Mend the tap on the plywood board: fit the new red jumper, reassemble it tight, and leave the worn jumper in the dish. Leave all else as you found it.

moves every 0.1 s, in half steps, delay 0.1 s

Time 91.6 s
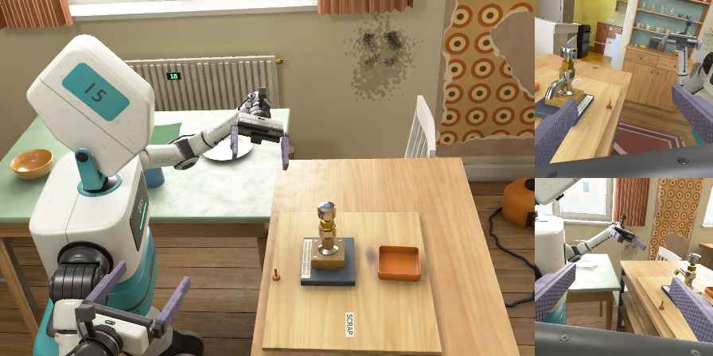C535 R426704466531507595595507469128e380769415 L475719582503511401406466494128e409752651

hold
R500496500 L500496500
R500486500e500486500 L500486500e500486500
R500472500e500472502 L500472500e498472500
R500462500e500462500 L500462500e500460500
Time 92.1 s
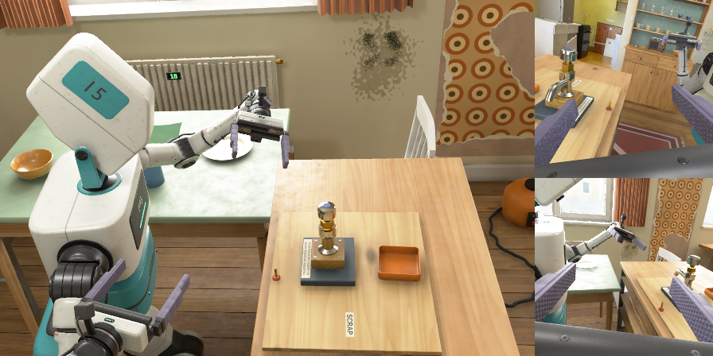C535 R426701466531507595595507469128e380767415 L475716582503511401406466494128e410751651

R500454500e502454494 L500452500e502456500
R500450500e502452492 L500448500e504454500
R500454500e502456496 L500456500e502458500
R500460500e500460500 L500462500e500460500
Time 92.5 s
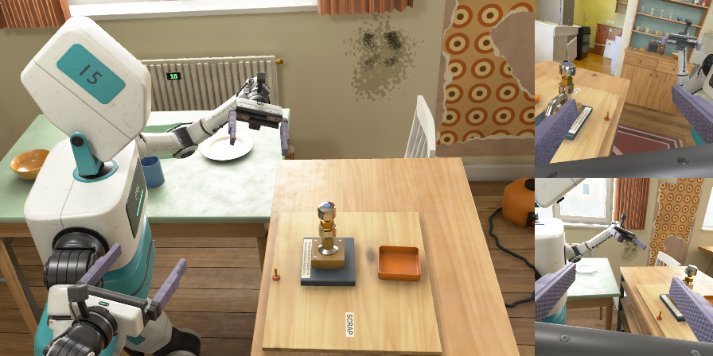C535 R426691466531507595595507469128e381757414 L475706582503511401406466494128e410741651

R500462500e500462502 L500462500e498460500
R500462500e500462502 L500460500e498460500
R500462500e500462502 L500460500e500462500
R500462500e500462502 L500462500e500462500
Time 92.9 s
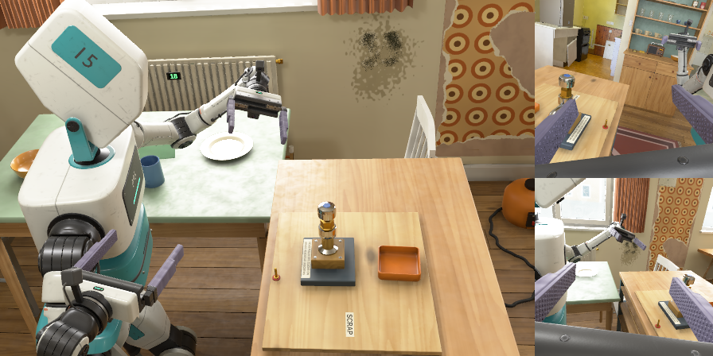C535 R426682466531507595595507469128e381748414 L475697582503511401406466494128e410732651

R500462500e498462502 L500462500e498462500
R500460500e498460502 L500462500e498460500
R500460500e500460502 L500460500e498460500
R500466500e498464504 L500464500e498462500
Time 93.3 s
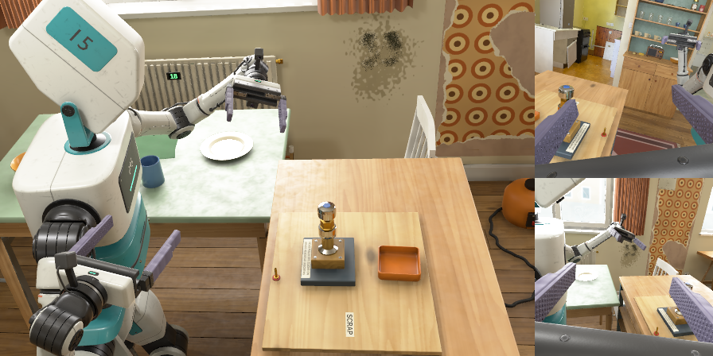C535 R426673466531507595595507469128e381740414 L475689582503511401406466494128e410724651

R500476500e496474508 L500476500e496470500
Re498486506 L500490500
hold
hold
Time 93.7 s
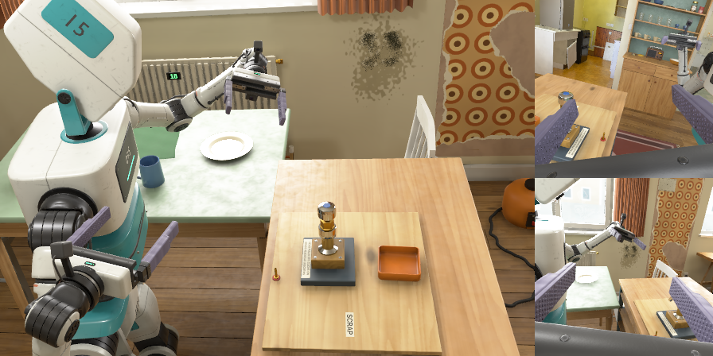C535 R426669466531507595595507469128e380734415 L475684582503511401406466494128e409717651

hold
hold
R500498500
B508500494
B523500482
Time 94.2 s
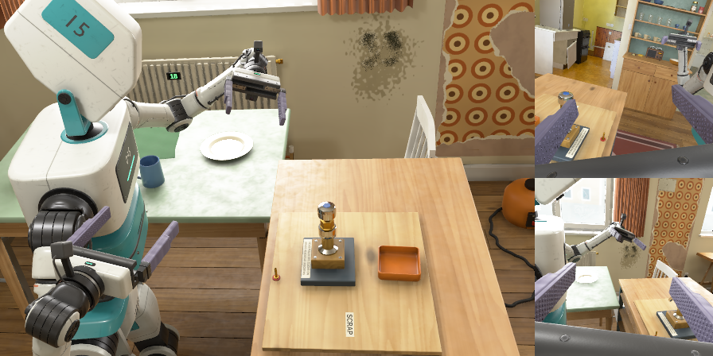C535 R426669466531507595595507469128e380734415 L475684582503511401406466494128e409717651

B537499472
L508504498 B543499468
B538499472
B524499482
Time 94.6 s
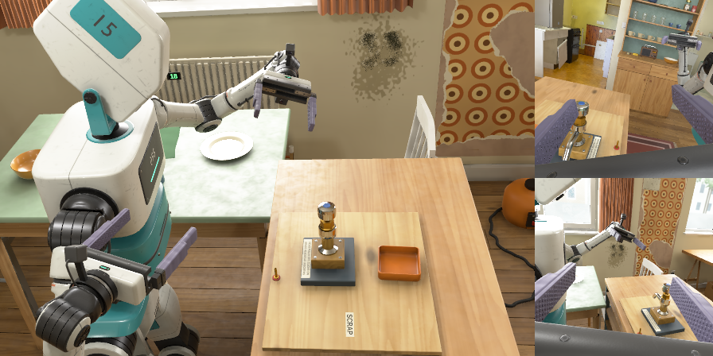C535 R437669462539507592592507461128e386734415 L495685573494511401406465502128e432717648

hold
hold
hold
hold
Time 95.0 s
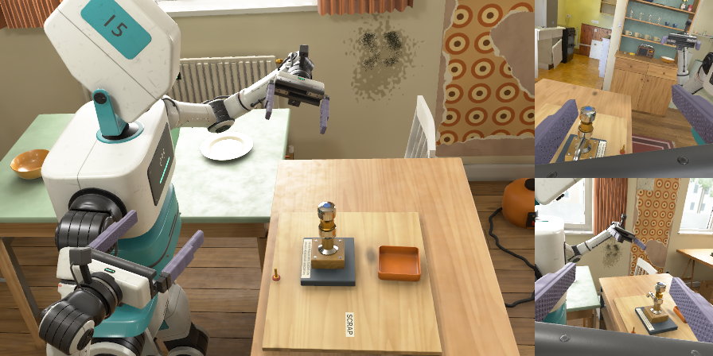C535 R439669460540507591591507459128e388734414 L499684570492511401406466504128e442717646

hold
hold
hold
R510500497504500504494
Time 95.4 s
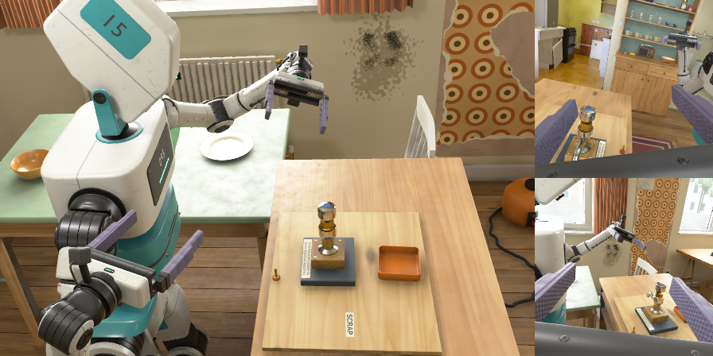C535 R439669460540507591591507459128e388734414 L499684571492511401406466503128e441717646

R521500494509498509488
R537502492512498515500
R552502493516496520494
R568504495521496528500
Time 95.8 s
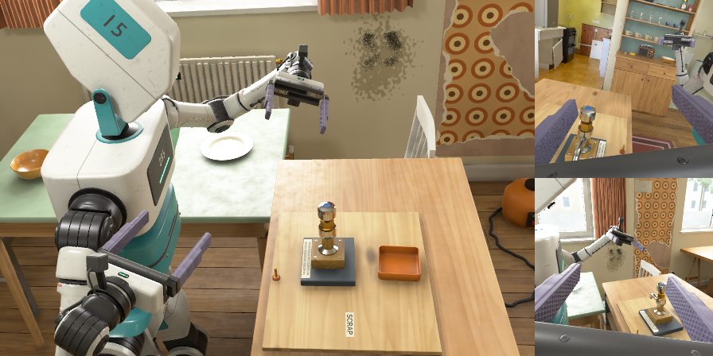C535 R445669459538504592591518462112e388733414 L499684570492511401406466503128e441717646

R582506498524494536495
R591506507522492538500
R596508516518492540495 L500502498500500500491
R595512526514492541500 L499504490504500504500
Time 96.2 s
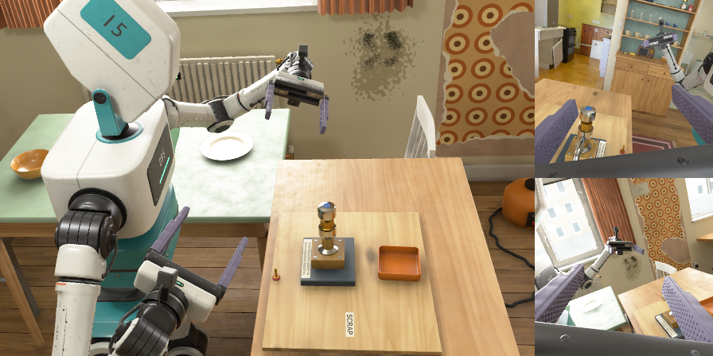C535 R463671460532498595584547473102e390728408 L499684570493511401406466503128e441717646

R590514537510492539496 L500508480511502507481
R579516542504494536500 L499514468517502510500
R569516545499494534500 L498520460522502514500
R563514548497494530495 L497524450526500515490
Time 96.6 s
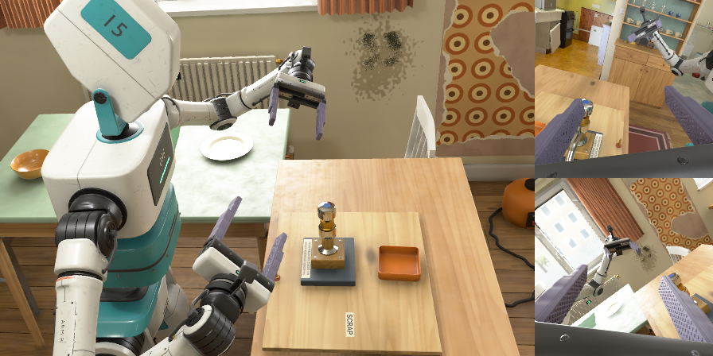C535 R482674469525501597568571481098e399714399 L499687565490520402409459501109e444715646

R561516548495496531500e570468497 L498528440534498519500
R560518552493498531496e584498515 L499532434540496520490
R561522564489498531500e595500524 L499538430548492519500
R564526574483498534494 L501544428554484517490
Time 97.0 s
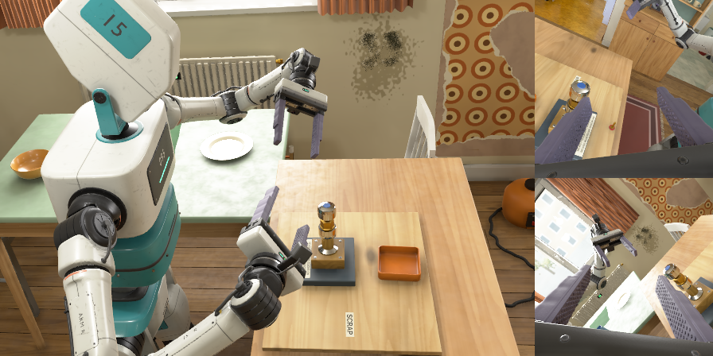C535 R495679480519511597550584480089e415706398 L499694551487544411416448487089e452709642

R562530576479500534500 L507544435557476510500
R558536576475502535494 L512542444557472502491
R556542575469506533500 L519536454552466495500
R558546572463510532495 L524530461547460487496
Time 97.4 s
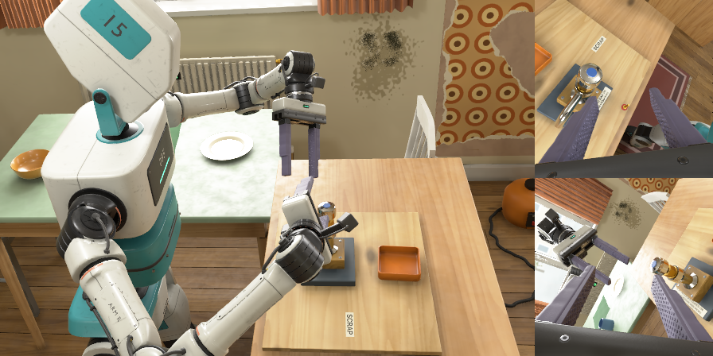C535 R508687497513532594527590466077e437703406 L501703537498577436424457451070e466697632

R559550562459516528500 L529522473542458480500
R558554552454522525495 L532514481534458476500
R560554536452528521500 L529506485526464475500
R562550520449532517495 L525502491520472478500
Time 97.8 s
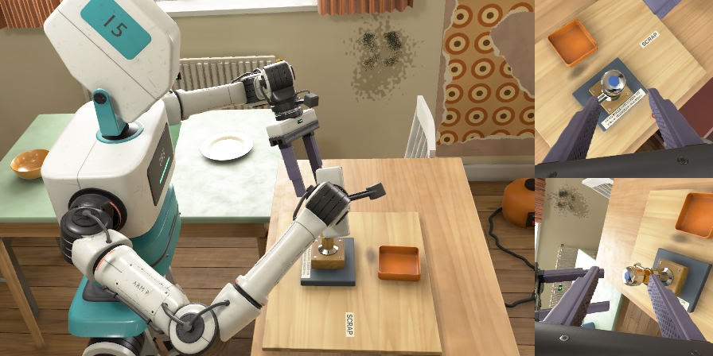C535 R521699509514563577502577437067e455693418 L507708532526590465441487420066e475685620

R564544499449536511500 L517500494512480483500
R564534481448538505500 L512498497505486489500
R563522463452540499500 L506500499502494496500
R560512454455538495500
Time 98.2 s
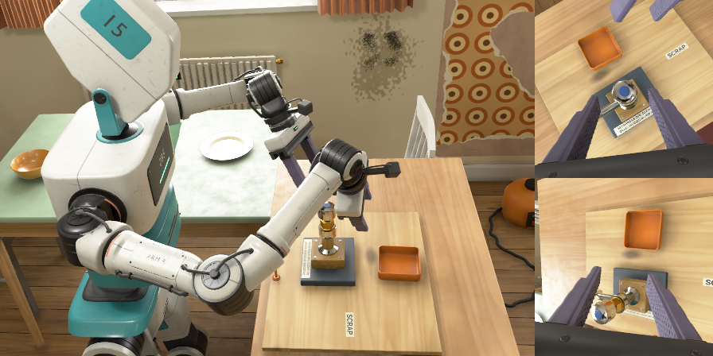C535 R535708507524587543477548415062e465680432 L511707531540589478452500412066e478680613

R552502454463532492500
R540498460471526491500
R527496469479520494500
R518496480487514495500
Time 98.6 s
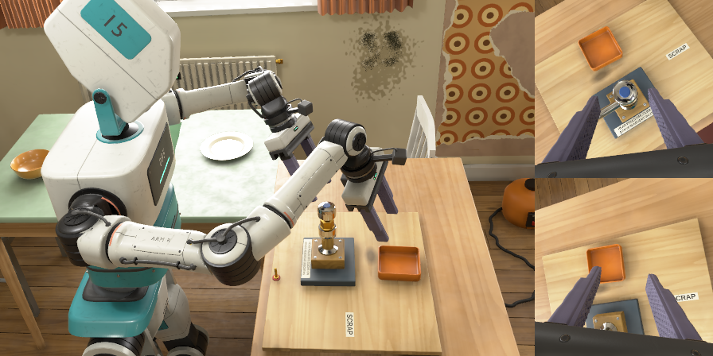C535 R545709497535593512459527413062e469671441 L511708531540589478452500412066e478680613

R509498489494506497500
hold
hold
hold
hold
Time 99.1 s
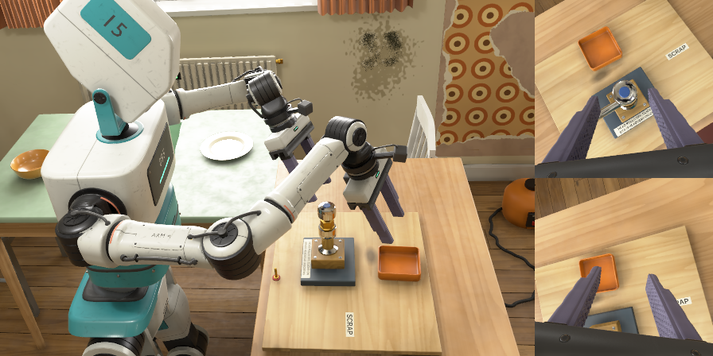C535 R547708496537593507456524414062e469669443 L511708531540589477452499412066e478680613

hold
R498502502
hold
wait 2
L504510498
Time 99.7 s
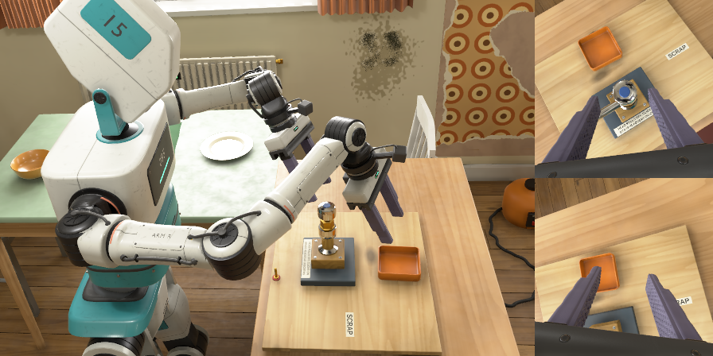C535 R547709496537593507456524414062e469669443 L511708531540589477452499412066e478680613

L509522493
L517536488
L521546488
L519546488
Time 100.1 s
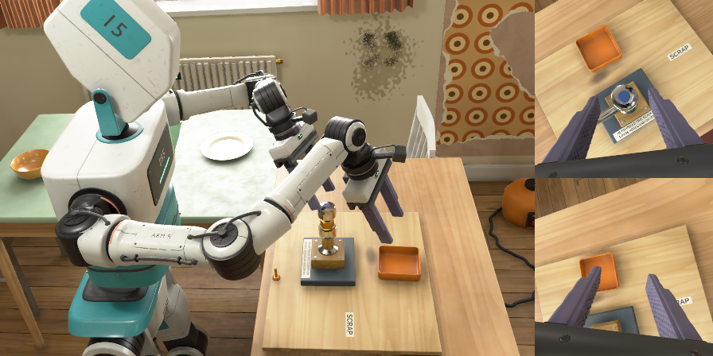C535 R547709496537593507456524414062e469669443 L513714529540589477452500412066e478683613

L511538493
L506524495500500498500
L504512500
L502504500
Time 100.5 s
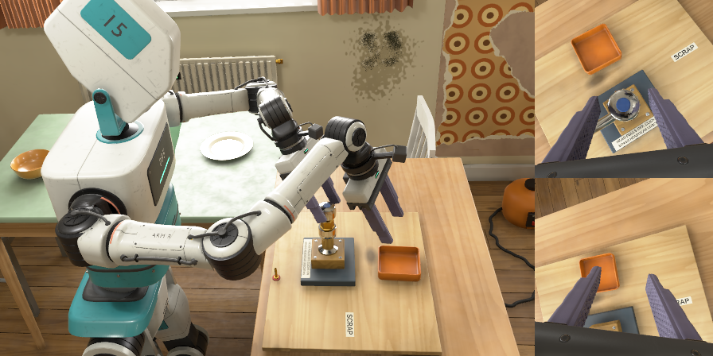C535 R547709496537593507456524414062e469669443 L516721527540589478452500413066e478687612

hold
L500500500500500500460
L500500500500500500460
L500500500500500500460
hold
L500500500500500500460
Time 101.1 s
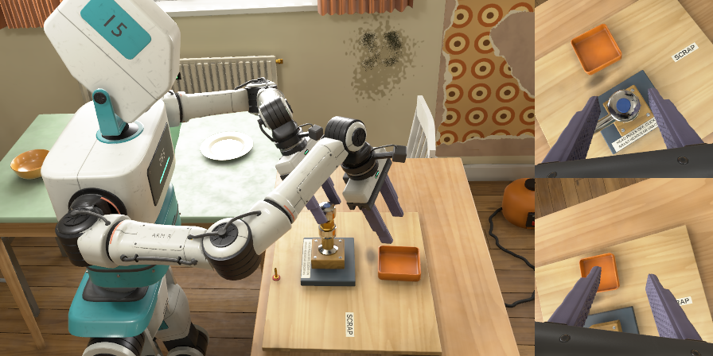C535 R547709496537593507456524414062e469669443 L516721527541589477452500413062e478687612

L498500500500500500460
hold
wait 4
L500494500
L500486500
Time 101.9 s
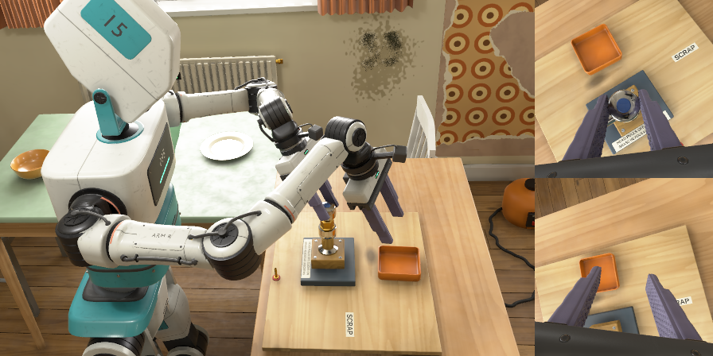C535 R547709496537593507456524414062e469669443 L516721527541589477452500412040e478687612

L498476500
L498464500
L498454500
L498460500
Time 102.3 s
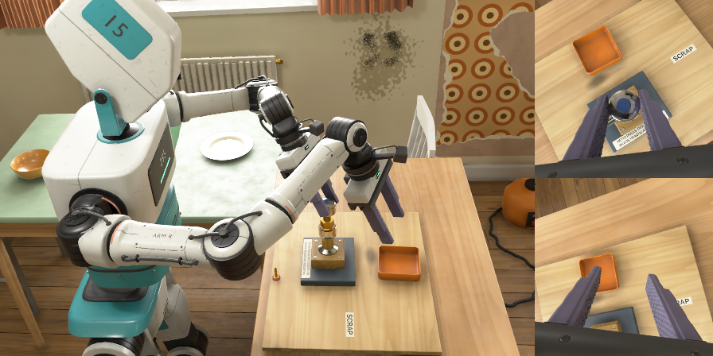C535 R547709496537593507456524414062e469669443 L516716527541589477452500412040e478686612

R502502500 L500476500
L502480500
L500486500
hold
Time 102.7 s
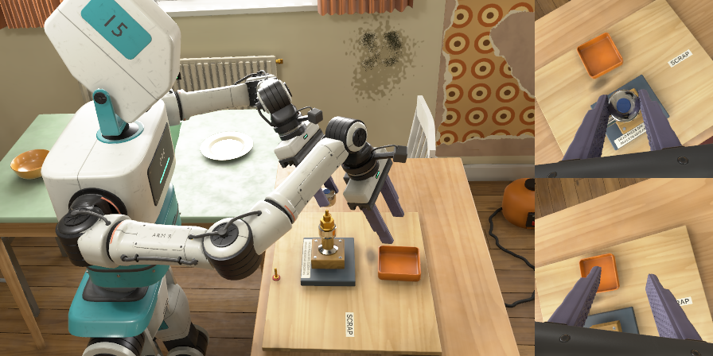C535 R547709496537593507456524414062e469669443 L516710527541589477452500413040e479682611

hold
hold
hold
L499504512500496500500
R498500502500502502494 L499508526500494500500
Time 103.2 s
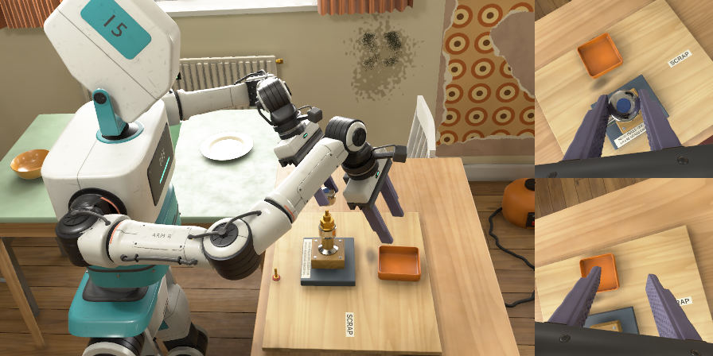C535 R547709496537593507456524414062e469669443 L516710528541589478452500412040e479681610

R493502511500506504500 L497512547500490500500
R484506522501510506490 L497514565500486500500
R469512535503518512500 L496518583500482502500
R455516551506526517486 L495524593500480502500
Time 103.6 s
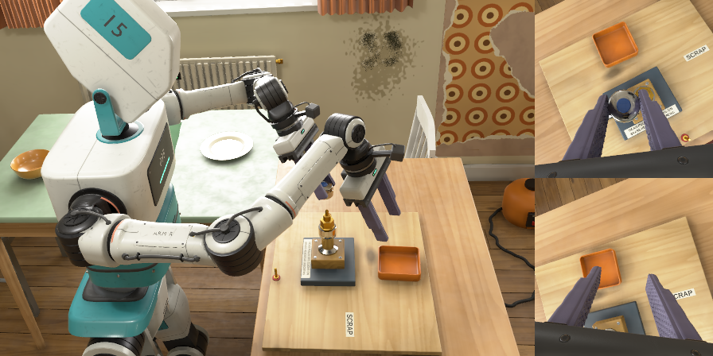C535 R544710499534594506450523417062e470669445 L515713539543588481460500408040e476683618

R442520564504532524500 L494526599502478500500
R431522573505538528482 L494528597502478500500
R425522574503540526500 L495538585500480502500
R425518572503538526500 L495550569500484502500
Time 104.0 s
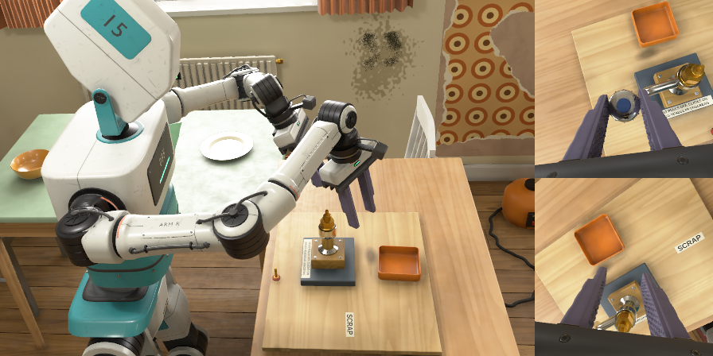C535 R531714514518598503426515434044e473669455 L514720560545589488475500403040e467687634

R432514563500534522500e503492548 L497566547502490500500
R441512550500530518500e502490536 L499580528502494500500
R457508535499522514500e498484524 L499592512
R474506523501514510500e497482514 L500596502
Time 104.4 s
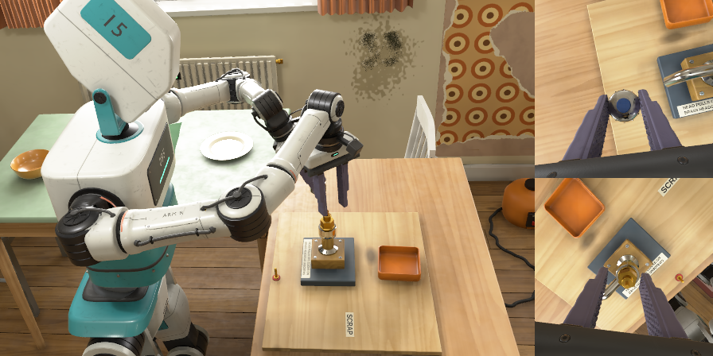C535 R517717526503600500411503454044e474668465 L513735570545589492482500402040e459693643

R487500511 L500592500
R494500505500502502500 L500580500
R500500500 L500562500
L500544500
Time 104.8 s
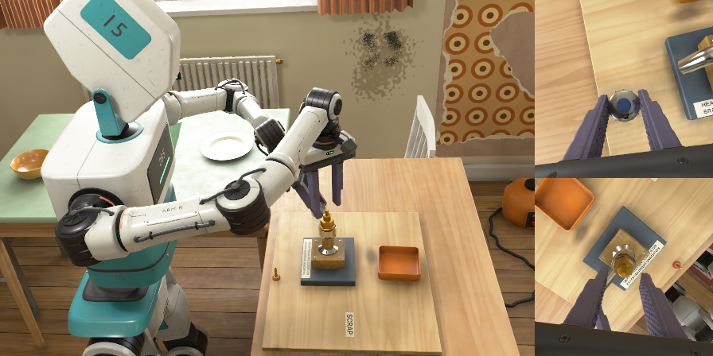C535 R514718529500600500409500458044e473666467 L513755570545589492482501402040e455701644

L500526500
L498512498
L500504500
hold
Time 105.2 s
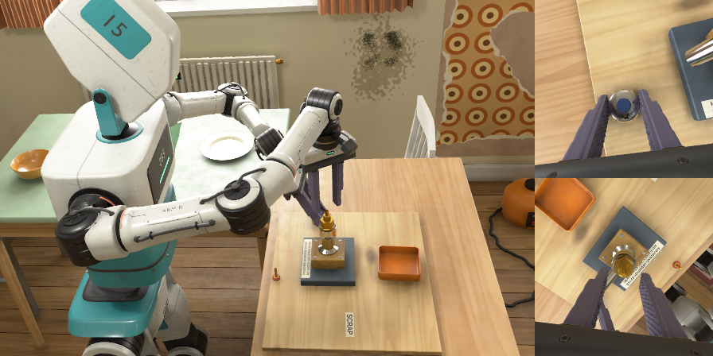C535 R514717528500600500409500458044e473666468 L513760570545589492482500402040e453704644

hold
hold
hold
R500500498
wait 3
L500502500500500500522
hold
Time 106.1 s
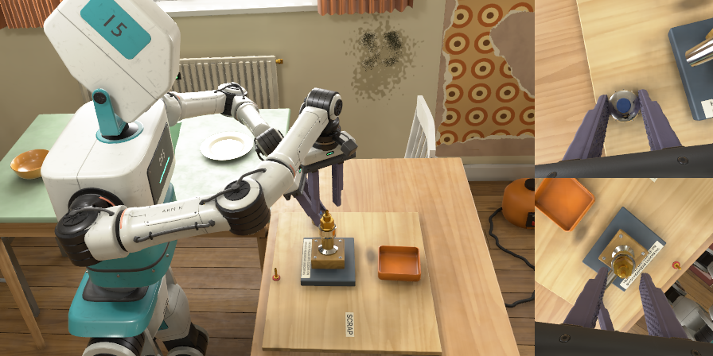C535 R514718528500600500409500458044e473666467 L513760570545589492482500402040e453704644

hold
hold
hold
hold
L500494500
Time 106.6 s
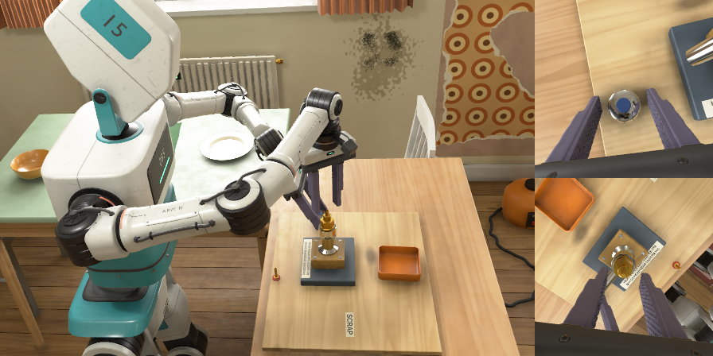C535 R514718528500600500409500458044e473666467 L513760570545589492482500402062e453704644

L498484500
L498470502
L498456504
L501442510
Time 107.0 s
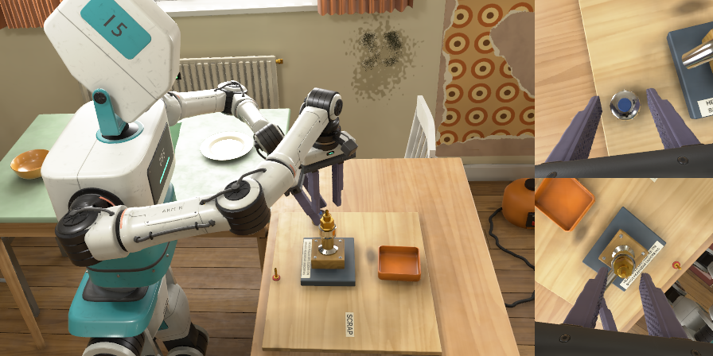C535 R514718528500600500409500458044e473666467 L513755570545589492482500402062e454703644

L506428517500502500500
R502504500 L511420529500504502500
R502514500 L518420540500504502500
R502530500 L523420546500504502500
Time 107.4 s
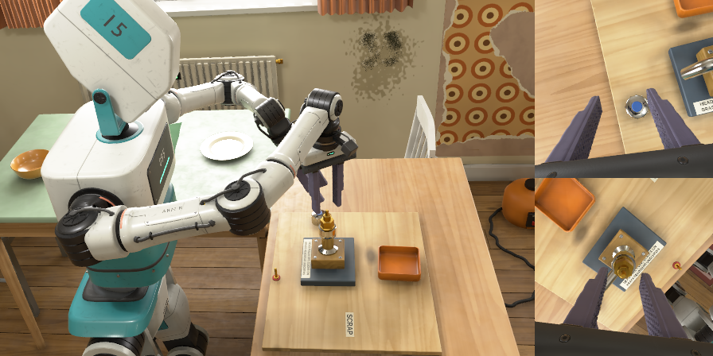C535 R514718528500600500409500458044e473666467 L515739575545589491480500402062e453696647

R502542500 L525420550500504502500
R502544500 L523426548500504502500
R500540500 L520438542500504502500
R500530500 L515452533500504500500
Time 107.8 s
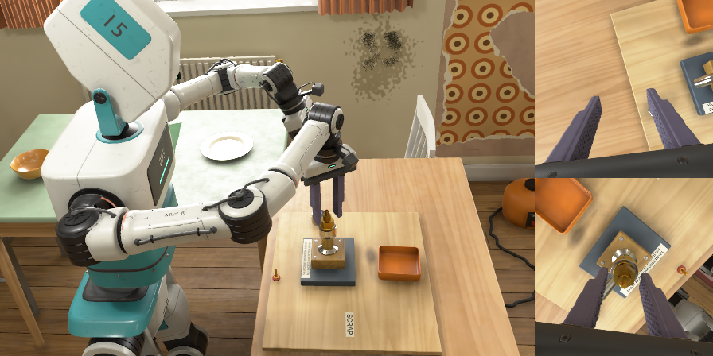C535 R515727528500600500409500458044e474670466 L520722586543590490477500403062e451689650

R502518500 L510468521502502500500
R502508500 L507482511
hold
L500500502500500500500
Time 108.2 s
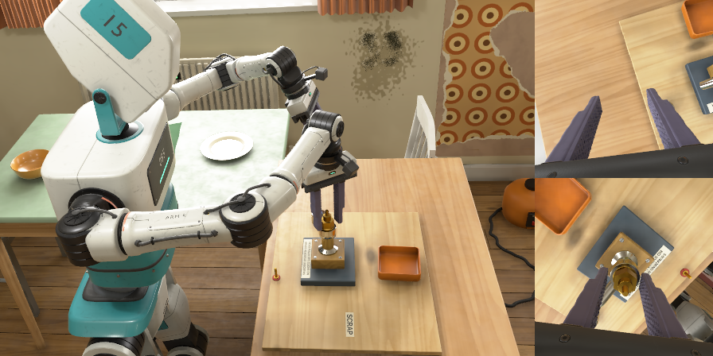C535 R515731528500600500409500458044e474673466 L522716590543590489476500403062e451686651

R500500500500500500460
R500500500500500500460
R500500500500500500460
hold
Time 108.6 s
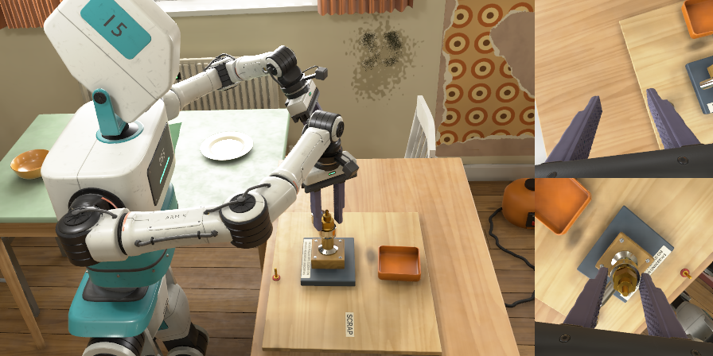C535 R515731528500600500409500458042e474673466 L522716590543590489476500403062e450686651

R500498500500500500469
hold
hold
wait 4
R502498502502476498500
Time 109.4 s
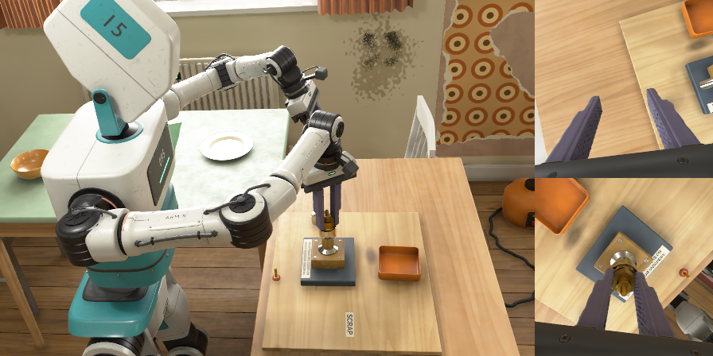C535 R514731528499600500409499458027e474673466 L522716590543590489476500403062e450686651

R502498502502450498500
R502498502500424498500
R502498502502404498500
R502498502502396500500
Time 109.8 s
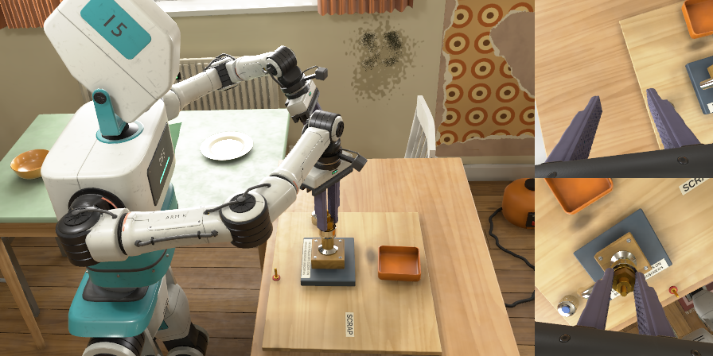C535 R515731528500600499435499424027e474673466 L522716590543590489476500403062e450686651

R502498500502396500500
R502498500502396498500
R502498500502396500500
R502498500502396500500
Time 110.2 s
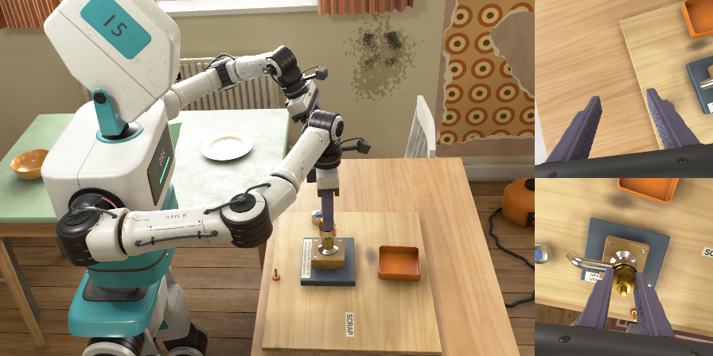C535 R515731528500600499509499400027e474673466 L522716590543590489476500403062e450686651

R502498500502398500500
R502498498502398500500
R502498498502396500500
R502498498502396500500
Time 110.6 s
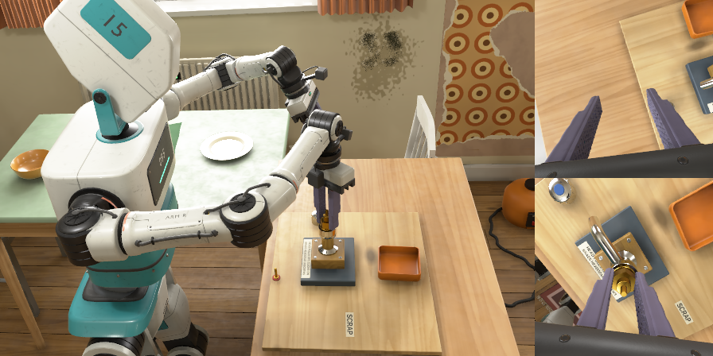C535 R515730528500600499577499436027e474673466 L522716590543590489476500403062e450686651

R502498498502396500500
R502498498502396500500
R504498498502398500500
R504498498502398500500
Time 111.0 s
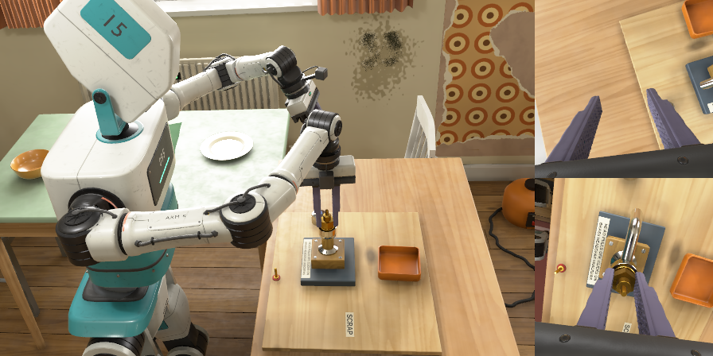C535 R514730529500600499600500509027e474673466 L522716590543590489476500403062e450686651

R504498498500396500500
R504498498500396500500
R506498497500396500500
R506498497500398500500
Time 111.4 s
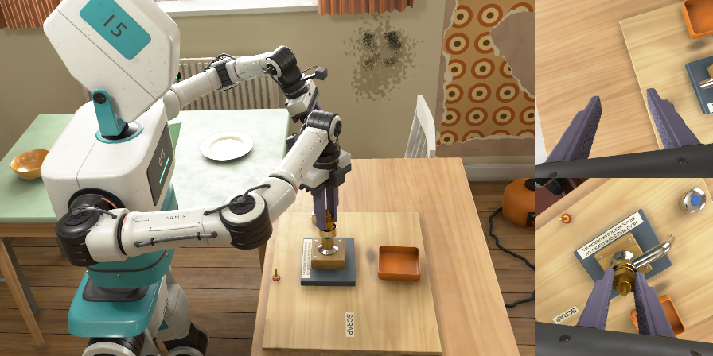C535 R514730528500600500564500577027e474673466 L522716590543590489476500403062e450686651

R506498497500398500500
R506498497500396500500
R506498499500396500500
R506498499500398500500
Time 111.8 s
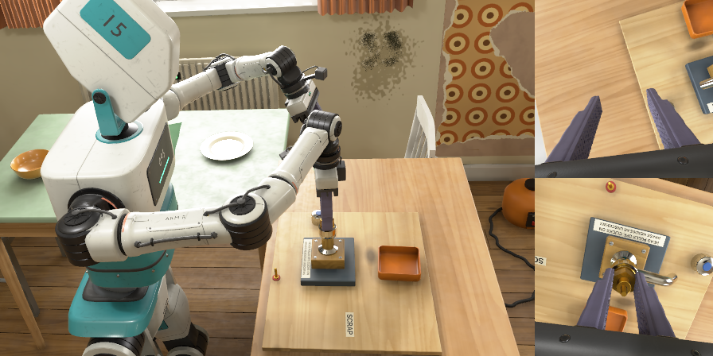C535 R514730528500600500490500600027e474673465 L521716590543590489476500403062e450686651

R506498499500404500500
R506498499500440500500
R506498501500480500500
hold
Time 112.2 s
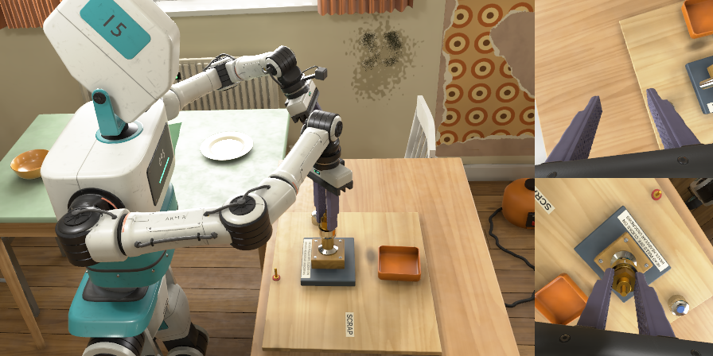C535 R514730528500600500439500579027e474673465 L521716590543590489476500403062e450686651

hold
R502500500500500500500
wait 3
R500500500500500500500
hold
hold
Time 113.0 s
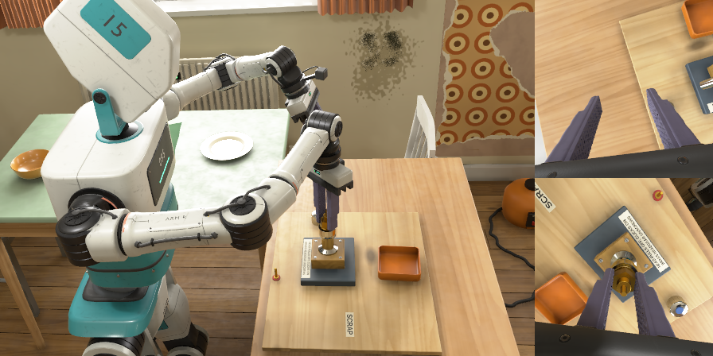C535 R514730528500600500438500578027e474673465 L522716590543590489476500403062e450686651

hold
R500500500500500500515
hold
hold
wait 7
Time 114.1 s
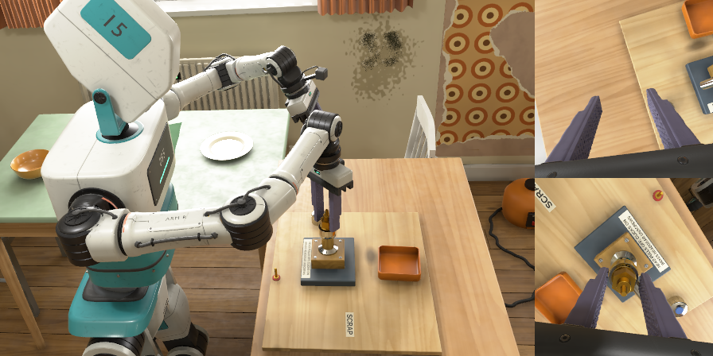C535 R514730528500600500438500578042e474673465 L522716590543590489476500403062e450686651

R500500500500512500500
R502500500500548500500
R504498502500584500500
R502498502500598500500
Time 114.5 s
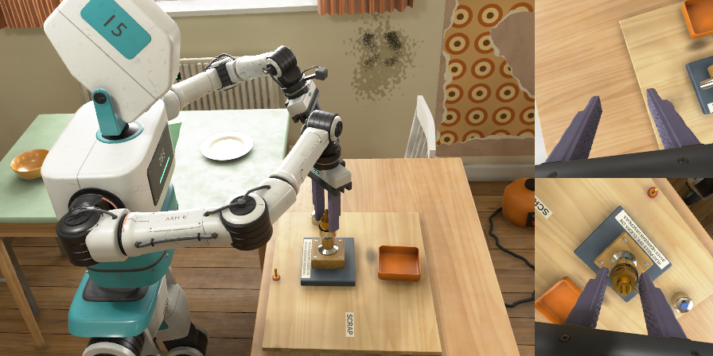C535 R514730528500600500451500587042e474673465 L522716590543590489476500403062e450686651

R500500500500600500500
R500500500500600500500
R500500500500600500500
R500500500500600500500
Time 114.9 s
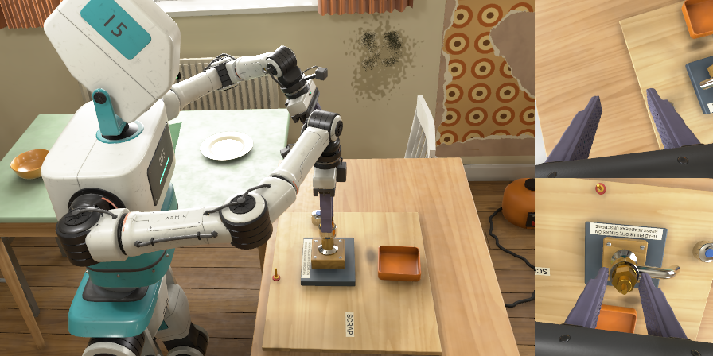C535 R515730528500600500524500597042e474673466 L522716590543590489476500403062e450686651

R500500500500600500500
R500500500502600500500
R500500500502600500500
R500500500500600502500
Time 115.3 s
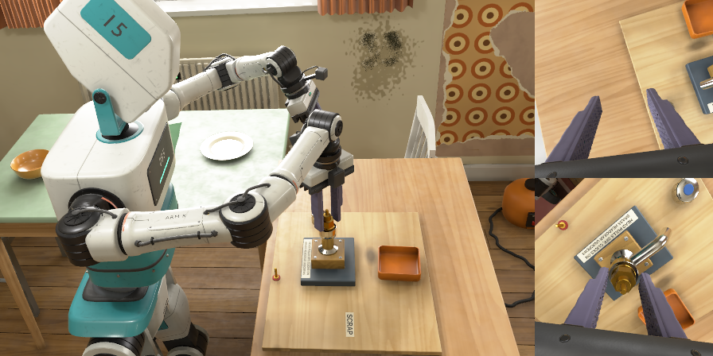C535 R515730528501600500585500553042e474673465 L522716590543590489476500403062e450686651

R500500500500600502500
R498500500500600500500 L500500500
R500500500500600500500
R500500500500598500500
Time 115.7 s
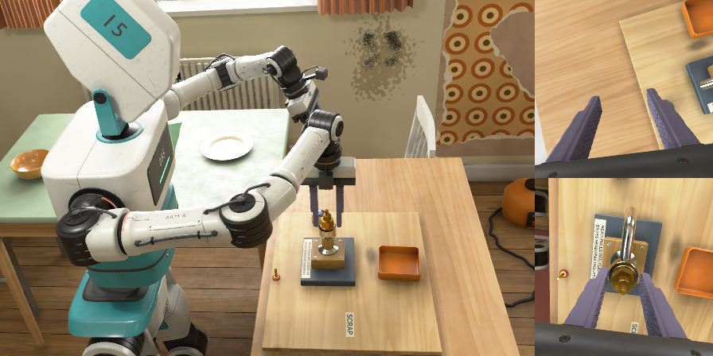C535 R514730528500600500598500480042e474672465 L522716590543590489476500403062e450686651

R500500500500598500500
R500500500500600500500
R500500500500600500500
R500500500500600500500
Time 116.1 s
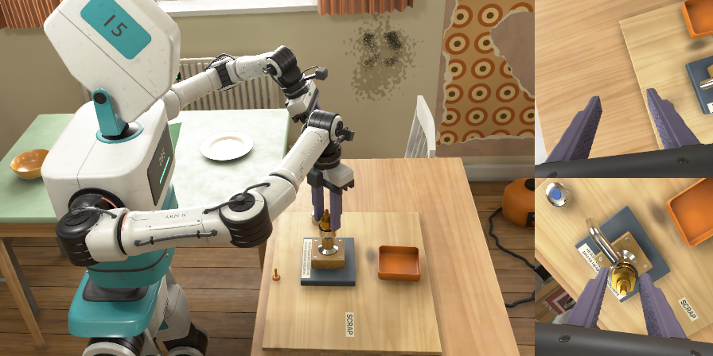C535 R514730528500600500558500418042e474672465 L522716590543590489476500403062e450686651

R498500500500600500500
R498500500500600502500
R500500500500590502500
R500500500500554500500
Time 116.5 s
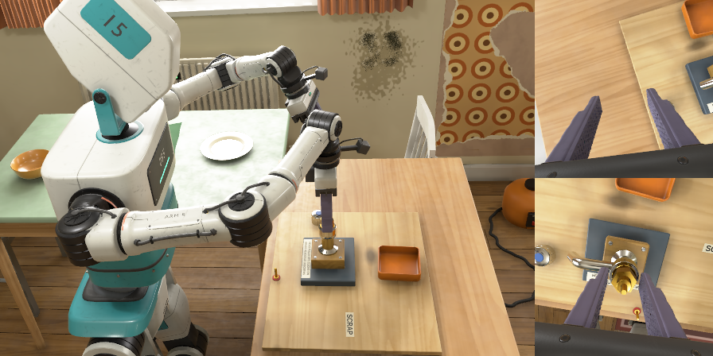C535 R514730528500600500485500401042e474671465 L522716590543590489476500403062e450686651

hold
R500500500500502500500
R500500500500500500460
R500500500500500500460
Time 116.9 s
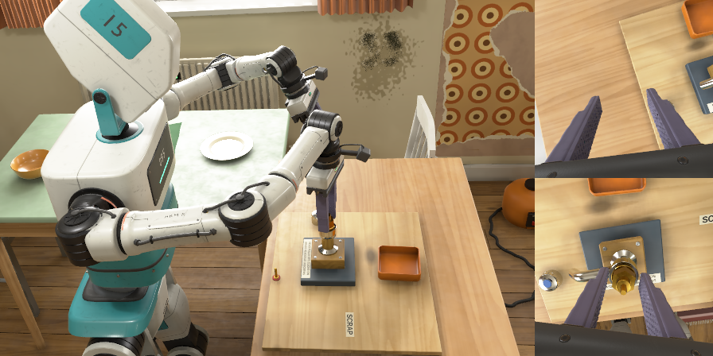C535 R514730528500600500462500408042e474671465 L522716590543590489476500403062e450686651

R500500500500500500460
R500500500500500500466
hold
hold
R500500500500490500500
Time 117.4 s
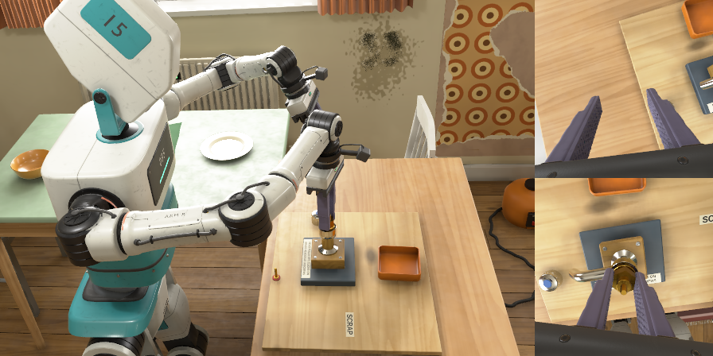C535 R514730528500600500462500408027e474671465 L522716590543590489476500403062e450686651

R500500500500452500500
R500500500500418500500
R500500500500404500500
R500500500500400500500
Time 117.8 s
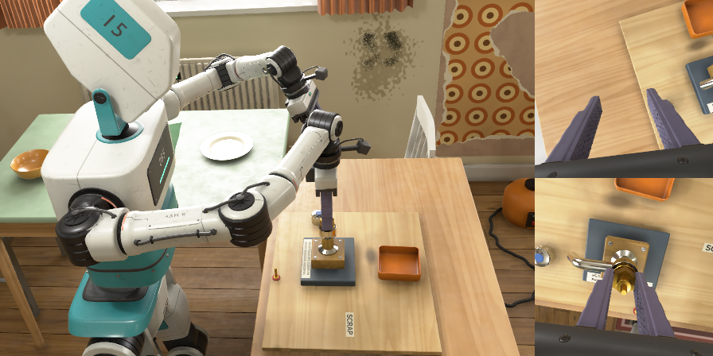C535 R514730528500600500503500400027e474671465 L522716590543590489476500403062e450686651

R500500500500400500500
R500500500500400500500
R500500500500400498500
R500500500500400498500
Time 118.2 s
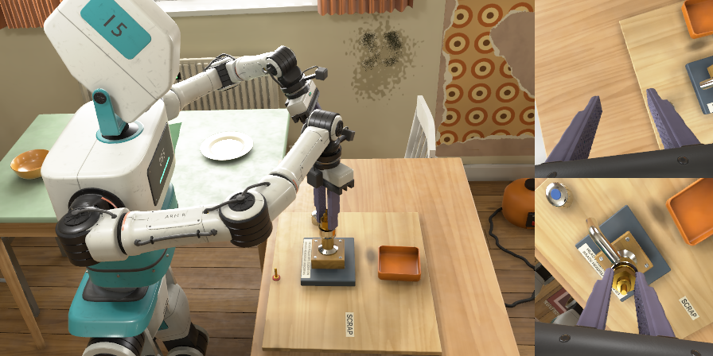C535 R514730528500600500571500430027e474672466 L522716590543590489476500403062e450686651

R500500500500400500500
R500500500500398500500
R500500500500398500500
R500500500502400500500
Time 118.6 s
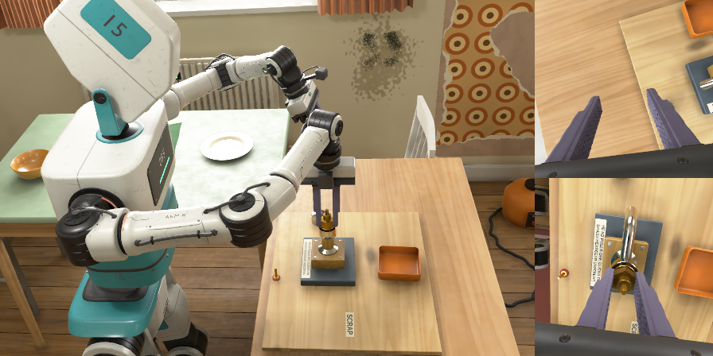C535 R514730528500600500600500499027e474672466 L522716590543590489476500403062e450686651

R500500500502400500500
R500500500500400500500
R500500500500400500500
R500500500502400500500
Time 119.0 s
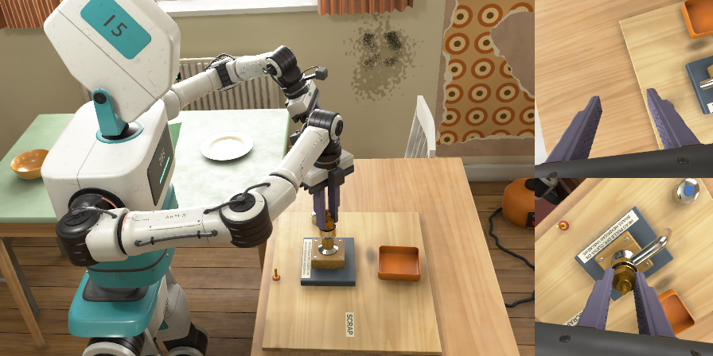C535 R514730528500600500573500568027e474672466 L522716590543590489476500403062e450686651

R500500500502400500500
R500500500502400500500
R500500500502400500500
R500500500502400500500
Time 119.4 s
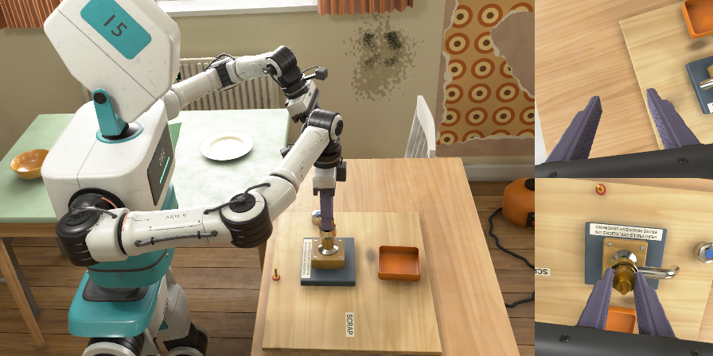C535 R514730528500600500506500600027e474673466 L522716590543590489476500403062e450686651

R500500500502400500500
R500500500502410500500
R500500500502446500500
hold
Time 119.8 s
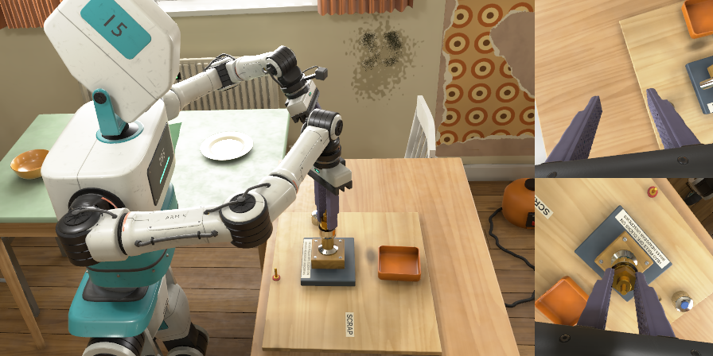C535 R514730528500600500441500581027e474673466 L522716590543590489476500403062e450686651

hold
R500500500502500500515
hold
hold
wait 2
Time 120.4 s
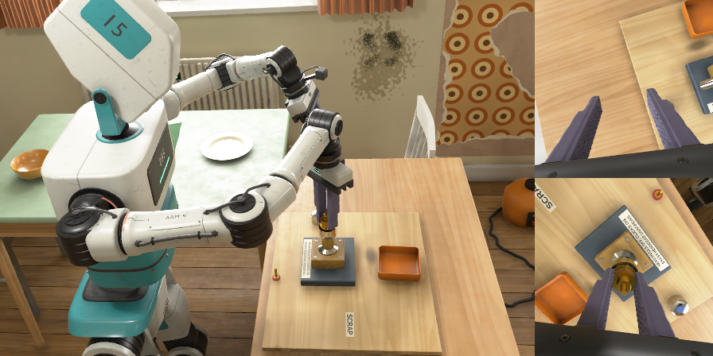C535 R514730528500600500439500579036e474673466 L522716590543590489476500403062e450686651

hold
hold
R500500500500528500500
R500500500500572500500
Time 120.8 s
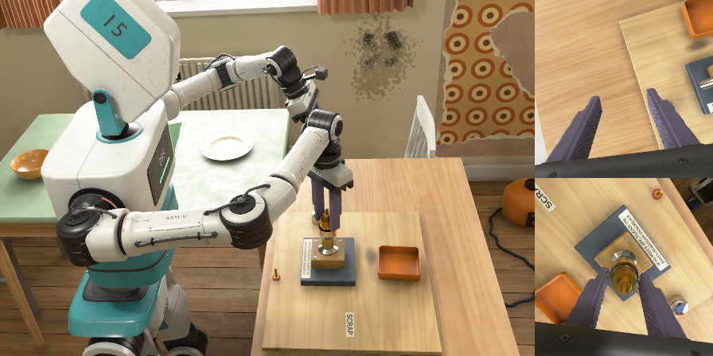C535 R514730528500600500439500579042e474673465 L522716590543590489476500403062e450686651

R500500500500598500500
R500500500500604502500
R500500500500606502500
R500500500500606500500
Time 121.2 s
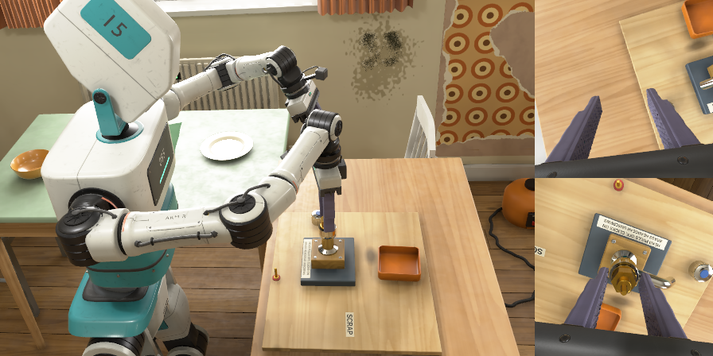C535 R514730528500600500499500600042e474673465 L522716590543590489476500403062e450686651

R500500500500606500500
R500498500500606500500
R500500500500606500500
R500500500500604500500
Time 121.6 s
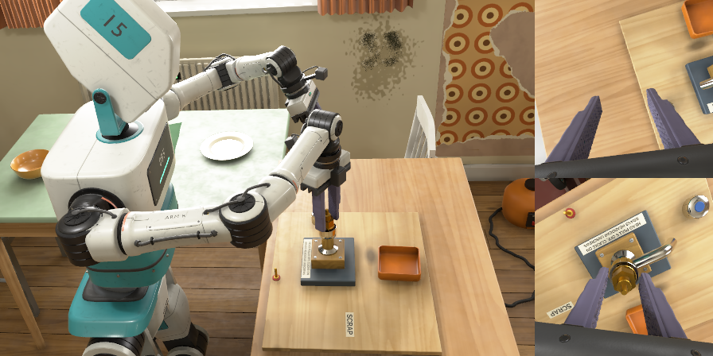C535 R514730528500600500572500569042e474672465 L522716590543590489476500403062e450686651

R500500500500604500500
R500500500500606500500
R500500500500606502500
R500500500500606502500
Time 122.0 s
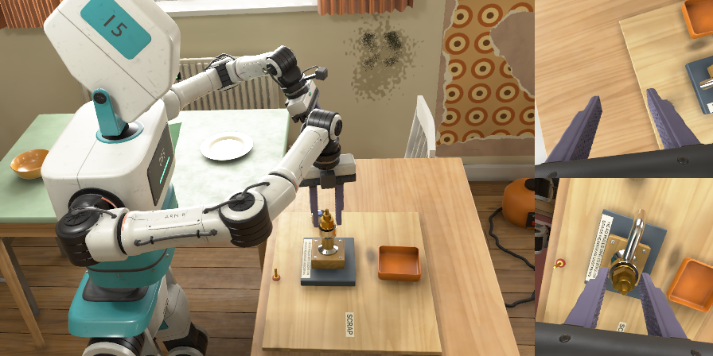C535 R514730528500600500600500497042e474672465 L522716590543590489476500403062e450686651

R500500500500606500500
R500500500500606500500e500504498
R500500500500606500500
R500502500500606500500
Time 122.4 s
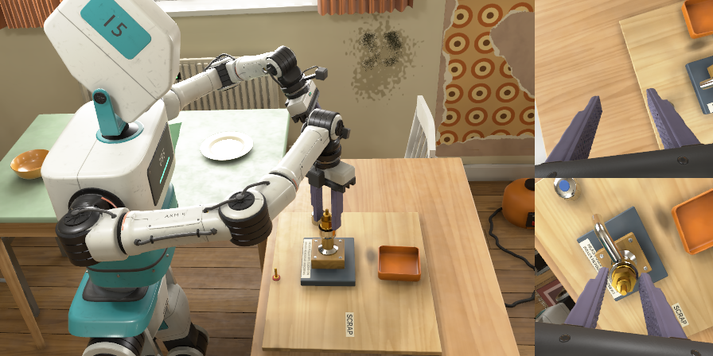C535 R514730528500600500567500426042e474672466 L522716590543590489476500403062e450686651

R500500500500606500500
R500500498500606500500
R500500500500606500500
R500500500500606500500
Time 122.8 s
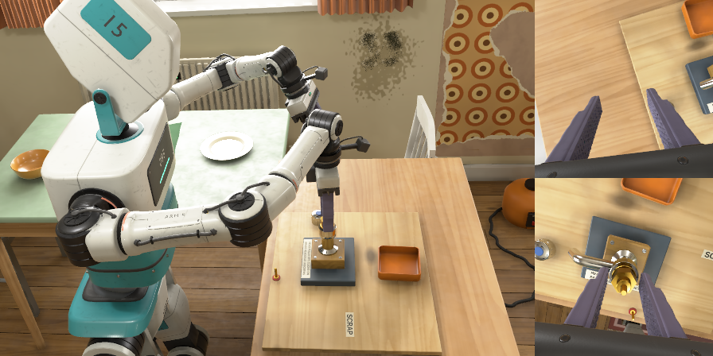C535 R514730528500600500492500400042e474672465 L522716590543590489476500403062e451686651

R500500500500604502500
R500500500500604502500
R500500500500606500500
R500500500498606500500
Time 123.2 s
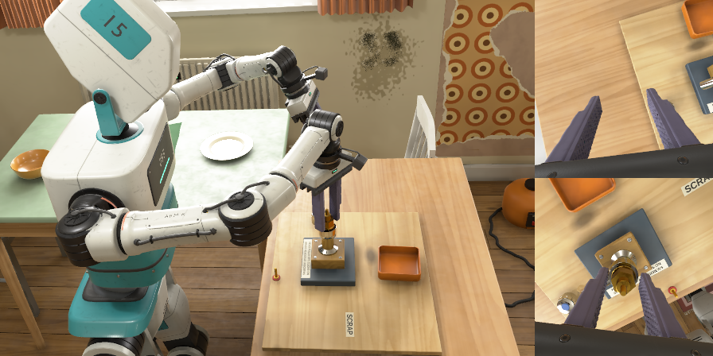C535 R514730528500600500423500436042e474671465 L522716590543590489476500403062e451686651

R500500500500578500500
R500500502500534500500
R500500500500508500500
R500500500500500500460
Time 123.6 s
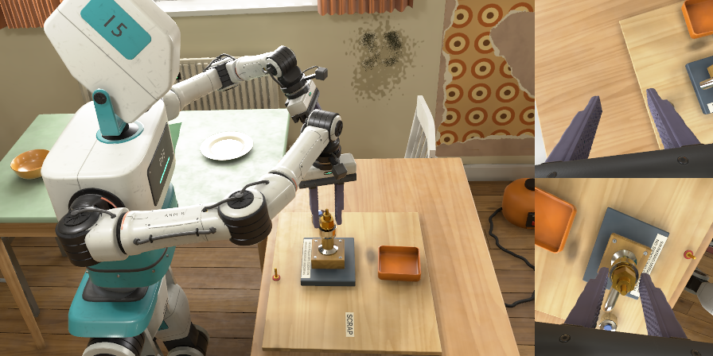C535 R514730528500600500401500486042e474670465 L522716590543590489476500403062e451686651

R500500500500500500460
R500500500500500500460
hold
R500500500500500500472
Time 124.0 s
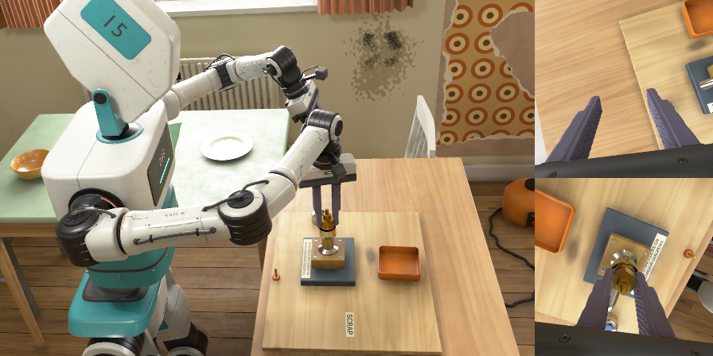C535 R514730528500600500401500487028e474670465 L522716590543590489476500403062e451686651

hold
R500500500500498500500
R500500500500472500500
R500500500500430500500
R500500500500402500500
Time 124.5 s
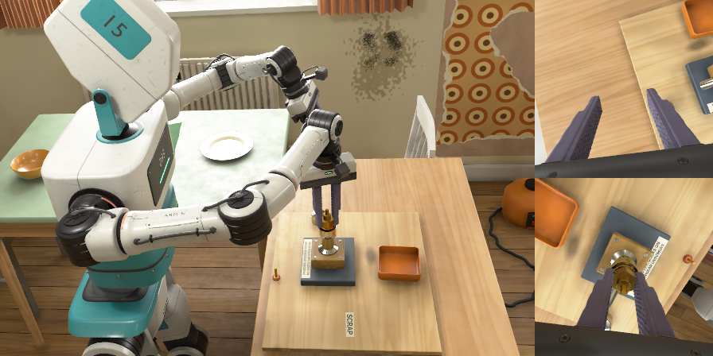C535 R514730528500600500404500471027e474671465 L522716590543590489476500403062e451686651

R500500500500394500500
R500500500500394500500
R500500500500394500500
R500500500500394500500
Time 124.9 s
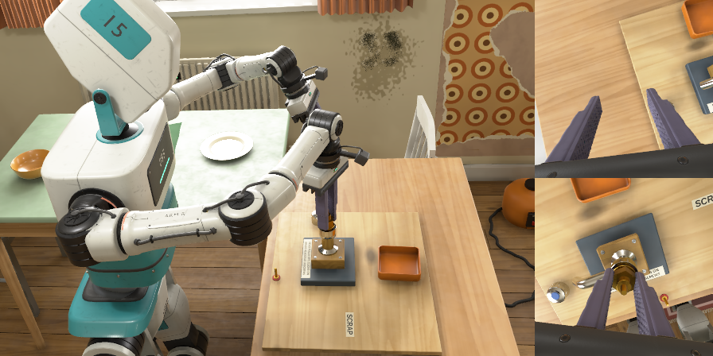C535 R514730528500600500454500411027e474671466 L522716590543590489476500403062e451686651

R500498500500394500500
R500498500500394500500
R500498500502394500500
R500498500502394500500
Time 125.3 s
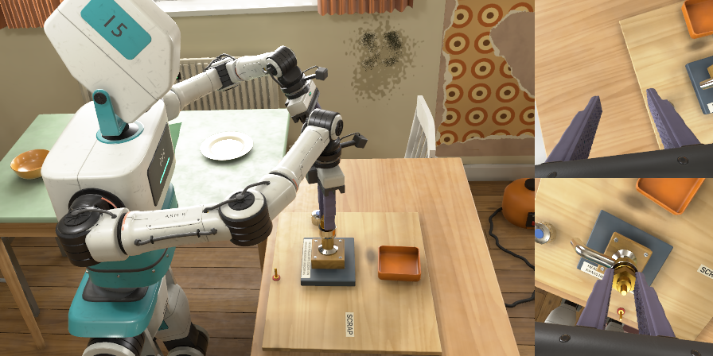C535 R514730528500600500532500405027e474671466 L522716590543590489476500403062e451686651

R500498500500394498500
R500500500502394500500
R500500500502394500500
R500500500502394500500
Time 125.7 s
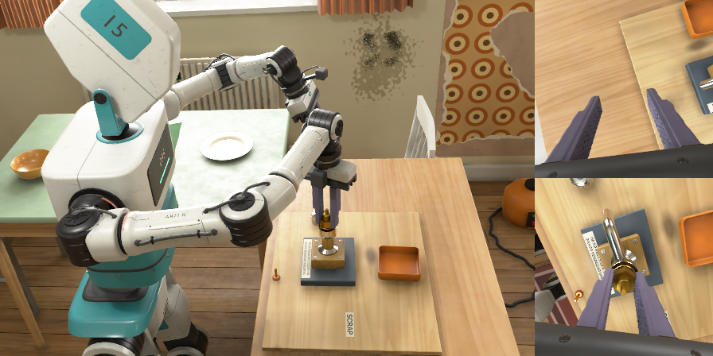C535 R514730528500600499590500457027e474672466 L522716590543590489476500403062e451686651

R500500500502394500500
R500500500502394500500
R500500500502394500500
R500500500502394500500
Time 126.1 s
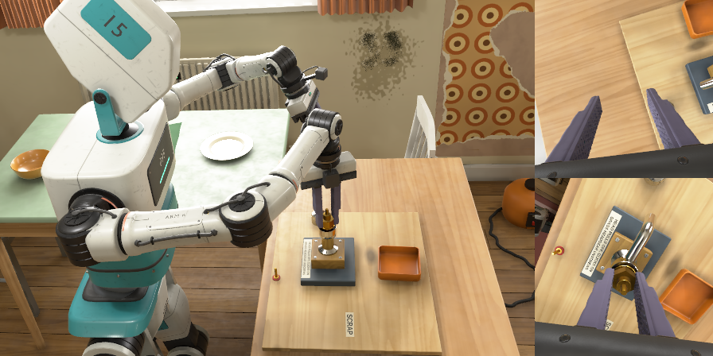C535 R514730528500600499593500536027e474672466 L522716590543590489476500403062e451686651

R500498500502394500500
R500498500502394500500
R500498500502394500500
R500498500500394500500
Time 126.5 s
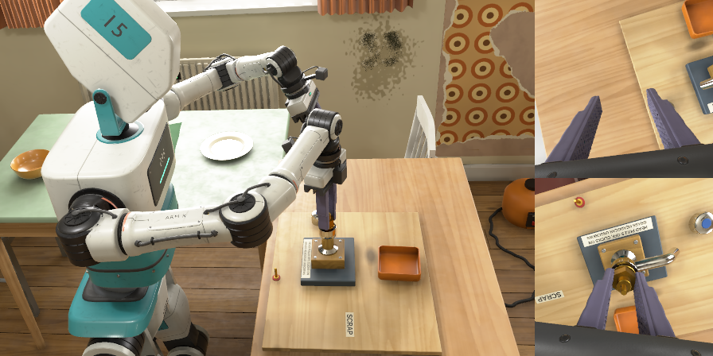C535 R514730528500600500539500592027e474672466 L522716590543590489476500403062e451686651

R500498500500394500500
R500498500502394500500
R500498500500394500500
R500500500500422500500
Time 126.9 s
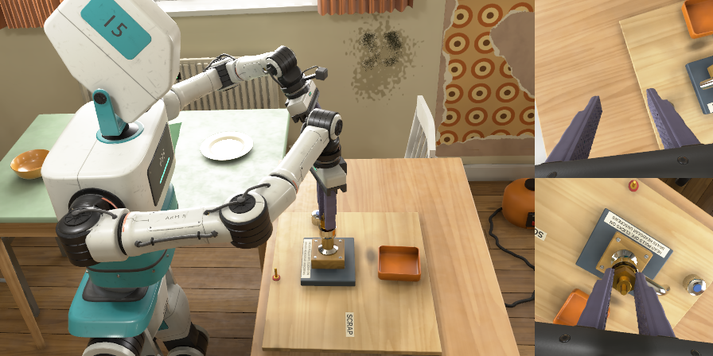C535 R514730528500600500460500592027e474673466 L522716590543590489476500403062e451686651

R500500500500466500500
hold
hold
R500500500500500500515
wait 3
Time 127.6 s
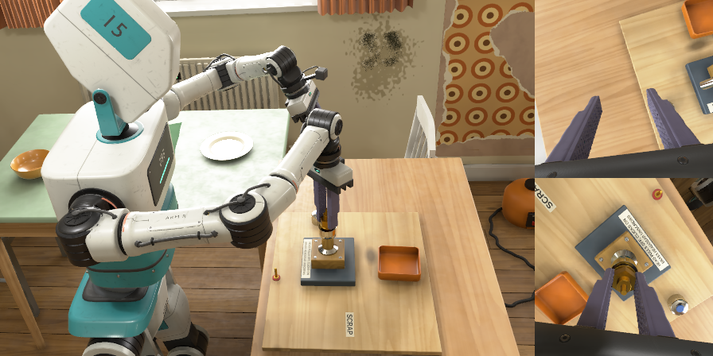C535 R514730528500600500439500579027e474673466 L522716590543590489476500403062e451686651

hold
hold
R500500500500510500500
R500500500500548500500
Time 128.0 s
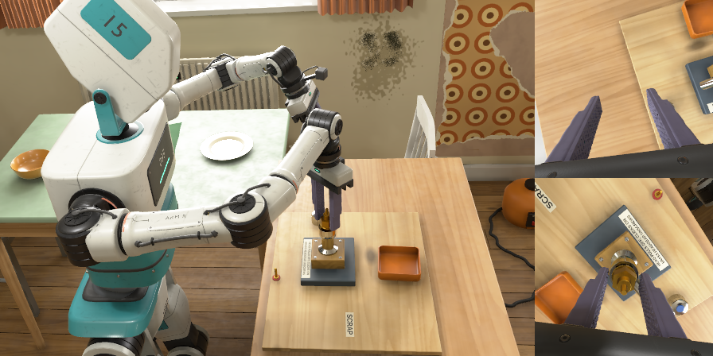C535 R514730528500600500439500579042e474673466 L522716590543590489476500403062e451686651

R500500500500588500500
R500500500500604500500
R500500500502606500500
R500500500502606500500
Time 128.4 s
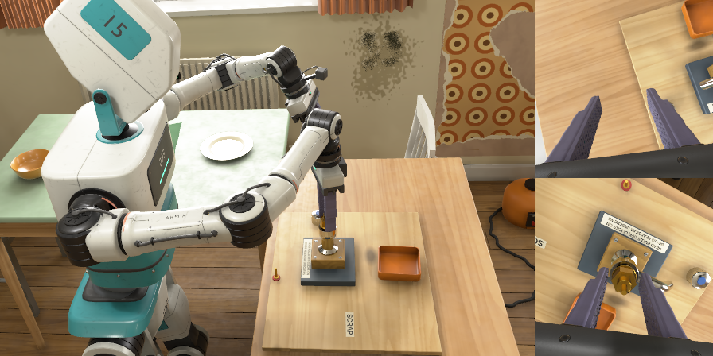C535 R514730528500600500490500599042e474672466 L522716590543590489476500403062e451686651

R500500500500606502500
R500500500500604502500
R500500500500604500500 L500500500
R500498500500606500500
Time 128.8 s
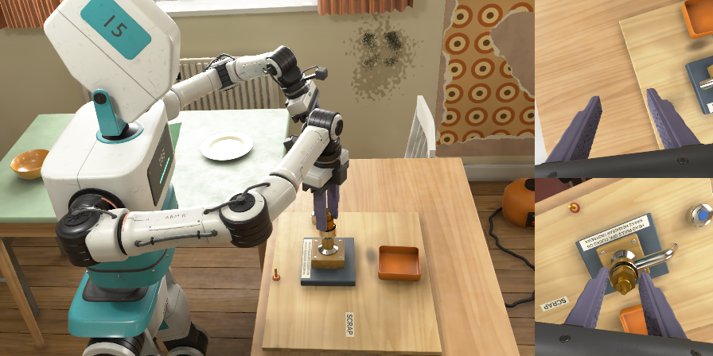C535 R514730528500600500564500577042e474672466 L522716590543590489476500403062e451686651

R500498500500606500500
R500500500500606500500
R500502500500606500500
R500502500500606500500
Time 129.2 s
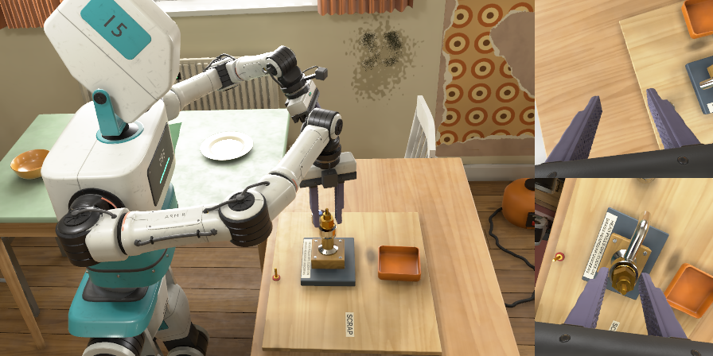C535 R514729528500600500600500507042e474672466 L522716590543590489476500403062e451686651

R500500500500606500500
R500500500500606500500
R500500500500606500500
R498500500500606500500e500506498
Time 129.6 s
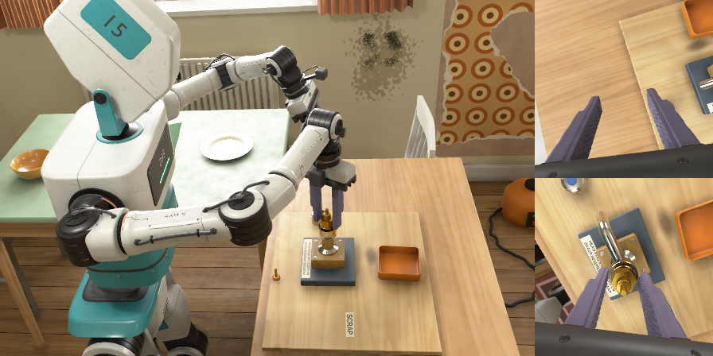C535 R514729528500600500574500432042e474671466 L522716590543590489476500403062e451686651

R498500500500606500500
R500500498500604500500
R502500500500604500500
R500500500500606500500
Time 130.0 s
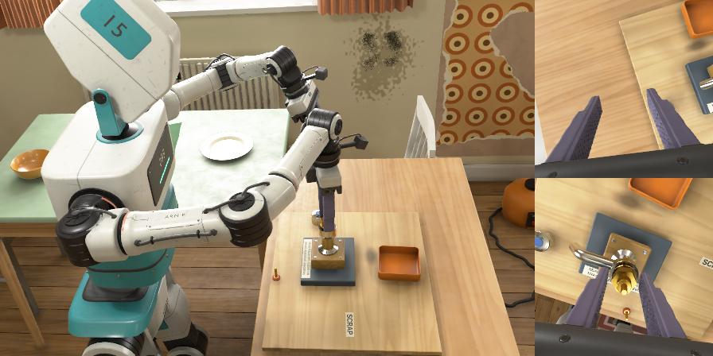C535 R514729528500600500503500400042e474672466 L522716590543590489476500403062e451686651

R500500500500606500500
R500500500500606500500
R500500500500606502500
R500500500500606502500
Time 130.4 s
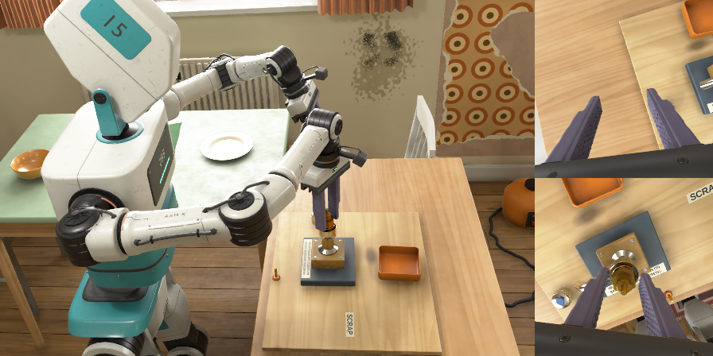C535 R514729528500600500430500429042e474671466 L522716590543590489476500403062e451686651

R500500500500596500500
R500500500500556500500
R500498500500518500500
hold
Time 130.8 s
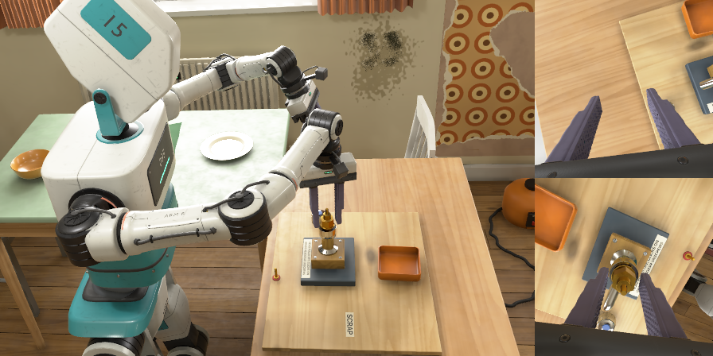C535 R514730528500600500401500485042e474671465 L522716590543590489476500403062e451686651

R500500500500500500460
R500500500500500500460
R500500500500500500460
R500500500500500500470
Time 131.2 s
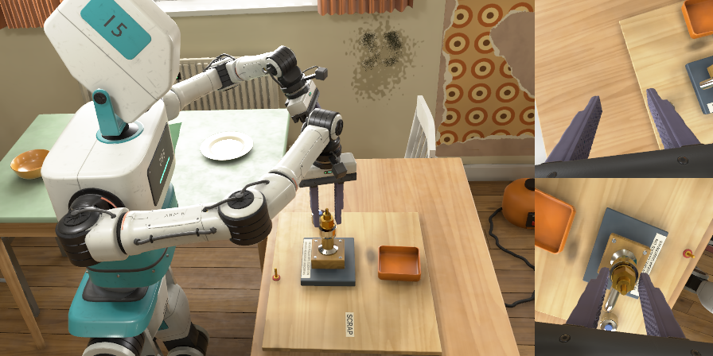C535 R514729528500600500401500487030e474671465 L522716590543590489476500403062e451686651

R500500500500490500500
R500500500500450500500
R500500500500412500500
R500500500500396500500
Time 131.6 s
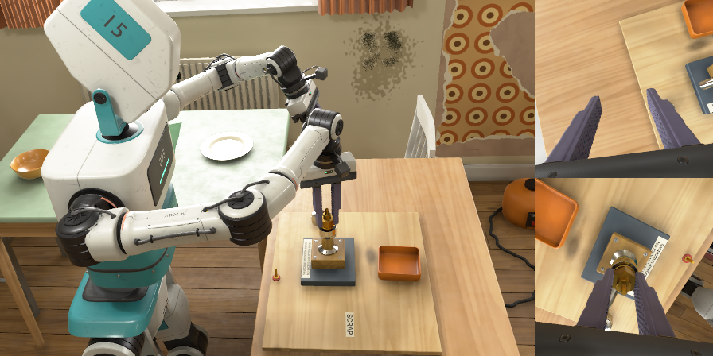C535 R514729528500600500404500471027e474671466 L522716590543590489476500403062e451686651

R500500500500394500500
R500498500500394498500
R500498500502394498500
R500498500502394500500
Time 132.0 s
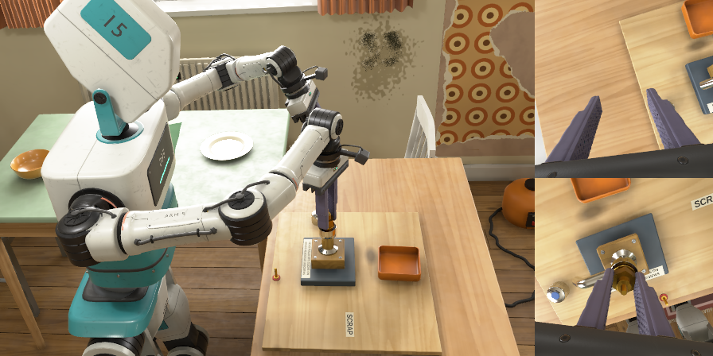C535 R514729528500600500454499411027e474671466 L522716590543590489476500403062e451686651

R500498500502394500500
R500498500502394500500
R500498500502394500500
R500498500502394500500
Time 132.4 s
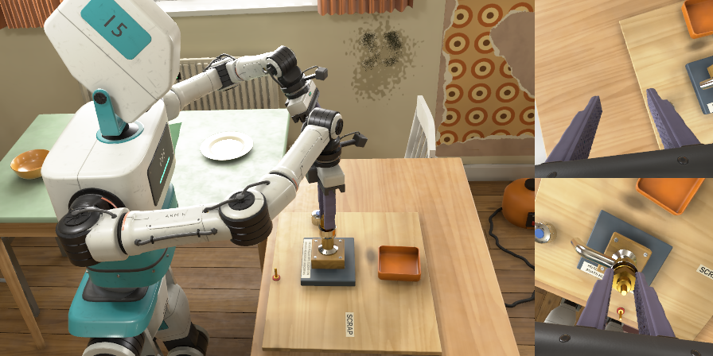C535 R514729528500600499532499405027e474672466 L522716590543590489476500403062e451686651

R500498500502394500500
R500498500502394500500
R500496500502394500500
R500496500502394500500
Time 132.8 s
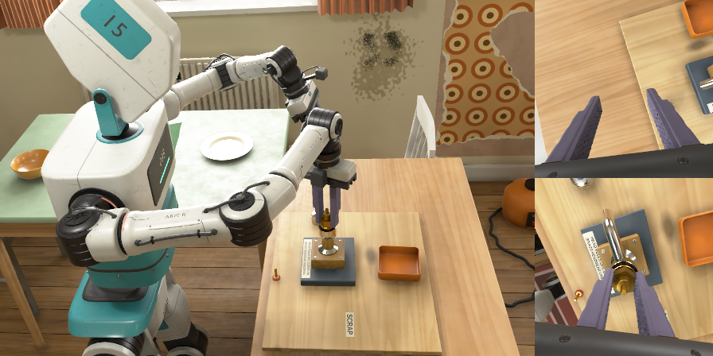C535 R514729528500600499591500458027e474672466 L522716590543590489476500403062e451686651

R500496500502394500500
R500496500502394500500
R500496500502394500500
R500496500500396500500
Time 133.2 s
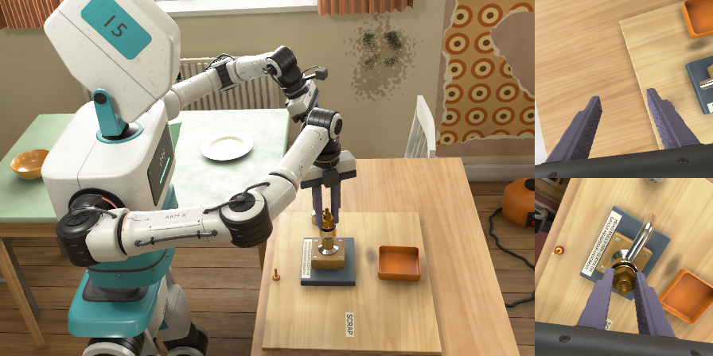C535 R514729528500600500593500536027e474672466 L522716590543590489476500403062e451686651

R500496500500396500500
R500496500500394500500
R500494500500394500500
R500494500500394500500
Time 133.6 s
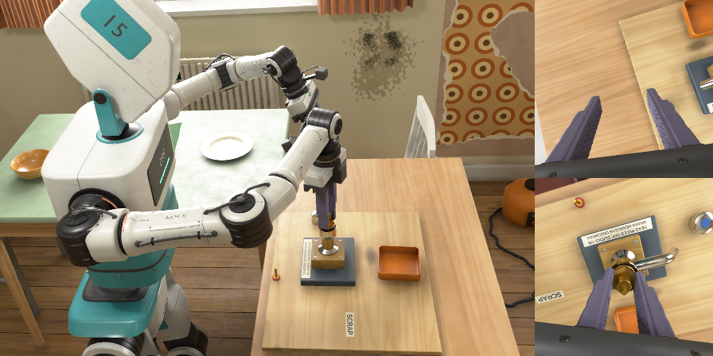C535 R514729528500600500539500592027e474672466 L522716590543590489476500403062e451686651

R500494500500394500500
R500496500500394500500
R498500500500404500500
R498502500500442500500
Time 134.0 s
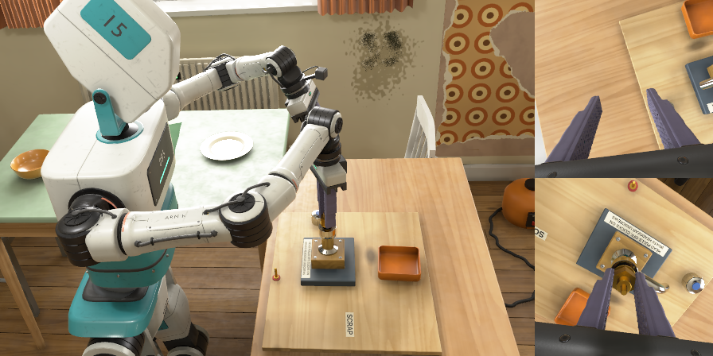C535 R514728528500600500461500592027e474672466 L522716590543590489476500403062e451686651

hold
R500500500
hold
R500498500
R500492500
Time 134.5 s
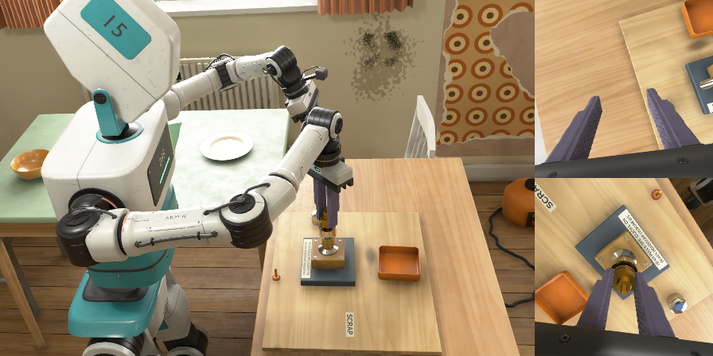C535 R514728528500600500439500579027e474672465 L522716590543590489476500403062e451686651

R500484500
R500474498
R502466496 L500500498500500500493
R504464483500502496500 L497500486500502500500
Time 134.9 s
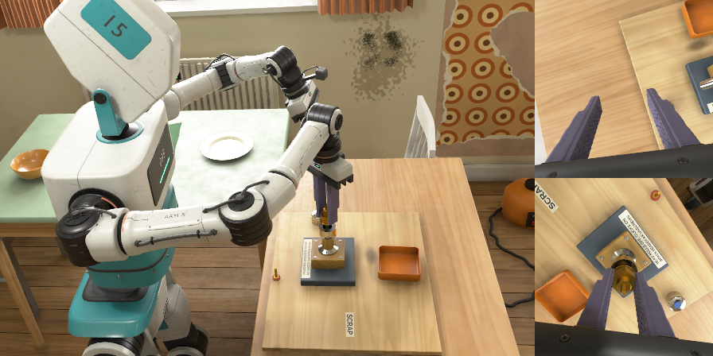C535 R514725528500600500439500579027e474671466 L522716590543590489476500403062e451686651

R509470467501506494500 L493500471500504500487
R514484444503510490500 L491500447500506500500
R519498428503512488500 L486500425500510500484
R521510413502516484500 L482500407500512498500
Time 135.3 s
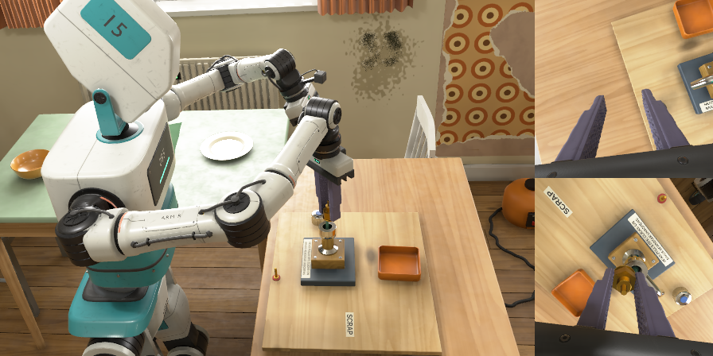C535 R516719521505600501442502582027e473668458 L520716583542590488473500404049e454686648

R524518403502518482500 L481500397500512498494
R526520399504518481500 L481500391500514498500
R526518399504518483500 L481500391498514500494
R524518401502518482500 L479500394498514500500
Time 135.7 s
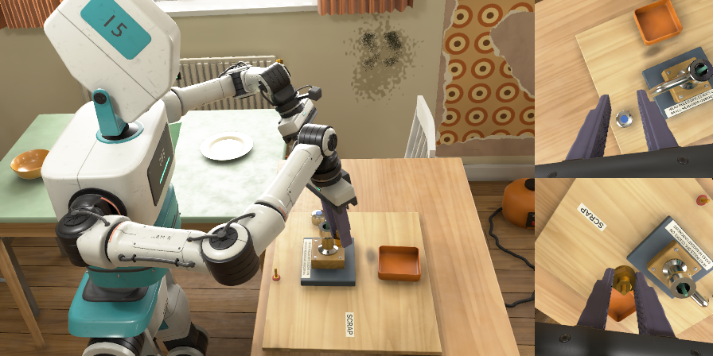C535 R522722501519598502454507588027e468671438 L516716561542589484464501407036e465687637

R524518405502516482500 L479500396500514498500
R521514415502514484500 L482502405500512498500
R517512428503512486500 L486500423498510498500
R513508450501510490500 L491500447
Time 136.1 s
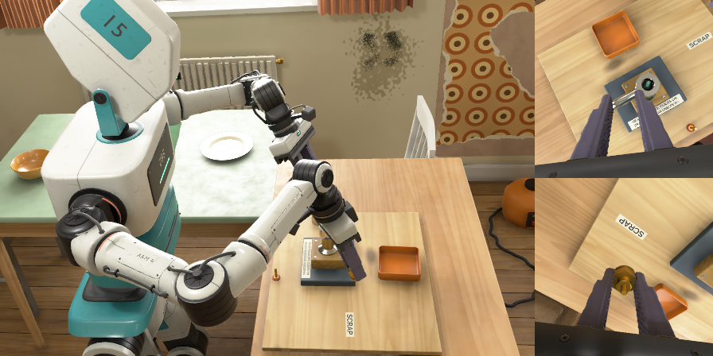C535 R527726480532595502466510594027e458675421 L512716539541589480455501411030e475686620

R509504469501506494500 L495500466498504500500
L496500484
hold
hold
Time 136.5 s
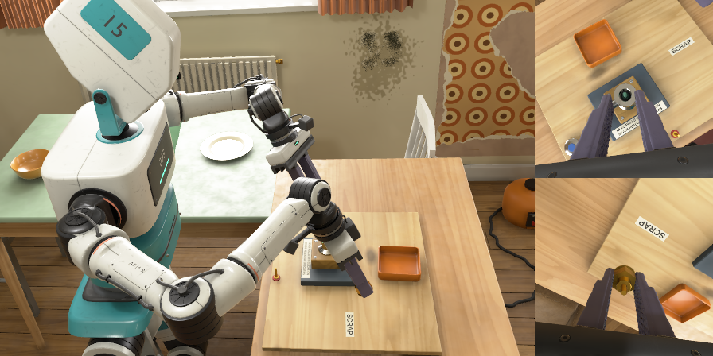C535 R529728472537593501471510595027e454677416 L511716530540589478452500412030e477686614

hold
L506510497
R500500498 L512522495
L515536492
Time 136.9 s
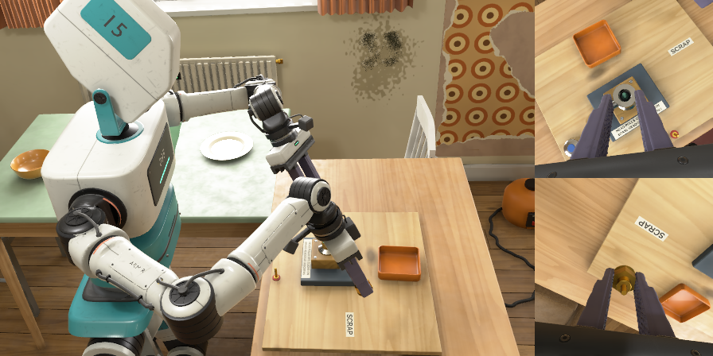C535 R529728472537593501471510595027e454677416 L511717530540589478452500412030e477687614

L519546490
L517544490
L513536493
L508522497
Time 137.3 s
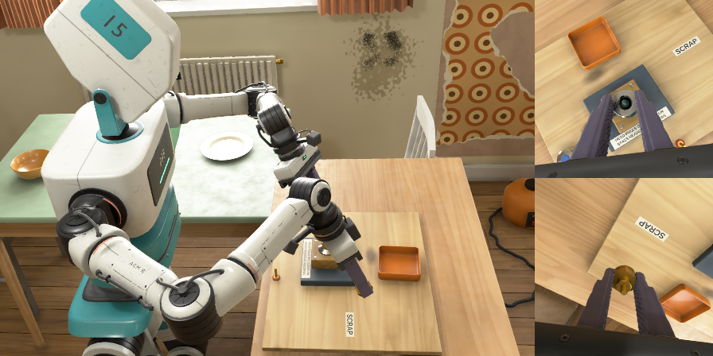C535 R529728472537593501471510595027e454677416 L515726528540589478452500413030e477691613

L502512500
L500506500
L500502500
hold
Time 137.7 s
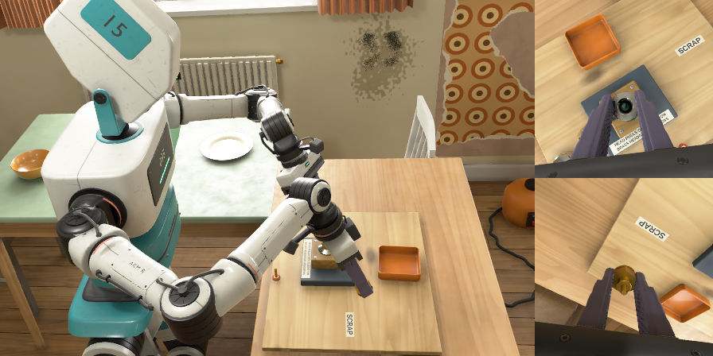C535 R529728472537593501471510595027e454677416 L516730527540589478452500412030e477693613

L500498500500500500470
hold
L500500500
hold
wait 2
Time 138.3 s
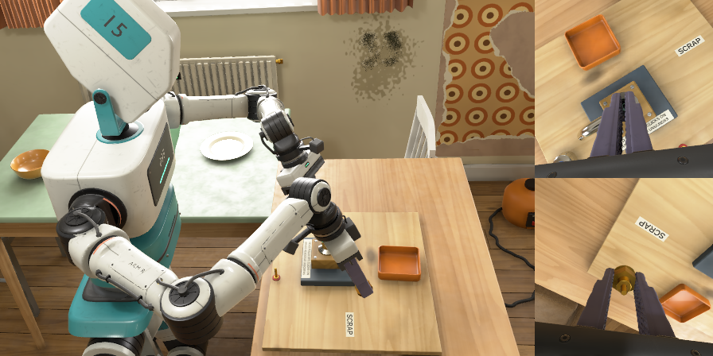C535 R529728472537593501471510595027e454677416 L516730527540589478452500412005e477693613

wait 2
L500494500
L500488500
L500478500
L502472500
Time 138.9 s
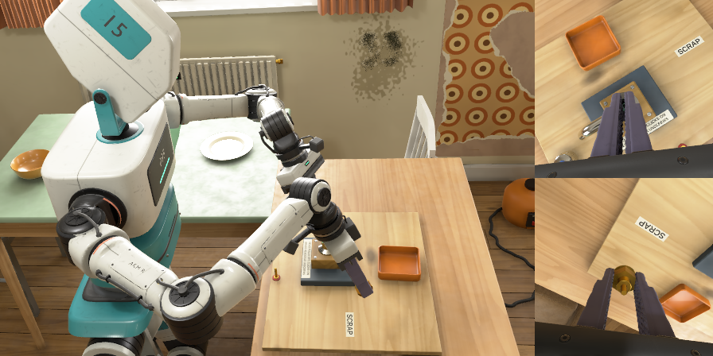C535 R529728472537593501471510595027e454677416 L516728527540589478452500412005e477692613

L512470499
L524476496
L542490494500498500500
L559506490500496498500
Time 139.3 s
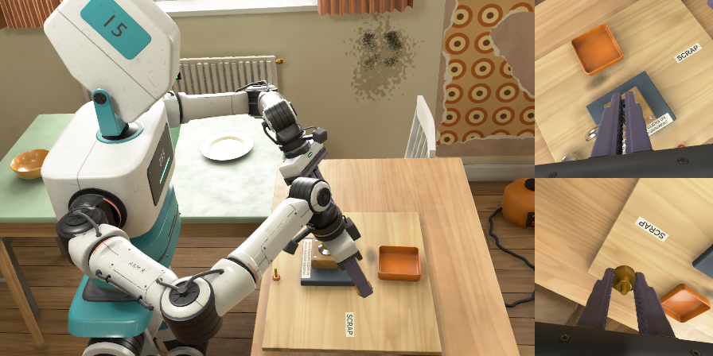C535 R529728472537593501471510595027e454677416 L519722527540589478452500412005e478689611

L575522488500494498500
L587530485500494498500
L591536485500494498500
L591538487500494498500
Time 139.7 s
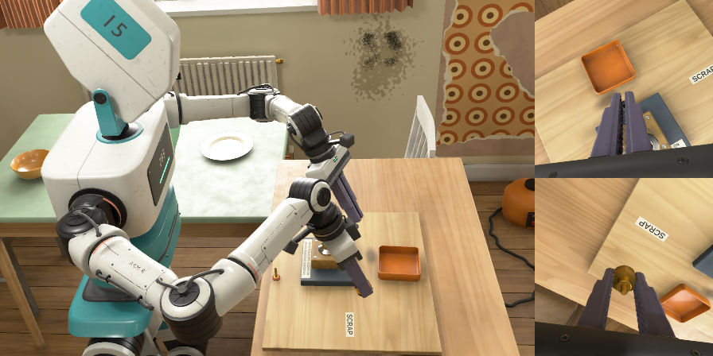C535 R529728472537593501471510595027e454677416 L534726525541589480455500411005e480689605

L585540487
L575544488500496498500
L557546492500496498500
L540542494
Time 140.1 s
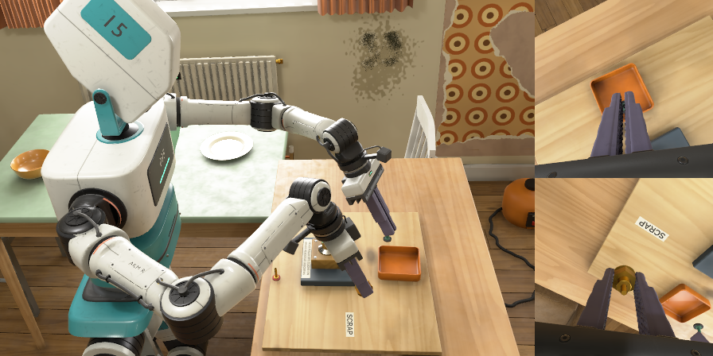C535 R529728472537593501471510595027e454677416 L553735522541589481458500409005e481690594

L522534496
L510524499
L502514500
hold
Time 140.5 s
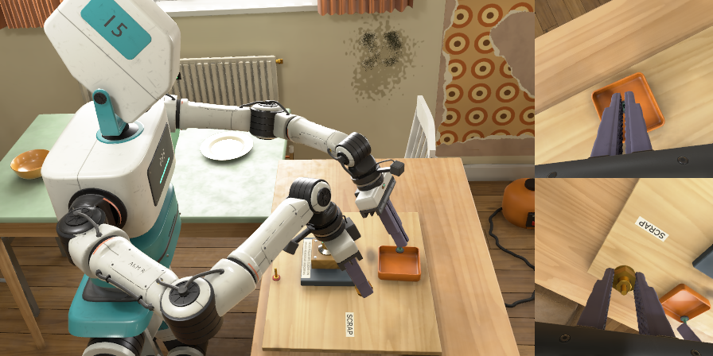C535 R529728472537593501471510595027e454677416 L559743521542589481459500409005e481692589

L500500500500498500500
hold
hold
L500508500
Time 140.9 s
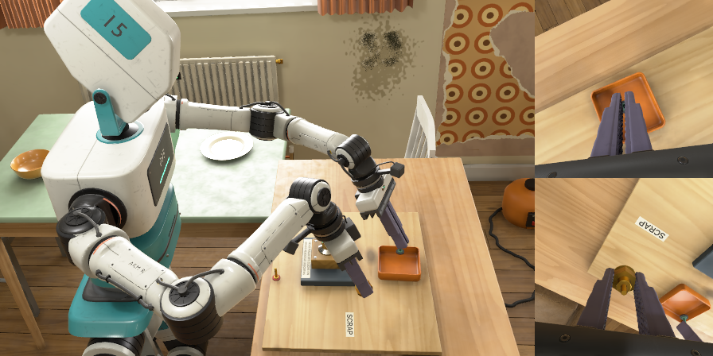C535 R529728472537593501471510595027e454677416 L559743521542589482460500408005e481693589

L500520500
L500534500
L500540500
L500538498
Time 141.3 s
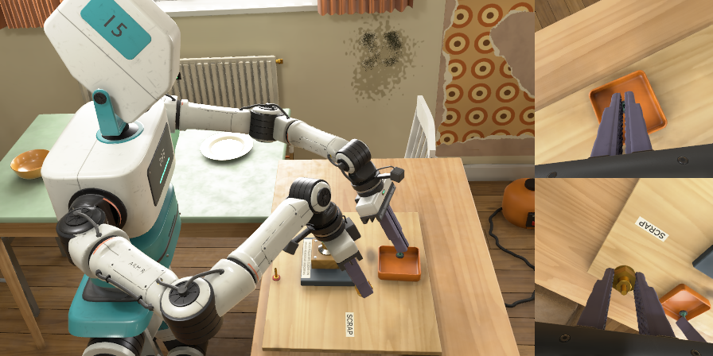C535 R529728472537593501471510595027e454677416 L559748521542589482460500408005e480695589

L500530500
L500518500
L500510502500500500523
L500504502
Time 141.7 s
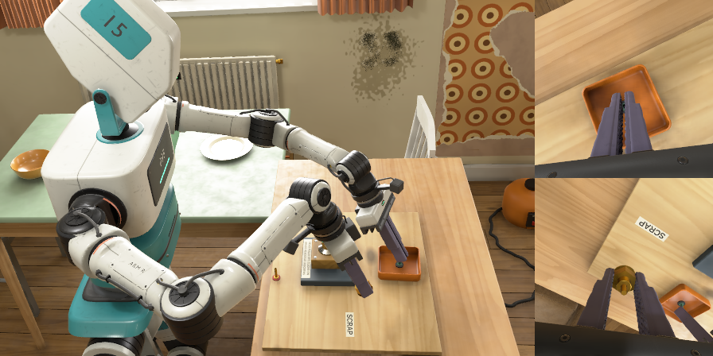C535 R529728472537593501471510595027e454677416 L559754521542589482460500409005e480698589

hold
hold
L500500500
hold
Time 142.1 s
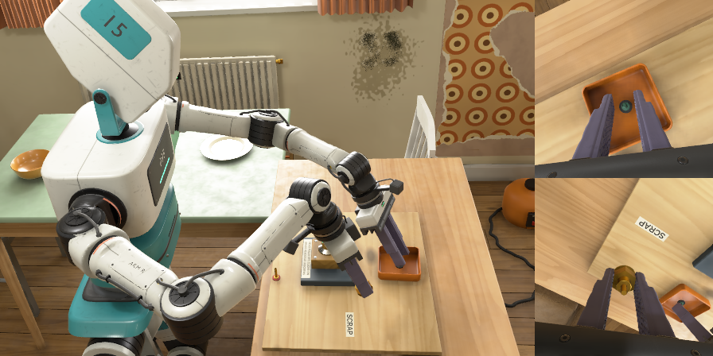C535 R529728472537593501471510595027e454677416 L559755521542589482460500409028e480698589

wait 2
L500490500
L500476500
L500454500
L498438498
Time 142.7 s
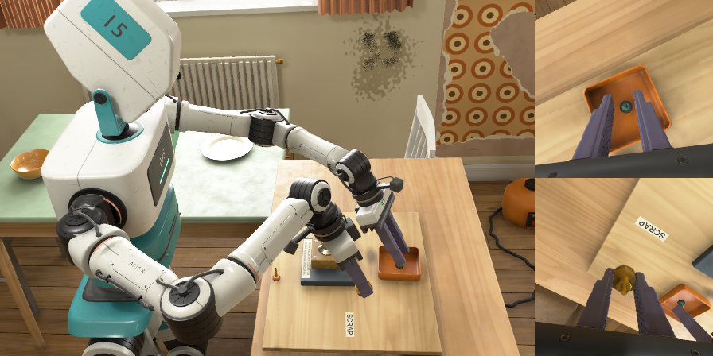C535 R529728472537593501471510595027e454677416 L559752521542589482460500409028e480697589

L498420498
L494412501
L478418500500504500500
L458434498500506500500
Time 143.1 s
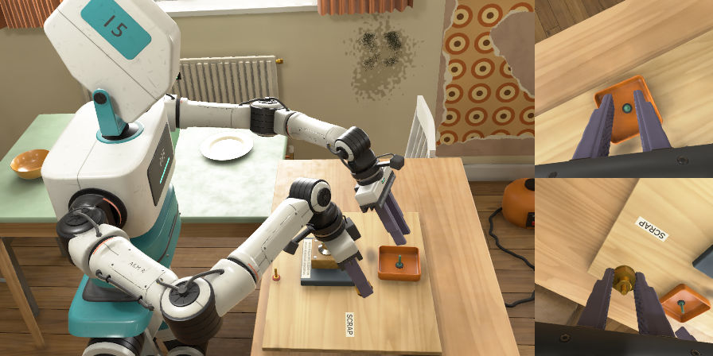C535 R529728472537593501471510595027e454677416 L558736521542589482460500409028e481689590

L436458499500508500500
L415478499500510502500
L401492500500512502500
L395500499500512502503
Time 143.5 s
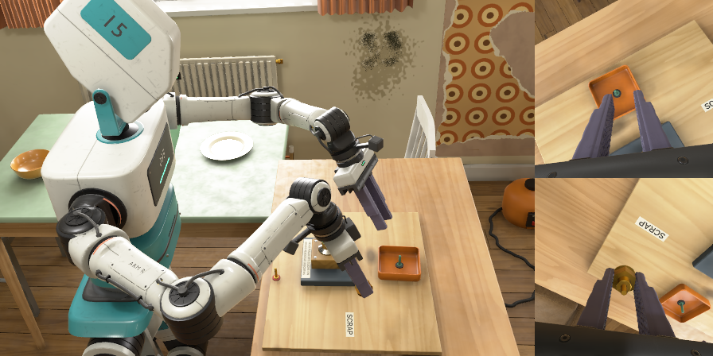C535 R529728472537593501471510595027e454677416 L544725521541589479454500411028e481686598

L391504499500512502500
L391502499500514502500
L391502499500514504500
L391502497500514504500
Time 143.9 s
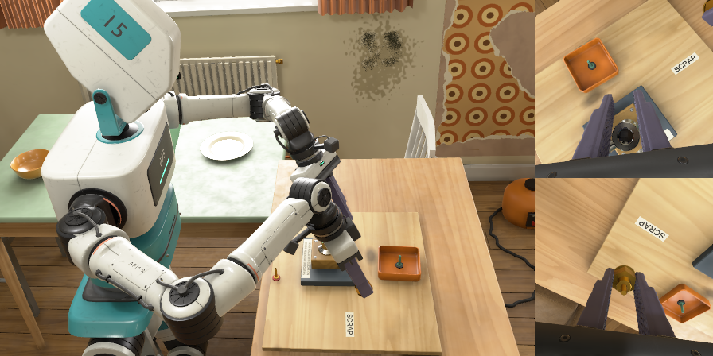C535 R529728472537593501471510595027e454677416 L521725521540588475446501416028e479689607

L391502497500512502500
L391504497502512502500
L395508499502512504500
L403516498500512504500
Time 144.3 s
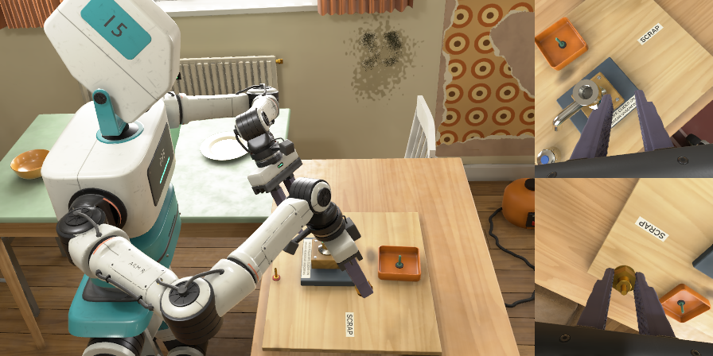C535 R529728472537593501471510595027e454677416 L497725520537589472438501421031e478690610

L423536498500510502500
L445554498500508502500
L468562499
L486564499
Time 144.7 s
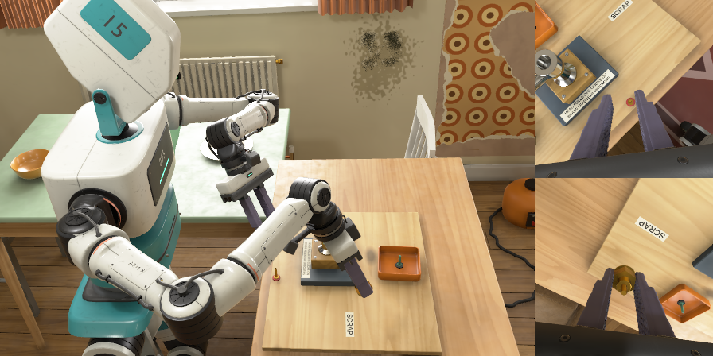C535 R529728472537593501471510595027e454677416 L480732520534589470432500426031e478695609

L496552500
L498536500
L500518500
hold
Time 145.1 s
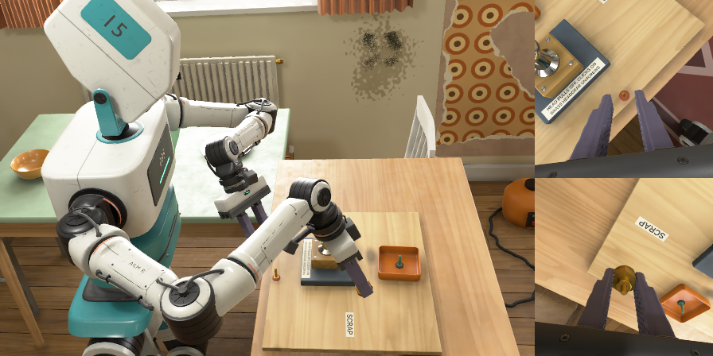C535 R529728472537593501471510595027e454677416 L479744520533589469432500427031e475702611

hold
hold
L504508496
L509518493
L515530488
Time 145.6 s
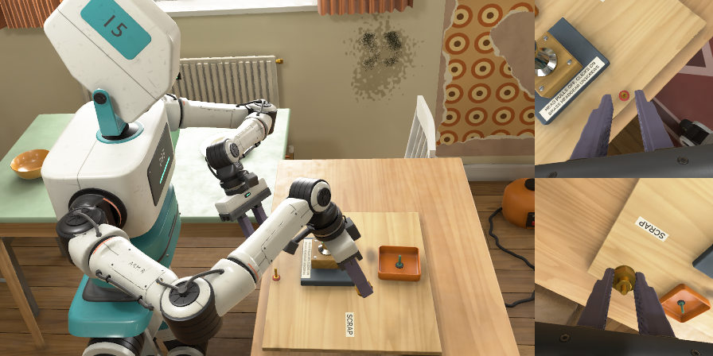C535 R529728472537593501471510595027e454677416 L479745520533589469432500427031e475702611

L517538486
L515538488
L511530493
L506520495
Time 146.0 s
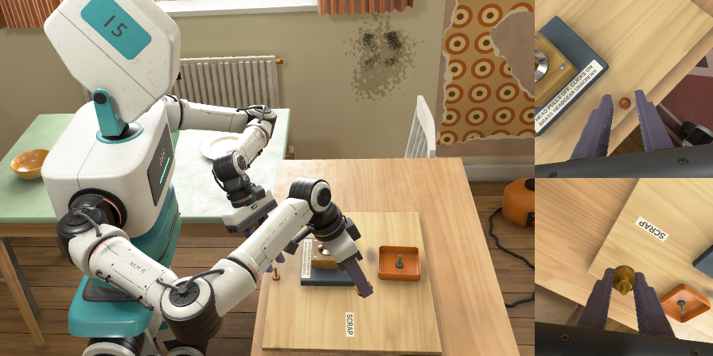C535 R529728472537593501471510595027e454677416 L482752517533589469432500427031e474706610

L502510498
L500506500
hold
L500500500
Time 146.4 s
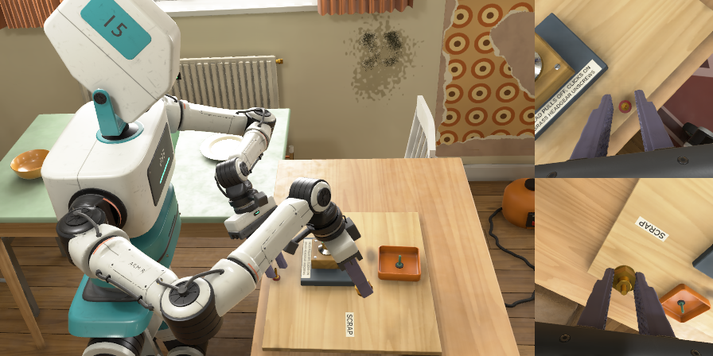C535 R529728472537593501471510595027e454677416 L483756516533589469432500427031e474707610

L500500500500500500469
hold
hold
hold
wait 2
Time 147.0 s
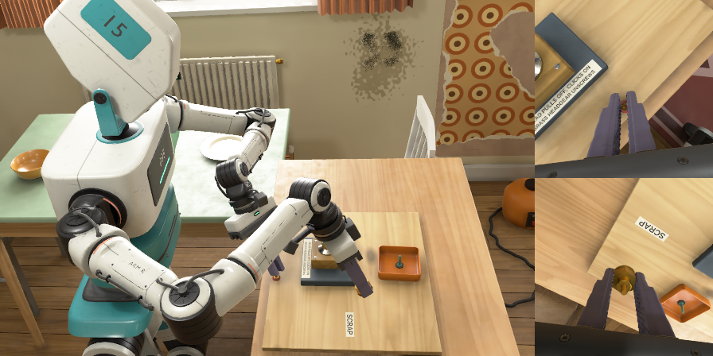C535 R529728472537593501471510595027e454677416 L483756516533589469432500427005e474707610

hold
hold
L500490500
L500478500
L500462500
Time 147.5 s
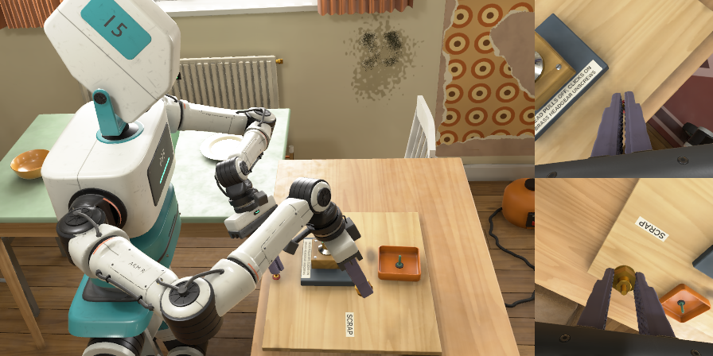C535 R529728472537593501471510595027e454677416 L483754516533589469432500427004e474707610

L500446500
L502430500
L508420501
L523424508500496500500
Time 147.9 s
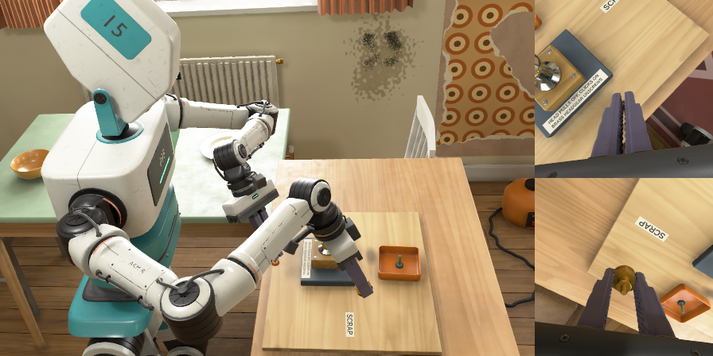C535 R529728472537593501471510595027e454677416 L484741516533589469432500427004e476701609

L540432514500490500500
L560446520500486500500
L575458524500484500500
L583466528500482500500
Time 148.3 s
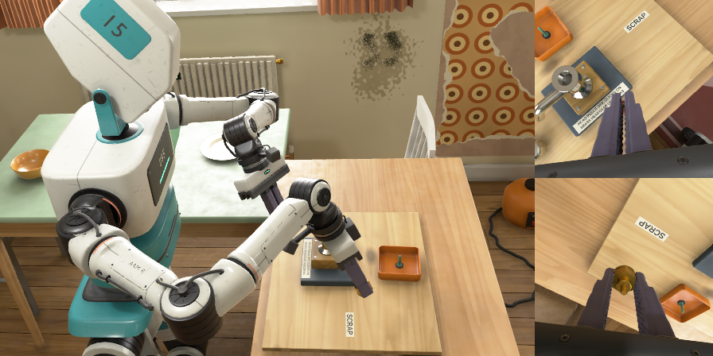C535 R529728472537593501471510595027e454677416 L494727520535589472438500422004e478693609

L585470529500482498500
L575480526500484498500
L560490520500486498500
L542500514
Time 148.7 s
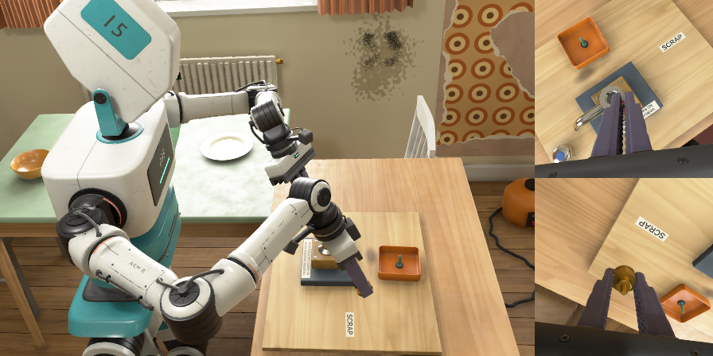C535 R529728472537593501471510595027e454677416 L511722526538589476448500414004e478689611

L525508507502494500500
L510510503
L502510500
L500506500
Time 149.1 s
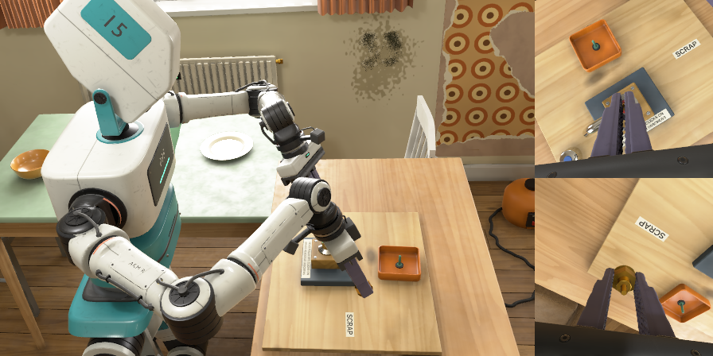C535 R529728472537593501471510595027e454677416 L516723527539590479452500412004e478689611

hold
hold
hold
L500504500
L500508500
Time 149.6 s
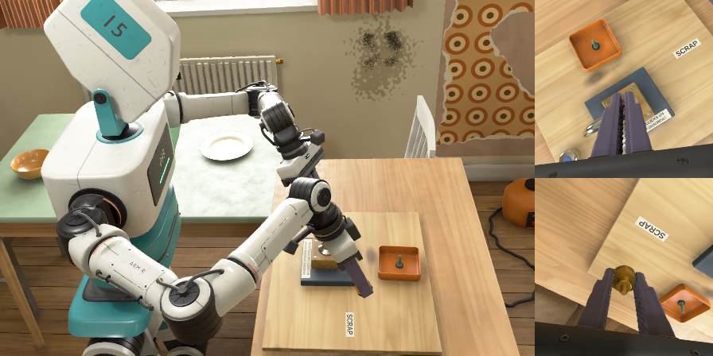C535 R529728472537593501471510595027e454677416 L516724527539589479452500412004e478689612

L500510500
L498510500
L498512500
L500512500
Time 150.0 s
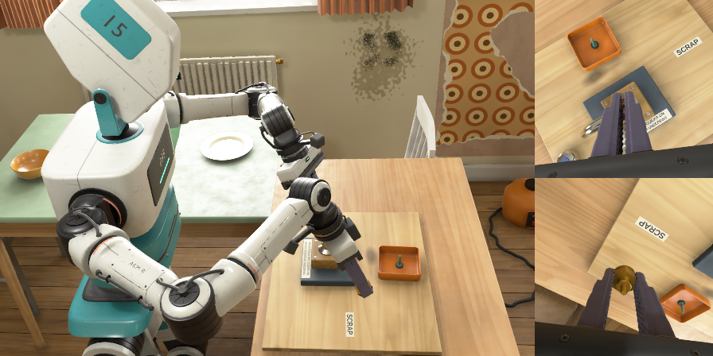C535 R529728472537593501471510595027e454677416 L516726527539589479452500413004e478690612

L500512500
L500512500
L500512500
L500510500
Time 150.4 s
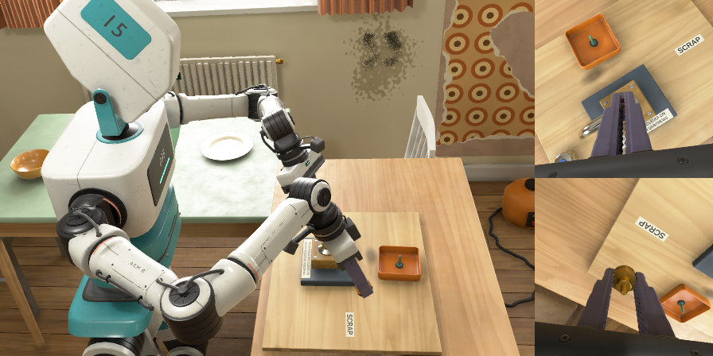C535 R529728472537593501471510595027e454677416 L516729527539590479452500412004e477692612

hold
hold
L500502500498500500524
hold
L500502500500500500500
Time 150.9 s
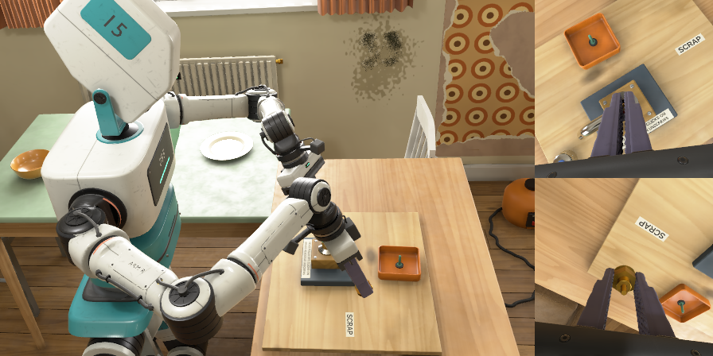C535 R529728472537593501471510595027e454677416 L516730527539589478452500412004e477693613

hold
hold
hold
L500496500
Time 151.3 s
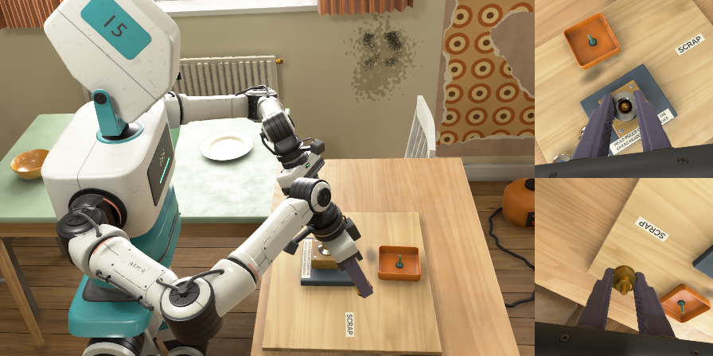C535 R529728472537593501471510595027e454677416 L516730527539589478452500412028e477693613

L500490500
R498498504 L500482502500500500508
R495496515498498502500 L499474510500498500500
R493492529499494506500 L496472524500496500516
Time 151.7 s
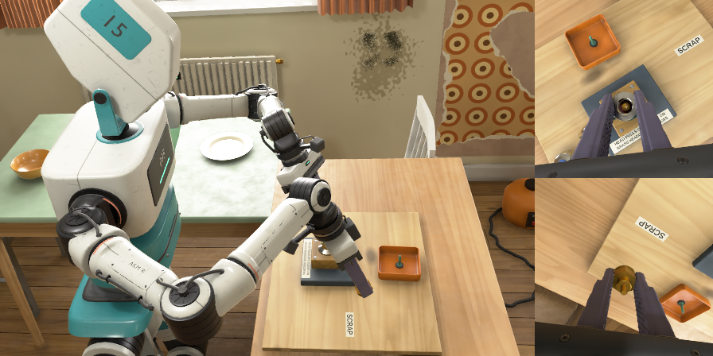C535 R529728472537593501471510595027e454677416 L516728527539589478452500412028e477692613

R489486551499490510500 L493478545500492500500
R481482572497488514500 L488486562500488500525
R477478589496484519500 L484500580500484500500
R474476599496480521500 L482512594500480500508
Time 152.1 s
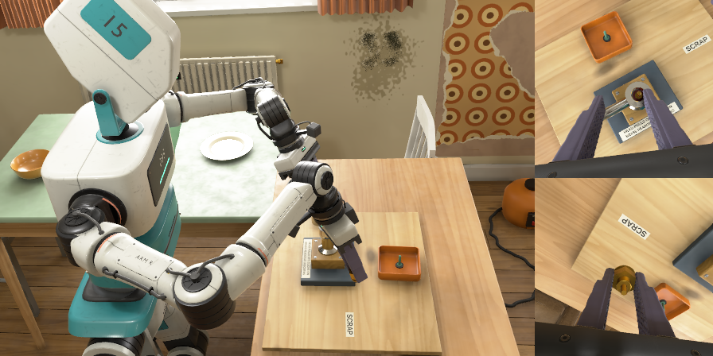C535 R526725483530595502464509593027e460674424 L514723536541589480457500410053e475690619

R472476603496480521500 L482516600500480500500
R472478603496482521500 L482518598500480500503
R474482603496482519500 L481524592500482500500
R474488599498482516500 L483532584502484500500
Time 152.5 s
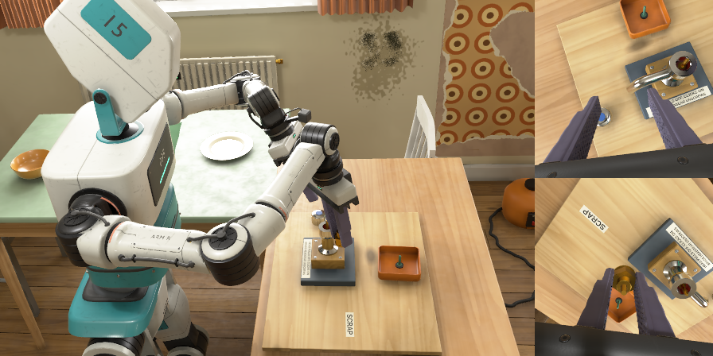C535 R520720505514599502450505586027e469670443 L510726558544589486471500404064e465692636

R477498587497486514500 L487544568502486500500
R483508570499490512500 L491556547500490500500
R489516547499492508500 L497562526500494500500e466512526
R493518529 L499560510
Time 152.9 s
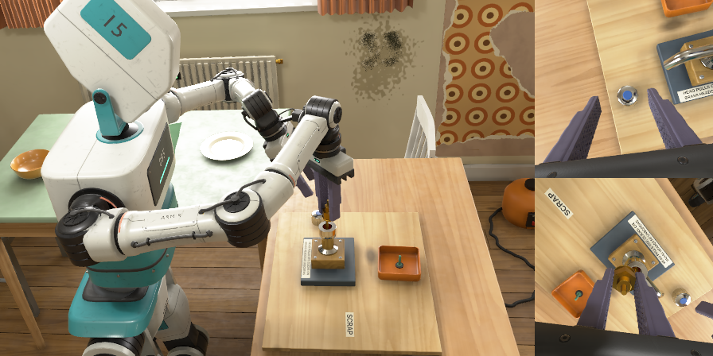C535 R515719524502600500440501580027e473668463 L507736573545589491481500402064e453695648

R497516512 L498546502
R500512502 L498530500
R502506500500500502500 L500514500
hold
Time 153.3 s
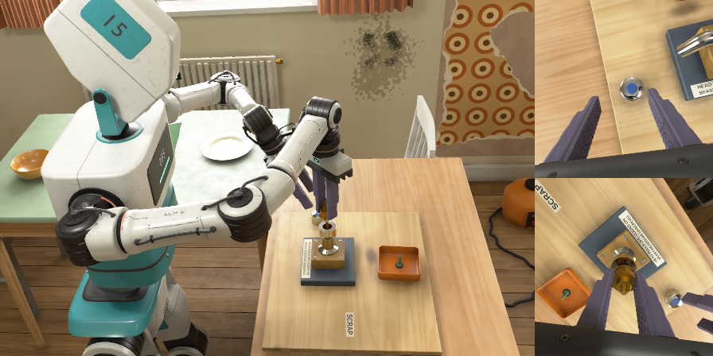C535 R514723528501600500439500579027e474669466 L507746574546589492482500402064e450697650

hold
hold
hold
R500500498
R500504498
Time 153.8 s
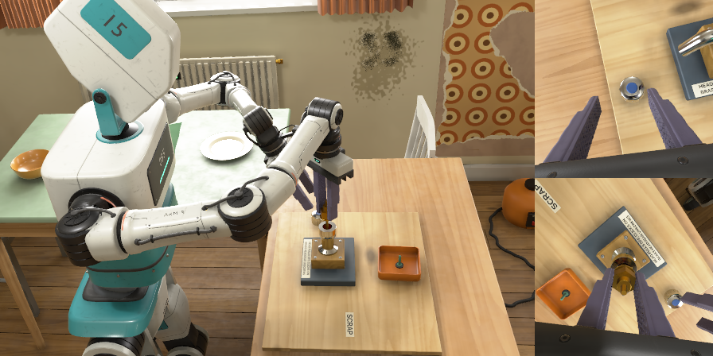C535 R514723528500600500439500579027e474670467 L507746574546589492482500402064e450698650

R498510500
R498512500
R500510500
R502510500
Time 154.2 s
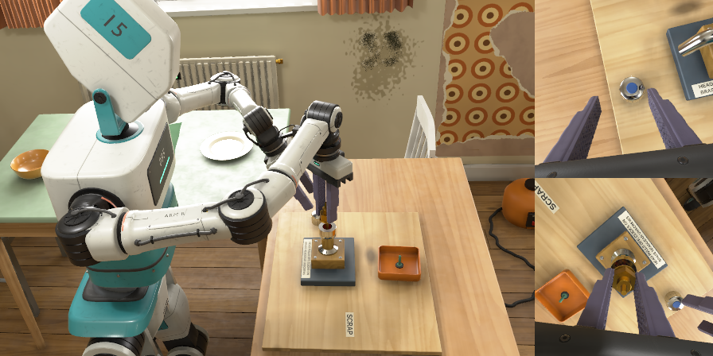C535 R514725528500600500439500579027e474670466 L507746574546589492482500402064e450698650

R500510500
R500512500
R500512500
R500510500
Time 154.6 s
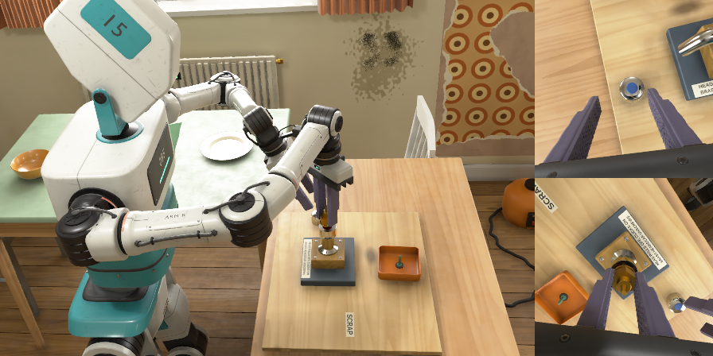C535 R514728528500600500439500579027e474672466 L507746574546589492482500402064e450698650

R500510500
R500510500
hold
hold
R500506500500542500500
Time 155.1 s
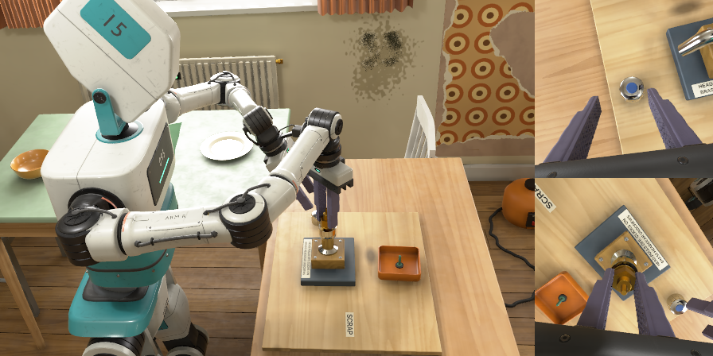C535 R514729528500600500439500579027e474673466 L507746574546589492482500402064e450697650

R500506500500586500500
R500506500500602500500
R500506500500604500500
R500506500500604502500
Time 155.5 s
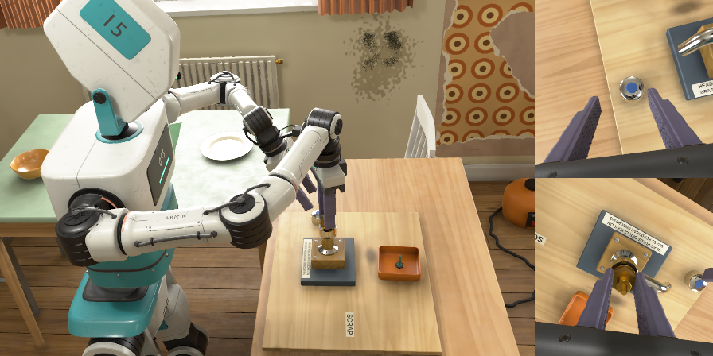C535 R514729528500600500485500599027e474673465 L507746574546589492482500402064e450698650

R500506500500602502500
R500506500500602500500
R500506500500604502500
R500506500500604502500
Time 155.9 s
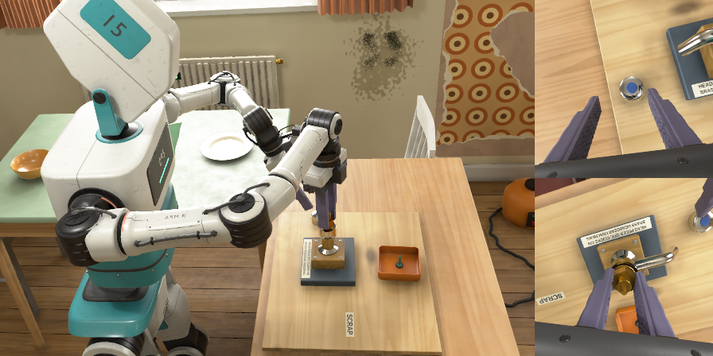C535 R514729528501600500558500581027e474672465 L507746574546589492482500402064e450698650

R500506500500604502500
R500506500500604502500
R500506500500604502500
R500506500500604502500
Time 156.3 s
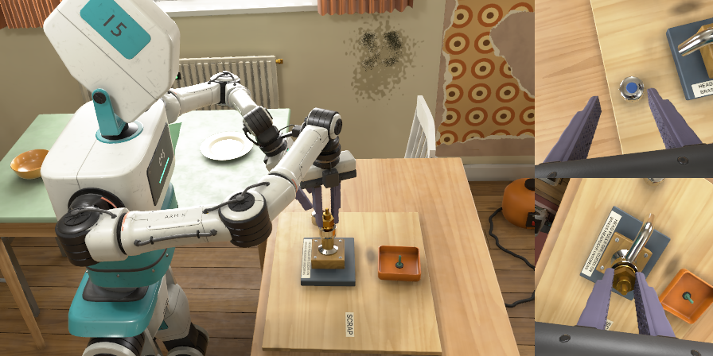C535 R514729528500600500599500517027e474672466 L507746574546589492482500402064e450698650

R500506500500602502500
R500506500502602500500
R500506500502604500500
R500506500502604502500
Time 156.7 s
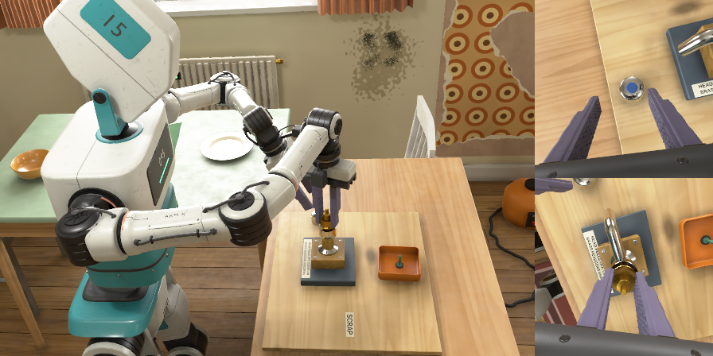C535 R514729528501600499582499443027e474671466 L507746574546589492482500402064e450698650

R500506500502604502500
R500506500502604500500
R500506500502604500500
R500506500502604500500
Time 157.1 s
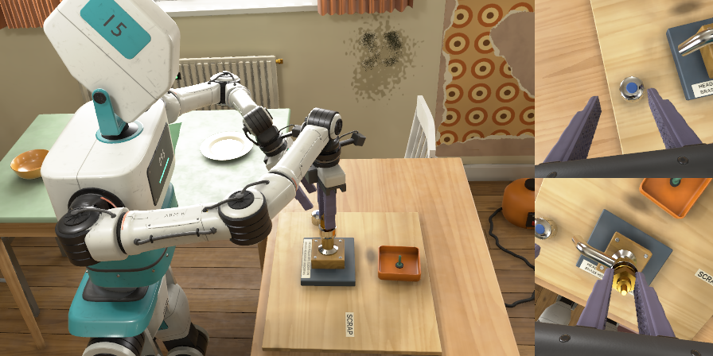C535 R514729528500600499518499402027e474671466 L507746574546589492482500402064e450698650

R500506500502604500500
R500506500502602500500
R500506500502602500500
R500506500502604500500e502512496
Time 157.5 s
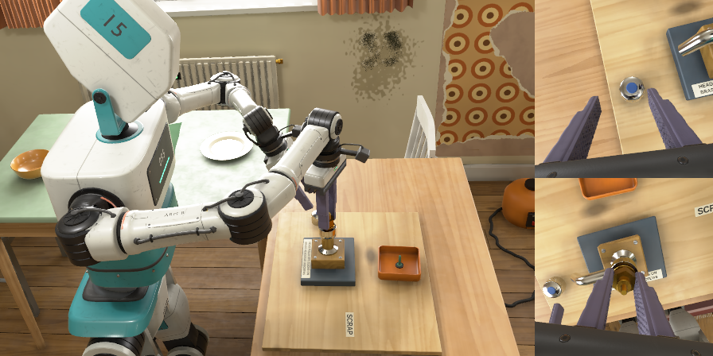C535 R514729528500600499444499417027e474670466 L507746574546589492482500402064e450698650

R500506500502604500500
R500506500502604500500
R500506500500596500500
R500506500500560500500
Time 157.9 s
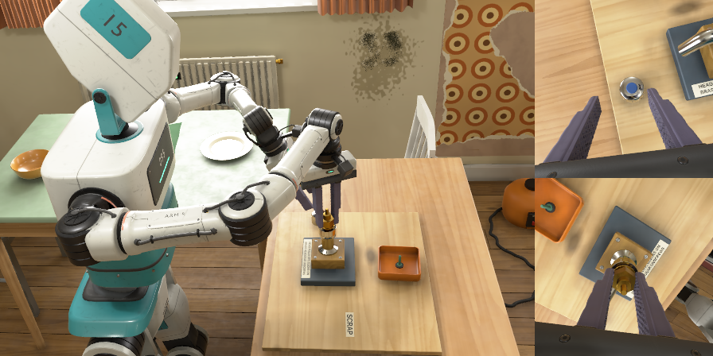C535 R514729528500600500402500480027e474671466 L507746574546589492482500402064e450697650

R500506500502522500500
hold
hold
R500500500500500500500
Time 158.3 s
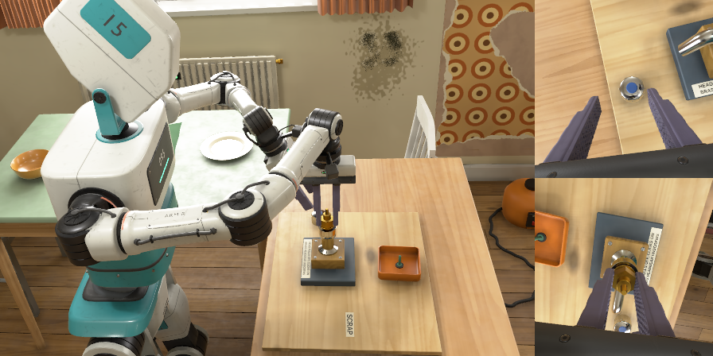C535 R514729528500600500400500506027e474671466 L507746574546589492482500402064e450697650

hold
hold
hold
R500500500500500500515
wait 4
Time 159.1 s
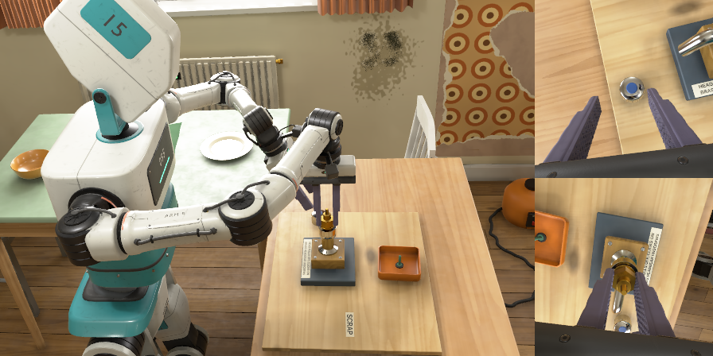C535 R514729528500600500400500506038e474671466 L507746574546589492482500402064e450697650

hold
R500500500500498500500
R500502500500464500500
R500506500500422500500
R500506500502400500500
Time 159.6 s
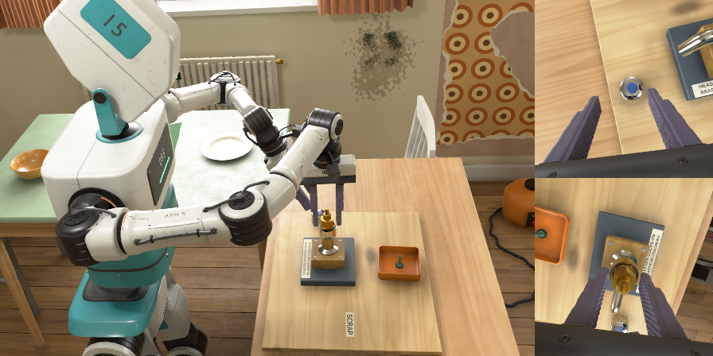C535 R514730528500600500400500495042e474671466 L507746574546589492482500402064e450697650

R500502500502396500500
R500498500500394498500
R500498500500394498500
R500500500500394500500
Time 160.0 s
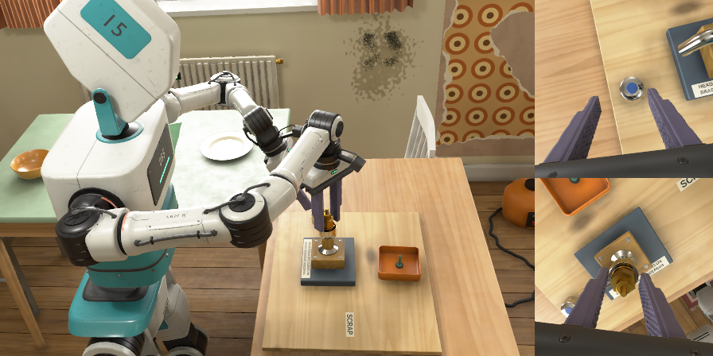C535 R514730528500600500432500426042e474672465 L507746574546589492482500402064e450697650

R500500500500394500500
R500500500500394500500
R500500500500394500500
R500500500500394500500
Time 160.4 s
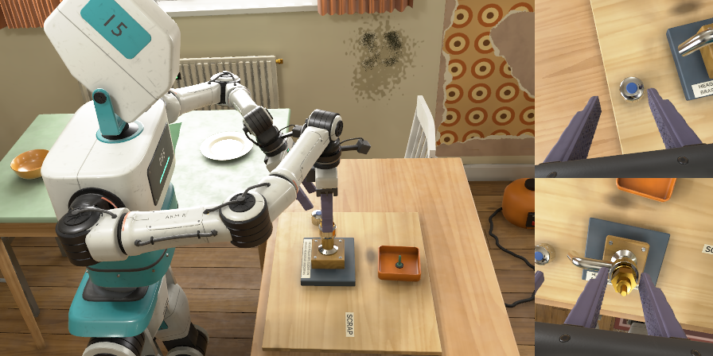C535 R514730528500600500506500400042e474672466 L507746574546589492482500402064e450697650

R500498500502394498500
R500498500502394498500
R500500500500396500500
R500500500500396500500
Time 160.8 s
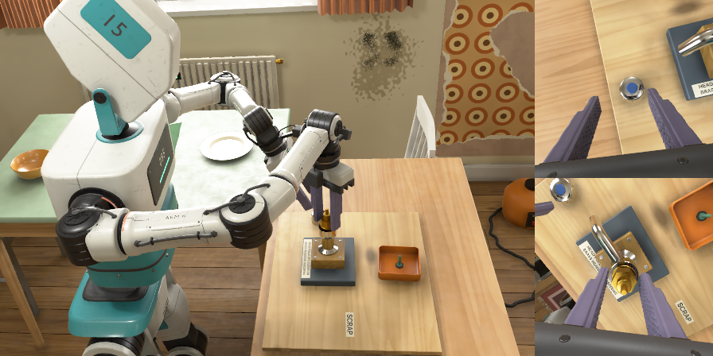C535 R514730528501600500577500436042e474672465 L507746574546589492482500402064e450697650

R500500502500394500500
R500500500500394500500
R500500500500394500500
R502498500500394500500
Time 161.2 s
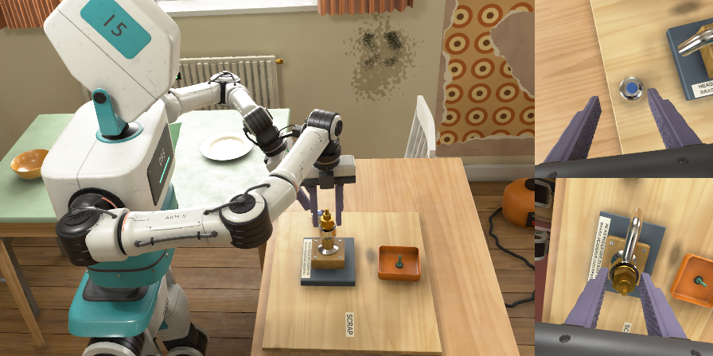C535 R514730528500600500599500510042e474673465 L507746574546589492482500402064e450697650

R500498500500394500500
R500500500500394500500
R500500500500394498500
R500500500500394498500
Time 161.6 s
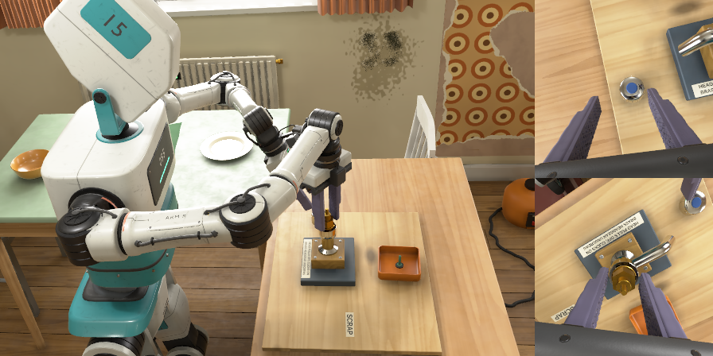C535 R514730528500600500561500579042e474673466 L507746574546589492482500402064e450697650

R500500500500394500500
R500500500500394500500
R500500500500398500500
R500500500500432500500
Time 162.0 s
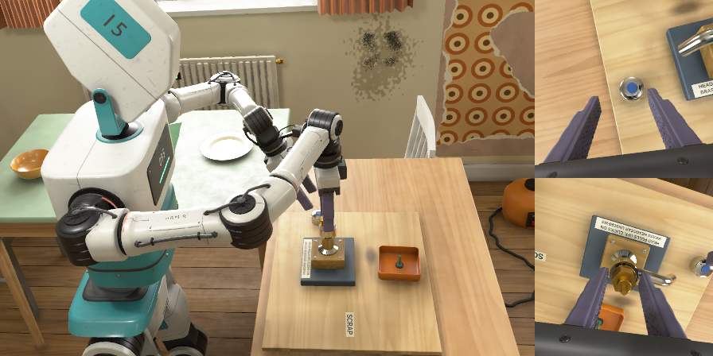C535 R514730528500600500485500599042e474673465 L507746574546589492482500402064e450697650

R500500500500472500500
hold
R500500500500500500460
R500500500500502500460
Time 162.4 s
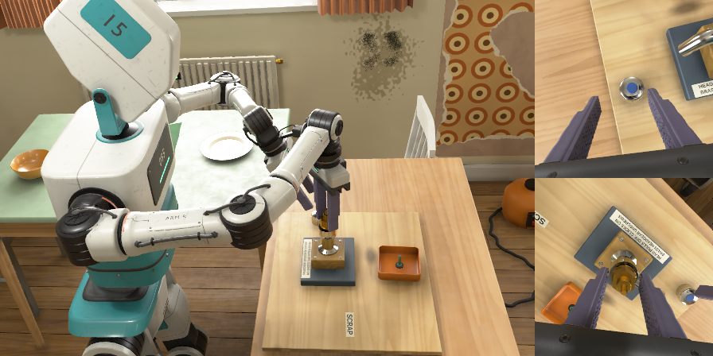C535 R514730528500600500455500589042e474673465 L507746574546589492482500402064e450697650

R500500500500502500460
hold
R500500500500500500461
hold
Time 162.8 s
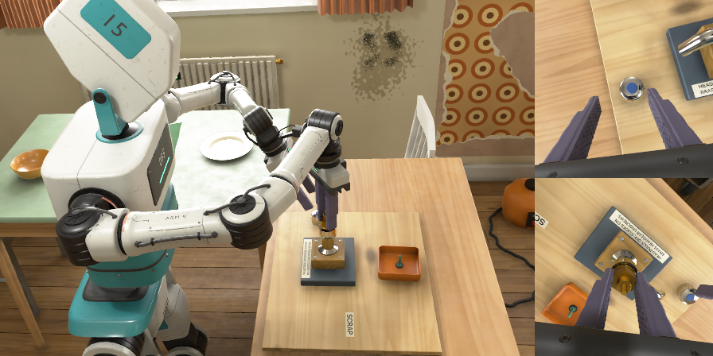C535 R514730528500600500456500590028e474673465 L507746574546589492482500402064e450697650

R500500500500502500500
R500500500500536500500
R500500500500578500500
R500500500500600500500
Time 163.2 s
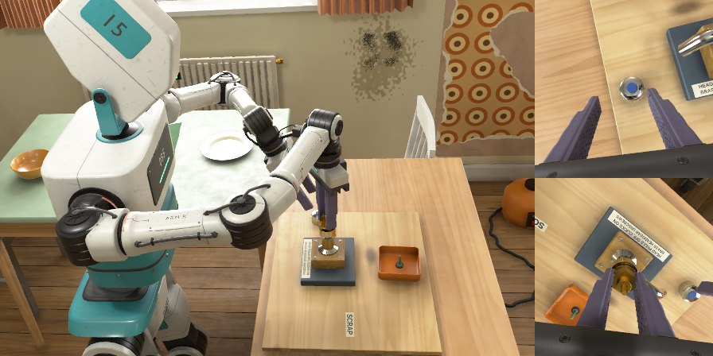C535 R514730528500600500466500594027e474673465 L507746574546589492482500402064e450697650

R500500500500606500500
R500500500500606502500
R500500500500606502500
R500500500500606502500
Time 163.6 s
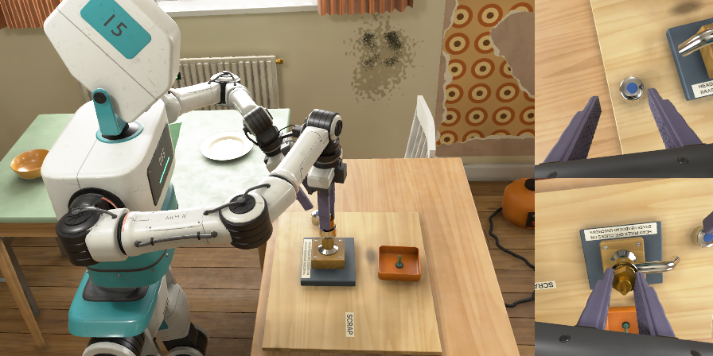C535 R514730528500600500542500591027e474673465 L507746574546589492482500402064e450697650

R500500500500606502500
R500500500500606502500
R500500500500606502500
R500500500500606502500
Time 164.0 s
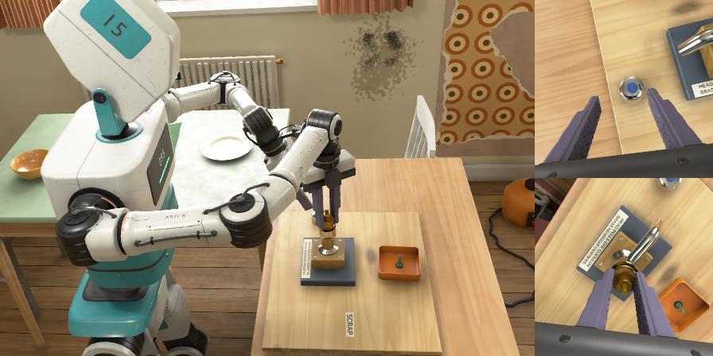C535 R514730528501600500595499532027e474672465 L507746574546589492482500402064e450697650

R500500500500606502500
R500500500502606502500
R500500500502606502500
R500500500502606502500
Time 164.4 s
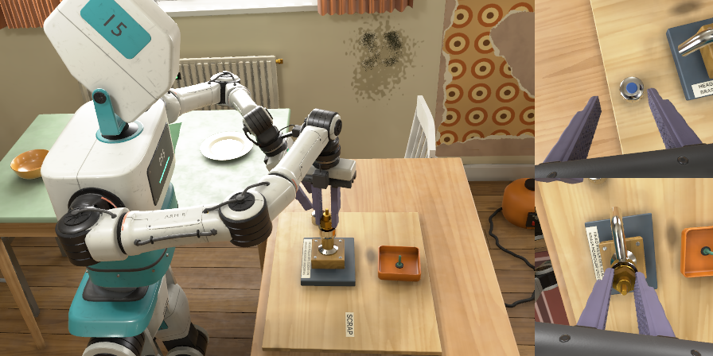C535 R514730528501600499589499454027e474672465 L507746574546589492482500402064e450697650

R500500500502606502500
R500500500502606502500e502506502
R500500500502606500500
R500500500502606500500
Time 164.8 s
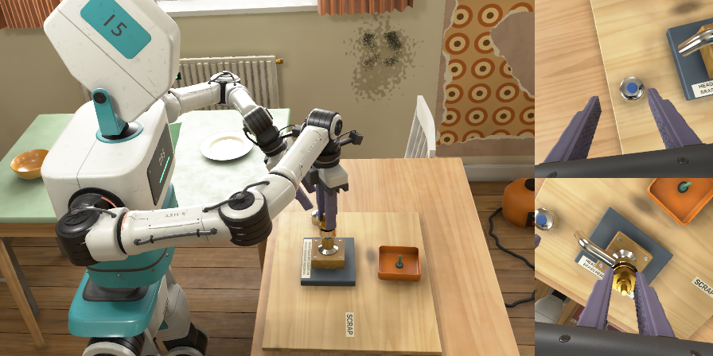C535 R514730528500600499529499404027e474672466 L507746574546589492482500402064e450697650

R500500500502606500500
R500500500502606500500
R500500500502606500500
R500500500502606500500
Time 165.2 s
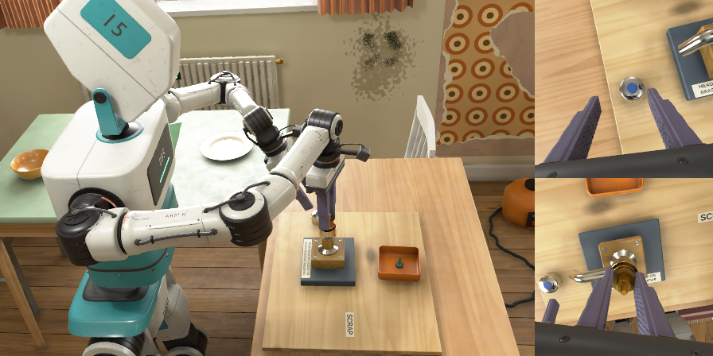C535 R514730528500600499451499413027e474672466 L507746574546589492482500402064e450697650

R500500500502606500500
R500500500502606500500
R500500500500604500500
R500500500500570500500
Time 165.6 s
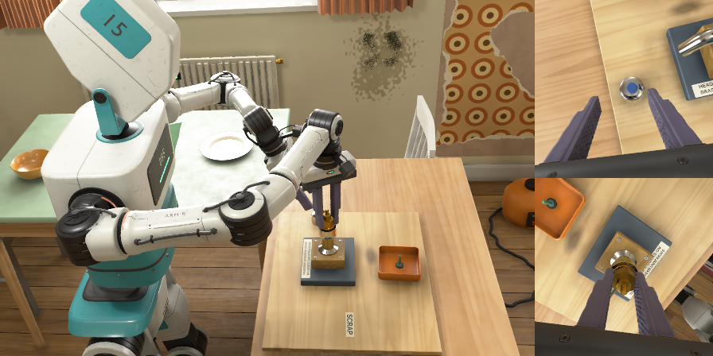C535 R514730528500600500403500475027e474671466 L507746574546589492482500402064e450697650

R500500500500526500500
hold
hold
R500500500500500500515
hold
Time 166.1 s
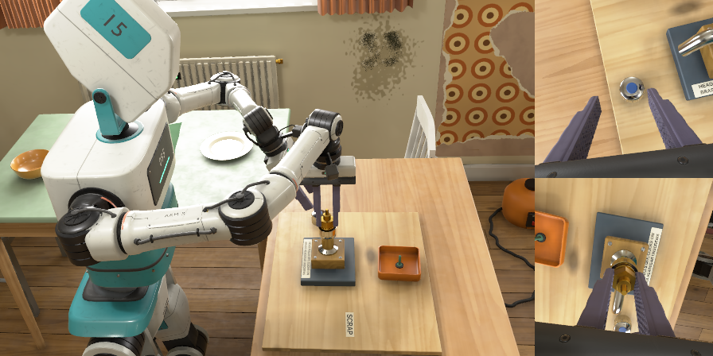C535 R514730528500600500400500506027e474671466 L507746574546589492482500402064e450697650

hold
hold
R500500500500484500500
R500500500500442500500
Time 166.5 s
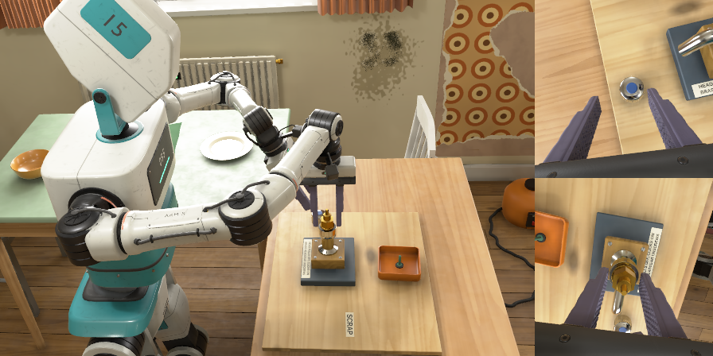C535 R514730528500600500400500506042e474671466 L507746574546589492482500402064e450697650

R500500500502408500500
R500500500502396500500
R500500500500394498500
R500500500500394498500
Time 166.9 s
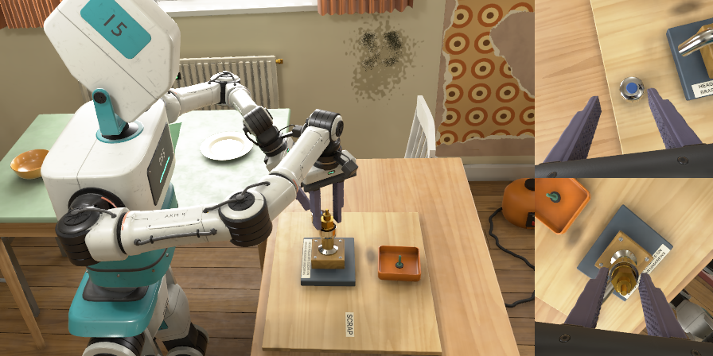C535 R514730528500600500414500450042e474671465 L507746574546589492482500402064e450697650

R500500500500394500500
R500500500500396500500
R500500500500394500500
R500500500500394500500
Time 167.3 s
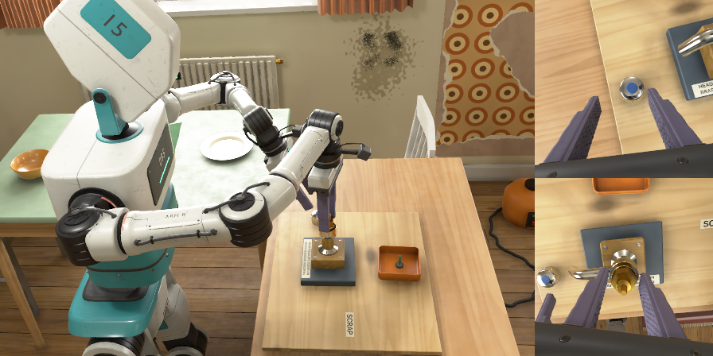C535 R514730528500600500476500403042e474672466 L507746574546589492482500402064e450697650

R500500500500394498500
R500500500500394498500
R500500500500394500500
R500500500500394500500
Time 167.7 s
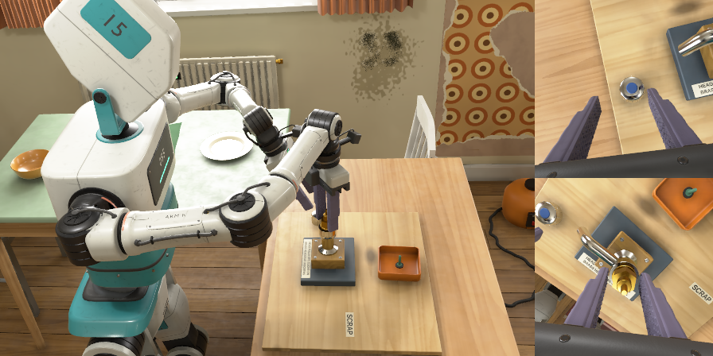C535 R514730528500600500554499416042e474672465 L507746574546589492482500402064e450697650

R500500500500394500500
R500500500500396500500
R500500500500396500500
R500500500500394500500
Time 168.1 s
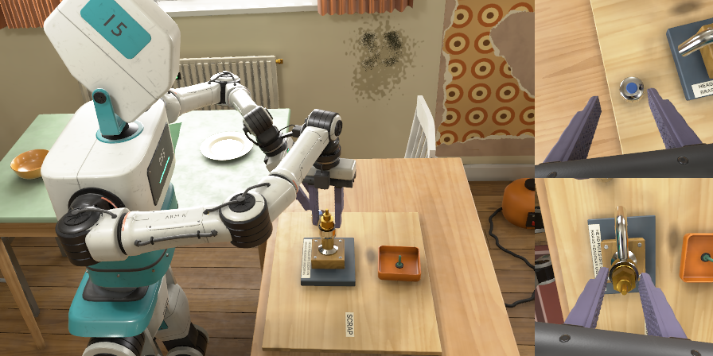C535 R514730528500600500598500480042e474672466 L507746574546589492482500402064e450697650

R500500500500394500500
R500500500500394500500
R500500500500394500500
R500500500500394500500
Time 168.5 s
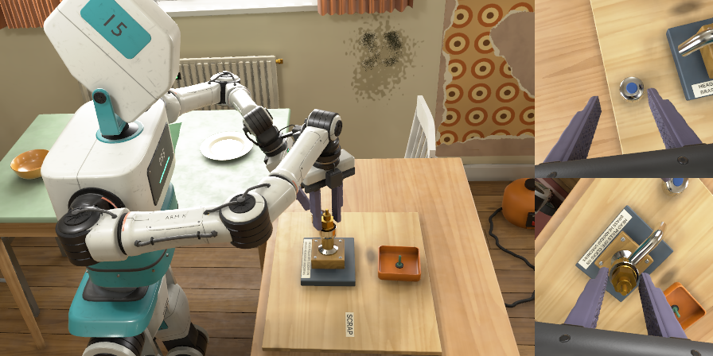C535 R514730528500600500582500557042e474673465 L507746574546589492482500402064e450697650

R500500500500394500500
R500500500500394500500
R500500500500394500500
R500500500500396500500
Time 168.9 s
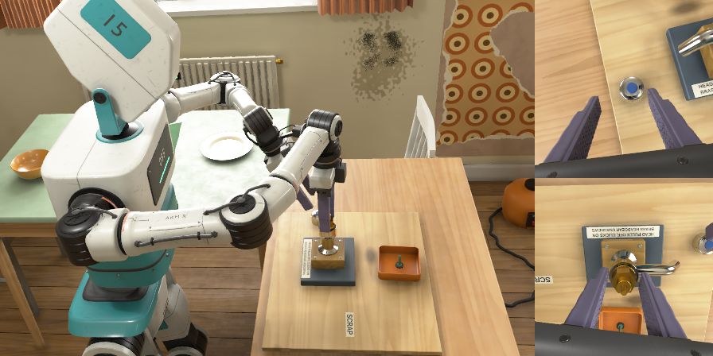C535 R514730528500600500516500599042e474673465 L507746574546589492482500402064e450697650

R500500500500412500500
R500500500500452500500
R500500500500486500500
hold
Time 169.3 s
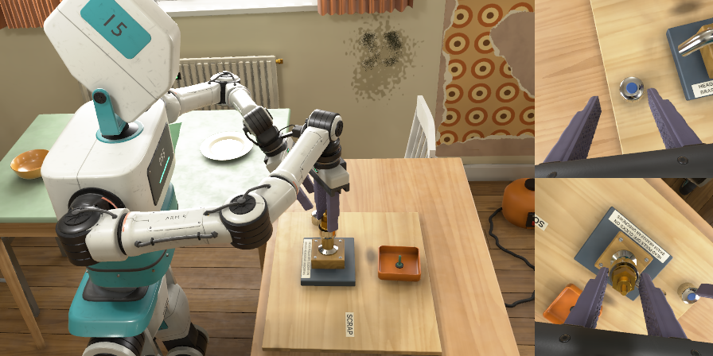C535 R514730528500600500456500590042e474673465 L507746574546589492482500402064e450697650

R500500500500500500460
R500500500500500500460
R500500500500500500460
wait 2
R500500500500500500472
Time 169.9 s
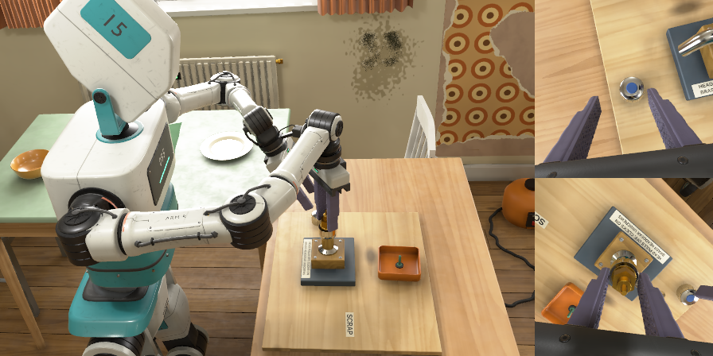C535 R514730528500600500456500590028e474673465 L507746574546589492482500402064e450697650

hold
hold
R500500500500518500500
R500500500500558500500
R500500500500592500500
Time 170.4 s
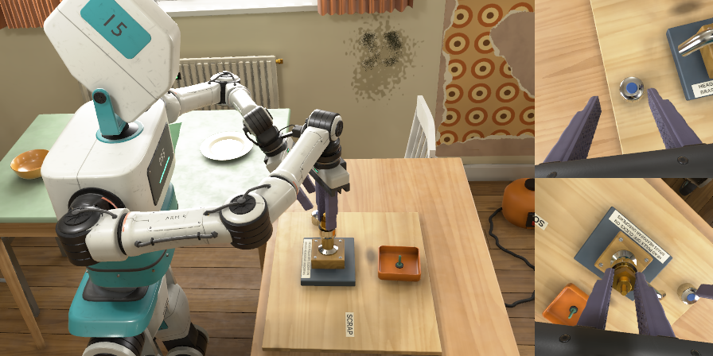C535 R514730528500600500460500592027e474673465 L507746574546589492482500402064e450697650

R500500500500604500500
R500500500500606500500
R500500500500606500500
R500500500500606502500
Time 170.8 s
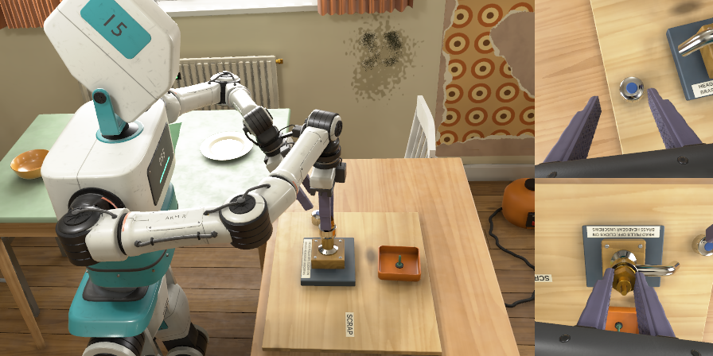C535 R514730528500600500533500594027e474673465 L507746574546589492482500402064e450697650

R500500500500606502500
R500500500500606502500
R500500500500606502500
R500500500500606502500
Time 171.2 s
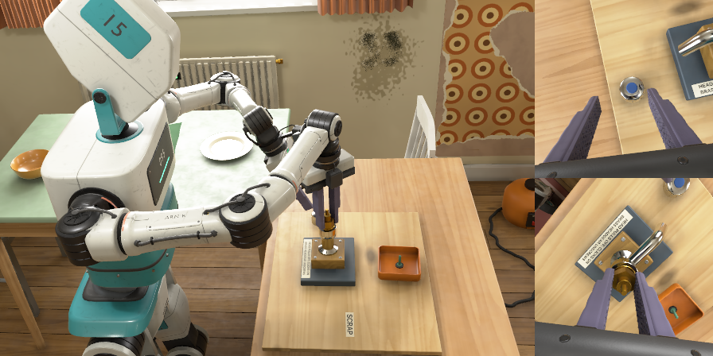C535 R514730528501600500591499542027e474672465 L507746574546589492482500402064e450697650

R500500500500606502500
R500500500500606502500
R500500500500606502500e500508502
R500500500502606502500
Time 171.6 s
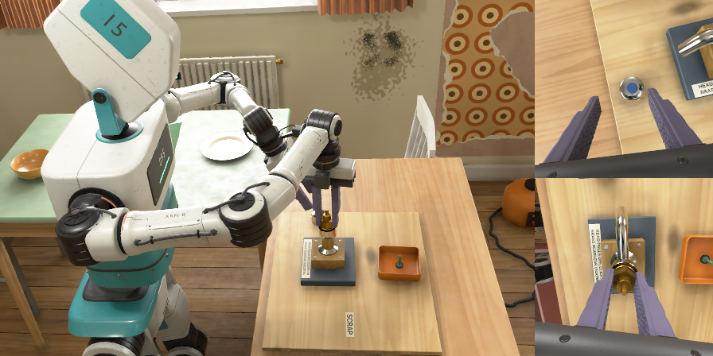C535 R514730528501600499593499463027e474672466 L507746574546589492482500402064e450697650

R500500500502606502500
R500500500502606502500
R500500500502606502500
R500500500502606500500
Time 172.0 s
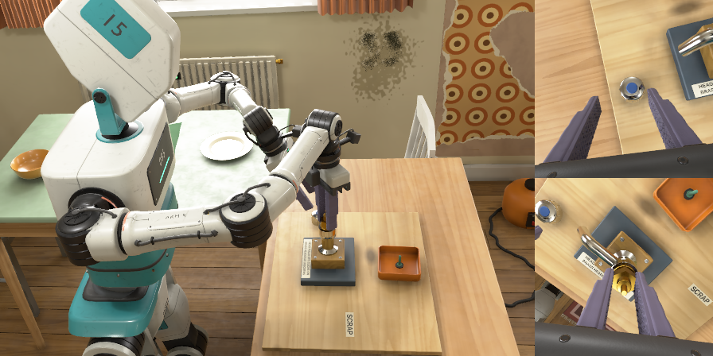C535 R514730528500600499538499407027e474673466 L507746574546589492482500402064e450697650

R500500500502606500500
R500500500502606500500
R500500500502606500500
R500500500502606500500
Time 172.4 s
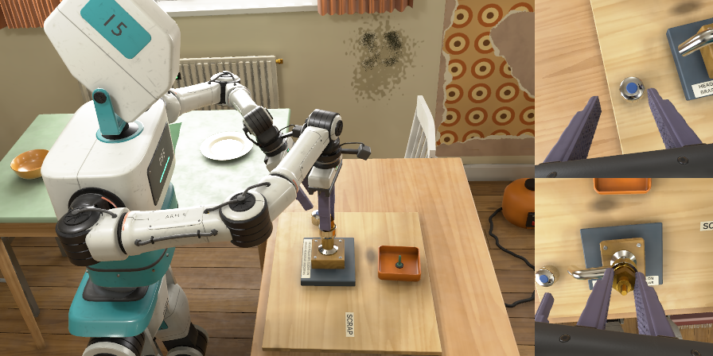C535 R514730528500600499459499409027e474672466 L507746574546589492482500402064e450697650

R500500500502606500500
R500500500502606500500
R500500500502606500500
R500500500500588500500
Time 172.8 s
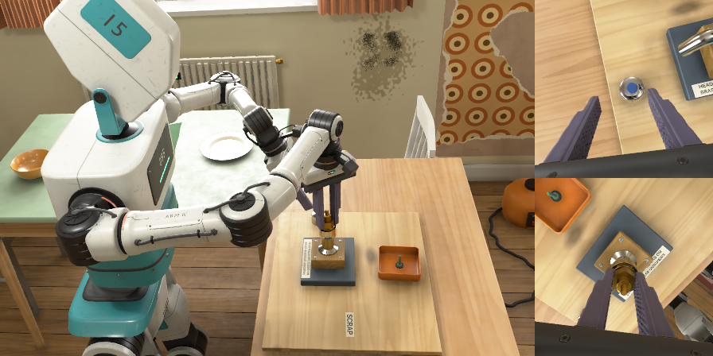C535 R514730528500600500406500466027e474672466 L507746574546589492482500402064e450697650

R500500500500548500500
hold
hold
R500500500500500500515
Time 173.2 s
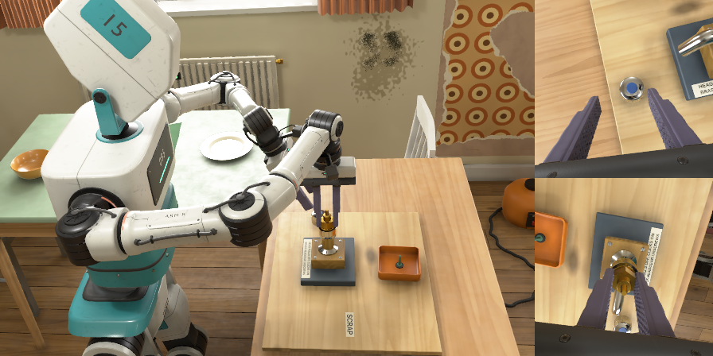C535 R514730528500600500400500507027e474672466 L507746574546589492482500402064e450697650

hold
hold
hold
hold
hold
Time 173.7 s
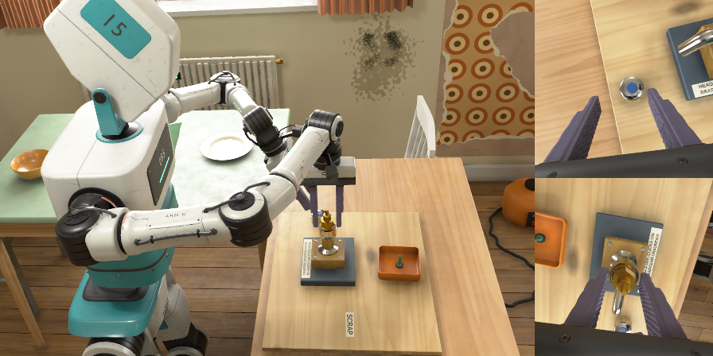C535 R514730528500600500400500507042e474672466 L507746574546589492482500402064e450697650

R500500500500498500500
R500500500500464500500
R500500500502422500500
R500500500502402500500
R500500500500398498500
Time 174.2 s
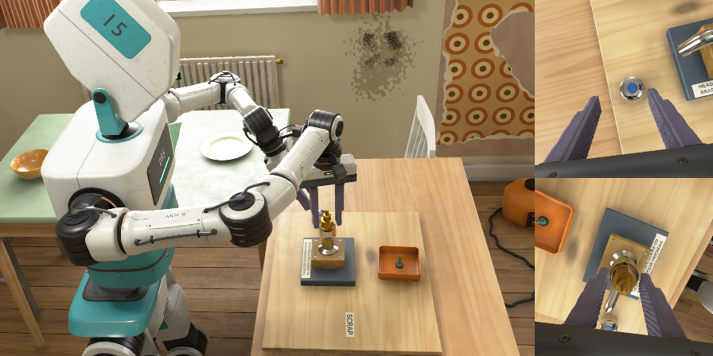C535 R514730528500600500402500478042e474672465 L507746574546589492482500402064e450697650

R500500500500398498500
R500500500500398500500
R500500500500396500500
R500500500500396500500
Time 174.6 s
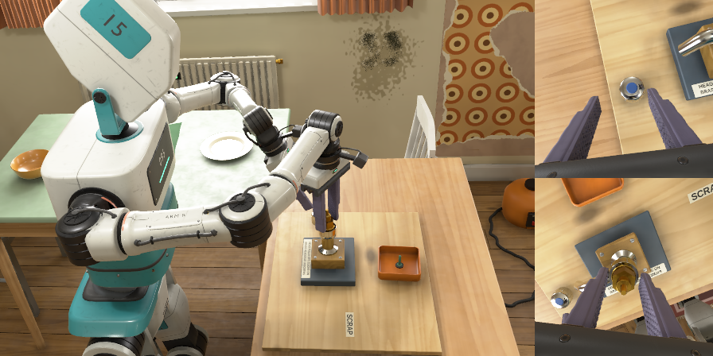C535 R514730528500600500446500416042e474672465 L507746574546589492482500402064e450697650

R500500500500398498500
R500500500500398498500
R500500500500396500500
R500500500500396500500
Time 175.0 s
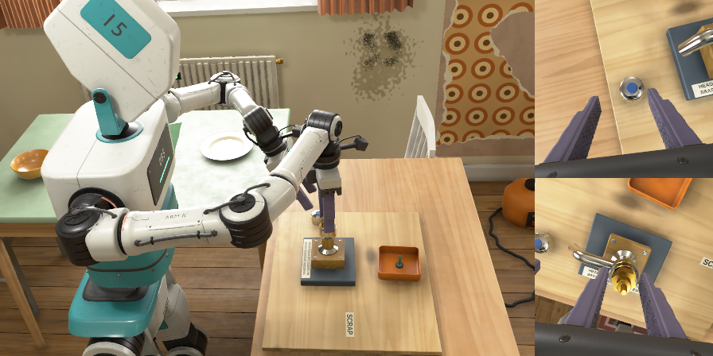C535 R514730528500600500521500402042e474672465 L507746574546589492482500402064e450697650

R500500502500398500500
R500500500500398500500
R500500500500396500500
R500500500500400500500
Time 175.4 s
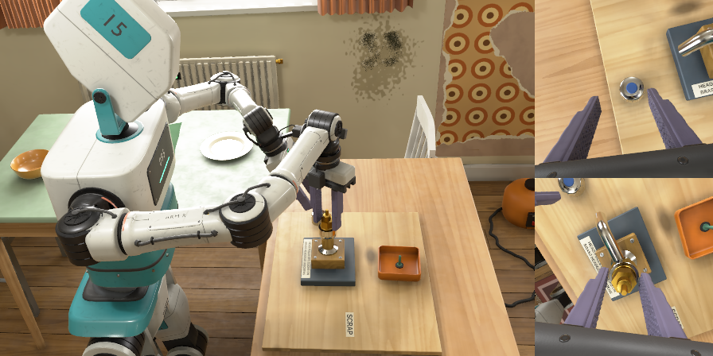C535 R514730528500600500584500446042e474673466 L507746574546589492482500402064e450697650

R500500500500432500500
hold
R500500500500496500500
R500500500500500500460
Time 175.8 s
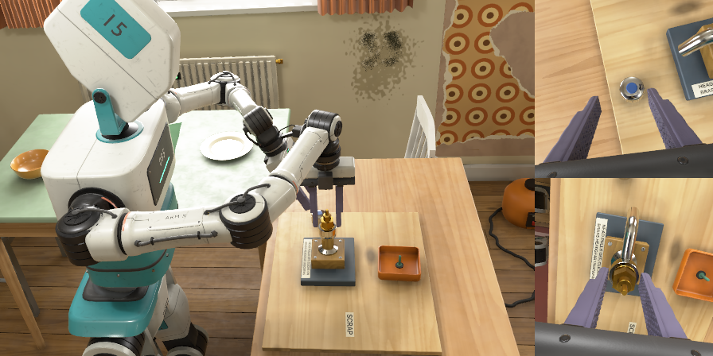C535 R514730528500600500600500493042e474673465 L507746574546589492482500402064e450697650

R500500500500500500460
R500500500500500500460
hold
R500498500500500500470
hold
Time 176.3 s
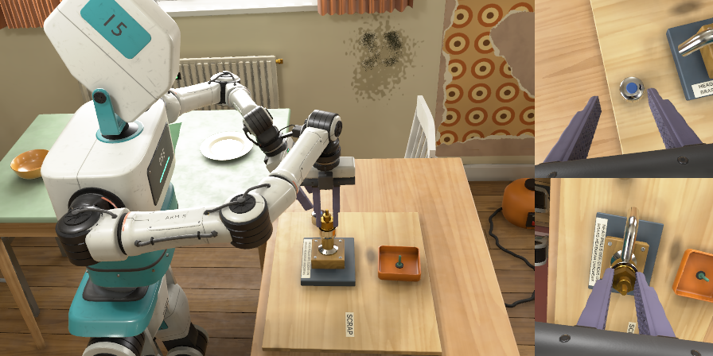C535 R514730528500600500600500493027e474673465 L507746574546589492482500402064e450697650

R500498500500504500500
R500500500500536500500
R500500500500578500500
R500500500500600500500
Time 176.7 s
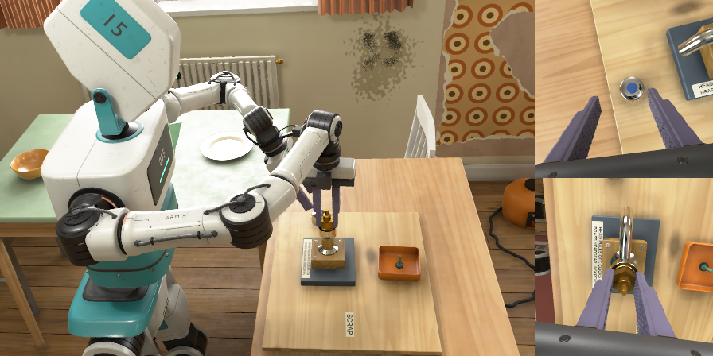C535 R514730528500600500597500474027e474673465 L507746574546589492482500402064e450697650

R500500500500604500500
R500500500500606500500
R500500500500606500500
R500500500502606500500
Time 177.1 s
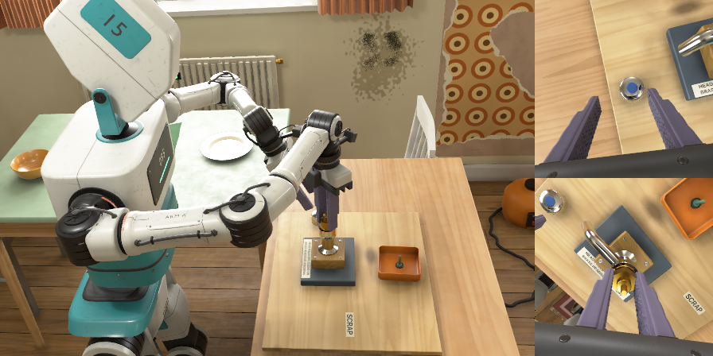C535 R514730528500600499549499413027e474672466 L507746574546589492482500402064e450697650

R500500500502606500500
R500500500500604500500
R500500500500604500500
R500500500502606500500
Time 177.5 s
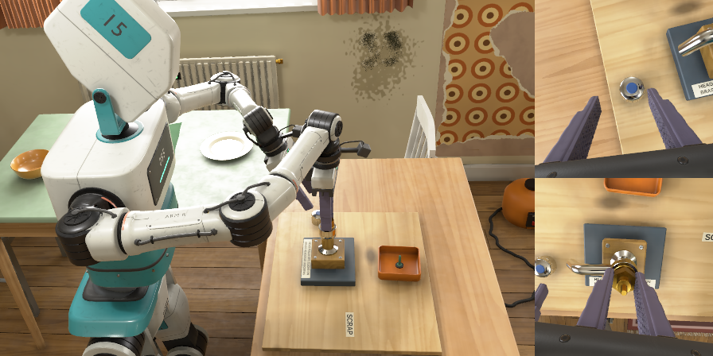C535 R514731528500600499472499404027e474672466 L507746574546589492482500402064e450697650

R500500500502606500500
R500500500500606500500
R500500500500604500500
R500500500502582500500
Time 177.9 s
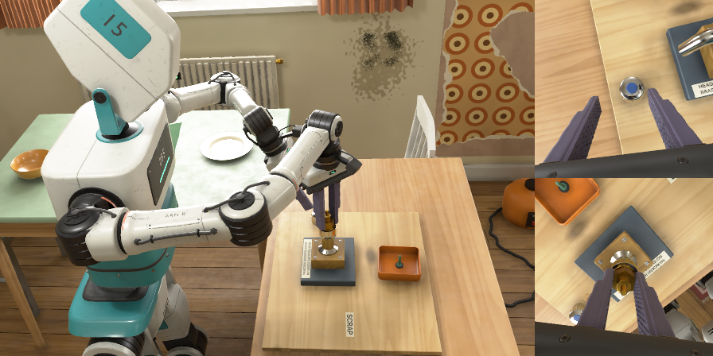C535 R514731528500600499411500454027e474671466 L507746574546589492482500402064e450697650

R500500500502556500500
R500498500500542500500
R500498500500536500500
R500498500502526500500
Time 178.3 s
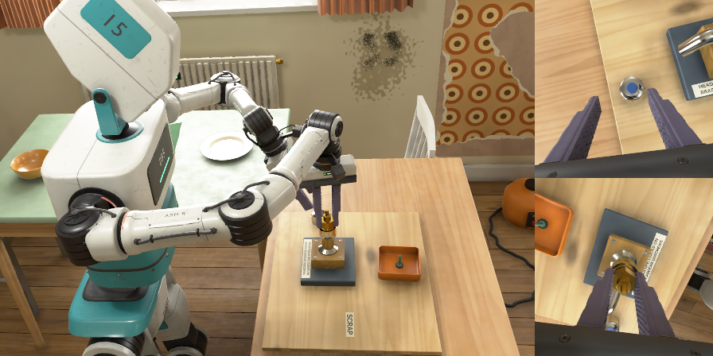C535 R514731528500600500400500492028e474671466 L507746574546589492482500402064e450697650

hold
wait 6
R500496498500508500522
hold
hold
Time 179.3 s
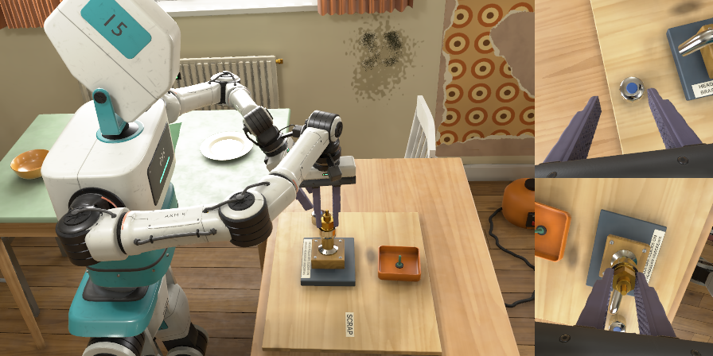C535 R514731528500600500400500499028e474671465 L507746574546589492482500402064e450697650

hold
hold
R500502502
R500498502
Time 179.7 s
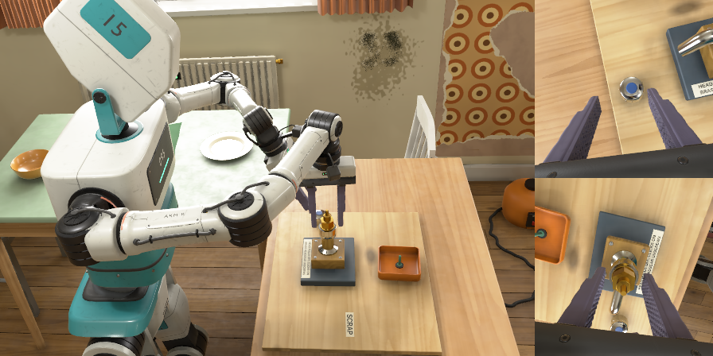C535 R514730528500600500400500501050e474671465 L507746574546589492482500402064e450697649

R500492502
R500480500
R500468500500498500500
R499458494 L502504498
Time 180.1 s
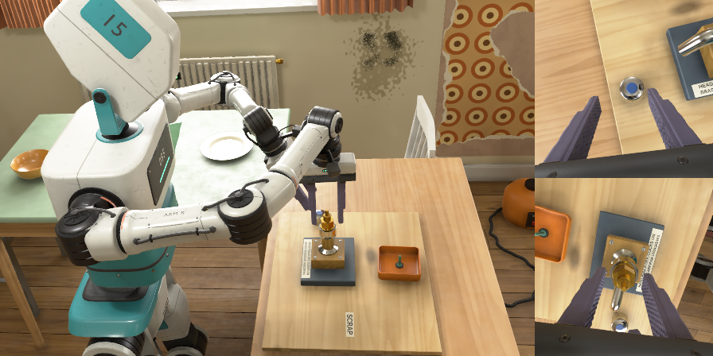C535 R514727528500600500400500502050e474670465 L507746574546589492482500402064e450697650

R496456482498494496500 L507512493
R497458466497486492500 L515524488
R494464446499478490500 L522538484
R495474428497472488500e486496423 L524546481
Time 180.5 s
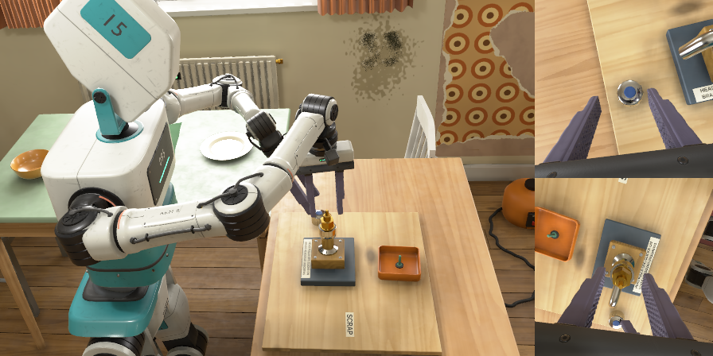C535 R514718523504600499400504494050e473665462 L509750573546589492482500402064e451699648

R493484414494468484500 L520542484
R490490406494464483500 L513532489
R490488403494462481500 L508520495
R490490401492462481500 L502510498500498500460
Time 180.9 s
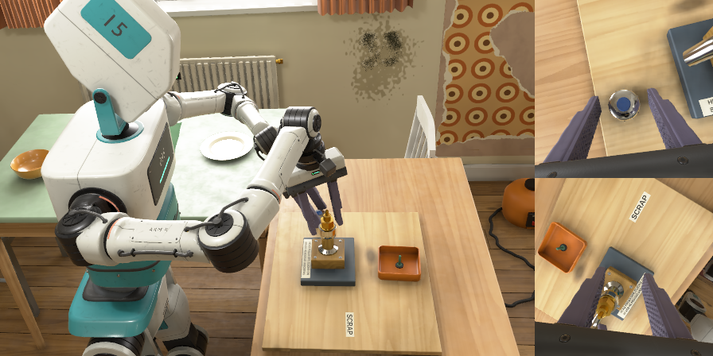C535 R512714504518598499407516468050e468664442 L513759570545589492482500402064e453704644

R490490401488464483500 L500504500500498500460
R490490405486464483500 L500502502500500500460
R490488405486464481500 L500500502
R491490408486468483500 L500500500500500500460
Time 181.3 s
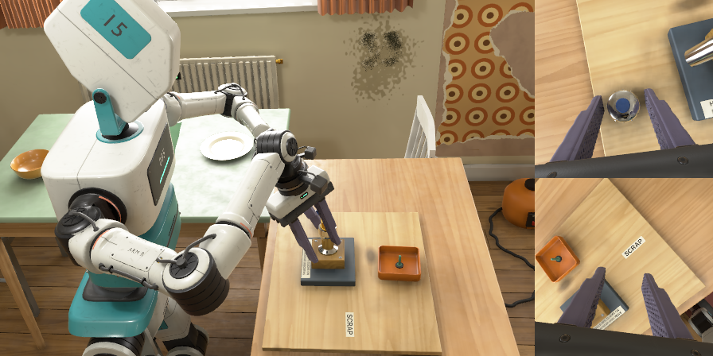C535 R510712482532595498423525442050e456666421 L513760570545589492482500402045e453704644

R492492420489472487500 L500498500500500500490
R496494438489478489500 L500500500500500500490
R498494458491484493500 L500500500500500500490
R498496476496490496500 L500500500
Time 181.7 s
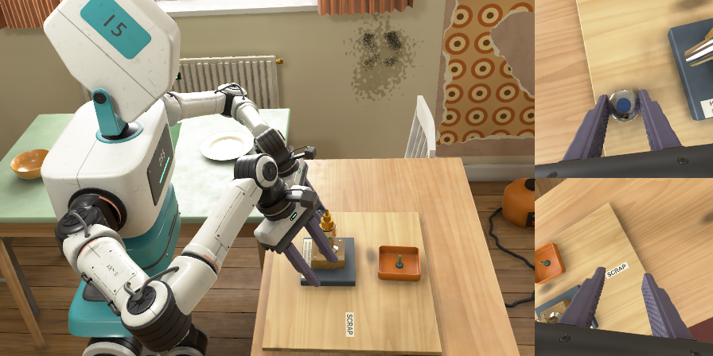C535 R509710466543590498439527426050e442669407 L513760569545589492482500402040e453704644

R499500490
hold
R500500500
hold
hold
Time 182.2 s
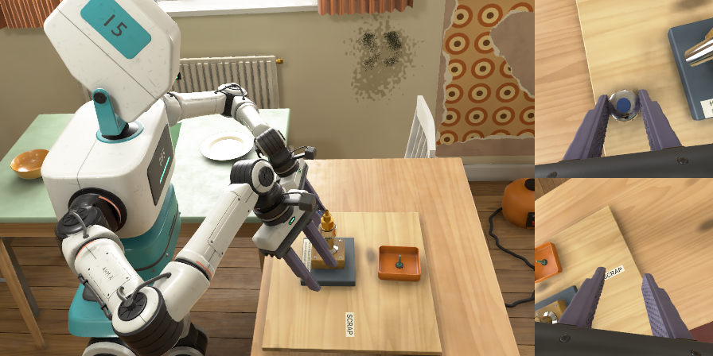C535 R508710464543590498441527424050e439670405 L513760570545589492482500402040e453704644

hold
hold
hold
R500502502
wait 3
L500490500
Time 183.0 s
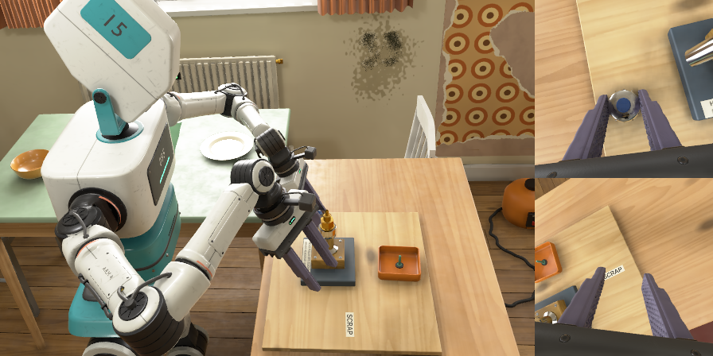C535 R508710464543590498441527424050e440670405 L513760570545589492482500402040e453704644

L500478500
L500462500
L500446500
L500426500
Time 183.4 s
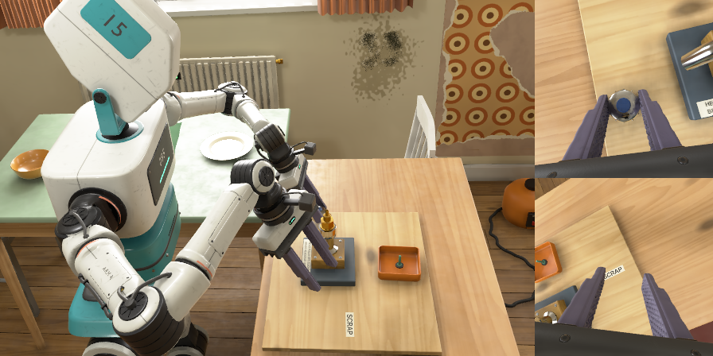C535 R508710464543590498441527424050e440670405 L513755570545589492482500402040e454703644

L500414500
L500406500
L500404498e523454490
L501410488500502500500
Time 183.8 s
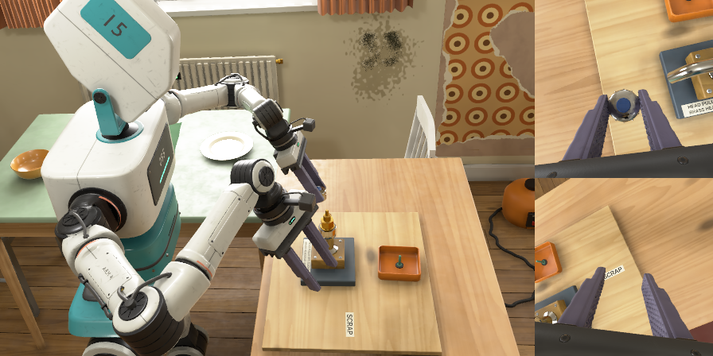C535 R508710464543590498441527424050e440670405 L513737570545589492482500402040e457696643

L502422478500506500500
L504438459500510500500
L504452441500512500500
L506468421500516500500
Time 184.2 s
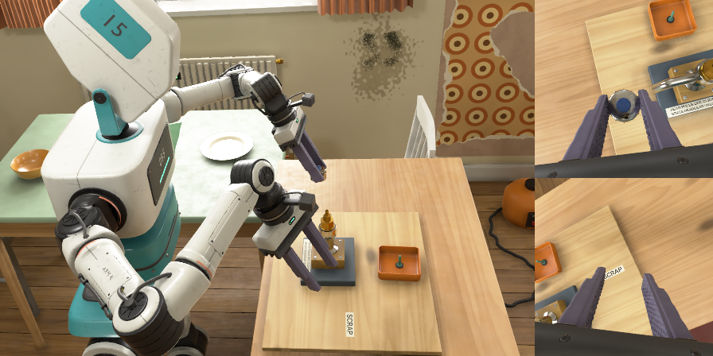C535 R508710464543590498441527424050e440670405 L513719564545589490478500402040e464688638

L507480407500520500500
L506488403500522500500
L506490403500522498500
L505494413498520498500
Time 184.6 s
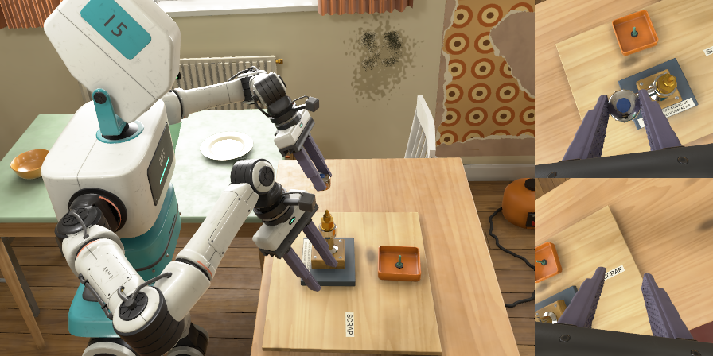C535 R509710464543590498441527424050e440670405 L515714545542589484464500407040e474685623

L503500429498516498500
L503506451498512500500
L503510468500508500500
L500510484
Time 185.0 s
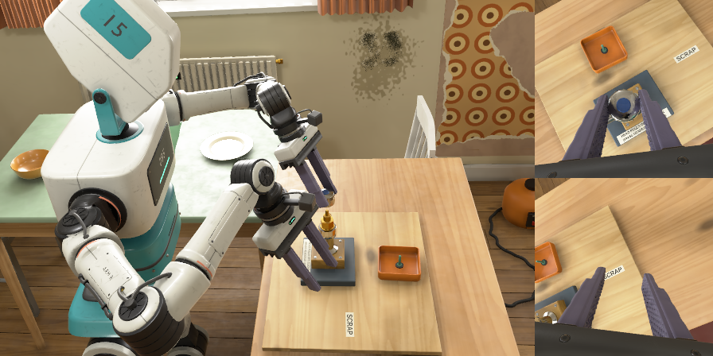C535 R508710464543590498441527424050e440670405 L516714529540589479453500412040e478684612

L500510496
hold
hold
hold
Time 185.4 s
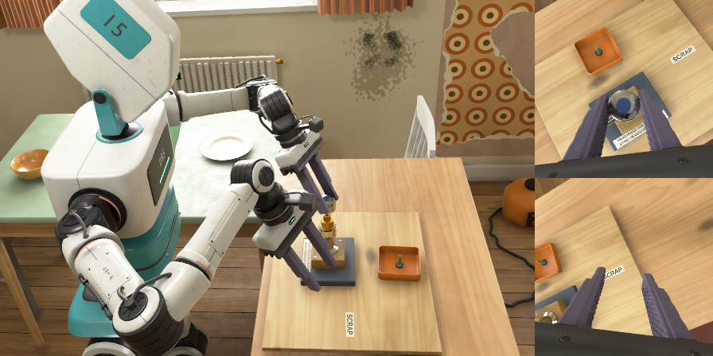C535 R508710464543590498441527424050e440670405 L516716527540589478452500412040e479685611

hold
L500504500
L500508500
L500510498
L500510498
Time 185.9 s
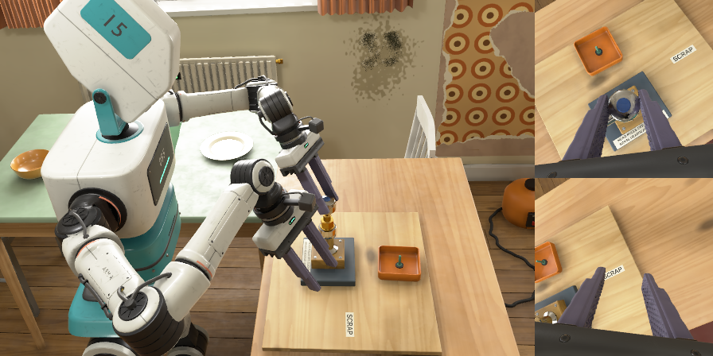C535 R508710464543590498441527424050e440670405 L516717527540589478452500412040e478686611

L498512500
L498512500
L498510500
hold
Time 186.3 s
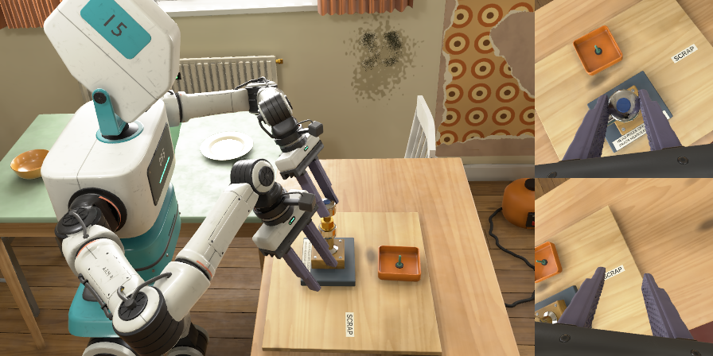C535 R508710464543590498441527424050e440670405 L516719527541589478452500412040e478687611

hold
L500510500
L500514500
L498522500
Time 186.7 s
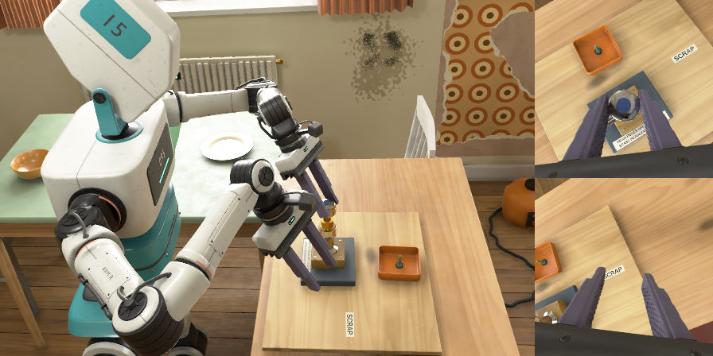C535 R508710464543590498441527424050e440670405 L516719527541589478452500412040e478687612

L498526500500500504500
L498532500
L498538500503500506500
L498536500
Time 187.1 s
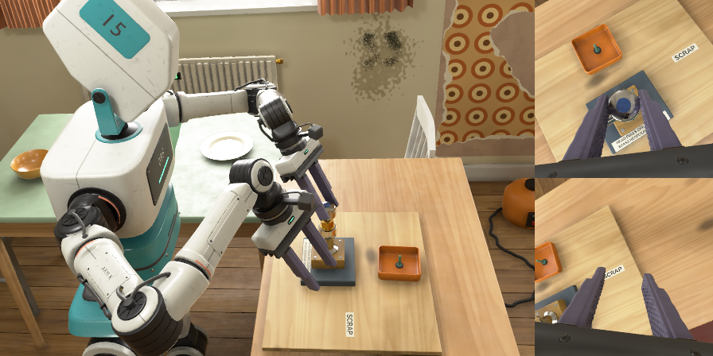C535 R508710464543590498441527424050e440670405 L516721527541588477452500412040e478688612

L498538500
R504502500500500500500
L498538500505500508500
hold
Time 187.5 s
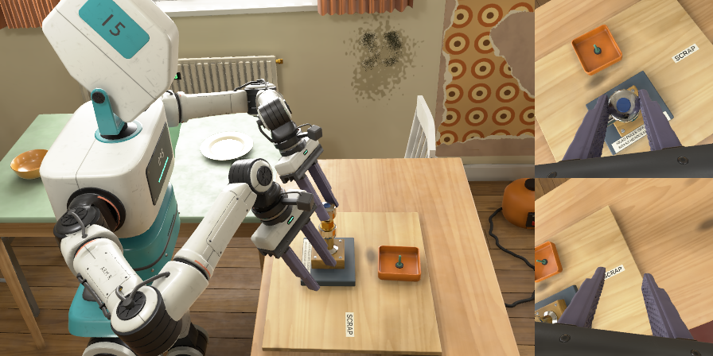C535 R508710464544590498441527424050e440670405 L516721527541588477452500412040e478689612

hold
L498516500502500504500
L500498500500500502500
L500494500500500500500
L500492500
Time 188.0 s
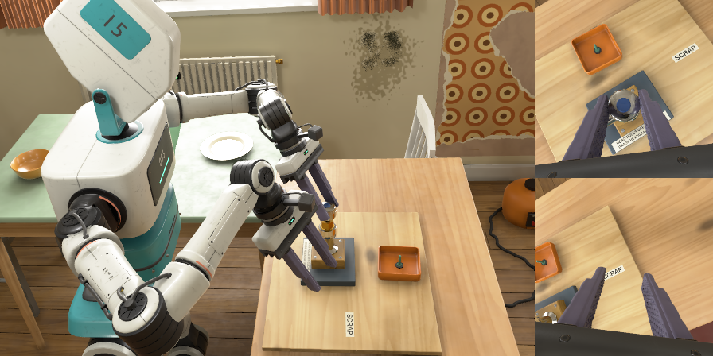C535 R509710464543590498441527424050e440670405 L516721527541588477452500412040e478688612

hold
hold
L500496498
L500498498500500498524
L500500500
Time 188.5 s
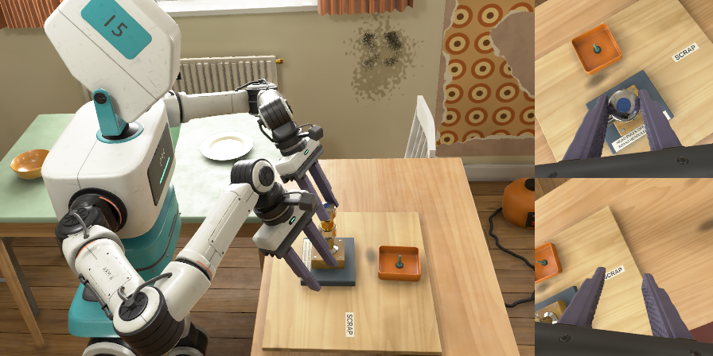C535 R509710464544590498441527424050e440670405 L516721527541589478452500412040e478688612

hold
hold
L498502500
hold
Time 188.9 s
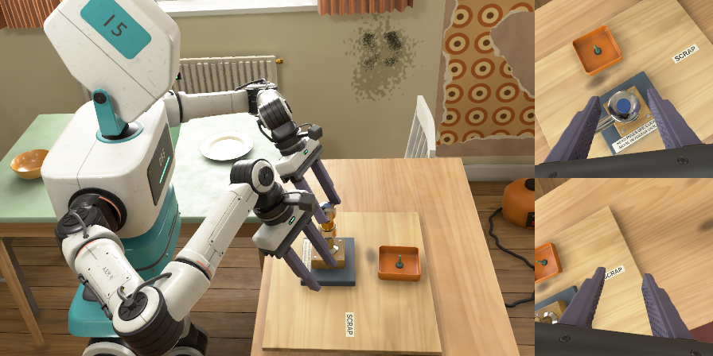C535 R508710464544590498441527424050e440670405 L516721527542588477452500412064e478688612

L498500500
L498490500
L496476502
L493458509
L490444517500498502500
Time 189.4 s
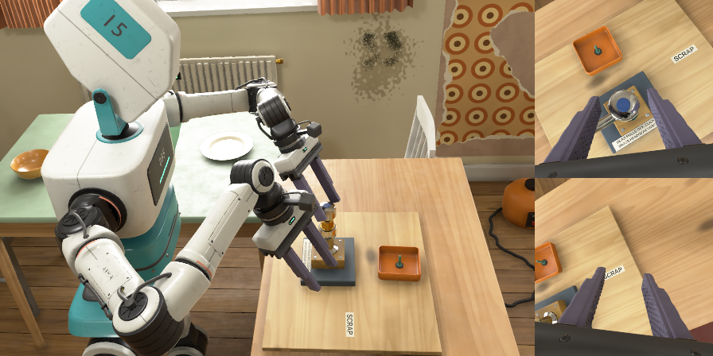C535 R509710464544590498441527424050e440670405 L516718528541588477452500412064e478687612

L485442534500494502500
Re500500500 L483448552500488500500e490458535
L481464572500484502500e478454557
L479480591500480502500e464454576
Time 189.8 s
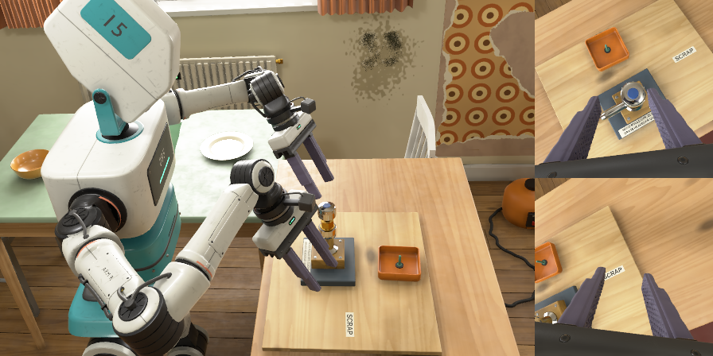C535 R509710464544590498441527424050e440670405 L513706535542588479456500410064e477679616

L478492601502478502500e458472579
L478494603502476504500e457492573
L478496603500476504500e453498567
L478498603500476504500e441488572
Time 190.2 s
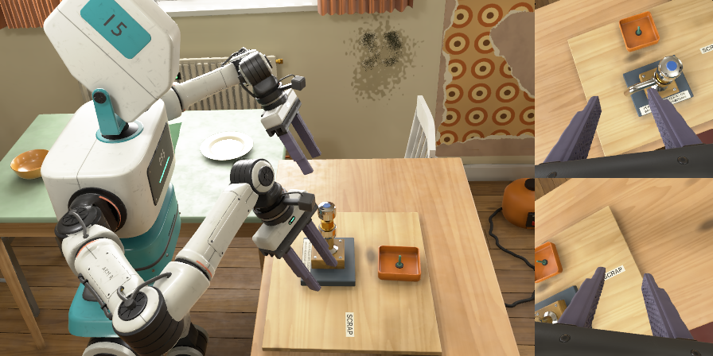C535 R508710464544590498441527424050e440670405 L508703556544589487472500404064e468673633

L481496592502478502500e442482562
L484496576502482502500
L487498554502488502500
L494500535500492502500
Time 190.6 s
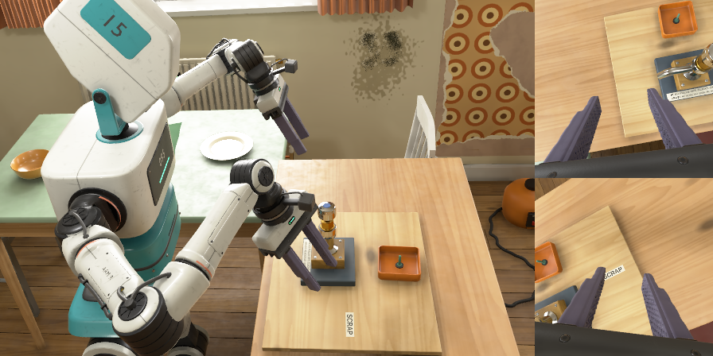C535 R508710464544590498441527424050e440670405 L503702576544590494488500401064e456671647

L498500516
hold
L500500500
hold
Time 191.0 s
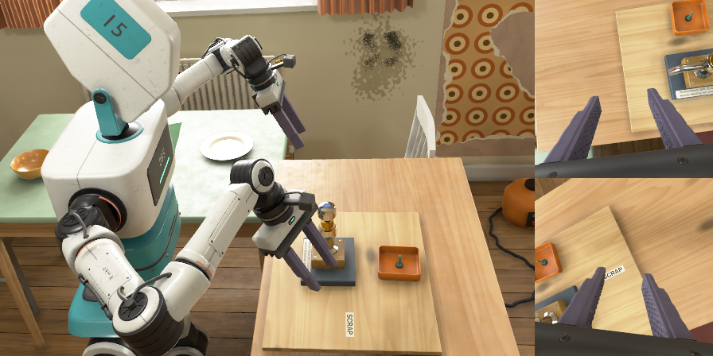C535 R508710464544590498441527424050e440670405 L502702581544590496491499400064e453672649

hold
hold
hold
hold
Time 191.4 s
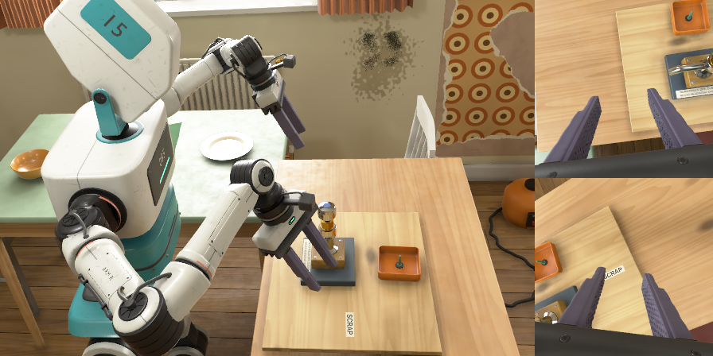C535 R509710464544590498441527424050e440670405 L502702581544590496491500400064e453672649

hold
hold
hold
hold
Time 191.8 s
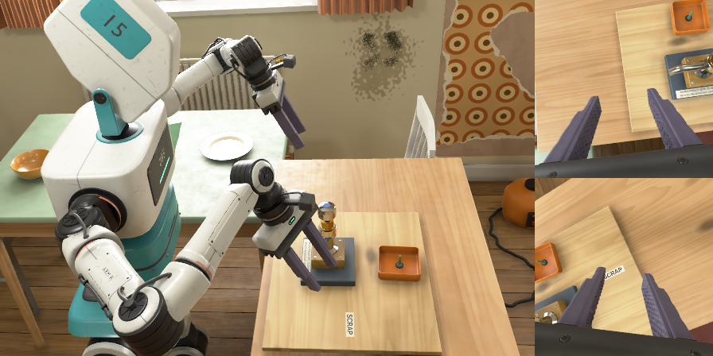C535 R509710464544590498441527424050e440670405 L502702581544590496491500400064e453672649

done
